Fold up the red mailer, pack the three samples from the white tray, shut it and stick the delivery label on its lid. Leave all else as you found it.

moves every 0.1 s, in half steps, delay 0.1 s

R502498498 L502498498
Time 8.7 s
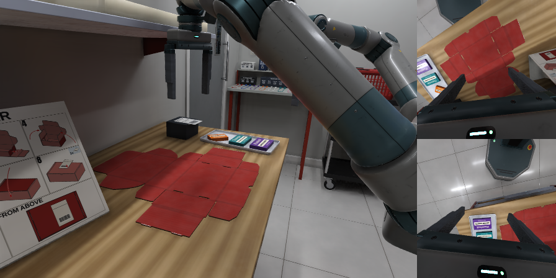C519 R591545499501600500435501424128e670492525 L488532444500600500435500424128e519482366

B499500505
B496499518
B492498535
B488497551
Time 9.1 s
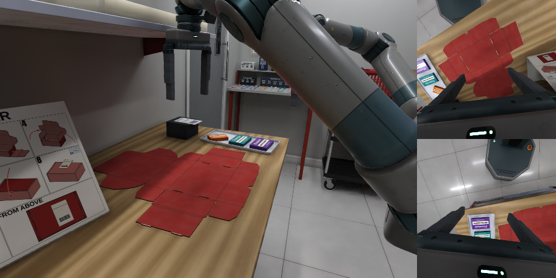C519 R587545495501600500438500421128e665493525 L487533436500600499438500421128e521482360

B485497563
B483496569
B483496570
B484496566
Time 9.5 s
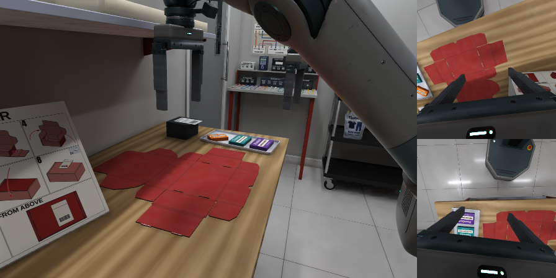C519 R573545478501600500454501411128e644492523 L485532401500600500454500411128e534482333

B487497557
B490498543
B494499526
hold
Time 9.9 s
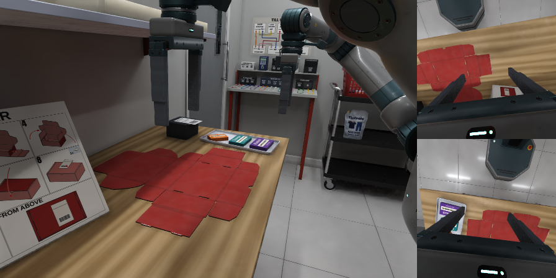C519 R565545466501600501466501406128e629492519 L488532378500600500466500406128e545482317

hold
hold
L502498498
hold
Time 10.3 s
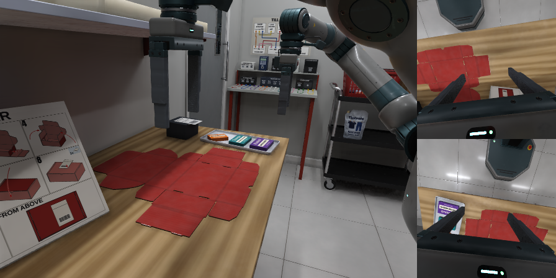C519 R565545466501600500466501406128e629493519 L488532378500600500466500406128e545482317

hold
hold
hold
L507504511517508515460e496514442
L514508523536514531460e504520388
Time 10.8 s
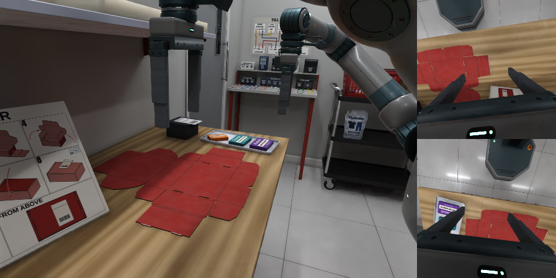C519 R565545466501600500466500406128e629492519 L488533379499600501466501406124e545482315

L520508531551522542460e515528345
L524506534557524546460
L525508538559524546460
L525510540559524548460
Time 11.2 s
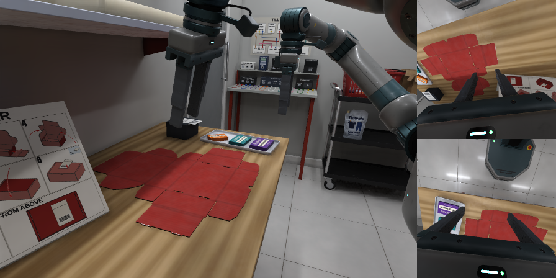C519 R565545466501600500466500406128e629492519 L491535384476592530452516414044e548487290

L525510540559524546460
L525508540559526548485e514578381
L525508540559526546500e511584395
L525508540559526546500
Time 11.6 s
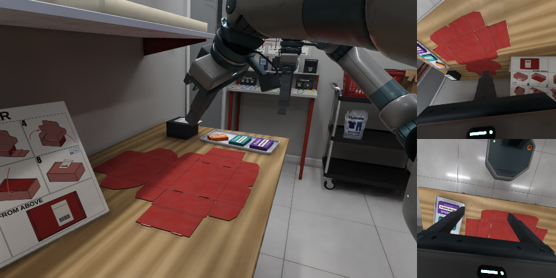C519 R565545466501600500466500406128e629493519 L494537390460569561436526428000e551498270

L526508536553524542500
L524508532547522537500
L520504525536518531500
L519504517527512522500
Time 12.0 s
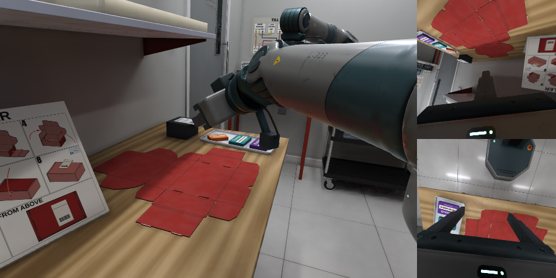C519 R565545466501600500466501406128e629493519 L496538395456543579423528442000e551509261

L513500511
L508500505508504505500
hold
hold
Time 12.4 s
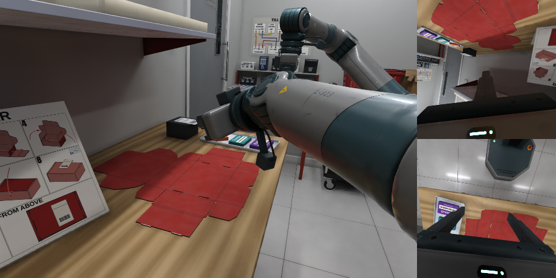C519 R565545466501600500466501406128e629493519 L498539397457533584419527448000e550517258

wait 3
L504498500
L504496500
hold
L504496500
hold
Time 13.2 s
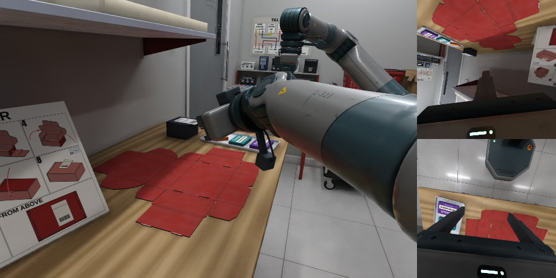C519 R565545466501600500466501406128e629493519 L498538397457533584419527448000e550517258

hold
L502498500500500502500
L502496502500500504500
L502492504499504510500
L503484508499506516500
L503478510498510524500
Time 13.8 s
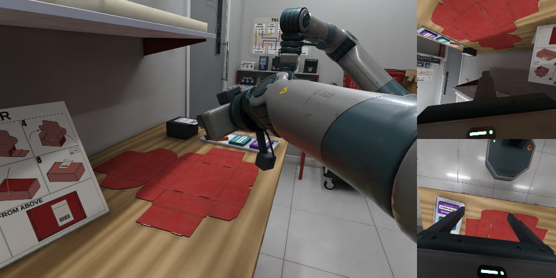C519 R565545466501600500466501406128e629493519 L498538397457531585417525449000e549517258

L505472514498514532500
L507466517497518542500
L509460521494520550500
L512454523494522558500
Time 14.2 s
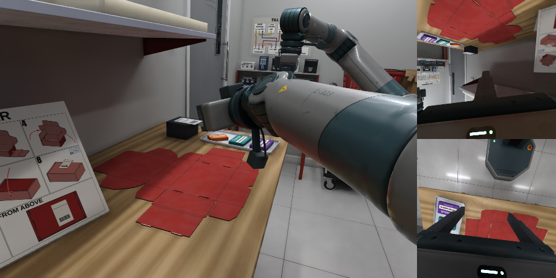C519 R565545466501600500466501406128e629493519 L499533400459525588411508456000e549517259

L516450525493524566500
L522448528493526572500
L526448528492528580500
L532446528492528588500
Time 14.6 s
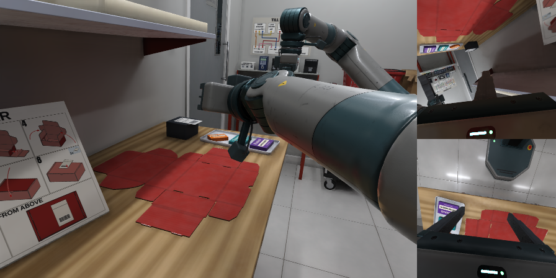C519 R565545466501600500466501406128e629493519 L501526404464515592409472469000e548516260

L540448527493530596500
L546450527493530602500
L554456526492532608500
L558462524492532612500
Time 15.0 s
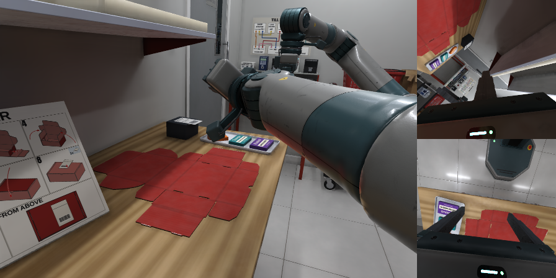C519 R565545466501600500466501406128e629493519 L507518408475503597433427485000e546518261

L565472521494532616500
L569482517496532620500e481520513
L571494513497532624500
L571504511497532628500
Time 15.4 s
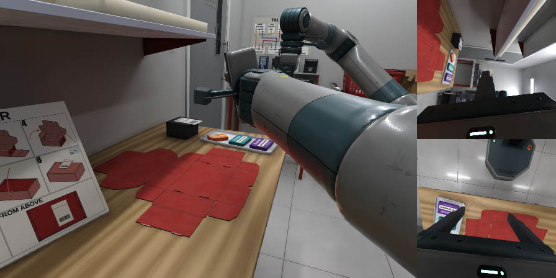C519 R565545466501600500466501406128e629493519 L517513412494497600491400497000e544520263

L570516507499532630500
L566530503499534632500e483516515
L562542498501536630500e483516515
L555554494501536630500
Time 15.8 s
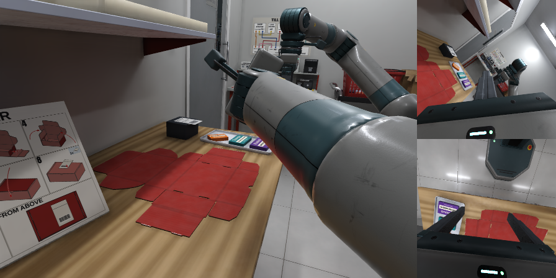C519 R565545466501600500466501406128e629493519 L528516413513502599560420493000e541523265

L547564489501538628500
L535572484501540626500
L523578482501540624500
L514584479500542620500
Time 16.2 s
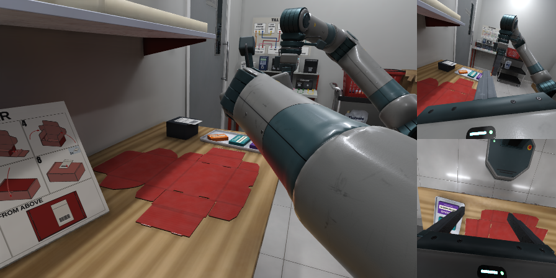C519 R565545466501600500466501406128e629493519 L535525412526515595593471479000e539525266

L504588476498542616500e485514517
L492588473496544610500e487510515
L482586471495544606500
L474584468493544600500
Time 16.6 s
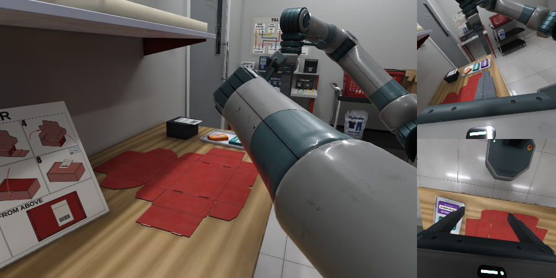C519 R565545466501600500466501406128e629493519 L535541408531538587580539454000e537529268

L466580468491544594500
L460574465490542588500
L454570465488542579500
L452564465489538573500e489514511
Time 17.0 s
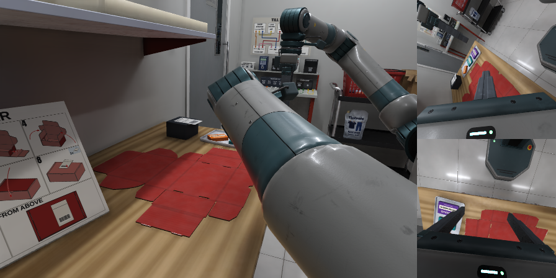C519 R565545466501600500466501406128e629493519 L530555402526557578536569437000e535530270

L452556467487536567500e487518513
L454548469488534561500
L456542469486530553500
L458536471487526545500
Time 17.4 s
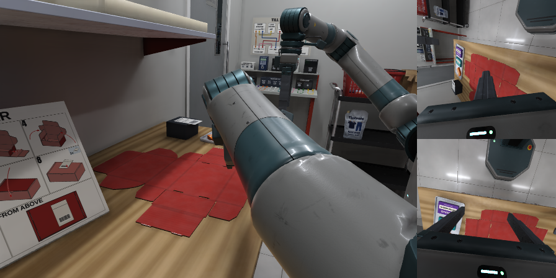C519 R565545466501600500466501406128e629492519 L522564397517571569495570429000e534533271

L462530473487524539500
L467524478488520533500e494510506
L473518482490516527500
L481512487492512522500
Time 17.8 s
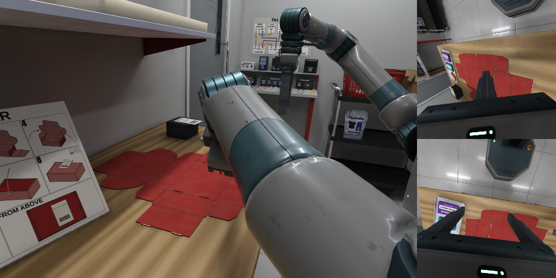C519 R565545466501600500466501406128e629493519 L515569392510578562471561427000e533534271

L487508489495508514500
hold
hold
hold
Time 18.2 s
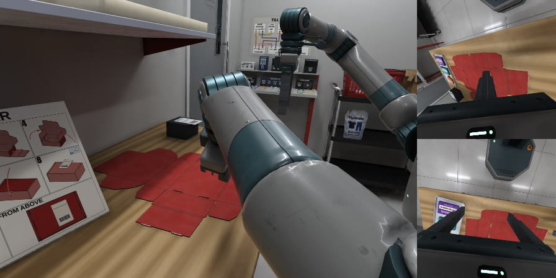C519 R565545466501600500466501406128e629492519 L513571391507580559463557427000e533534271

hold
R485532515502500500460 L498514496480498503500
R468566530504500500460 L495528492460498505500
R455598543504500498460e467548520 L491538489443496508500
R450608551504500498460e465550518 L489540487437496510500
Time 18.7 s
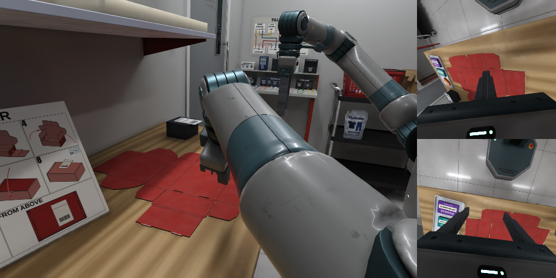C519 R562551468501600502466502406077e626497521 L512574390505587549463547420000e530530279

R450608549504500498460e465550516 L491540485435494509500
R451604547504502500460e463552513 L493540483435494509500
R449604546506502500463e461552513 L493542485437494508500
R451608547e461554511 L495548488443496508500
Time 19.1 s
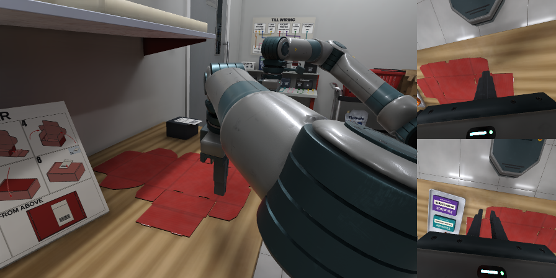C519 R553569476502600504466504406000e620505523 L510581388500599515464514408000e526520297

R455612537504500500500e461554509 L496564494460496505500
R466614528504500500500 L498580496
R477606512 L500576498
R488592501 L502562498
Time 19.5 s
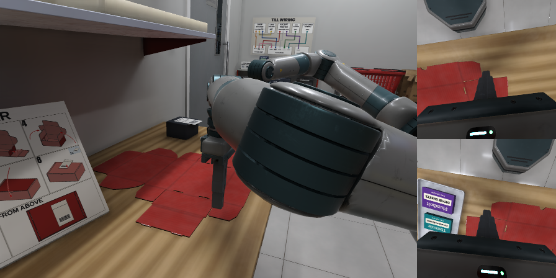C519 R546587482503600506465506406000e614513525 L509592387498600493466493406000e523522307

R498570496 L502542500
R502548498 L502530500
R502526498
L502508498
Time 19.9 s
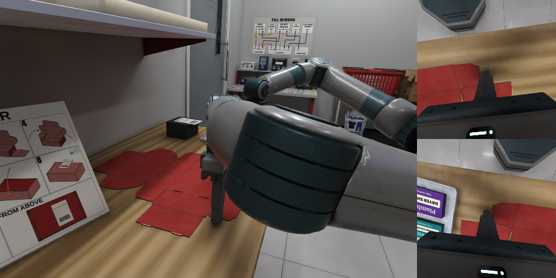C519 R545599482503600507465507406000e613518526 L509599387498600493466492406000e522525307

hold
hold
R498502494 L504502502
R497500490 L506500506
R495498486 L507500511
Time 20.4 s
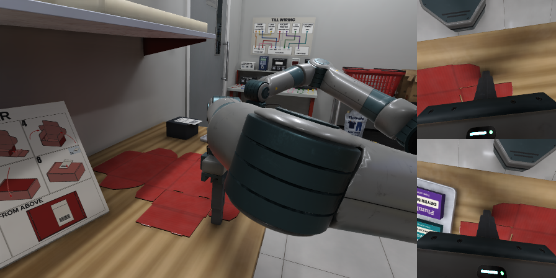C519 R545599482502600507465507406000e612518526 L509599387497600493466492406000e522525308

R497498484e489494491 L509500509
R510498475e493490491 L519500493
R524498466 L530500476
R542498447 L547500455e509498453
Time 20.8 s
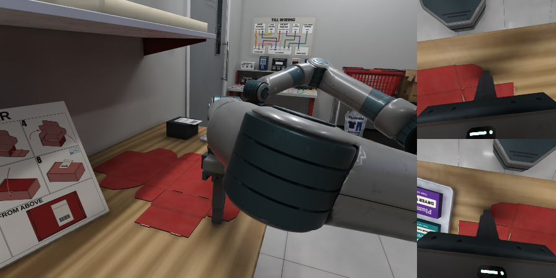C519 R545599480502600507465507407000e611517524 L510599387497600493466492406000e522524307

R551498433498498500500 L556500440e514496443
R551498431 L557500438e516494441
R544498439 L548500447
R529496458 L532496466
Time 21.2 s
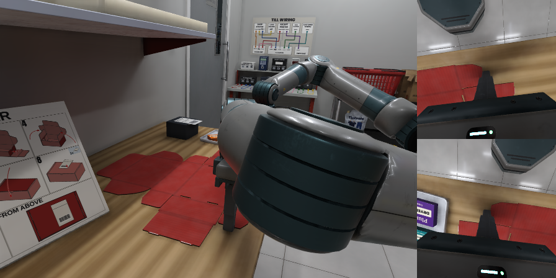C519 R552599471502600507466508406000e611515524 L518599378497600493466492406000e525523298

R516492475 L519494483
R505484486 L510486497
R501478490 L506478504
R499468490 L507468511
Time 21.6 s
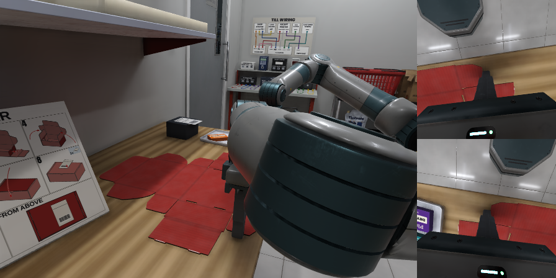C519 R555598468503600507466508406000e611514523 L521598375497600492466492406000e526522296

R497460486 L507460515
R495454480 L509454519
R492450473e491474481 L510450525
R490450467e488470475 L514450533
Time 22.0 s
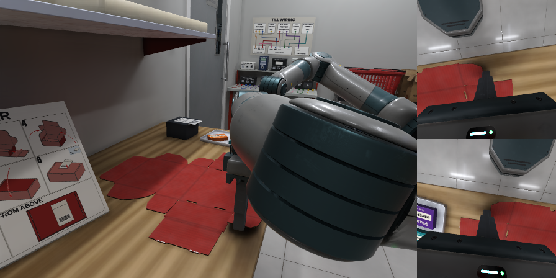C519 R554592466503600507466508406000e611510521 L522592376497600492466491406000e526519297

R489452463 L516452535
R493464479 L511464521
R502480502 L500480498
R512504527 L492506473
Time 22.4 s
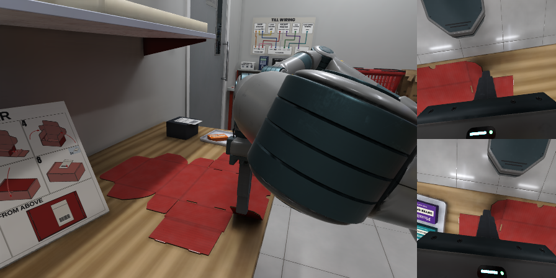C519 R553585462503600507466508406000e610507518 L523585380497600492466492406000e527516300

R517530541498500502500 L487530457504500498500
R517562539485500507500 L489562459516500495500e503554426
R510580527473500510500 L492580471529500490500e506574412
R504566504469500512500 L498566494531500490500
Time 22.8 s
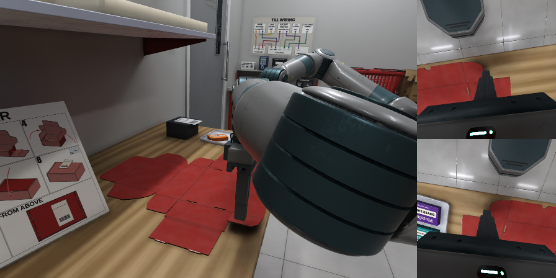C519 R555591468501600503466503406000e617514526 L521591375499600497466497406000e527523290

R497534486473500510500 L505536512527500490500
R494494475475500510500 L510496525525500492500
R492468471475500510500 L512470527527500490500
R490452467473500510500e523506512 L514452533527500490500
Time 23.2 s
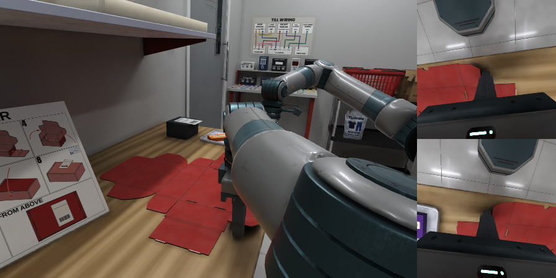C519 R554597467495599487466486407000e622521532 L522597376505599513466513407000e529529282

R485446455475500508500 L519444543525500492500
R482448445483500507500 L522448556516500495500
R479456434 L526456564
R477466430 L525468568504500498500e484472559
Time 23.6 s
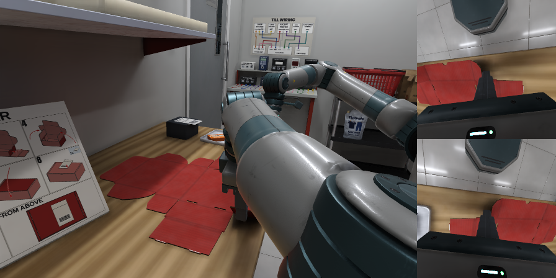C519 R552589460491596475467473409000e622519531 L524589383509597525467526409000e529528283

R477480430498500500500 L527480568
R477496432e444482464 L527496566
R479510434e444488464 L526510564
R480526440e446498468 L524526558
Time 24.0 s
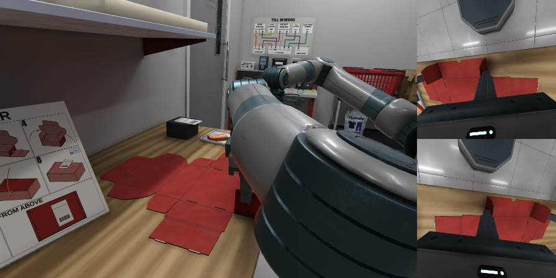C519 R548586449491596474467473410000e613516525 L528586394509596525467527410000e526524293

R484538449e450508472 L521538550
R487548461e459516481 L517546537
R492550473 L512550525
R497542486 L507542513
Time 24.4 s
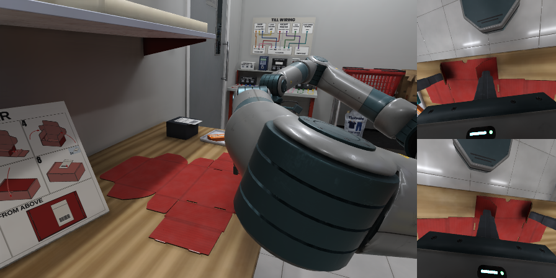C519 R545592441491596474467473410000e606517521 L531592402509596525467527410000e523526300

R500532496 L502532502
L502518498
R504502500 L500502498
R502456500 L500458498
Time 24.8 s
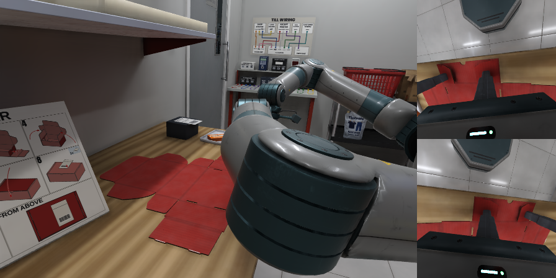C519 R545597440491596474467472410000e605519522 L532597403509596526467528410000e522528301

R500412502e513462491 L498414498
R493382512504500500500e515448485 L488382497498500502500
R482382525508498499500e508446478 L472382494492500503500
R458418553514498495500e488462471 L435418487483500507500
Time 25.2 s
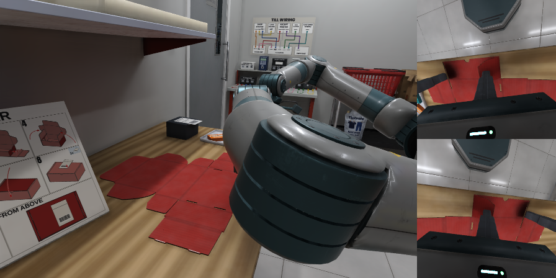C519 R544584441490596475467473410000e608512520 L530584403509596525467527409000e524521301

R434460580521500491500e470478466 L397458483477500508500
R419494599525500490500 L373494477475500508500
R416512608525500492500 L364510472477500508500e491502545
R416520610523500494500 L364518468479500509500e489508543
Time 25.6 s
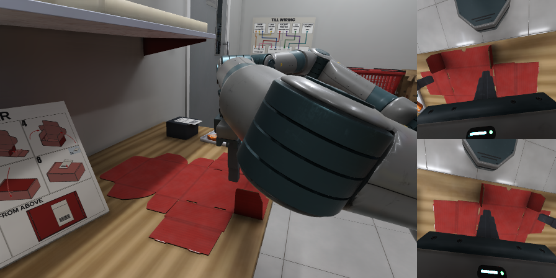C519 R534577453495599485467485407000e603510515 L514577400506599514466515407000e524518308

R418522613520500495500 L366522468481500509500e489512543
R418526613518500495500 L366524468481500509500e489516549
R418528613518500495500 L364528468483500509500
R418530613518500495500 L364528468483500509500
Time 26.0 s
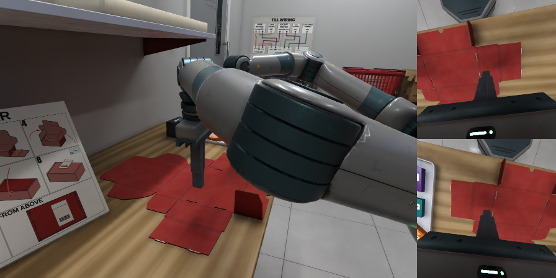C519 R520580471499600495467495406000e596513511 L492581395503600504466504406000e522520315

R420536607518502495500 L370534471483500509500
R432560579516500497500 L397558485485500509500
R449586546512500499500 L432586499489500507500
R469590518e461548481 L465590508
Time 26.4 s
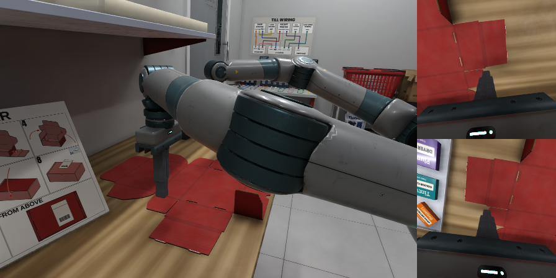C519 R507587487502600504466504406000e587520506 L472587391500600495466495406000e520526324

R484572503 L487574507
R496540498 L498542504
hold
hold
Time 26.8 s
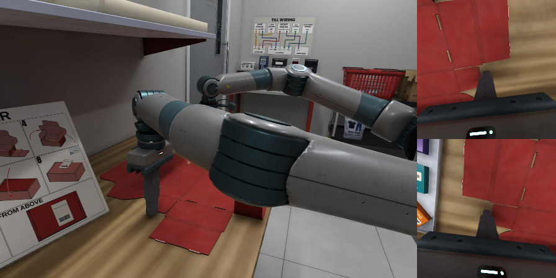C519 R504599488502600506466507406000e585524505 L469599392498600493466493406000e519530326

hold
hold
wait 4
R500498494500502500500 L502500504
R499498490 L501500510
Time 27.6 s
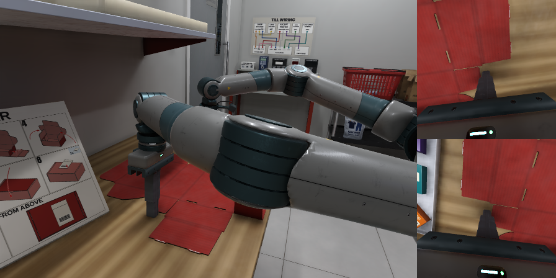C519 R504599488502600506466506406000e585524505 L469599392498600493466493406000e519531326

R497496486 L503496512
R499492488 L505494512
R499484490 L505486510
R501476492500500500500 L505476508
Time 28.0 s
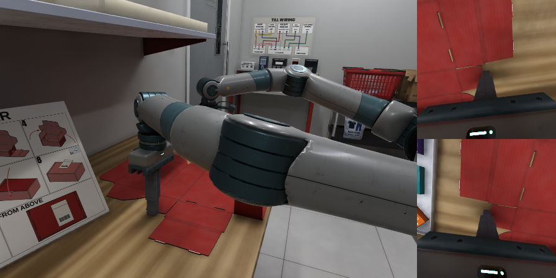C519 R503599486502600506465507406000e585524504 L469599394498600493466493406000e519530327

R499466488 L507466511
R497460486 L509460513
R495456480 L511454519
R492452473 L512450525e508474529
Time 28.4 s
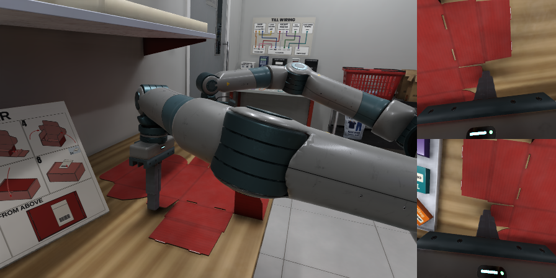C519 R503593485503600507465508406000e584521502 L470593395497600492466492406000e519528329

R490452465 L514448533502502500500
R489454463 L516452535
R495466480 L511464521
R504482500 L502480498
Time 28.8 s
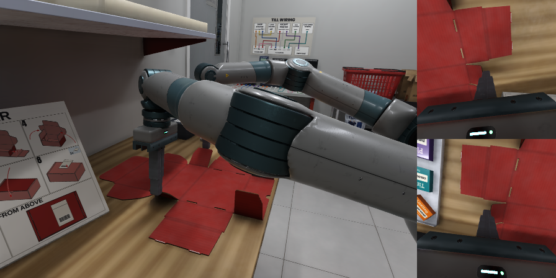C519 R502585481503600507465507406000e582518498 L471586399497600493465492406000e521523334

R512506527 L492506471
R519530541498500502500 L485530455504500498500
R517562539485500507500 L487562459514500495500
R512580527473500510500e533560567 L490582471527500490500
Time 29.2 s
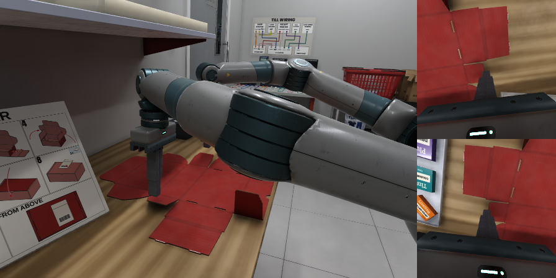C519 R503589486502600505466505406000e585520504 L470589394498600495465495406000e520525328

R504566506469500512500e528556556 L500566494531500488500
R497534488473500510500e518538533 L507534513529500490500
R494494474475500510500 L512494523527500492500
R492468469475500510500 L514468525525500492500
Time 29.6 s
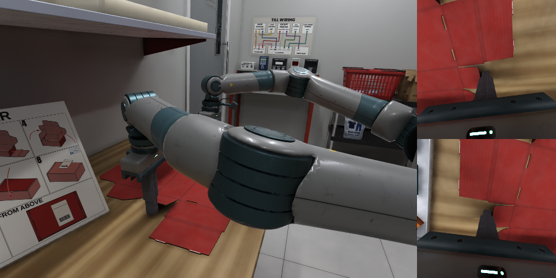C519 R503597486496599489466488407000e590527512 L470597395504599511465512407000e518533319

R490452465473500510500 L514452531525500490500
R485446457475500508500 L519446541523500490500
R482448445483500507500 L522448556517500493500
R476454436 L526456564
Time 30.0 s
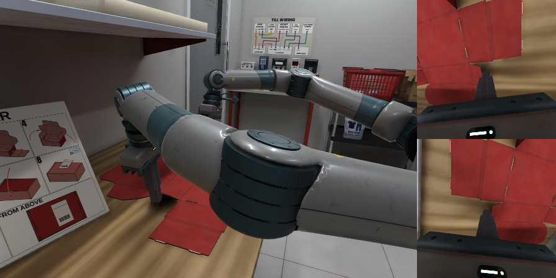C519 R502590481492597476467475409000e591527513 L471590399508597523466524409000e519533317

R475466430 L527468568
R477480430 L529480568502500500500
R479496432 L527496566
R478512436e465504459 L528510564e498500550
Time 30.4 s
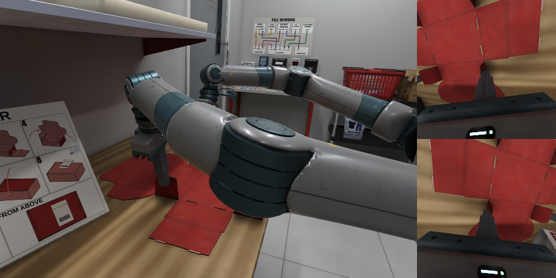C519 R497585468490596475467473410000e586525507 L476586412509596525467527410000e519531325

R480526440e464510463 L524526556
R484538449e468518470 L521538550
R487546461e473526478 L515546537
R492550473e479528486 L512550527
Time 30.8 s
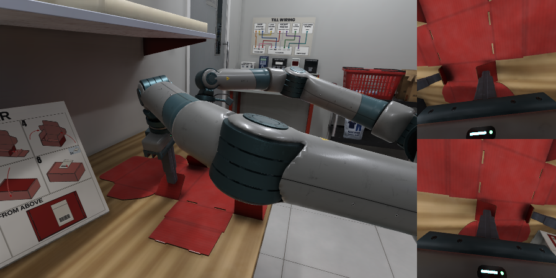C519 R494591460490596475467473410000e582527502 L479591420509596526467527410000e518532331

R497542486 L507544513
R500532496 L504532502
R504518500 L502518496
R504500502 L502500496
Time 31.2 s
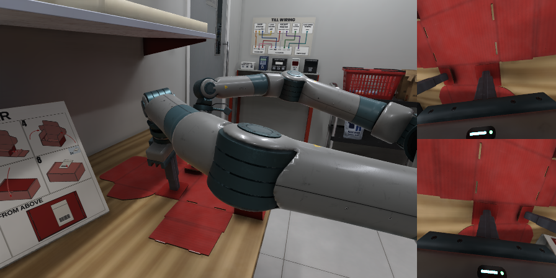C519 R493597458490596474467473410000e581529502 L480597422509596526467527410000e518535332

R502458500 L502458496
R504414500 L502414496
R514382501502500498500 L511382489496500502500
R536380505506500496500 L524380474492500503500
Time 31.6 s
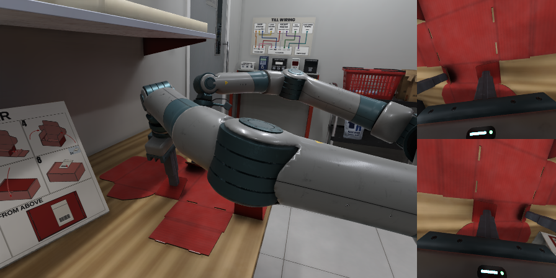C519 R493587458490596475467473410000e582525501 L480587421509596526467527410000e519530332

R571416513515500493500e533436508 L544418443484500505500
R600458525523500492500 L558458414477500508500
R615496548525500490500 L552494387475500508500
R611514572523500492500 L537514372477500508500e511480407
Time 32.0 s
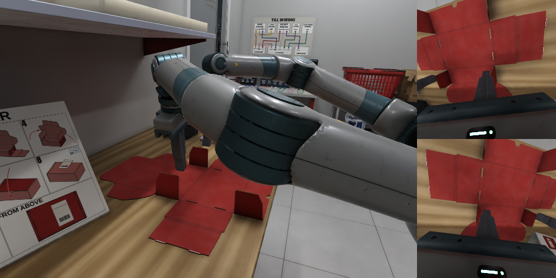C519 R507577462494599485466483407000e590515506 L488577410505599515466516407000e521522323

R600526593519500491500 L514526365481500507500
R589532605517500491500e566504561 L500532364482500505500
R584534610517500491500e564508557 L490532363484500505500
R582532610517500493500e566510555 L488534363484500505500
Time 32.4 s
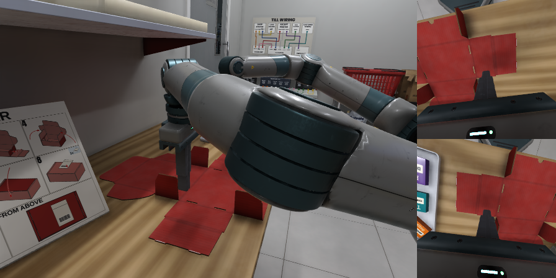C519 R522582478498600495465494406000e602514516 L489582388501600505466505406000e523521307

R582534612517500493500e566514553 L488534363484500505500
R579536608515500493500e565518551 L489536367484500505500
R566552589513500493500e549524542 L492550389486500503500
R552568562510500495500e530528530 L498566418488500503500
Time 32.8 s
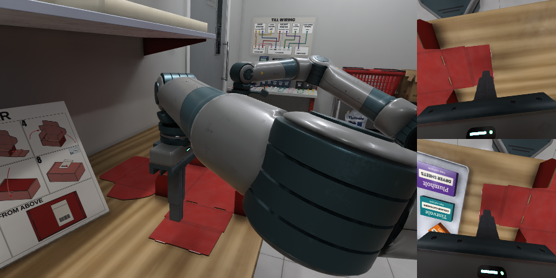C519 R534588496501600503465503406000e613516525 L487588367498600497466496406000e526524293

R532572530e511530519 L501572454
R515560511 L503562482
R504536502502500500500 L504538496
hold
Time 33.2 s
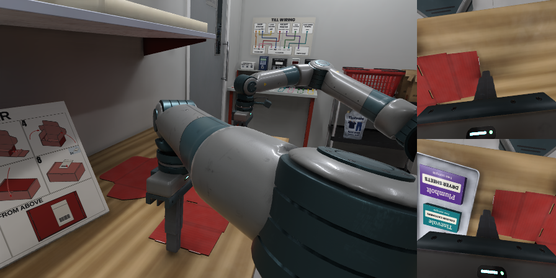C519 R538599500502600506465506406000e615521528 L486599361498600494466493406000e526528289

R502504498
hold
hold
R501498492 L504500502
R499498488 L508500505
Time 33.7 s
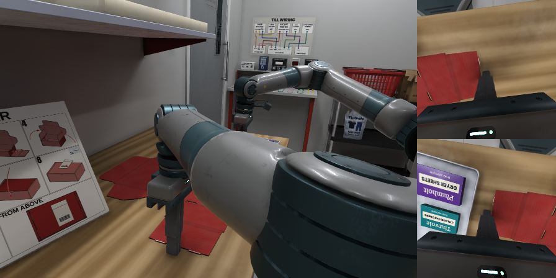C519 R538599500502600506465507406000e615521528 L487599361497600494466493406000e526529289

R497496484 L509496509
R497490488 L509492511
R499482492 L507484511
R499474492 L505474508
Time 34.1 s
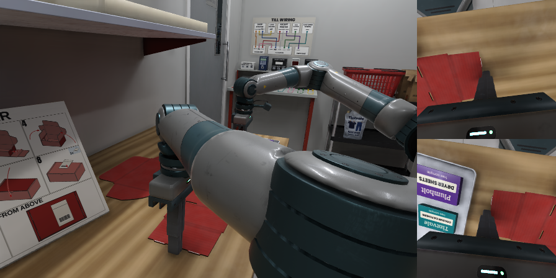C519 R537599498503600507465507406000e614520527 L487599362497600493466493406000e526528290

R499464488 L505464510
R497456484 L507456515
R494450477 L509450521
R490446469 L512444529
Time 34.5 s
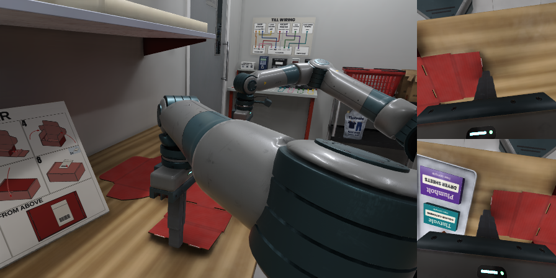C519 R537593497503600507465508407000e613518526 L488594363497600492466492406000e526525291

R489444461 L515444537
R485446455 L519446545
R482454449e472472468 L520454552e497472542
R482464447 L520462554e497474544
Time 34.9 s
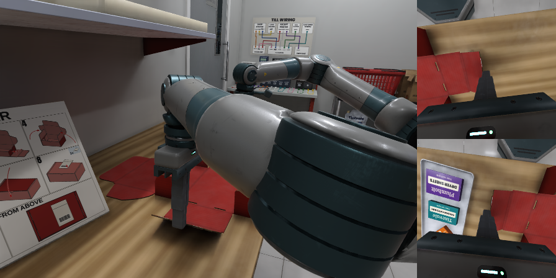C519 R536585493503600507465508407000e611514523 L489586367497600492466492406000e526522295

R485476457 L517476543
R488484465 L516484529
R487472459 L527472514506500494500
R478458440496498502500 L548458505513500491500
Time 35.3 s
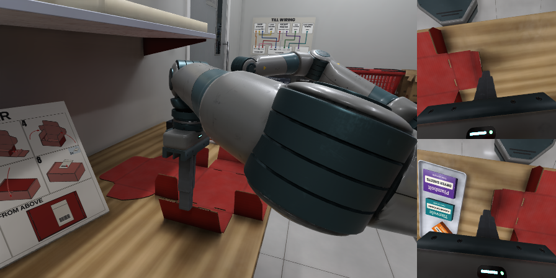C519 R533580486503600507465507407000e607510518 L492580374498600493466492406000e526518300

R468460410494498502500 L578462500523498484500
R460476385494500504500e438486441 L605480495530498478500
R455498371492500503500e429492433 L621500494534498474500
R451510364492500503500e427498429 L625510495534498470500
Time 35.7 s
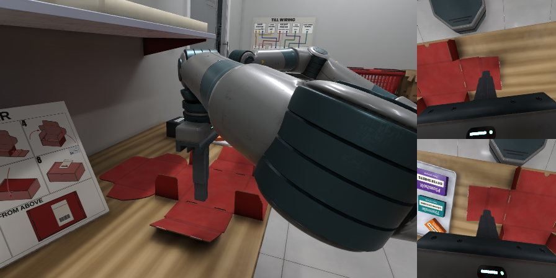C519 R527575471502600504466504406000e599507510 L505576375506600505466507406000e529520290

R453524366e425506427 L626514499534498470500e522546413
R455536371496500502540e423514424 L626516505532496472500e521546423
R457552377496500502540e423522422 L623526517523498480500e514534449
R458564385498500502540 L618536528e504522478
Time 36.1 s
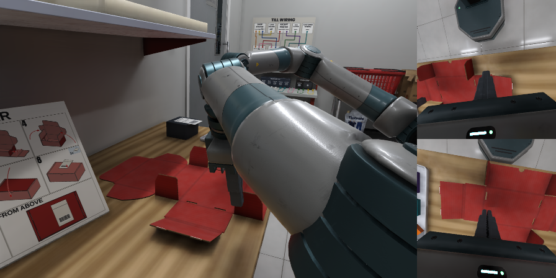C519 R520579449501600501466501406033e587508497 L525578375520595523470529409000e532526277

R466586407498500502540 L607544544507500492500e491510513
R477600434498500502540 L591546552502500496500
R488592465498500502540 L560540552
R497570486 L531530546
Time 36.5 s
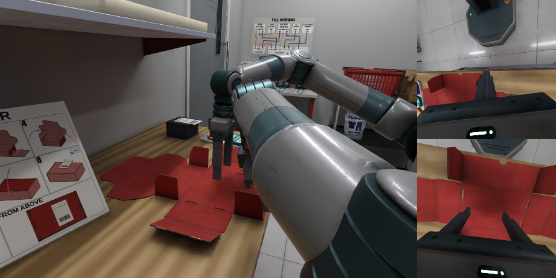C519 R514593435501600500466501406112e578515489 L541585381524593527472533410000e531527280

R500538496500500502500 L512518535
L502510524
hold
L499502508
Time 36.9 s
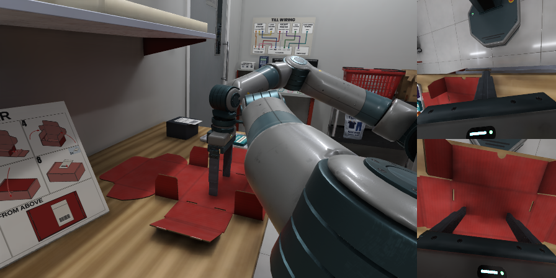C519 R514599434500600501466501406120e577517489 L543589387524593527472533410000e528528284

hold
hold
hold
R504520498 L492498503
R504524498 L486498505
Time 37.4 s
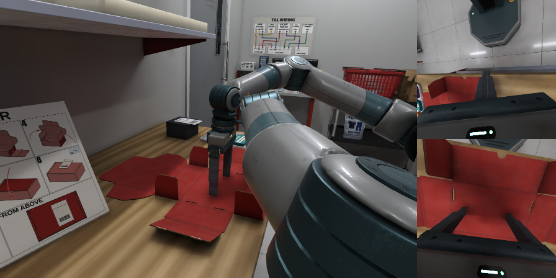C519 R514599434500600501466501406120e577517489 L543589388524593527472534410000e528528284

R504526498 L481498507
L483498507
L485494507
L485490507
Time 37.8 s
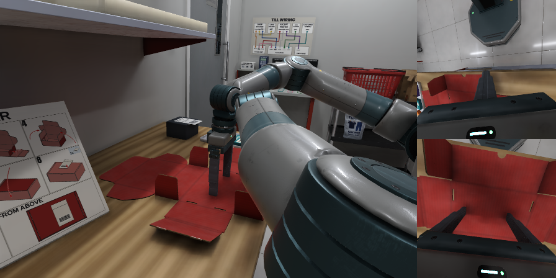C519 R514599434500600501466501406120e577517489 L540589388524593527472534410000e527528285

L483484507
L479480509498500498500
L473476512498500494500
L469472514497498490500
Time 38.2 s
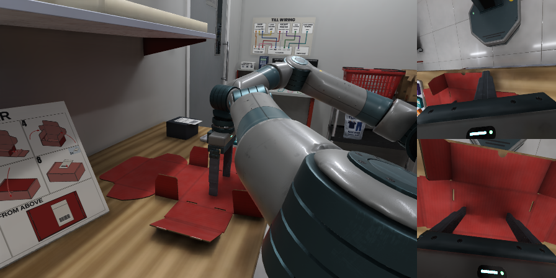C519 R514599434499600501466501406120e577517489 L538585389526593526472534410000e527528287

L461472515495498488500
L455472517493498485500e489490537
L450474521493500483500
L446476522493500483500
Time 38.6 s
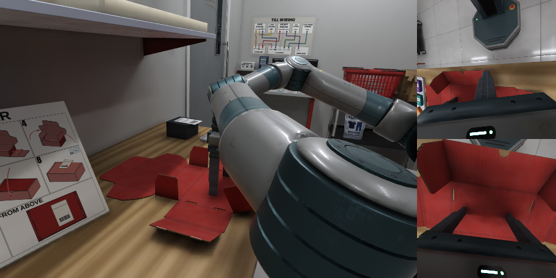C519 R514599434499600501466501406120e577517489 L532581391535591524476533409000e525527293

L444482522495498486500
L442490522495498490500
L440500522
L440508522
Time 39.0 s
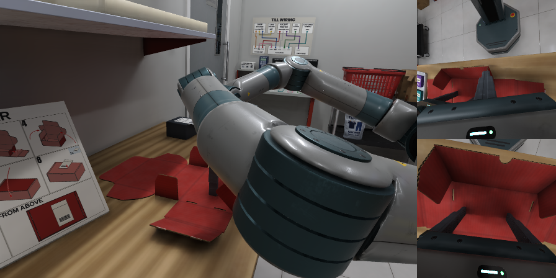C519 R514599434499600501466501406120e577517489 L524578394542588521478533408000e523527299

L438520524
L436522524e489510545
L444486520500498504500e495488542
L451446519501500510500e504466534
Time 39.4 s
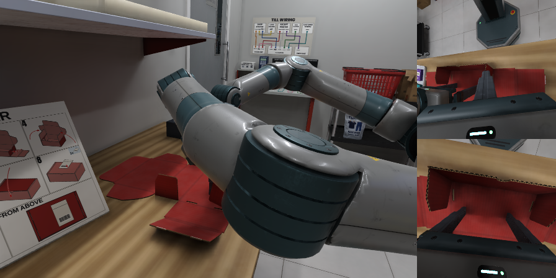C519 R514599434500600501466501406120e577517489 L513579398542588521478532408000e521529308

L434436525508500527500e508458525
L409456536515500543500e507466517
L383486544520500556500e503482510
L370498547522500560500e502492504
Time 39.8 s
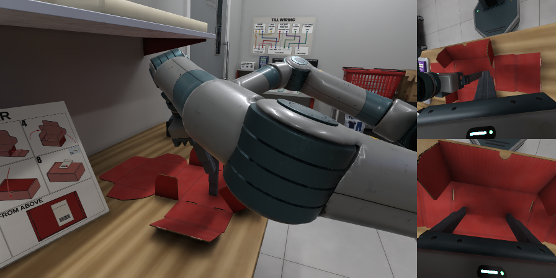C519 R514599434500600501466501406120e577517489 L500571403525593527472534410000e522523311

L368504549524500562500
L368506551522500560500
L370514549520500552500
L372524547515498541500e488526531
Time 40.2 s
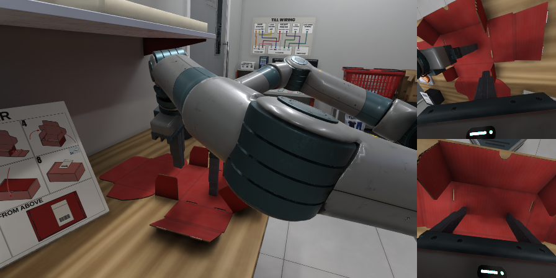C519 R514599434500600501466501406120e577517489 L479572411495592538461533414000e521524312

L385544544507498519500e483536565
L399564539498498498500e483544599
L436578526493500481500e485548601
L473582510492500475500e488550579
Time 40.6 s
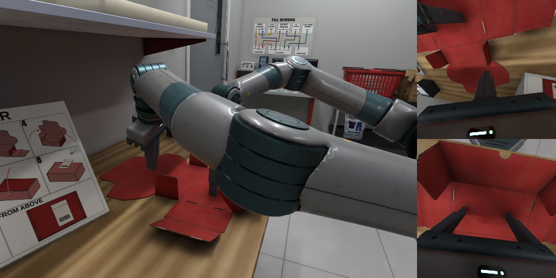C519 R514599434500600501466501406120e577517489 L462581417492592539460533414000e519530324

L504562498493500481500
L519536491
L521514491
L519502493
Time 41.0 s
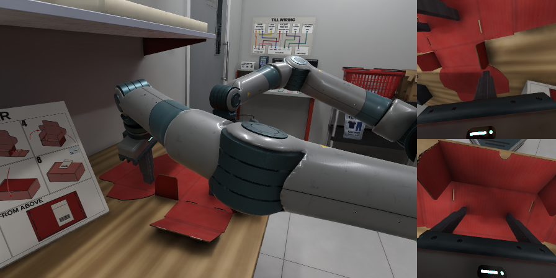C519 R514599434500600501466501406120e577517489 L463589417500593536463534413000e518534327

L514496495
L516490495
L521486493500500500500
L525484492500500502500
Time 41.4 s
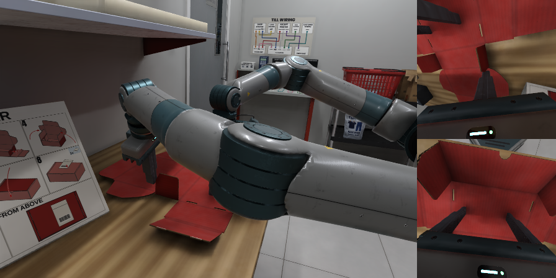C519 R514599434500600501466501406120e577517489 L465587416498593537463534413000e518533324

L531480490502500504500
R502526500 L535478490503502508500
L539472487505502510500
L545472485505502512500
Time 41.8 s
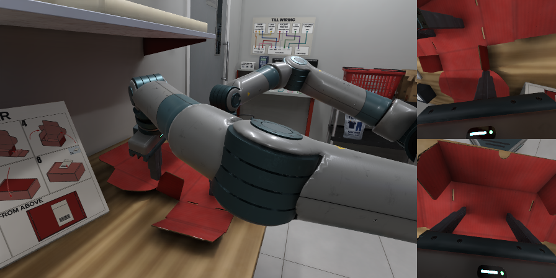C519 R514599433500600501466501406120e577517489 L469583414493592539461534414000e519530317

L549476481505502514500
L555480482505502516500
L558488480505502514500
L560496480503500510500
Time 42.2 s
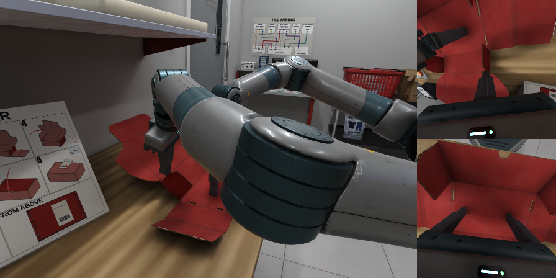C519 R514599433500600501466501406120e577517489 L477578412483589543458533415000e522527306

L560504478e513490455
L560512480
L555518482498502498500
L547522483
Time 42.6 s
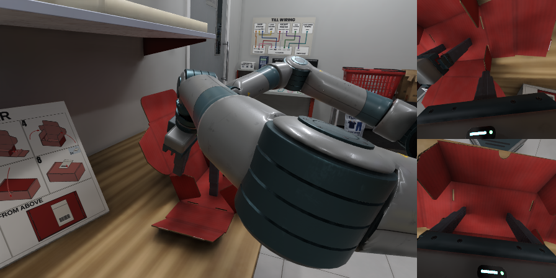C519 R514599433500600501466501406120e576517489 L486577408481588544457532416000e524525298

L535522488
L525520492
L512516495
L506514496
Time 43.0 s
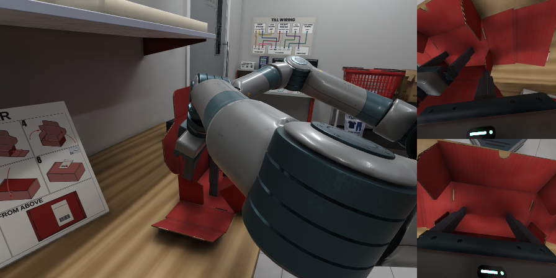C519 R514599433500600501466501406120e576517489 L491579407481588544456532416000e525525295

hold
hold
hold
R506482500498510500500 L498510502
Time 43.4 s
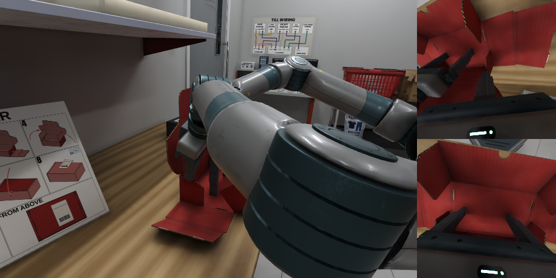C519 R514599433500600501466501406120e576517489 L491579406482588544456533416000e525526295

R510438501498518500500
R516392503498526500500e528438498
R522364508498530500500e536424497 L500510500
R529384516496544500500
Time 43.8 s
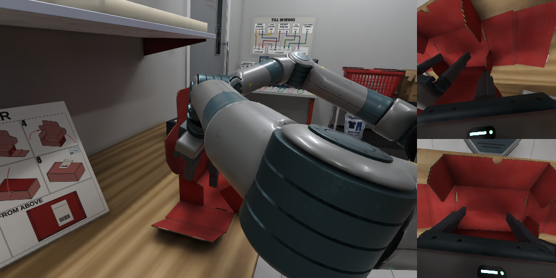C519 R515586434500600500455500411120e580509489 L491579406482588544457533416000e525525295

R536416527492560499460
R543444537488574497460 L500510502
R547458543486582497460
R551466546486584497474e566470557
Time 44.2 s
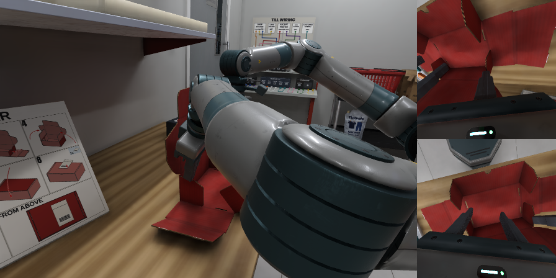C519 R522574439500600495426496433070e589502495 L491579406482588544457533416000e525525295

R551468546486584499500e572470555
R553474544484584497500e574472555
R553482542482584497500e576480556
R552492536478582494500e574488557
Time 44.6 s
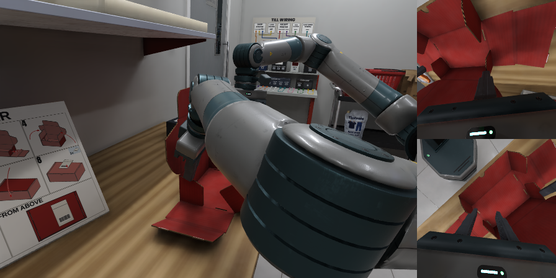C519 R530570446496599487403493476054e602497504 L491579406482588544457533416000e525525295

R552500532476580494500
R548508527474578494500
R542518523476572494500
R529530518484552497500
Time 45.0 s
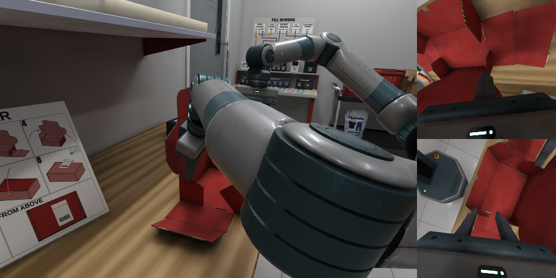C519 R538571451491597477402495521054e614496514 L491579407482588543457532416000e525525295

R513540511
R502540504e497514508
R496532502e490510501
R490518503
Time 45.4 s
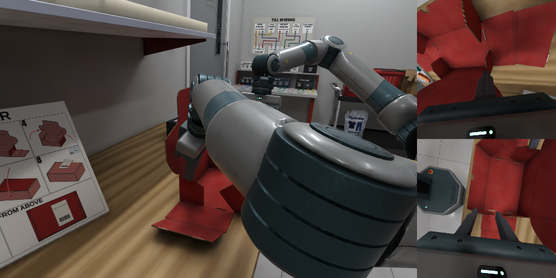C519 R539577452488596475406497533054e616498517 L491579407482588544457533416000e525525295

R482506505
R469504510500500500500
R459506513
R453510517
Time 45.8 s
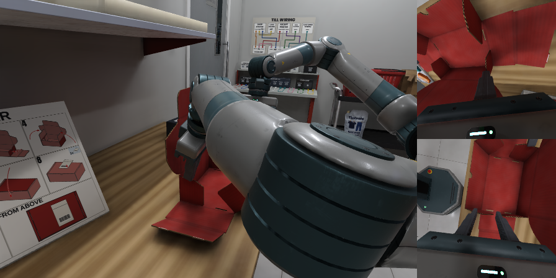C519 R535577454489596475406498533055e614499516 L491579407482588544456532416000e525525295

R451514519
R451518519
R451520519
R457524517e467518488
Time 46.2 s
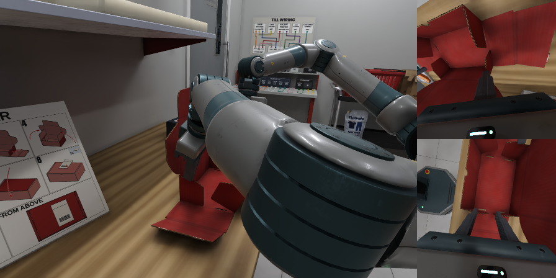C519 R527578456489596474406498533054e608502514 L491579407482588544457533416000e525525295

R463526515e471516488
R475524510e479512490
R488520505e486510495
Re492506499
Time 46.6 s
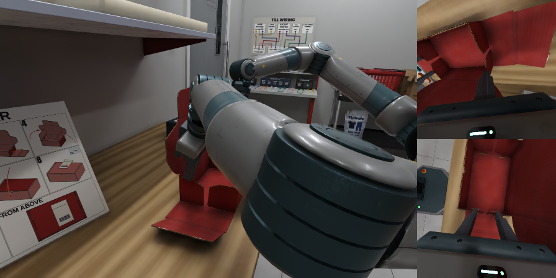C519 R522580458489596474406498533054e605504513 L491579407482588544456533416000e525526295

hold
hold
hold
hold
L501488486503486492500
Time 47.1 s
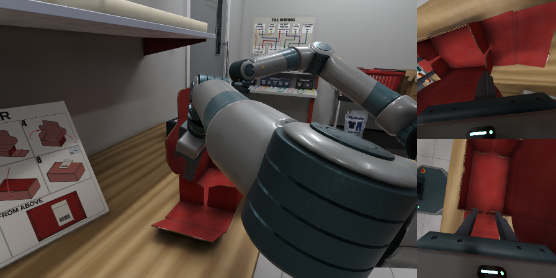C519 R522580458489596474406498533054e605504513 L491579407482588544456533416000e525525295

L504468470509470483520
L510462451516452471500
L513468435521438463500
L515482427523432458500e532508418
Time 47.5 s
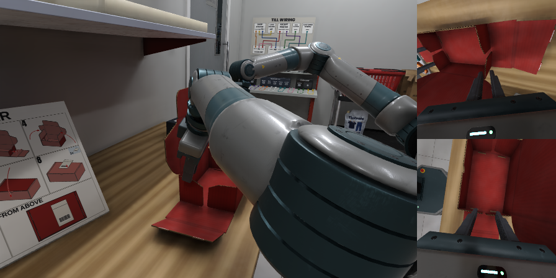C519 R522580458488596474406497533054e605504513 L492575400483587546481543412020e527525288

L513490423525428454500e536512414
L513492425525426454500
L511496423525426454500
L508502420527426456500
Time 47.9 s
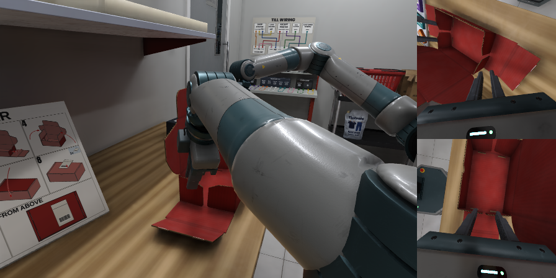C519 R522580458488596475406497533054e605504513 L494573388485584552529554421020e534527274

L502512412529426456500
L495522405531426458500
L489532397533426460500
L483538395535426462500e577556399
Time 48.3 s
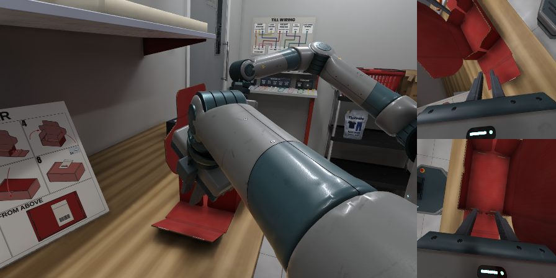C519 R522580458488596475406497533054e605504513 L493576372481578559570553452020e544535257

L483544399533428464500e579554407
L490554421528438470500e565546430
L496562450522450475500e545538453
L505564486513470485500
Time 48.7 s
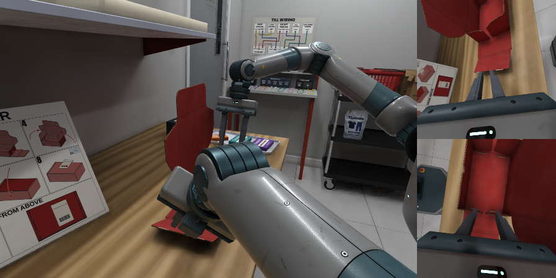C519 R522580458488596475406497533054e605504513 L491585358471572563589544491020e555543244

L509556513
L510544523502496498500
L509530521
L507518513
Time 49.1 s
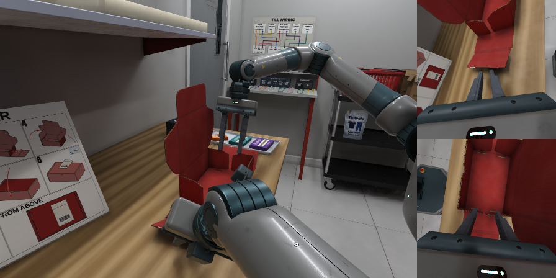C519 R522580458488596475406497533054e605504513 L492593360470571564591541498020e555545244

hold
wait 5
L500498502
hold
hold
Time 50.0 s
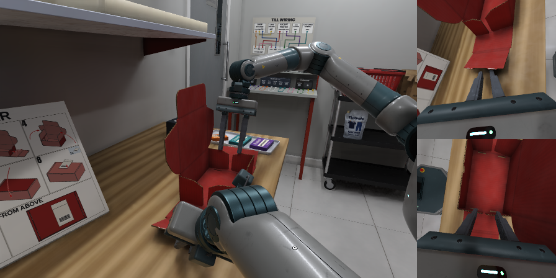C519 R522580458488596475406497533054e605504513 L492594361470571564591541498020e555545244

hold
L507498517
L512492533
L520464556
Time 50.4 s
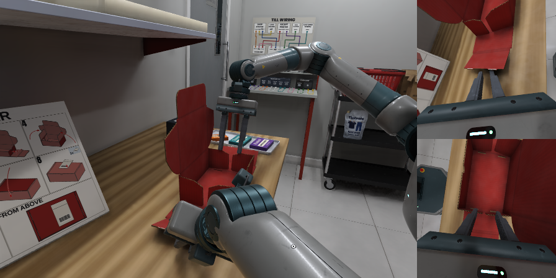C519 R522580458488596475406497533054e605504513 L493594363470571564591541498020e554545245

L525430568498500500510e461456543
L521400578490500503500e449430563
L514384581481500507520
L515382595469500512500
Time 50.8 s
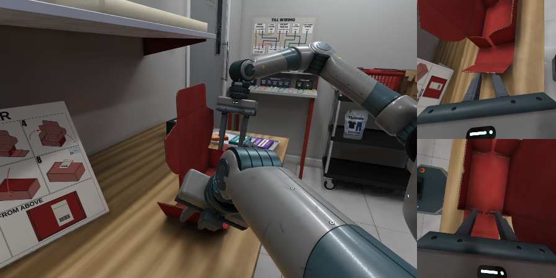C519 R522580458488596475406497533054e605504513 L496581374469573561591542496048e546536254

L518384614461500515518
L525404634453500519500e416380695
L530428646448498520514e418402725
L531466651448498520500e433418740
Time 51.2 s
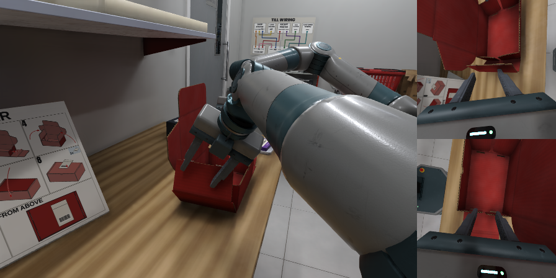C519 R522580458488596475406497533054e605504513 L499565393462583542587547485080e533517281

L532498645453498519500e457430740
L526532616461496515500e478450703
L519556578469492512500
R502514500 L507564539477486510500
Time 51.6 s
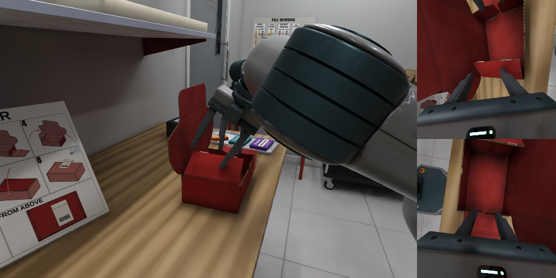C519 R522580458488596474406497533054e605504513 L503568413454587519583549474080e528507316

L501558512483480507500
L494552496487474507500
L491548483490468505500
L490542477491466507500
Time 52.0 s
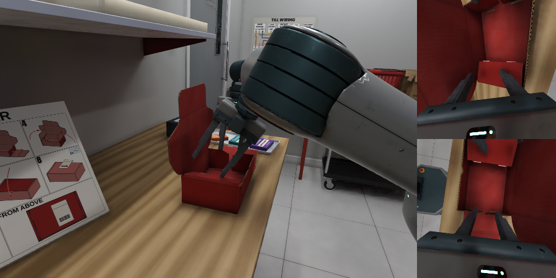C519 R522580458488596475406497533054e605504513 L503576414449586505584550480080e527507327

L490534471491464507500
L490526469491466507500
L490522469494472506500
L492524475496490502500
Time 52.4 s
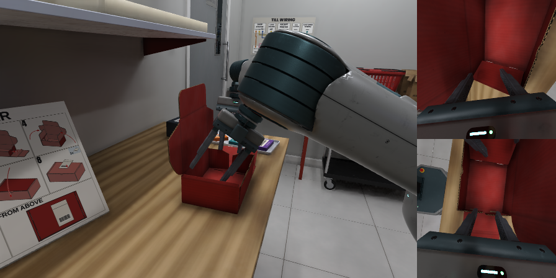C519 R522580458488596474406497533054e605504513 L501581410447584491585553494080e527508334

L493530483498508500500
L495534490498522498500
L496534494498528498500
L496536494498524496500
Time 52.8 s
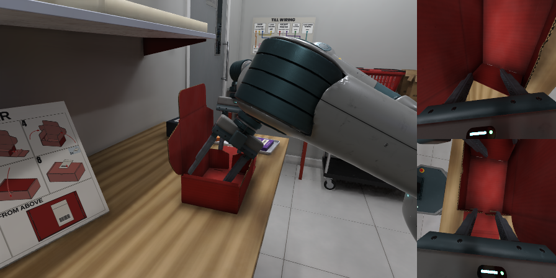C519 R522580458487596474406497534054e605504513 L501584409445583494583554488081e526510331

L494536496498518494500e491518481
L494516496499508492500
L494492496499500492500
L493486491
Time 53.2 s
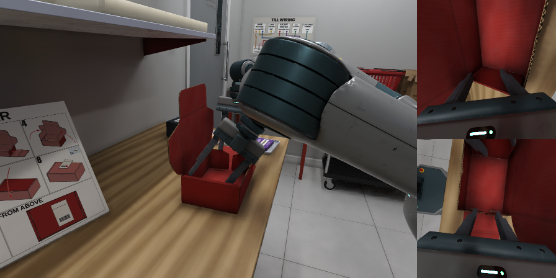C519 R522580458488596474406497533054e605504513 L501585409444583497582555482080e526510329

L493484487
L495490486
L499498488
L501512492
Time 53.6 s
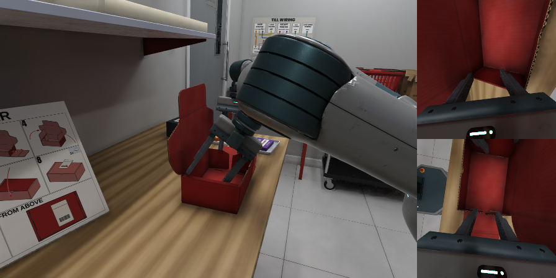C519 R522580458488596474406497533054e605504513 L500583407447584497583552483080e526509327

L500526494
L500538494
L498546494
L498546494
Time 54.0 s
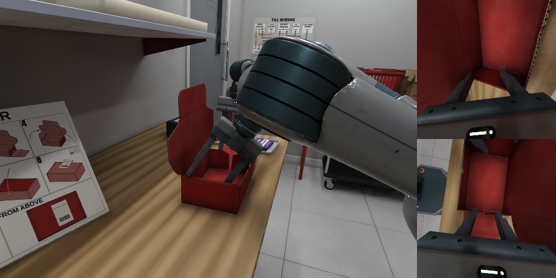C519 R522580458488596474406497533054e605504513 L500585407444583498582555483082e526510327

L498540494
L500516498497502490500
L502492502
L507478513497506486500
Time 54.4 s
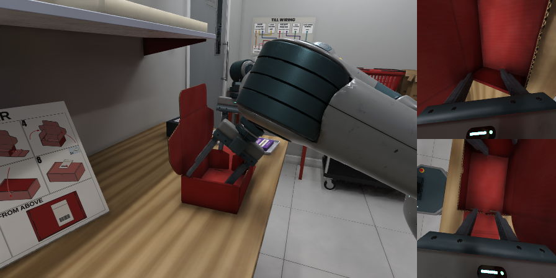C519 R522581458488596474406497533053e605504513 L500585408443582497581556482082e526510328

R502512498 L510468523
L512470525
hold
L504494506500502498500
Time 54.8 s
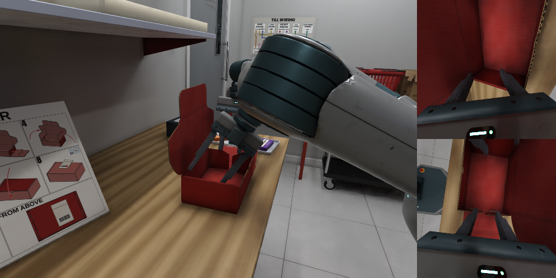C519 R522581458488596475406497533053e605504513 L501581411447585498583552480080e526508330

hold
hold
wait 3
L500500496
hold
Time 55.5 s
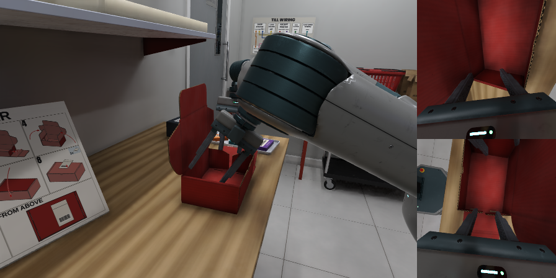C519 R522581458488596475406497533053e605504513 L501581411447585498583551480080e526509329

hold
hold
hold
R511488519499498510500 L516514505512508479480
R519464541496496522467 L531530510521518459500e480546436
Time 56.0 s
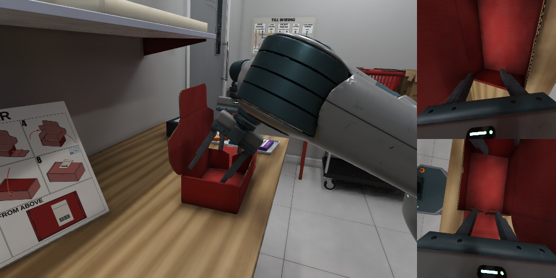C519 R522580459487596475406496533054e606504514 L501582411449586500584550479079e526509328

R531456572493494540500 L545542513530526442500
R540456593490492551500e649540603 L551542516535528436500
R549476608488494555500e665566608 L549544519539526435500
R550492612488498551500 L541544521539522435500
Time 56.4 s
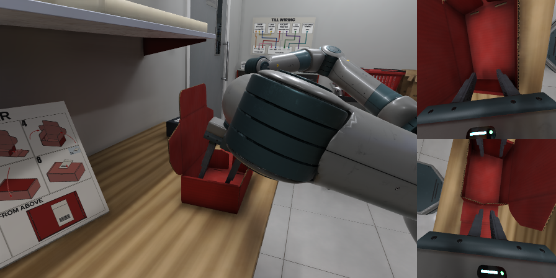C519 R527574472465589469408475531020e628509529 L509589414481596521593524473060e522521315

R552514612487510539500 L527546522536514440500
R553526608486520529500 L517544519531508452500
R555538606483528519500 L509544513520504469500
R555546600483530515500e618584534 L506540506511502485500
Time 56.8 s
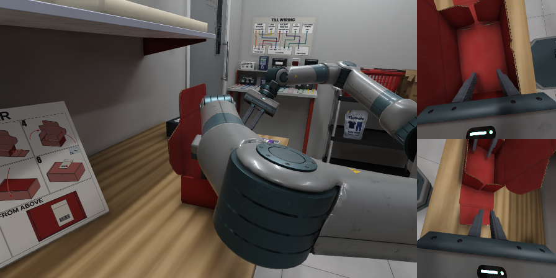C519 R535578490446577466418460541020e652524541 L512596417511592538595502469060e519537307

R545560573485526511500e591578524 L504528500
R529568542489520509500e557568516 L502520500
R510568507
R497558486
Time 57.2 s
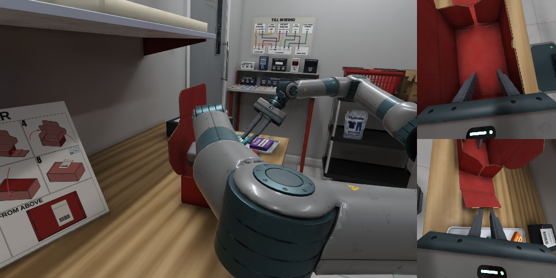C519 R541588500438571468426459553020e665536545 L512597417513591540595500469060e519540306

R494540477
R495528480500500500500
R497516488
R498506494
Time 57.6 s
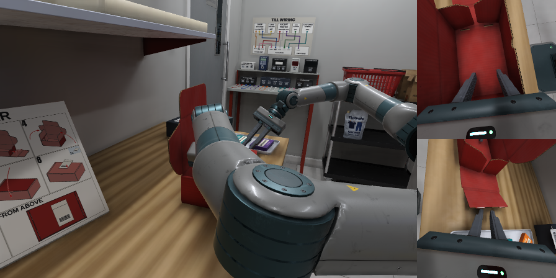C519 R540594497437571468426459554020e663537545 L512597417513591540595500469060e519540307

hold
hold
R495498488
R488494475
R481470455
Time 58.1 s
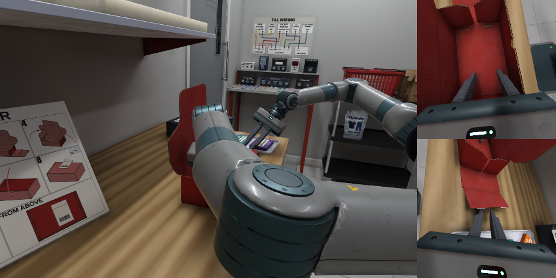C519 R540594497437571468426459554020e663537545 L512597417513591540595500469060e519540307

R476440438502500500510
R469404428508500497500e435422477
R461382425519500493518e418392464
R450374412531500488500e390360440
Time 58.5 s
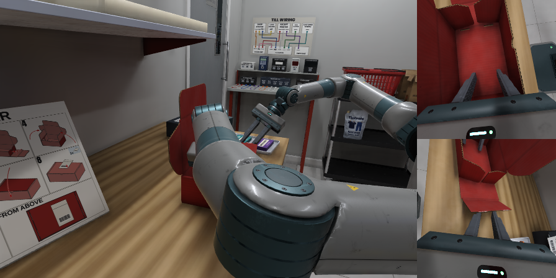C519 R536584487438572470426458553044e653527542 L512597417513591540595500469060e519540307

R443380396541500487518
R434402377549500485500e335362394
R431430365553500484514e312394378
R428468361553500484500e305418362 L502520500
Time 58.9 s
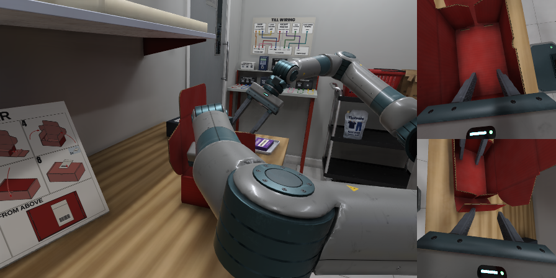C519 R527566471443581487423453543079e629504527 L512597417513591540595500469060e519540307

R433504365549500483500
R447538394541504487500
R467560431531508490500
R482564469523516494500
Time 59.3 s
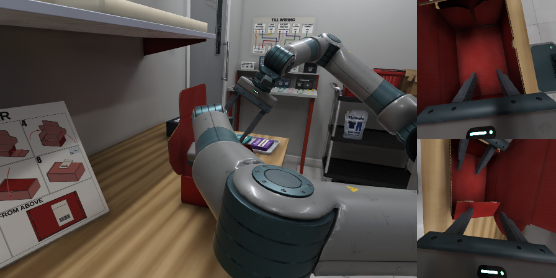C519 R517566450452587511418451530080e603495504 L512597417513590541595500469060e519540307

R492558493516520497500
R499552508512526499500
R503548518512532499500
R508542525512536499500e467496456
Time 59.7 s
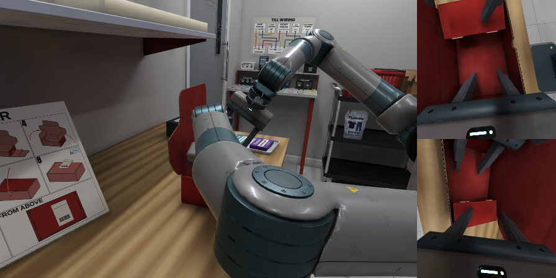C519 R515576448456586525421450535080e595495495 L512597417513590541595500469060e519540307

R510534529512536499500
R512526531510532501500
R512520529508526501500
R508524523504510498500
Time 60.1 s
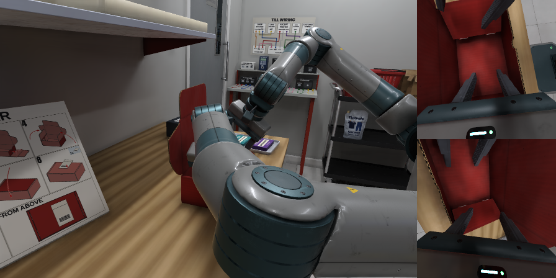C519 R517581453462584538428447546080e591494489 L512597417513590541595500469060e519540307

R503530516502492498500
R499534510500476496500
R499534508500472496500
R499536508500474496500
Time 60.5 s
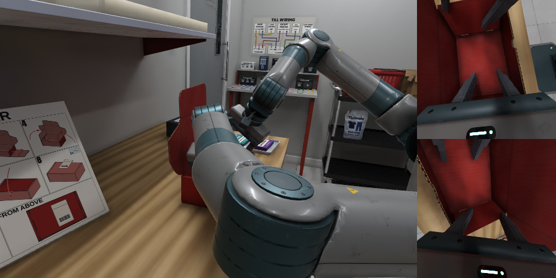C519 R517584454461584538427447543081e592496492 L512597417513590541595500469060e519540307

R498534506498482494500
R498516506496492494500
R499494508495500492500
R501484510
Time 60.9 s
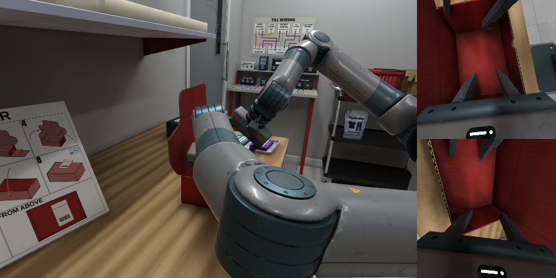C519 R517585454457583536424445535081e592496494 L512597417513590541595500469060e519540307

R503484514
R505490514
R505498510e506498506
R504514506
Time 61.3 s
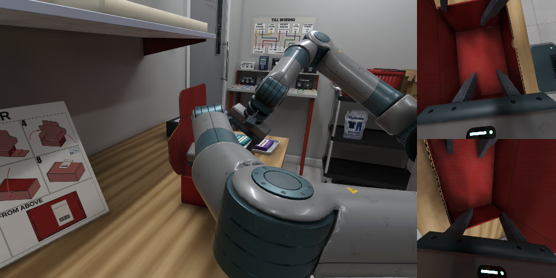C519 R517583456460585535423448537080e594496496 L512597417513590541595500469060e519540307

R502528502
R502540502
R502546502
R502544502
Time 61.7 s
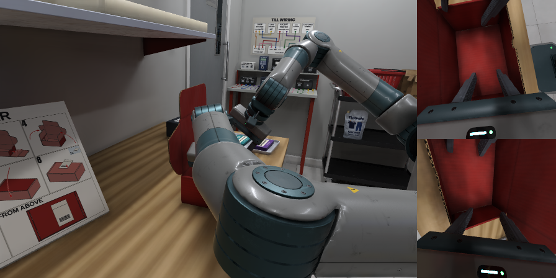C519 R518585456458584535424446537082e593497495 L512597417513590541595500469060e519540307

R502536502
R500512500
R500490494495496490500
R495476484493494489500
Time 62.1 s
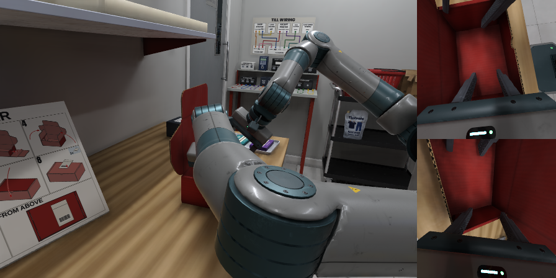C519 R517585456457582537425444536082e593496494 L512597417513590541595500469060e519540307

R494468474495494492500
R494472475e499486486
R497484484
hold
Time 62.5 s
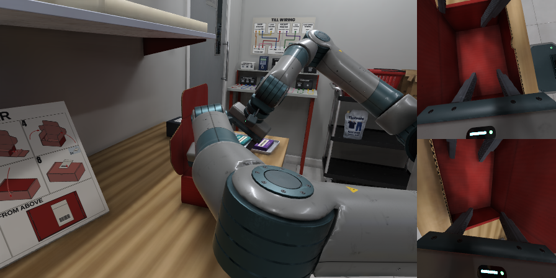C519 R516581453459585534422448535080e593495493 L512597417513590541595500469060e519540307

hold
R502500500500498500500
hold
hold
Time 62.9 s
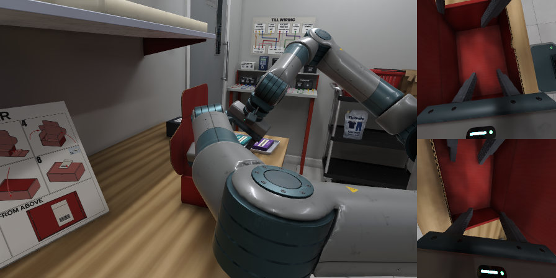C519 R516581452459585534421449535080e593494493 L512597417513590541595500469060e519540307

R511462513498500500500 L502478496
R522428526494498498500 L503434492
R541424547477490488500 L505390488
R556444560458480477500 L507364484e514430497
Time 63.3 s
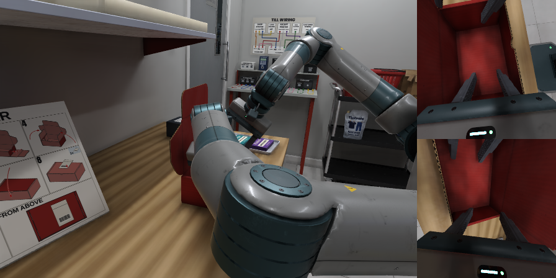C519 R518575455460586532421450535080e600492498 L512593417514591540595499469060e519536306

R565476577442472468500 L502374468496500506500
R566494585438470466500 L490396447491500509500
R568504591448476470500e584590612 L478432416487498515500
R569508595464486475508e574570583 L470464392482498521500
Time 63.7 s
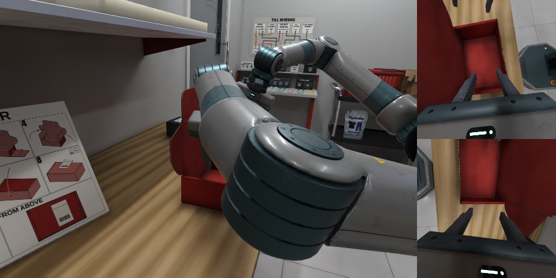C519 R528570467473596499409475534080e615505521 L512573411510592538595502469060e523525302

R571512599481498479500e566548559 L465484375478496525500
R571516605497506482500e561534546 L461486371478498525500
R570520611505510484500e558526536 L457474375481498513500
R568520613509512487500e558522532 L454462380488500497480
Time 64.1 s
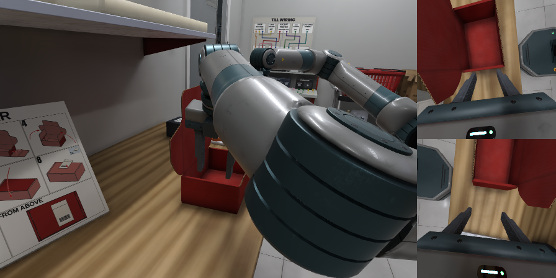C519 R539572483485598488406490534088e627512530 L506570391497596528595511470060e528521290

R568520615509512487500e556522530 L457452397495500486500
R568520613511512487500e554522528 L462450413497500482500
R568522615511512485500e552524526 L470458436499500484500
R568522613511510487500e549524521 L481468455499500488500
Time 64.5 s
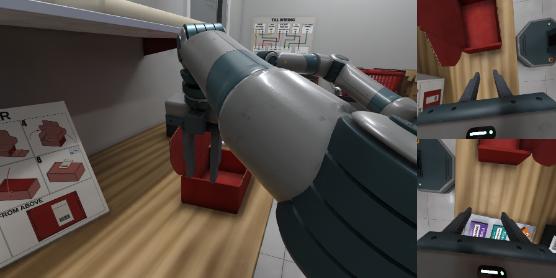C519 R550576502491599493408495540088e637515535 L499562375504597525595504470040e530521284

R565520605509510487500e545524519 L490482473
R556516590509508489500e537520515
R543512569507508490500e523514510
R531508548
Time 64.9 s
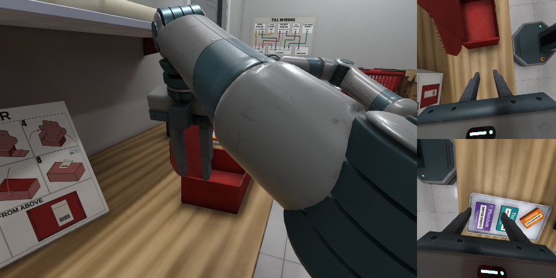C519 R559579519498600498410499544088e645519538 L497559370508597525595500469040e531521283

R518504527
R509500511502502498500
hold
hold
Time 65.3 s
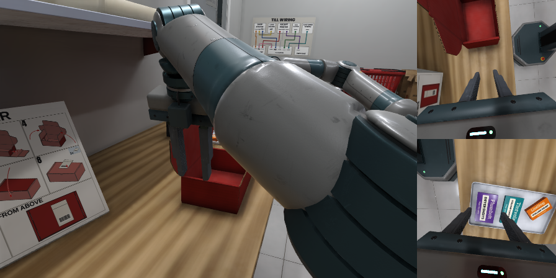C519 R562580524500600500411500546088e646520539 L497559370508597524595500470040e531521284

hold
hold
R502530502
R502560504
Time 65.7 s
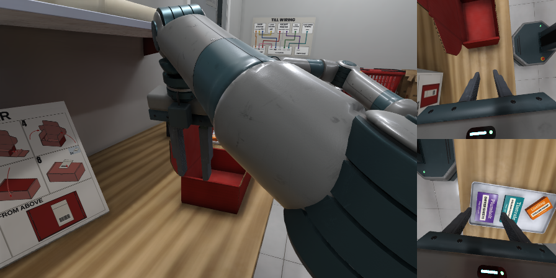C519 R562581524500600500411500546088e646520539 L497559370508597524595500469040e531521284

R504582504
R502578502
R502564500
R502548498e496514504
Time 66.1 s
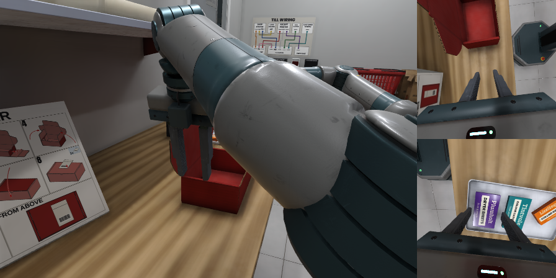C519 R562594525500600500411500546088e646526541 L497559371508597524595500469040e531521284

R502530498 L502498498
hold
hold
hold
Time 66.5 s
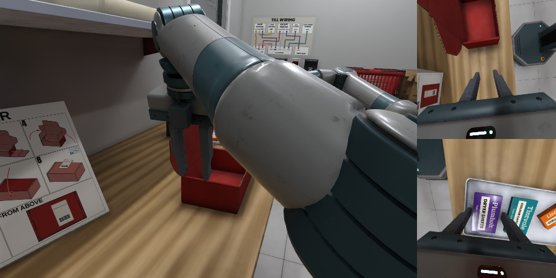C519 R562598525500600500411500546088e646526541 L497559371508597524595500469040e531521284

R500498498500500500460
R500498498500500500460
R500498498500500500460
R502498498500500500490
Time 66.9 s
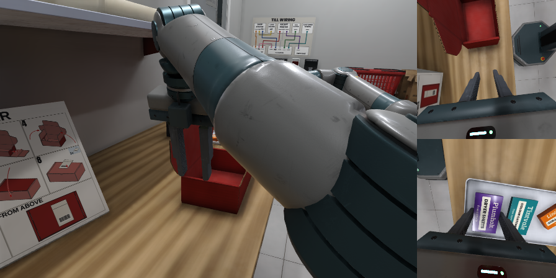C519 R562598525500600500411500546072e646526541 L497559371508597524595500469040e531521284

R502494498500500500490
R502470500500500500490
R502442500
R500414500
R502406498
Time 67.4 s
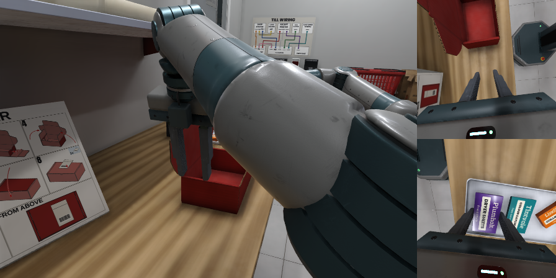C519 R562593525500600500411500546072e646524540 L497559371508597524595500469040e531521284

R500418496
R502438498e493472489
R502464498
hold
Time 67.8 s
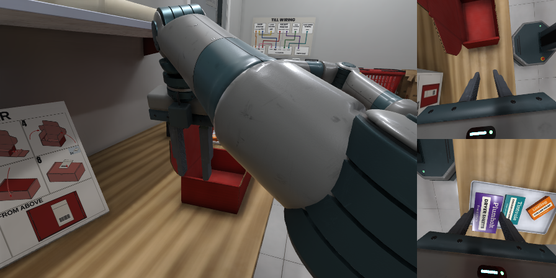C519 R562580525500600500411500546072e646520539 L497559371508597524595500469040e531521284

hold
hold
R474486464500486500500
R451474430500470500500
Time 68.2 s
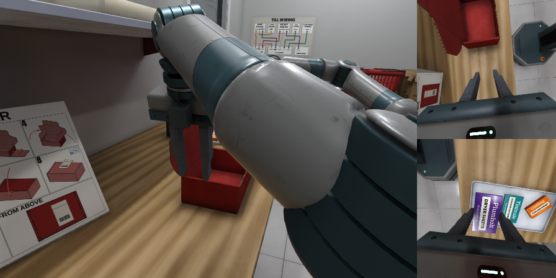C519 R562579524500600500411500545072e646519539 L497559371508597524595500469040e531521284

R431468395500450500500
R430472379500436500500e407464459
R435478373500426502500e409466455
R439480371500422502500
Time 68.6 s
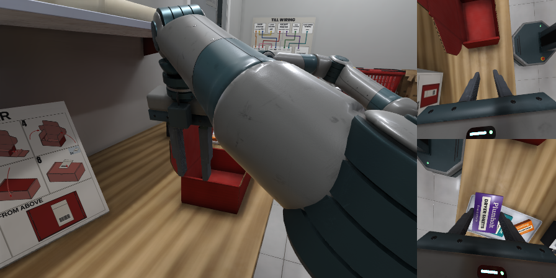C519 R551574506501600500401501515072e631513532 L496559370508597524595500470040e531521284

R439482371500422502500
R439484369498422502500
R439486369498420500500e402486441
R441490370498418500500e402488437
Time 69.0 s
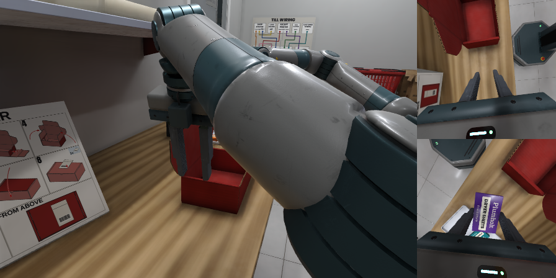C519 R541572485500600500405500470072e616510524 L496559370508597524595500469040e531521284

R443492370500416500500e403490431
R445496368500416502500e403498429
R443498368500414502500e403506425
R443498370500416502500e403508419
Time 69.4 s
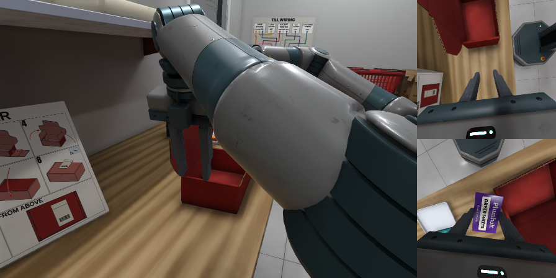C519 R531571464501600500429501429072e601508512 L496559370508597524595500469040e531521284

R441498370498418502500e404510411
R439498371498424502500e408510405
R435502375498446502500
R432512383
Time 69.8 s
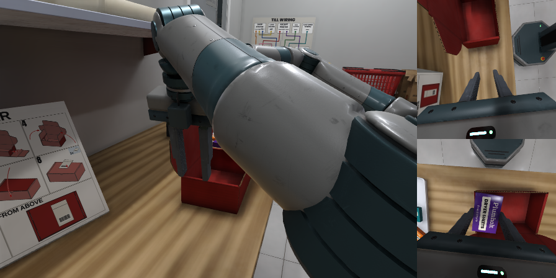C519 R521571443501600500466500406072e586509497 L496559370508597524595500469040e531521283

R444548410
R462584441500498502500
R482614473
R495620492e476562504
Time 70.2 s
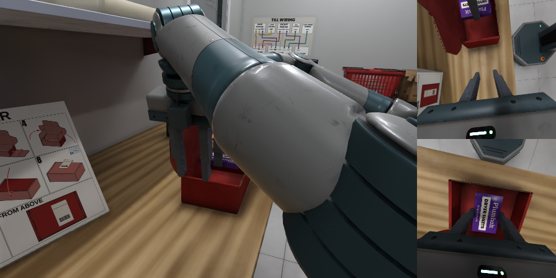C519 R513582430501600500470500405072e576516487 L496559370508597524595500470040e531521283

R500602498e483550507
R502576500
R504544500
R504520502500500500519
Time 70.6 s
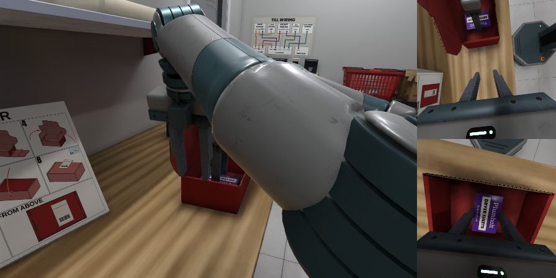C519 R513597430500600500470500405072e574523489 L496559370508597524595500469040e531521283

hold
hold
hold
R502490500
R502454502
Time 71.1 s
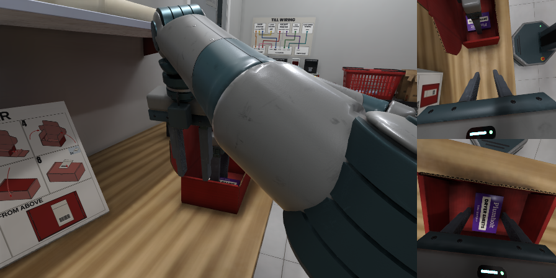C519 R513598430500600500470500405091e574523489 L496559370508597524595500470040e531521283

R504410504
R504376506
R507366513
R517388539e531448510
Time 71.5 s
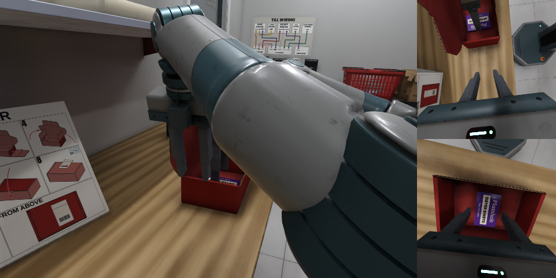C519 R513584431500600500470500405091e577515488 L496559370508597524595500469040e531521283

R529420572
R541456603
R550480622
R553496628
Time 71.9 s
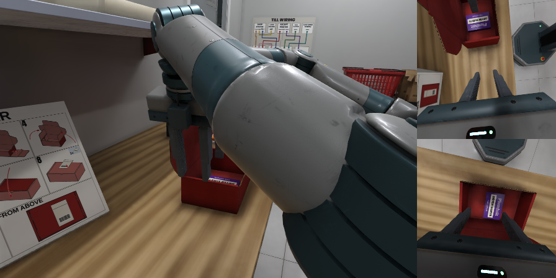C519 R517571442500600500470500405091e585511497 L496559370508597524595500469040e531521284

R553500630e572512589
R553502630e572512583
R553502630
R551502630502506500500
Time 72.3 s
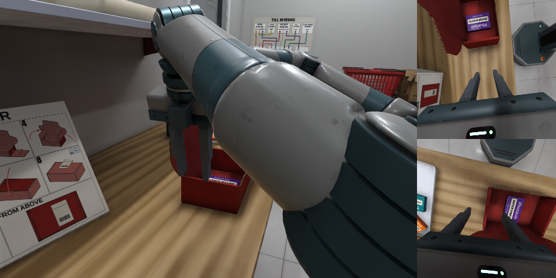C519 R525572463500600500470500405091e598513512 L496559370508597524595500469040e531521283

R545504625502514500492
R536506615500536500500
R529508602500558498500e551510540
R523510594500576498500e542504529
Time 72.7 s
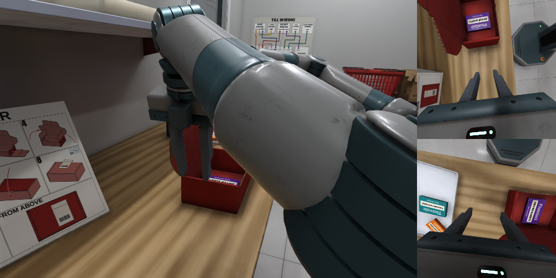C519 R532573483500600499459499409083e609516522 L497559370508597524595500469040e531521283

R520512592502582498500e538504525
R518512591500584500500e536508525
R518512591500584500500e535508522
R518512591500586500500
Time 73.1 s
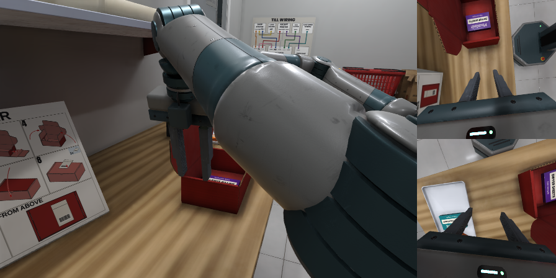C519 R535575498500600499423500436083e616517527 L496559370508597524595500470040e531521283

R518512589502586500500
R518512589502584500500
R516512589502584500500
R518512591500584500500
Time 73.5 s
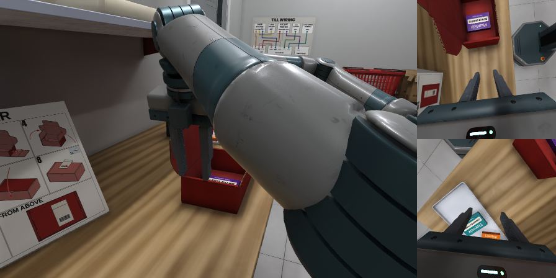C519 R537577513500600500402500480083e621518530 L497559370508597524595500469040e531521283

R516512589500584500500e519508511
R516512583500578500500e515506509
R515510571502568500500
R512506555502552500500
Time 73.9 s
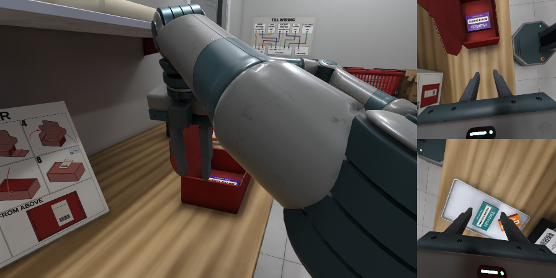C519 R539579528500600499403500526083e625519532 L497559371508597524595500469040e531521283

R509502539502536500500
R504500522500520500500
hold
hold
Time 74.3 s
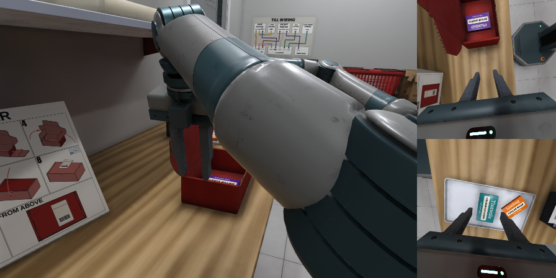C519 R540580534500600500411500545083e625520533 L497559371508597524595500469040e531521283

hold
R502498498502500500500
hold
hold
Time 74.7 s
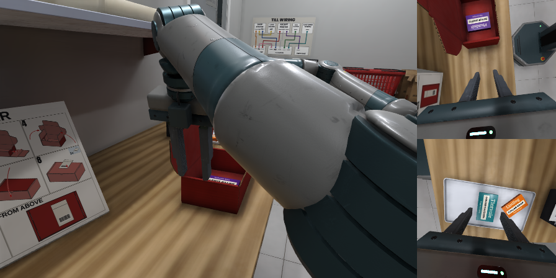C519 R540580534500600500411500546083e626520533 L497559371508597524595500469040e531521283

hold
R502530498
R502560500
R504580500500502500500
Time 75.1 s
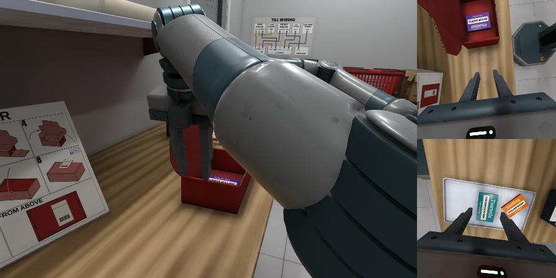C519 R540584534500600500411500546083e626522534 L497559370508597524595500469040e531521283

R502578500
R502564500
R502548498
R502530498e496512502
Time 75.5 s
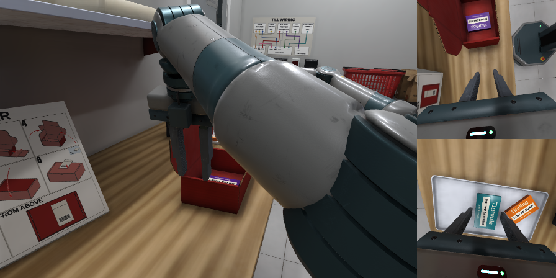C519 R540596535500600500411500547083e626527535 L497559371508597524595500469040e531521283

Re494500498
hold
hold
hold
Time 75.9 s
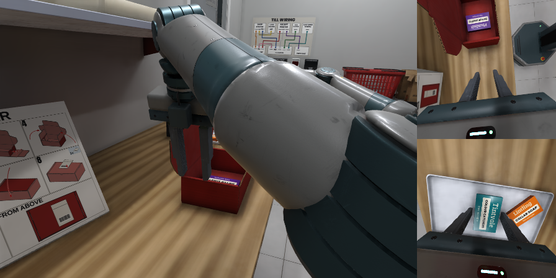C519 R541598535500600500411500547083e626527535 L497559370508597524595500470040e531521283

R500498498500500500460
R500498498500500500460
R502498498500500500460
hold
R502496498500500500460
R502496498500500500490
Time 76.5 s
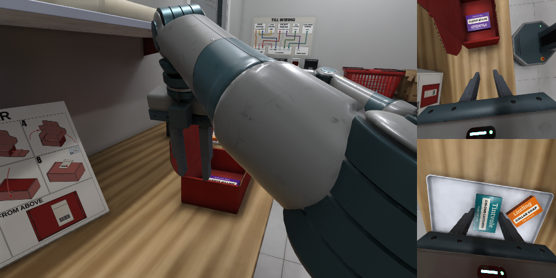C519 R541598535500600500411500547068e626527535 L497559371508597524595500469040e531521284

R500492498500500500490
R500470500500500500490
R500442500
R502416500
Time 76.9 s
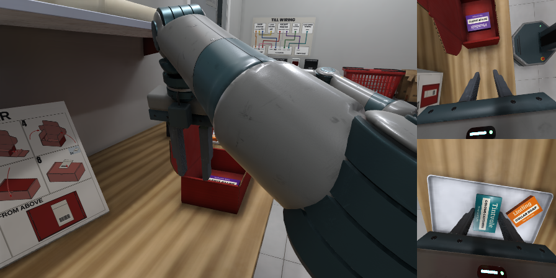C519 R540596535501600500411500547067e626526535 L497559371508597524595500469040e531521284

R502406498
R502416498
R502438498
R502464498
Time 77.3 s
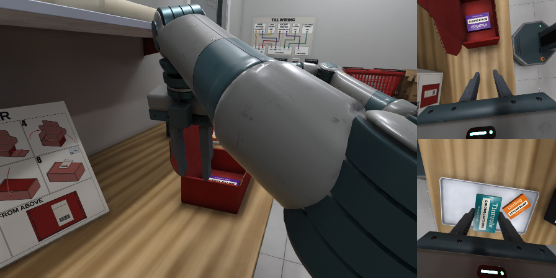C519 R540582535500600500411500547067e626521533 L497559370508597524595500469040e531521283

hold
hold
hold
hold
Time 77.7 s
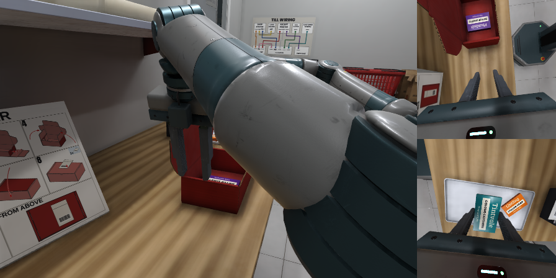C519 R540579535501600500411501547067e625520533 L497559371508597524595500469040e531521284

L500498500 B500499501
R504496498 L496498500500502500500 B499497503
R506498498500502502500 L490498501 B497493506
R508498499500504502500 L486498505500504500500 B495490508
R508498499 L483496507500504500500 B495489510
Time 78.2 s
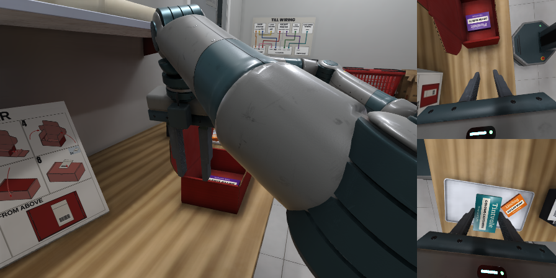C519 R540579534500600500411500546067e626520535 L497559370508597524595500470040e533521285

R508498499500506500500 L483498507500506500500 B495489510
R506498496 L482500503 B496490509
L486500501 B497493506
hold
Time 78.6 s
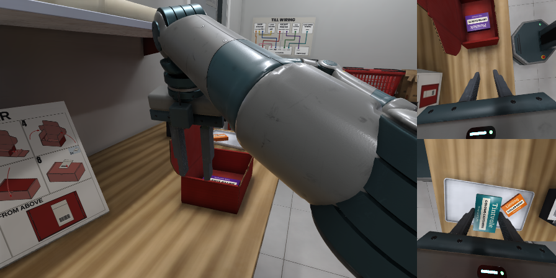C519 R540579534500600500411500546067e625520537 L497559370508597524595499470040e537521287

hold
L500500498
hold
hold
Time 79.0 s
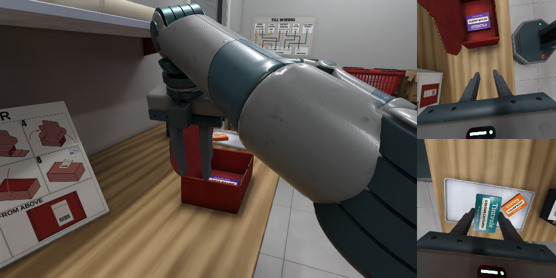C519 R540579534500600500411500546067e625520537 L496559370508597524595500470040e537521288

hold
hold
hold
R499486456500486500500
R498474414500472500500
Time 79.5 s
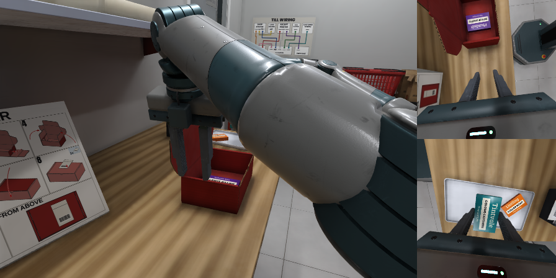C519 R540579534500600500411500546067e625520537 L497559370508597524595500470040e537521288

R497468373500452500500
R498472360500440500500
R498478358500432500500e464478473
R500482358498430500500e462478471
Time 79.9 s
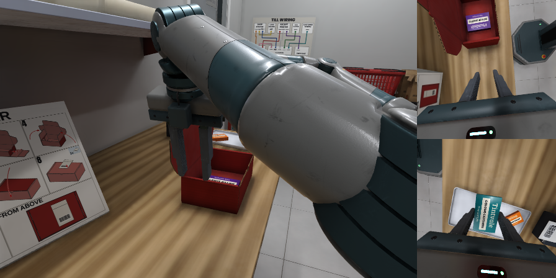C519 R540575515500600501402500521067e622516534 L497559370508597524595500470040e537521288

R498482358498430500500e452476465
R494484357498428500500e445482460
R486486357500426500500e433484453
R476490360500422500500e422490444
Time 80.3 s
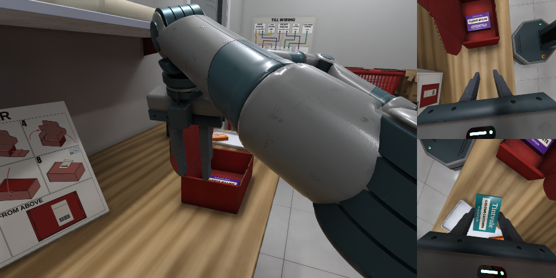C519 R539572492500600501402500481067e614512528 L497559370508597524595500470040e537521288

R464492363500418500500e414494436
R453496366498416500500e409498427
R447496368498416500500
R447498368498416500500
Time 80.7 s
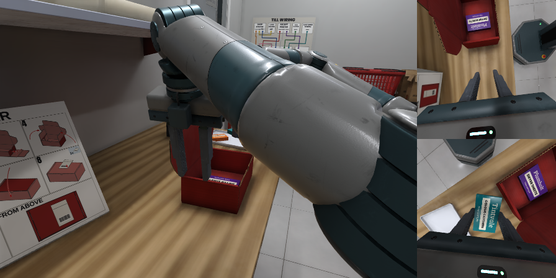C519 R533571470500600501421500439067e601511517 L496559370508597524595500470040e537521288

R447498368500416500500
R445496370500420502500
R439498373500438502500e415506396
R434504379500458502500e421508392
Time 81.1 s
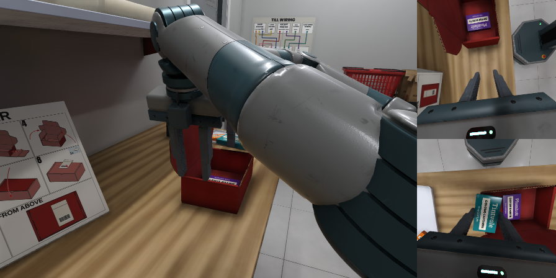C519 R524571448501600501457501410067e586512502 L496559370508597524595500470040e537521288

R439530397e433518405
R448560418e443538428
R467592452e459552463
R483608479498500502500e470560492
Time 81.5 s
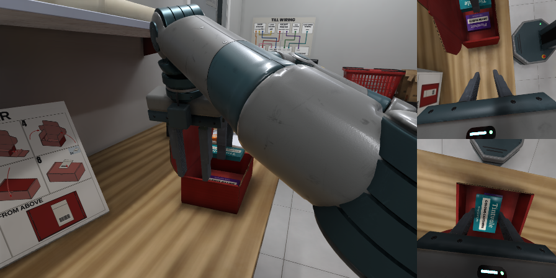C519 R514577432501600501469501405067e576516488 L496559370508597524595500470040e537521288

R496598496
R502574500
R504542500
R504520500500500500519
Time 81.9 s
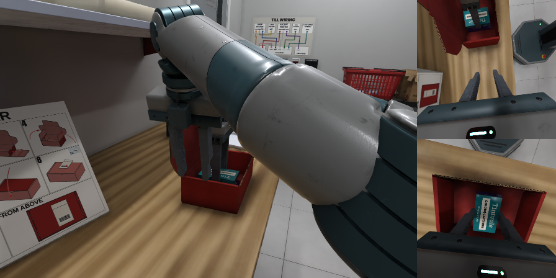C519 R512592430500600500469500405067e574523490 L496559370508597524595500470040e537521288

hold
hold
hold
R502490500
R504454502
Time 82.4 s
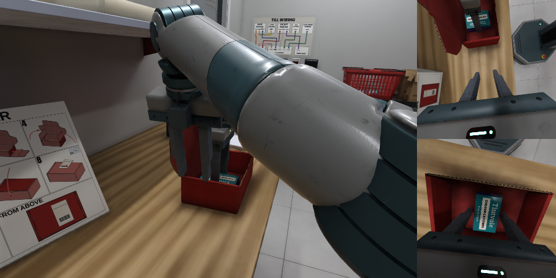C519 R512594430500600500469500405086e574524490 L496559370508597524595500470040e537521288

R504410506
R507378515
R512374527
R526406560e536456531
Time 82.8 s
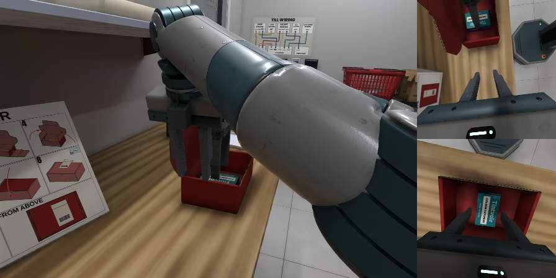C519 R513580431500600500469500405086e576517489 L496559370508597524595500470040e537521288

R538446593e550474564
R548480620
R553496630
R553500630
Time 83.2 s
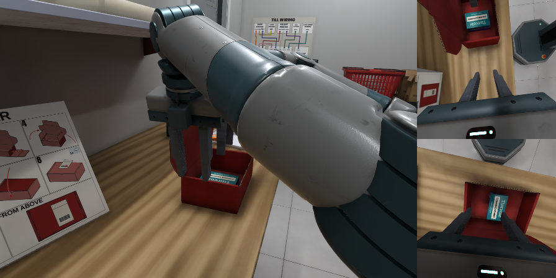C519 R518571446500600500469500405086e586513502 L496559370508597524595500470040e537521288

R553500630
R553500630e570516585
R549502632e571516579
R537504635502510500500e565516567
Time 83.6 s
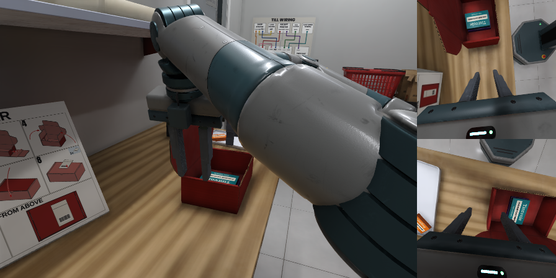C519 R526572467500600500469500405086e598516517 L496559370508597524595500470040e537521288

R520508636502522500512e554520556
R500510636500538500500e537518539
R484514635500548498500
R472516634500554500500
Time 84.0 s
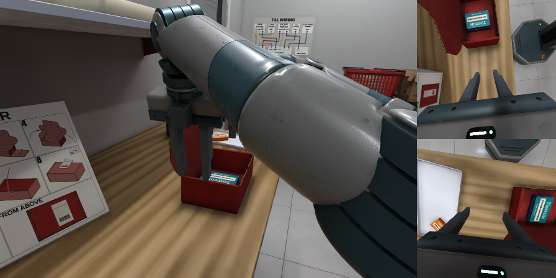C519 R529573489500600500457499410098e606519525 L497559370508597524595500470040e537521288

R468516634502556500500
R466516634502558500500
R466516634502558500500
R464518634502558500500
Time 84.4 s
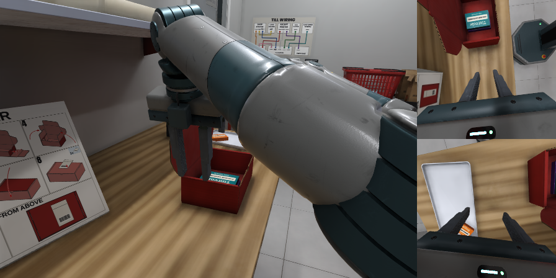C519 R523576511500600499431500428098e606522527 L497559370508597524595500470040e537521288

R465516630502558500500
R469514620502554500500
R472512606502546502500
R480508583504536502500
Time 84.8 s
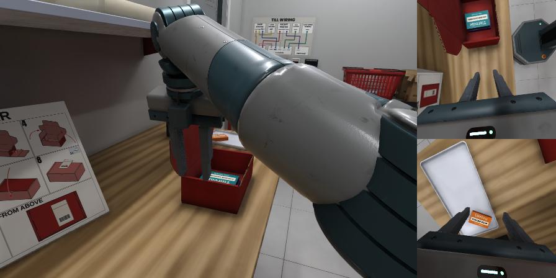C519 R517579532501600499412500453098e600525524 L496559370508597524595500470040e537521288

R486506557504526502500
R492502531
hold
hold
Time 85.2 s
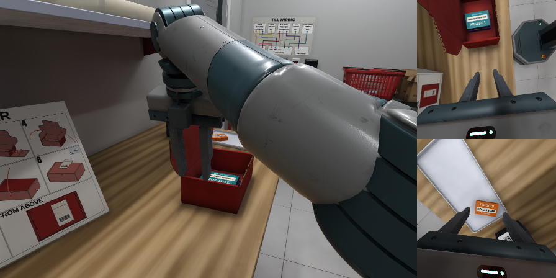C519 R515580542500600500406500466098e597527521 L497559370508597524595500470040e537521288

hold
R502498498500500500500
hold
hold
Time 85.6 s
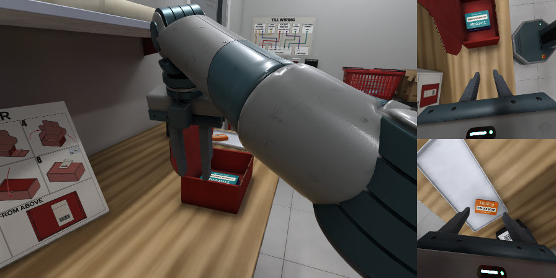C519 R515580542500600500406500466098e597527521 L497559370508597524595500470040e537521288

hold
R500530498500500500503
R500562498
R500582498
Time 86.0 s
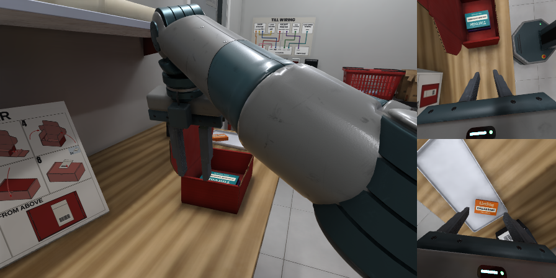C519 R514584542500600500406500466101e597529522 L497559370508597524595500470040e537521288

R500580498
R502564496e499526508
R502548498e498522504
R502528498
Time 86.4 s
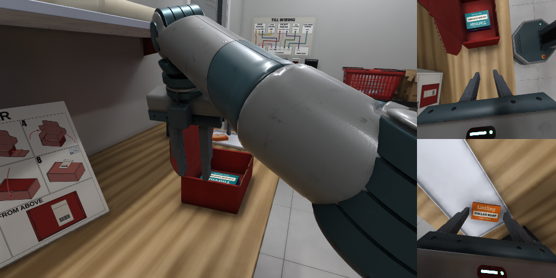C519 R514596541500600500406500466101e598533524 L497559370508597524595500470040e537521288

hold
R502504498
hold
R502498498500500500460
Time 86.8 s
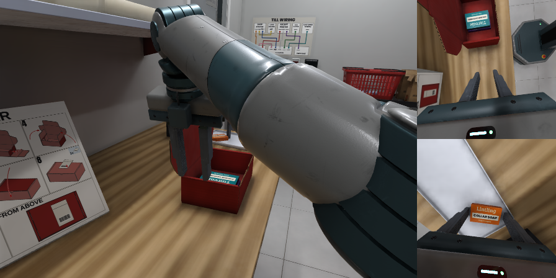C519 R514598541500600500406500466101e598534525 L497559370508597524595500470040e537521288

R502498498500500500460
R502498498500500500460
R502498498500500500490
R502494498500500500490
R502470498500500500490
R502442498
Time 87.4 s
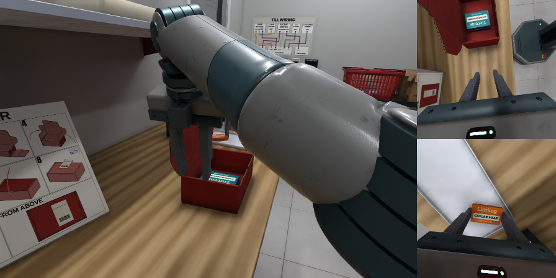C519 R514598541500600500406500466084e598534524 L497559370508597524595500470040e537521288

R502414498
R504404498
R504416500
R504438500
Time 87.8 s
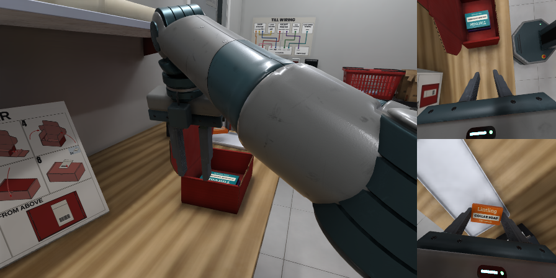C519 R514585541500600500406500466084e597528521 L497559370508597524595500470040e537521288

R502464500
R502482498
hold
hold
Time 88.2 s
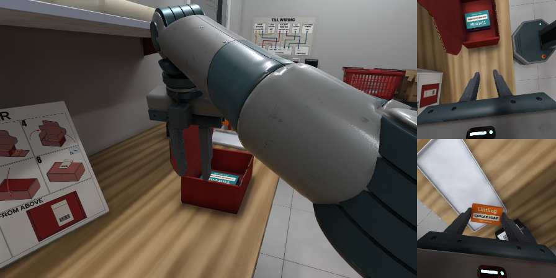C519 R514579541500600500406500466084e596526520 L496559370508597524595500470040e537521288

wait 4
R504498498
hold
hold
R504496500
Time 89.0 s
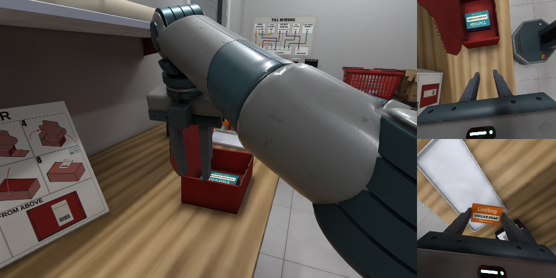C519 R514579541500600500406500466084e596526520 L497559370508597524595500470040e537521288

hold
hold
R521488463500496500500
R539478429500492500500
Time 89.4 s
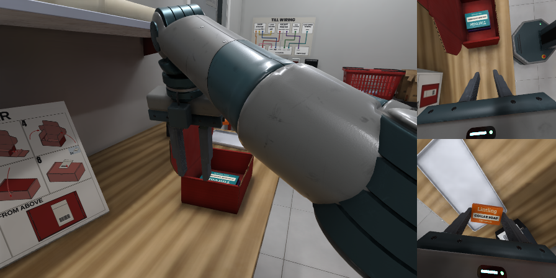C519 R515579541500600500406500466084e597526521 L496559370508597524595500470040e537521288

R554472392500484502500
R559474374500476500500e560476534
R558480364498470500500e544478523
R556484360498468498500e529480512
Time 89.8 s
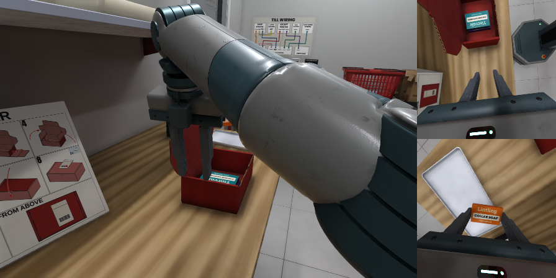C519 R523575522499600501411500455084e608521528 L497559370508597524595500470040e537521288

R554484357496468498500e520482505
R556484358496468498500
R550484357498466498500 L491482511498500506500
R542486355498466498500 L474460528495500512500
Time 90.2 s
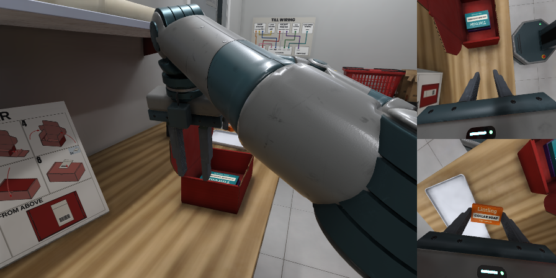C519 R532573500500600501420500440084e611518529 L496559371508597524595500470040e537521288

R520488353498462500500 L459440543495500518500
R496492355498458500500e440482448 L452430551492498522500
R474494356498454500500e423484432 L454432549492498522500
R458494357498452500500e413486420 L459438545493498520500
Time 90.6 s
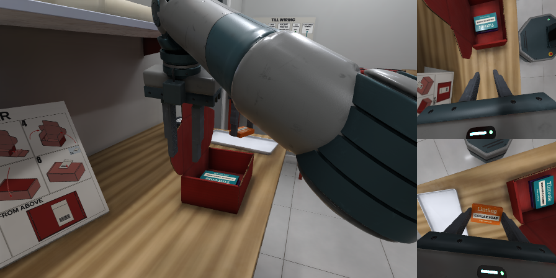C519 R533572477500600501436500423084e604515522 L489549378498598520595508470040e536514299

R452496358498452500500e408492411 L468450534495500516500
R450496358500454500500 L476464526497500512500
R448498360500458500500 L485478515
R444498362500462502500 L493488508
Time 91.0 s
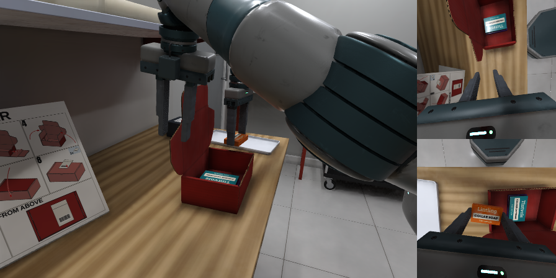C519 R525571454501600501458501409084e590513507 L484542383491598518594514470040e536509307

R439508367500472502500
R436520377e426514390
R450554406e440528418
R470586444e459544459
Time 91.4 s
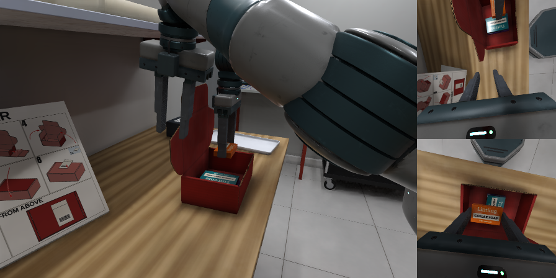C519 R515574433501600501469501405084e577515490 L483542383491598518594515470040e536509307

R488598477498500502500e474552492
R498586496
R502554502
R502526502500500500517
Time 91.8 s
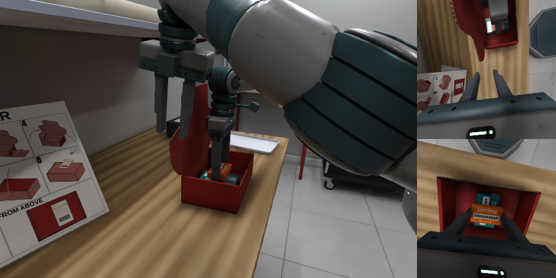C519 R513589430500600500469500405084e574522489 L483542383491598518594515470040e536509307

hold
hold
R504500500
R504498500
R502466500
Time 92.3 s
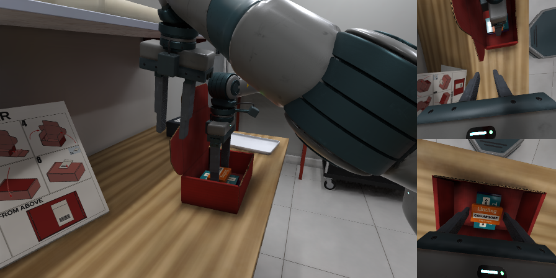C519 R513590430500600500469501405101e574523489 L484542383491598518594515470040e536509307

R502418502
R500376506500500504500
R499356512502500506460
R496352522503500510460
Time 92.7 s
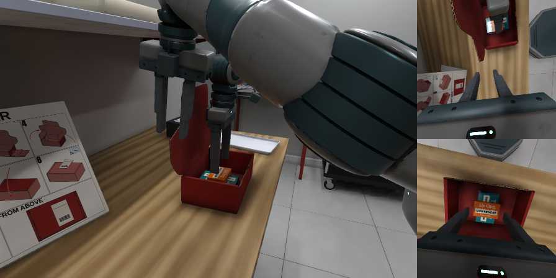C519 R512574431499600500469500405090e576515488 L484542383491598518594515470040e536509307

R492354530505500514460e529426484
R489354535505500516460e531426484
R487354535507500517460
R489354537507500517479
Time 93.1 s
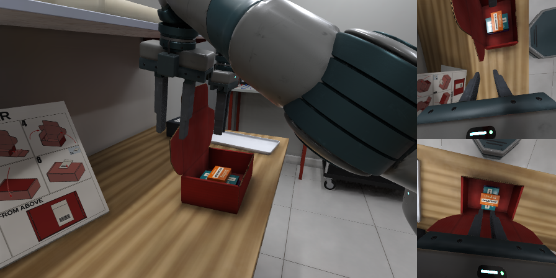C519 R510551436491600503469500405009e582503486 L484542383491598518594515470040e536509307

R487354535507500517500
R479358537505500516500
R465366538505500514500
R449396535
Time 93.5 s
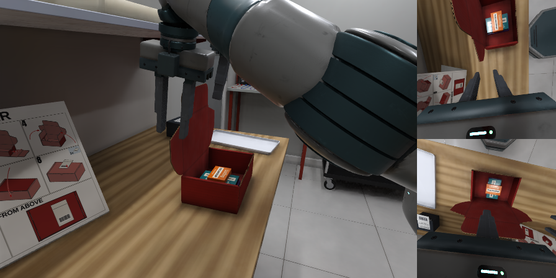C519 R507527441482598506470500405000e586493480 L484542383491598518594515470040e536509307

R440436528
R444472522
R457492517
R475498512
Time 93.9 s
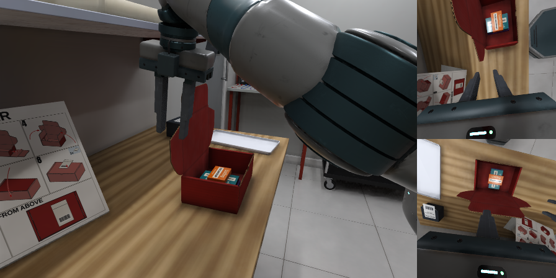C519 R497519445481598506470500405000e582492467 L483542383491598518594515470040e536509307

hold
hold
hold
hold
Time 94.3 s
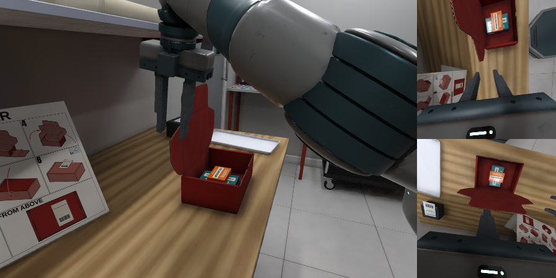C519 R496519446480598507470500405000e581493465 L484542383491598518594515470040e536509307

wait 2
R504500502 L504496502
hold
R504500504
L504498502
hold
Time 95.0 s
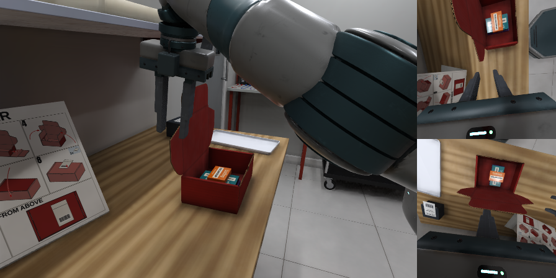C519 R496519446480598507469500405000e581493466 L484542383491598518594515470040e536509307

hold
hold
R508510499
R510522497
R510528497
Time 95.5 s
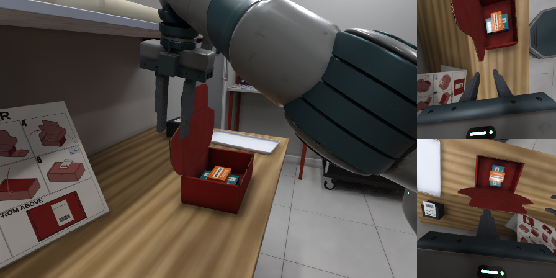C519 R496520446480598507469500405000e581493467 L484542383491598518594515470040e536509307

R508526499
R514518497
R525512494
R539508491
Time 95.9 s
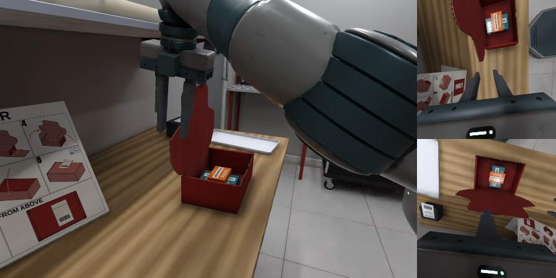C519 R497524445480598507469501405000e582494472 L484542383491598518594515470040e536509307

R549512487e521494544
R555516486
R557524484
R557534484
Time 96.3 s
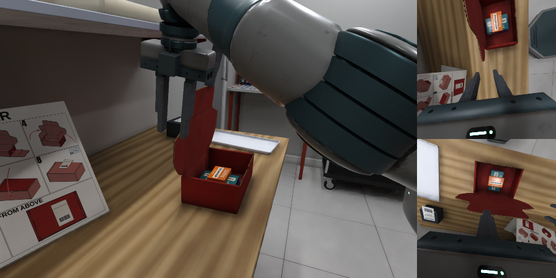C519 R505525443479598507469500405000e587492480 L484542383491598518594515470040e536509307

R553544486
R545556487
R537566491
R529568492
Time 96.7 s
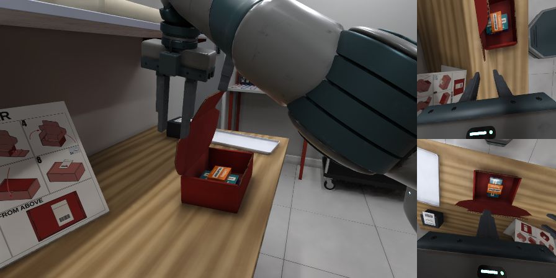C519 R513530440479598507469500405000e590493487 L484542383490598518594515470040e536509307

R525550494
R518496495
R512440501498502500500
R507414511494516500500
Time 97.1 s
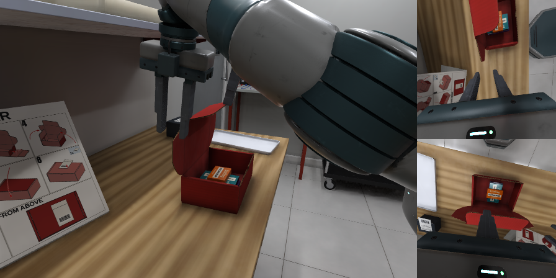C519 R516536439480598507469500405000e590494489 L484542383491598518594515470040e536509307

R508420525490532499500e517466481
R511448539484552501500
R515472549480566501500
R516490553478576500500
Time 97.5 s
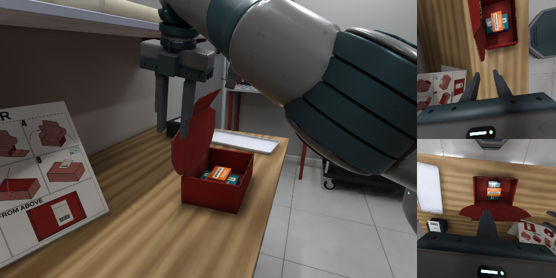C519 R517524443481598505452495412000e594489489 L484542383491598518594515470040e536508307

R516498555476580500500
R514500553476580500500
R512504555476580500500 L502498502
R504512562478580500500e525510542 L501500514
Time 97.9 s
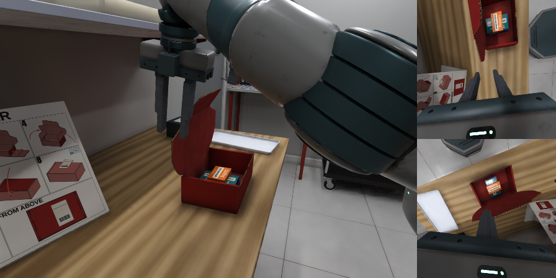C519 R520523452482598500419485443000e599490496 L484542383491598518594515470040e536508307

R491526572478580500540e521516542 L500504526498500498500
R474544582478580498500e511528541 L497510538498500496500
R460560589476580498500e499540540 L497510542496500494500
R449572591476580496500e489546535 L495510542
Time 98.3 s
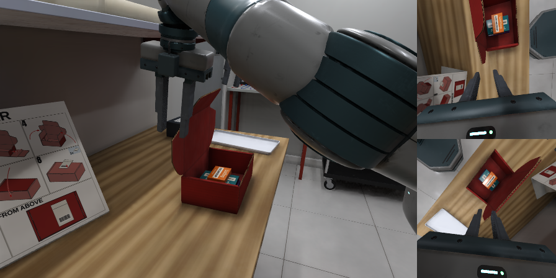C519 R517528463481598496403481487040e601493503 L483543387492598517594513470040e535509313

R448574585478576496500 L495510542498500496500
R458570555482554493500 L497510540498500496500
R470560524489530487500 L497510538498500496500
R482546501493512487500 L500506526
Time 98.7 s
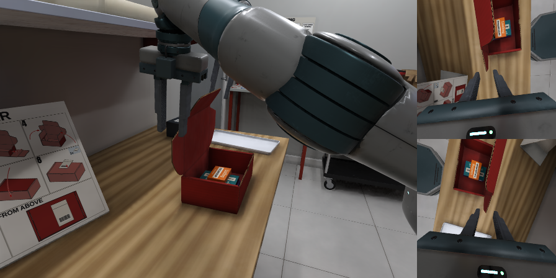C519 R509540476482598491405485527040e598500507 L482545394495599516595510470040e533509321

R488532493497504488500 L501502514
hold
R500506496
hold
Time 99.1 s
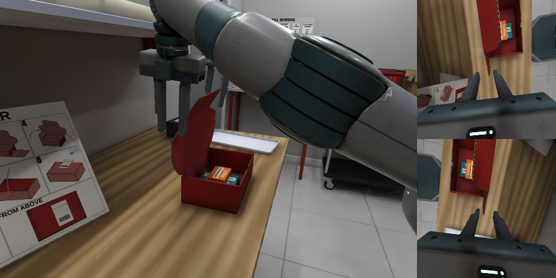C519 R507546475488599489405492530040e594502504 L482546397496599516595509470040e533509323

L502498500
hold
R502498498
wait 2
R502496496 L502498498
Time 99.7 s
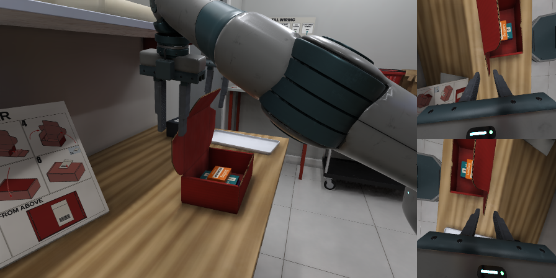C519 R507546475488599489405492530040e594502504 L482546397496599516595509470040e533509323

hold
L502498496
hold
hold
hold
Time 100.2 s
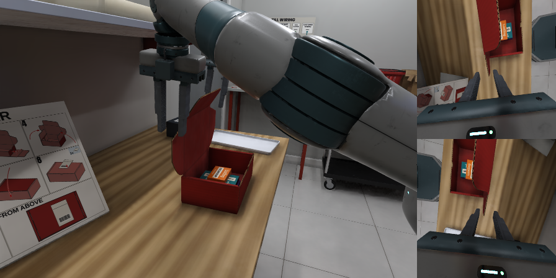C519 R507546475488599489405492530040e594502504 L482546397496599516595509470040e533509323

R506520500497500492500 L506518498497502492500
R510538503495500486500 L508538497495502484500
R508550503495500486500 L508550499495502484500
R504544500 L506546502
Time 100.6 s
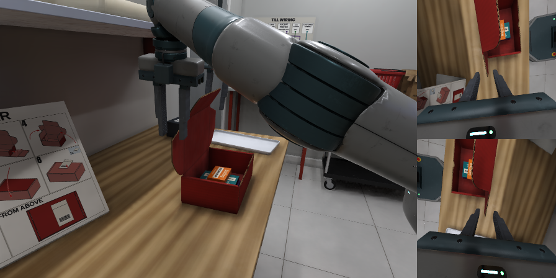C519 R507550475494599487405498531040e592505504 L482550397502599514595502469040e532512325

R504528496 L506528502
R504512496500500500460 L506512500500500500460
R504504498
L502502500
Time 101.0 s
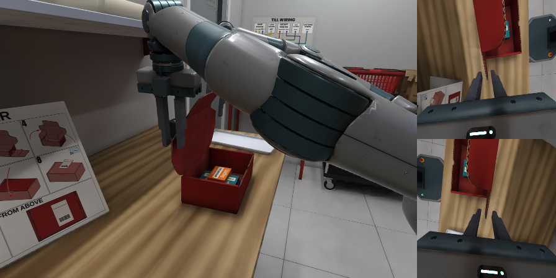C519 R508554475495599487405499530002e592507505 L483554397504599513595501469002e531514325

hold
R502502500500504500500 L504502500500496500500
R510502495500522500500 L512502497500478500500
R521502491500544500500 L522502496500456500500
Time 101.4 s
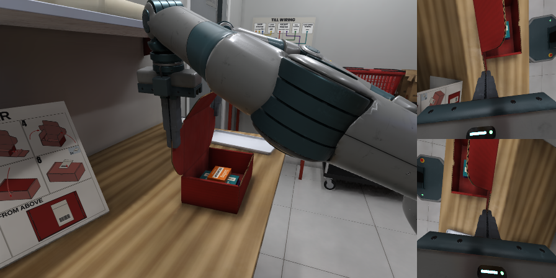C519 R508554475495599487406500533002e592507505 L483554397503599513596501472002e531514324

R527502486500562500500e533478518 L532502494500440500500
R529502480500568500500 L536502497500432500500
R530502478498572500500 L538502501500428498500e514478471
R528502476498572500500 L538502505500428498500e514478479
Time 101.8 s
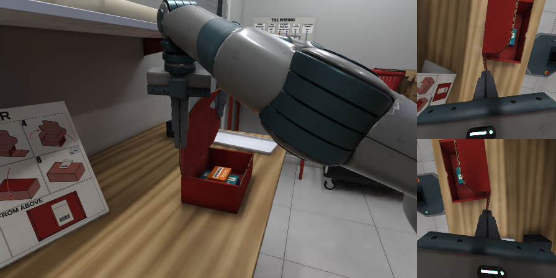C519 R513554472490599490423499564002e598502509 L488554396498599514600502507002e533511317

R524500472498572500500 L537502509500428498500e513476489
R522500469498572498500 L535502511500428498500
R518500467498572498500 L533502514500430498500
R514500467498572498500 L533502518500430498500
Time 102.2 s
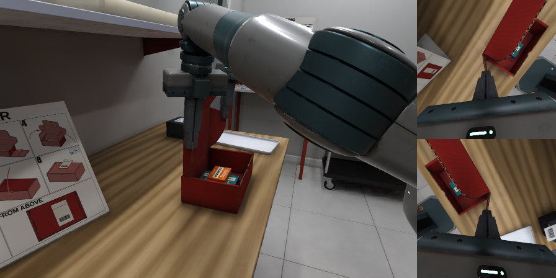C519 R516554468487599494454499589002e602497508 L494554398492599513589501546002e535507315

R513500465500570500500 L531502520500430498500
R509500465498570500500e499466464 L528502524500430498500
R507500464498570498500 L526502526500430498500
R503500464498570498500 L524502528500430498500
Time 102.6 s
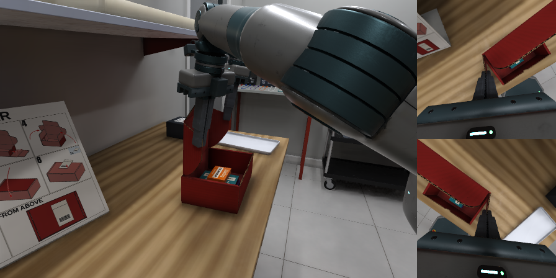C519 R518554463485599499493499600002e603491503 L498554401488599509564501577002e537503318

R499500464498570498500 L520502531500430498500e513472543
R498502466500566502500 L520504529502432502500
R510510471503548516500 L525512518507452515500
R526522478508526533500 L534522504514472533500
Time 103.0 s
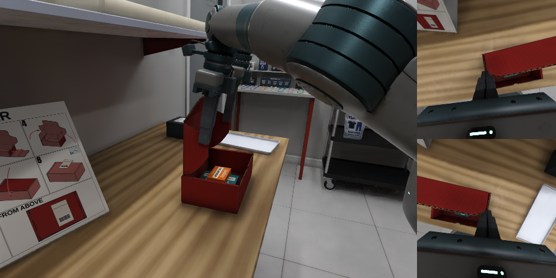C519 R517555457483598506530499595002e602486496 L501554406483599505531501595002e540497323

R539534483515510549500 L543536491519492549500
R549544483518502559500 L549546485520498560500
R547550485520500562500e569446491 L547552485520500562500
R545552485520500560500e546452475 L543554487520500560500
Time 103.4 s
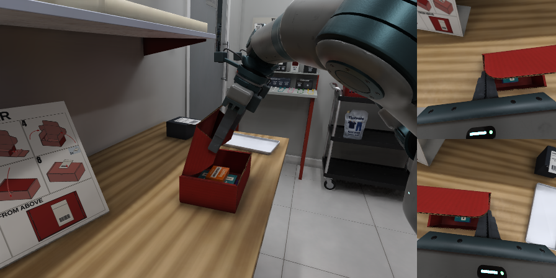C519 R523561455453587516534501594002e615478499 L508561404453587513527500596002e544493311

R541554487518500555500e506480478 L537554489520502558500
R535556488518500553500e462522497 L531556488518500555500
R525550490515500549500e433558517 L525550492517500549500
R515542493511500541500e426566519 L516542497513500539500
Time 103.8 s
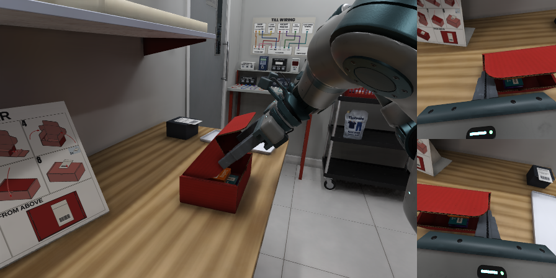C519 R529570453428565524533501595002e613478497 L513570402428565522528498596002e543494311

R508528495506500528500e439554510 L512530499510500529500
R506518494503500518500 L510518501507500519500
R504510494501500510500 L508510499
R502504496 L506504500502500504500
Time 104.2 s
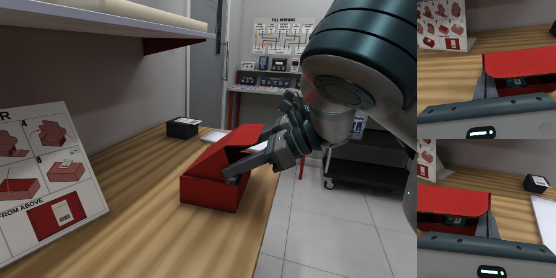C519 R530574453419553526533503595002e605485498 L514574402419553525528497596002e540498317

hold
hold
hold
R502498498500500498514 L502500500500502500514
hold
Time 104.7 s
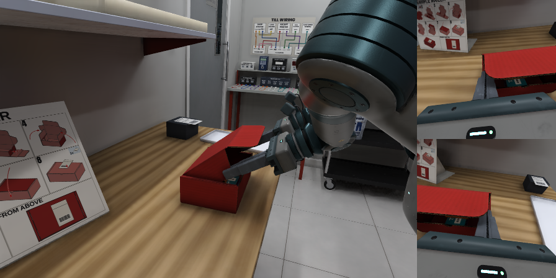C519 R530574453419552526533503595004e604485497 L514574402419553525528497596002e540498317

hold
hold
hold
hold
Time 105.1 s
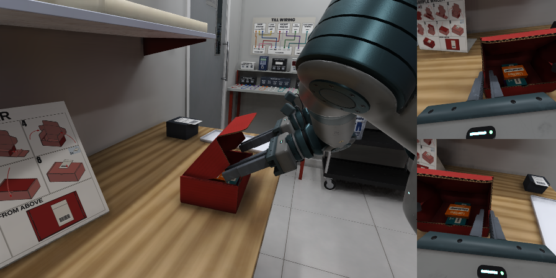C519 R530574452420553526533502594016e604485497 L514574402419553526529497596016e540498317

R506496498498500496500 L506494498498498496500
R514490497497500490500 L514488495497498490500
R529480492493500479500 L527480492493500479500
R541472487490500471500e562458508 L541472487490500471500
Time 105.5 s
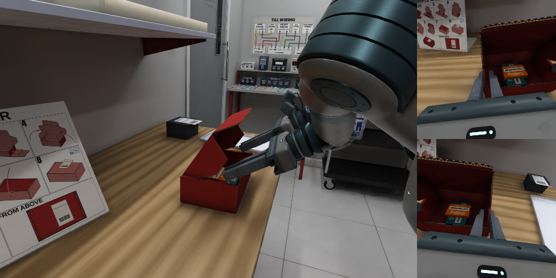C519 R531574452421556526533502594016e607483498 L515574402421556524528498596016e541496315

R548470495495488464500 L540466473482510467500
R549474517503470460500 L529462454472526468500
R543480537511450461500 L510458445466542470500e545492375
R531484542515440463500 L495444452464554473500e544498383
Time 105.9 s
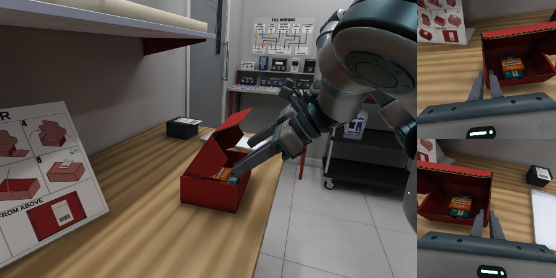C519 R538570453432571519525497597016e622479506 L521569397433571523535503594016e548492302

R520484535514434467540e576542590 L484428465464558475500
R510484529512430469540e543574595 L477410482464560477500e516508449
R504486522512428471540e517602599 L472398492464562477500e499510484
R502488522512424471540e498600582 L472390500464564475500e489504517
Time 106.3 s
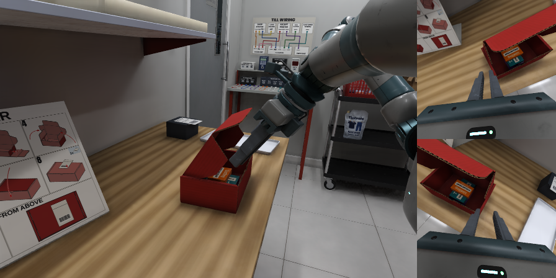C519 R542567459443582502487488598064e632488521 L518557391452584525563514576016e552492290

R501488520512422471536 L472384504464566475500e487492545
R499488516510420471500 L475388510464570475500e481482575
R495490512510418471500 L479398521464572477540
R472508504506418476500 L483426541465574480540
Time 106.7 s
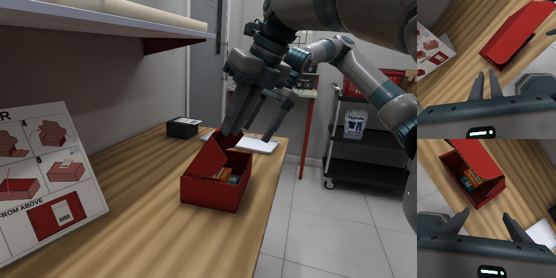C519 R541566462461591487445489583100e629499528 L513539392474594520588515544016e550490299

R442530494499418482500 L488456563467574482540
R417554484495420488500 L492482584471576484526
R407566477491424489500 L495496596471576484500
R427566481492444493500 L499508598475568486500
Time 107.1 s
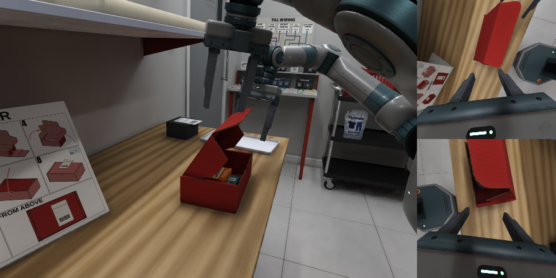C519 R532571461481594473413497549100e613510526 L510531402492599510600508502072e545490323

R457556487496468498500 L503516594479558488500
R484536493 L508524579486538493500
L512528561
L511528543498508502500
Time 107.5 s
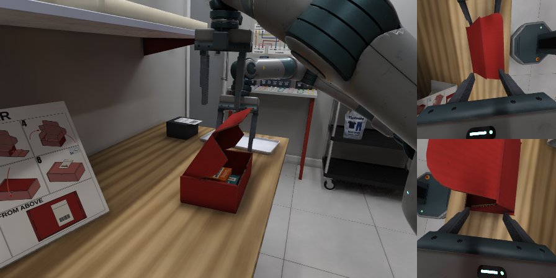C519 R524580459490594467405500531100e605516524 L510534418501600500596500471072e543493344

R502500498 L506522528
L503514516
hold
R502500498500500500500
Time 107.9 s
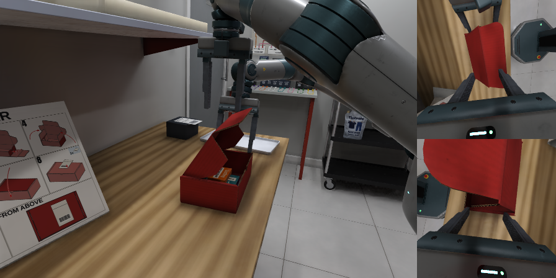C519 R524580459489594468405500531100e605516524 L511537423500600500595500469072e543495347

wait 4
L502498496
hold
hold
R500508500e498500498 L506516498
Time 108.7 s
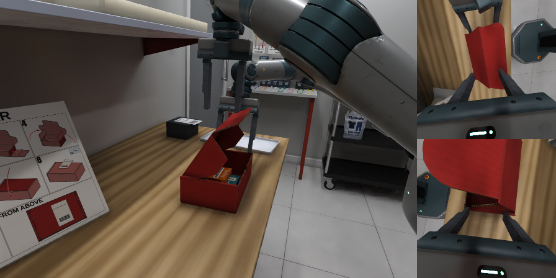C519 R524580459490594467405500531099e605517524 L511537423500600500595500469072e543495347

R500514502500498500500 L510534501500498500500
R500520502 L518546497e489514485
R500524502502498500500 L521548493e487514479
R500526500 L523548494e488514477
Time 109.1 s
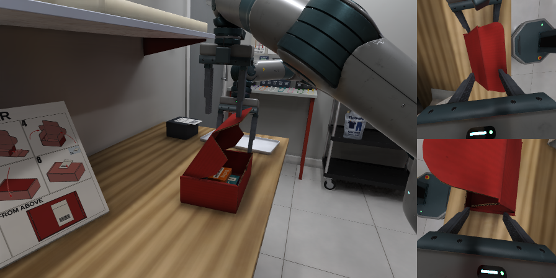C519 R524580459490593466405501531100e605517524 L513542423499600500595500469072e541496345

L519550493e485518479
L510550497e487520485
L502548498
L496548500
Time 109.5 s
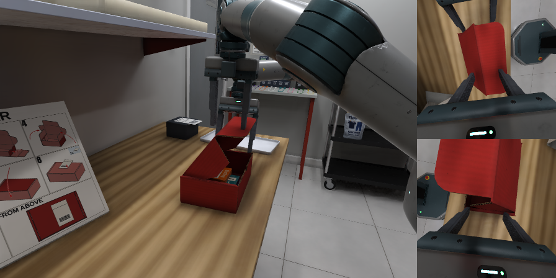C519 R524580459489593466405501531100e605517524 L516550422500600500595500470072e539499342

L492548501
L488546503
L484544505
L482538505
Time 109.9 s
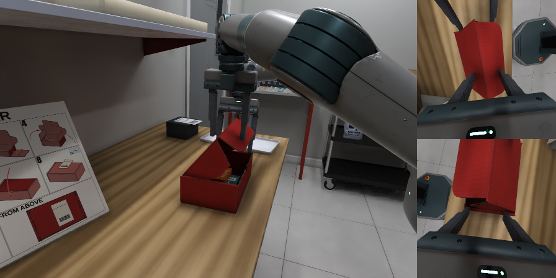C519 R524580459489593465405501531100e605517524 L516557422500600500595500470072e537502341

L482534505
L488532503
L496536500
L504540498504500506500
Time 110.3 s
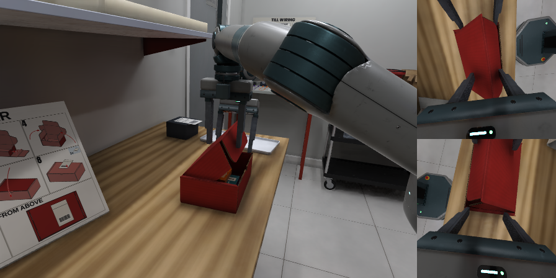C519 R524580459489593465405501531100e605517524 L514563423500600499595500470072e536505342

L508542497505500512500
L512540495507500521500
L512536495508500527500
L512536495510500531500e507482462
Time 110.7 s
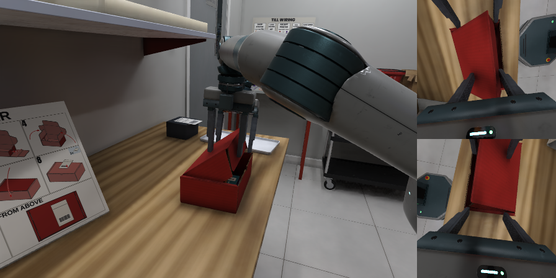C519 R524580459489593466405501531100e605517524 L515569422493600502595507470073e535505337

L515536493510500531500
L517532493510500529500
L519524493508500527500
L517514493507502517500
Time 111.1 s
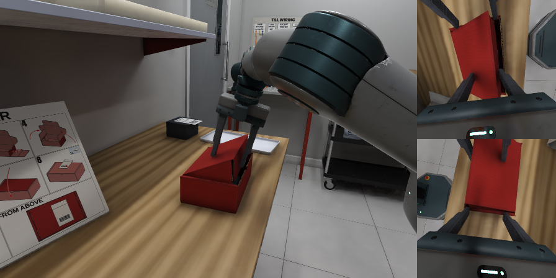C519 R524580459489593465405501531100e605517524 L517574422474596508592527471074e537502331

L514506495503502508500
hold
hold
hold
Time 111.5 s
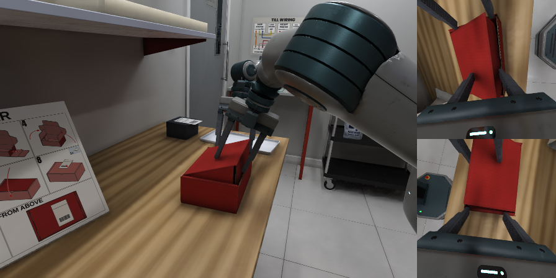C519 R524580459490593465405501530100e605517524 L519575421468594511590534472073e537501330

L500504498493500481510
L502508496486498465500
L504512494483498453500
L510518495483498453500
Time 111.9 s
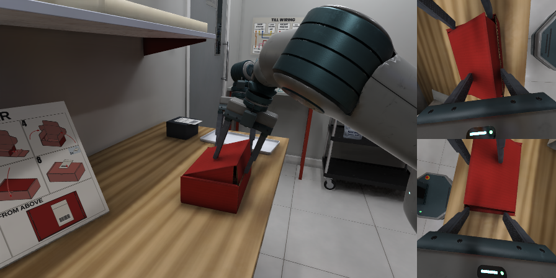C519 R524580459490593465405501530100e605517524 L519576421478597507593523471083e536504332

L510524495489500461500
L508526495492500473500
L504522496
R500520506506500500500 L500510496
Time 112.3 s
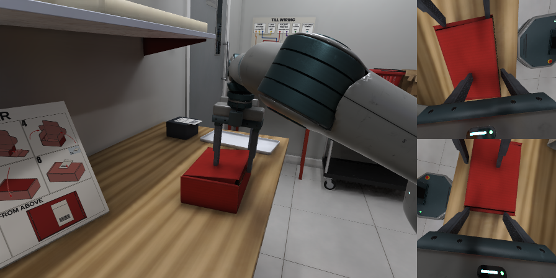C519 R524580459490593465405501530100e605517524 L521579420498600501595502470084e533510336

R498494526508502503500 L487474491502500496500
R492468552514504507460 L469436482506500496460
R482458589519506515460 L438418468512500495460
R474454608525508522465 L419420456518500495460e500496448
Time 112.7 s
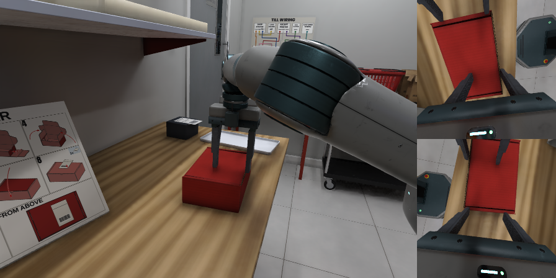C519 R523578464488594469405498532073e608515525 L517575419501600502595500470051e533509332

R469466624526512524500 L411438450521500493460
R463476632528512524500e537486517 L413452454518500495474
R461482634528512526500e535490516 L430466465514500495500
R462482636530512526500 L452476475510500497500
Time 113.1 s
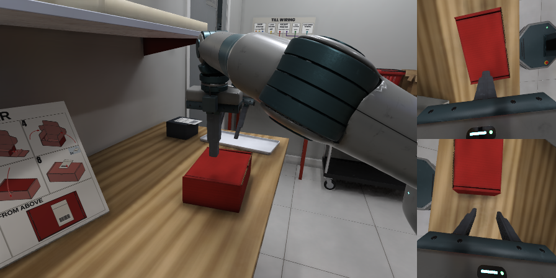C519 R518573484474595483408481535060e615513529 L504564412504599513595500470000e533510324

R464482634528514526500 L475484484
R464480634528514526500
R463480634528514526500 L498496498
R461480634530512526500e519506513
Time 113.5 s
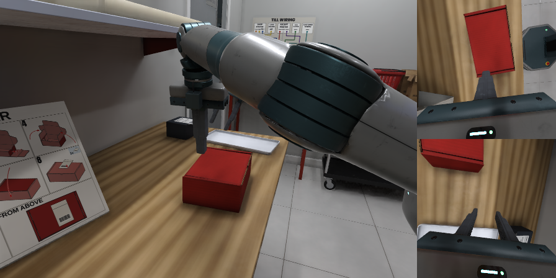C519 R511570506460592500415463537054e621513532 L499562409506598517595499470000e533511323

R461480634528512526500e517506511
R463482632528512526500
R463488632530514528500
R461498624530514530500
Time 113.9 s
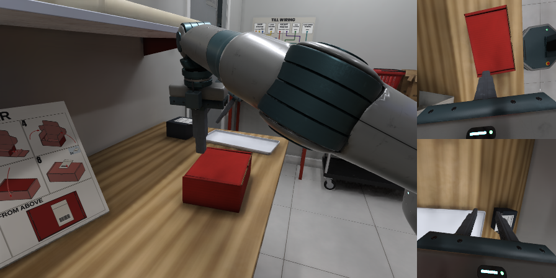C519 R505567528448584517424445536054e624515534 L499562409506598516595500470000e533511323

R465524596529510538500
R472546560527506544500
R480554527523502540500
R487546507516500531500
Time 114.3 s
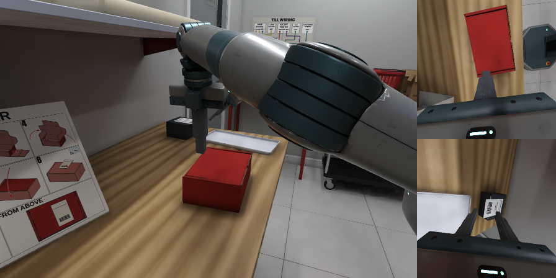C519 R499572544433567532439426529054e628522539 L499562409506598516595500470000e533511323

R492524499509498521500
L500500496
R500500496502500504500
hold
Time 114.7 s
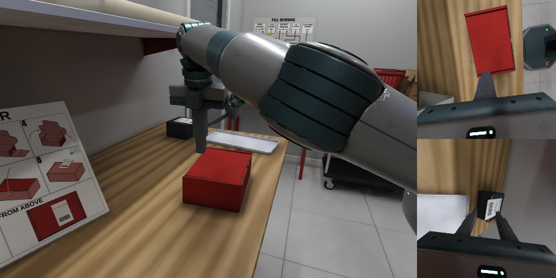C519 R497576544426557535448418525054e630526541 L499562409506598516595500470000e533511323

hold
R500498498
R488500505e484496493
R467502520e467496486
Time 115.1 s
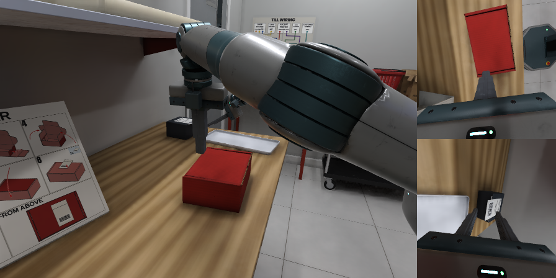C519 R497576544426557536448418525054e629526541 L499562409506598516595500470000e533511323

R452502529
R448502528
R460500521
hold
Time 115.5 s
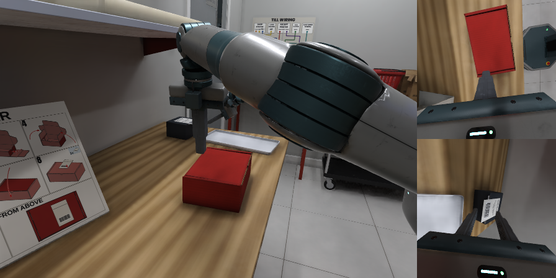C519 R490577549426558535448418525054e622526538 L498562409506599516595500470000e533511323

hold
hold
hold
R500498498500500500460
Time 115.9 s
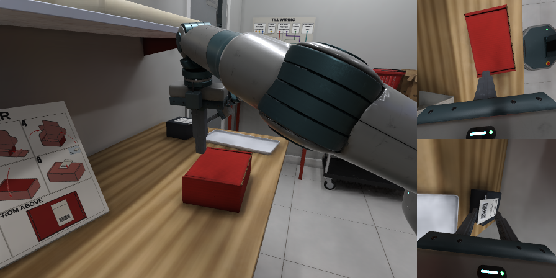C519 R488577550426557536448418525054e622526537 L499562409506598516595500470000e533511323

R500498498500500500460
R500498498500500500460
R502498498500500500482
hold
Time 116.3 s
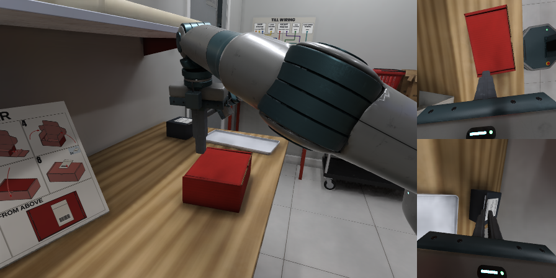C519 R488577550426558535448418525000e622526537 L499562409506598516595500470000e533511323

R502496498
R500488498
R500472498
R498452498
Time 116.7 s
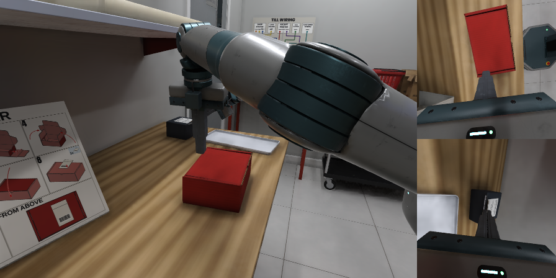C519 R488577550426558535448418525000e622526537 L499562409506598516595500470000e533511323

R500436498
R502426496
R504420496e501466488
R502428496e499470488
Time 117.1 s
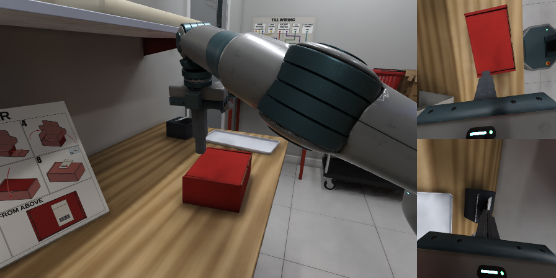C519 R488567550426558535448418525000e622521536 L499562409506598516595500470000e533511323

R502442498e497472488
R502462496
R502478498
hold
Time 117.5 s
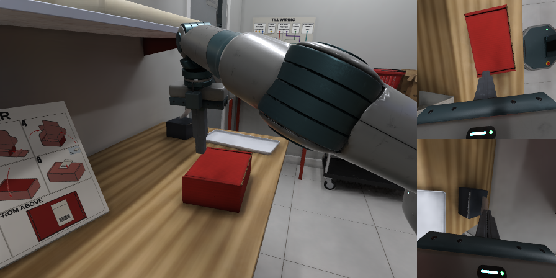C519 R488559550426558535448418525000e623517535 L499562409506598516595500470000e532511323

R502494498
hold
hold
R523494458502496500500
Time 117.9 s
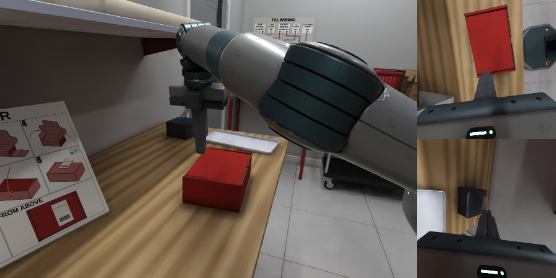C519 R488558550426558535448418525000e623517535 L499562409506598516595500470000e533511323

R544494419502492500500
R562492384500490500500
R569492375500490500500
R569492371500490500500e532484506
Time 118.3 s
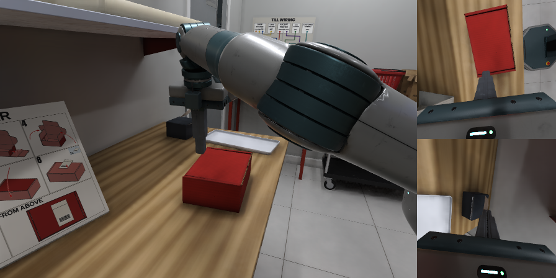C519 R494557538425557533448418523000e629516537 L499562409506598516595500470000e532511323

R569494373500490500500e528482502
R569494371500488500500e522478498
R569496371498488498500
R569494371498488498500
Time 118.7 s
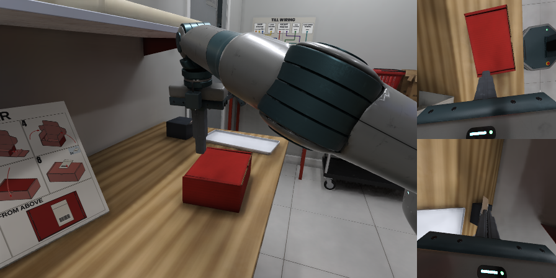C519 R505556517423556529447417519000e634513537 L499562409506598516595499470000e533511323

R565494370498490498500
R557494368500490498500e483470481
R548496363500490498500e468462470
R534498358500492498500e447454456
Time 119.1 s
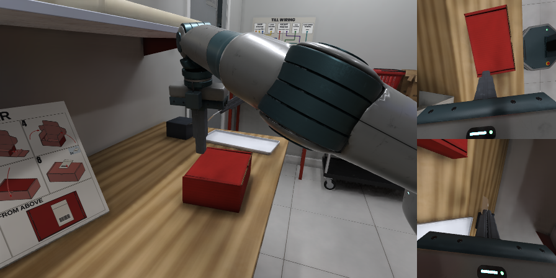C519 R516556496421557524446418517000e633508535 L499562409506598516595500470000e533511323

R520498355e428450441
R504498356e411448426
R492498355e402450413
R482498356e396454404
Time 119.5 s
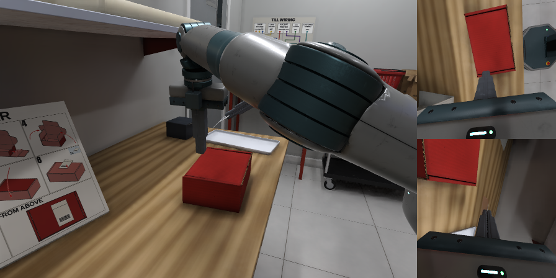C519 R519555473421557522445418515000e620499524 L499562409506599516595500470000e532511323

R478500358e397460396
R476498358e401464391
R480502362e410472389
R492516381e423484404
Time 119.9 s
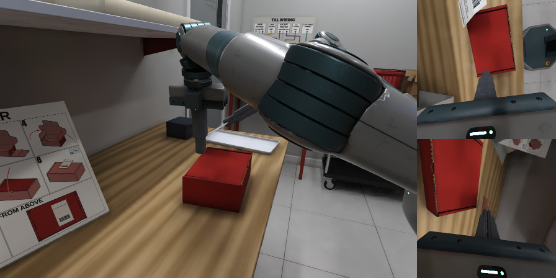C519 R515555450421557522445418515000e604493506 L498562409506598516595500470000e532511323

R510536409 L504498504
R530550442 L510504533494498504500
R542556467 L517510567488498505500
R543558483 L523514594483496507500
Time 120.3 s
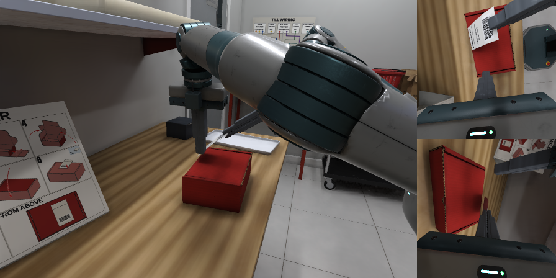C519 R517561435421557522445418515000e595493496 L499562411505599515596500471000e533510328

R539560493 L525516604481496507500
R528556494e474526494 L525518602481496507500
R518548495e476522494 L523524598483496507500
R510536497 L520536580488496505500
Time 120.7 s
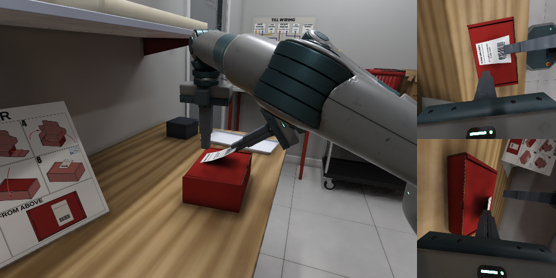C519 R522571434421557522445418515000e591496494 L502565428502600505596500473000e535509349

R508524497 L516548559
R504512498 L512548535
L507538521
L505520510
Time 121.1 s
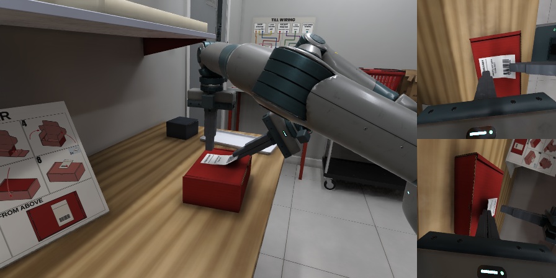C519 R523575434421557522445418515000e589498493 L505573437500600500597500474000e536512358

R502498498 L504508504500500500500
hold
hold
hold
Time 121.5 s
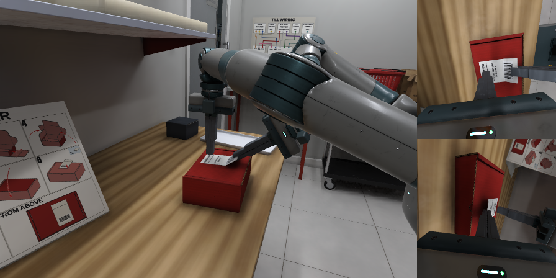C519 R523575434421557522445418515000e589498494 L505575439500600500597500474000e536513359

L500512498
L498524500
L498532498
L498528498
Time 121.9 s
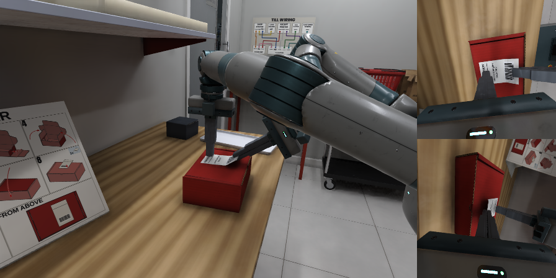C519 R523575434421557522445418515000e589498494 L505578439500600500597500474000e535515359

L500516498
R502498498500500500514
hold
hold
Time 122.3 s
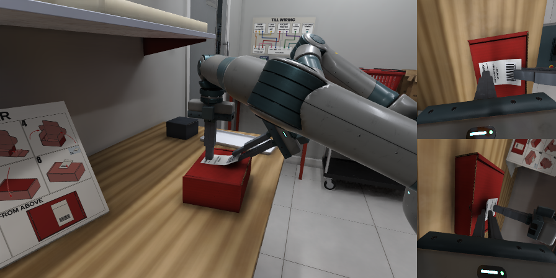C519 R523575434421557522445418515014e589498493 L504579439500600500597500474000e534516359

hold
R502498498
R512496497
R525496494
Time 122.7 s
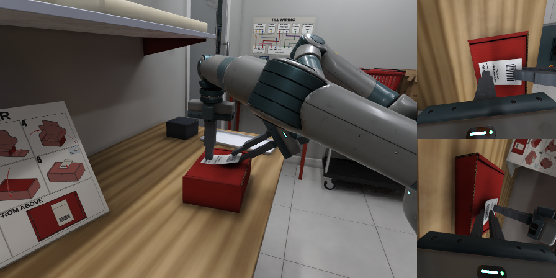C519 R524575434421557522445418515014e589498493 L504579439500600500597500474000e534516359

R541494489498500494500
R553492490495498486500
R555472522491498479500e558476554
R550454564490496477500e599480601
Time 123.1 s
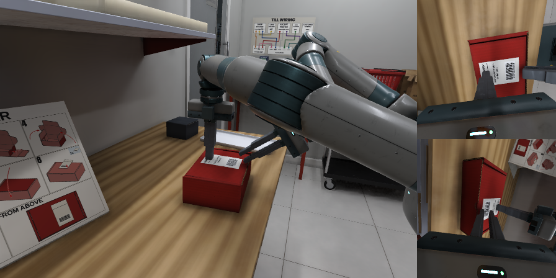C519 R531574433424562520440422516014e593496495 L504579439500600500597500474000e534516359

R543442597487494479500e631492632 L502492498
R536442615487492479540 L510480497
R525452622489494481540 L539478489e505476482
R517460628491496483540 L568484479
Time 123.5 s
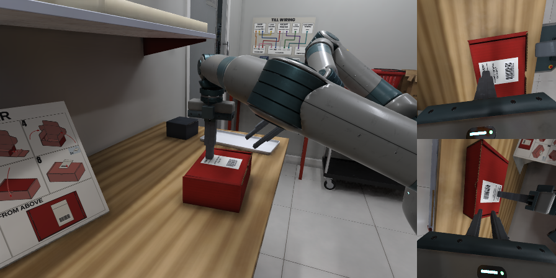C519 R537565450432572513430431519054e614496517 L506577438500600500597500474000e535514358

R511466631493498485516 L566506479
R507472631493498485500e601552581 L541526485
R503476623493498485500e586546564 L515526493
R502480608495498488500e569538547 L504514496
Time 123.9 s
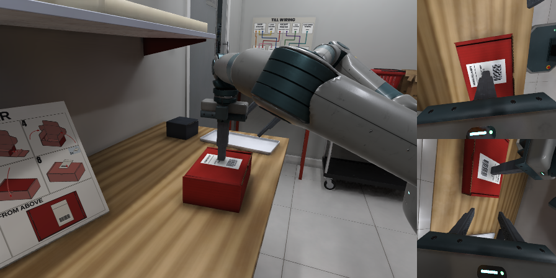C519 R538561469438578509425437521070e628502530 L514579436499600500597501474000e535511353

R502484582497498490500 L504490496
R504488556 L510478495
R502492530 L539476487
L564486478
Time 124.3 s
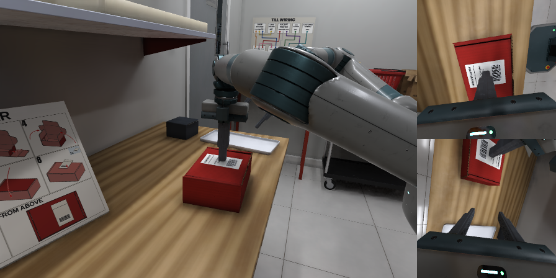C519 R538559484442581506421442521070e639508537 L515577436500600500597500474000e535511352

L562508480
L539526487
L514526495
L504510496
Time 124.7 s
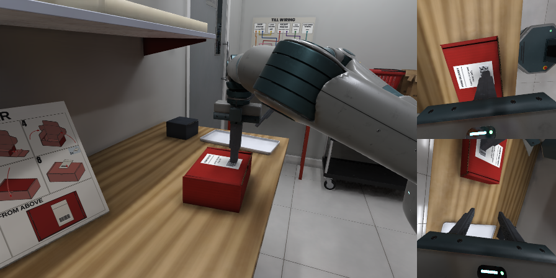C519 R538558484442581507421442521070e639508537 L523580434500600500597500474000e534510349

L499470488
L496438476502500498540
L486424445506500498540e506470442
L480434414508500499540e501476406
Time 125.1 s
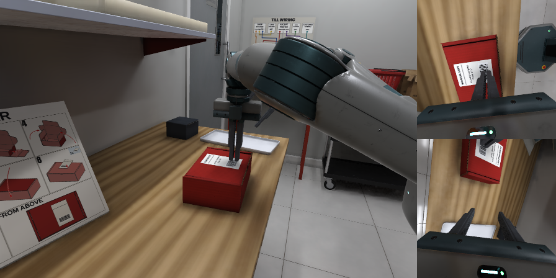C519 R538558484442581507421442521070e639508537 L522573431500600501597500474037e535507345

L476452390510500497534e494490381
L472460382510500497500e495500373
L470464382510500497500e499506374
L472464382510500497500e505510378
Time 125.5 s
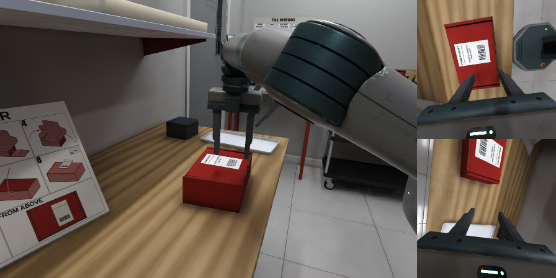C519 R538558484442581507421442521070e639508537 L518566413501600507597500474071e535505325

L472462382510500497500e508514380
L474462382510500497500e512516385
L476466392510500497500e513516399
L479472404508500497500e514516415
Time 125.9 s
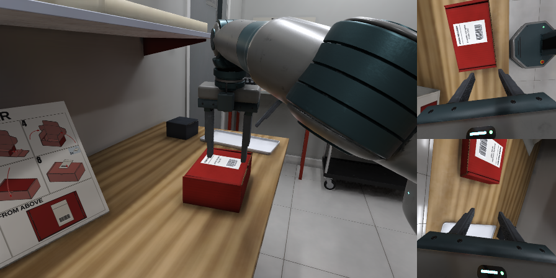C519 R538558484442581507421442521070e640508537 L513560394503599514597501474071e537507305

L483478427506500496500e512514439
L488484449
R502498500 L494490472
L499494486500500500500
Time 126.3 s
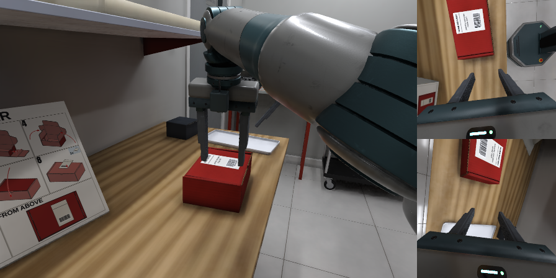C519 R538558484442581507421442521070e639508537 L511557384505598517597500474071e539509296

hold
hold
hold
hold
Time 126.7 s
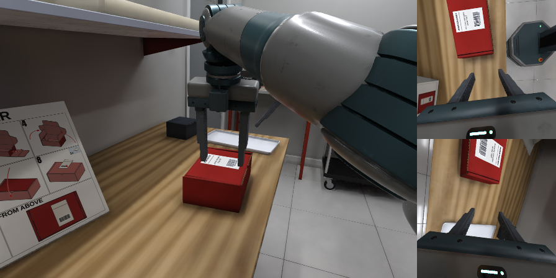C519 R538558484442581507421442521070e639508537 L511557383504598517597500474071e540509295

hold
hold
hold
hold
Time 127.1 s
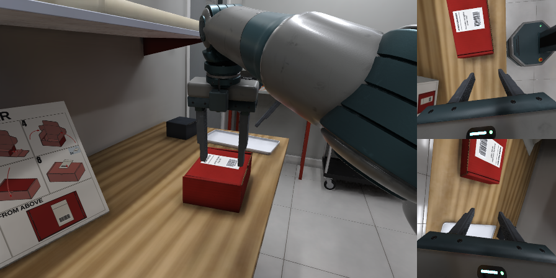C519 R538558484442581507421442521070e639508537 L511557383504599517597500474071e539509295

hold
hold
hold
hold
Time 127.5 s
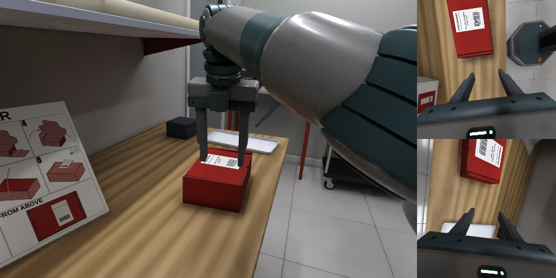C519 R538558484442581507421442521070e639508537 L511557383504599517597500474071e540509295

done
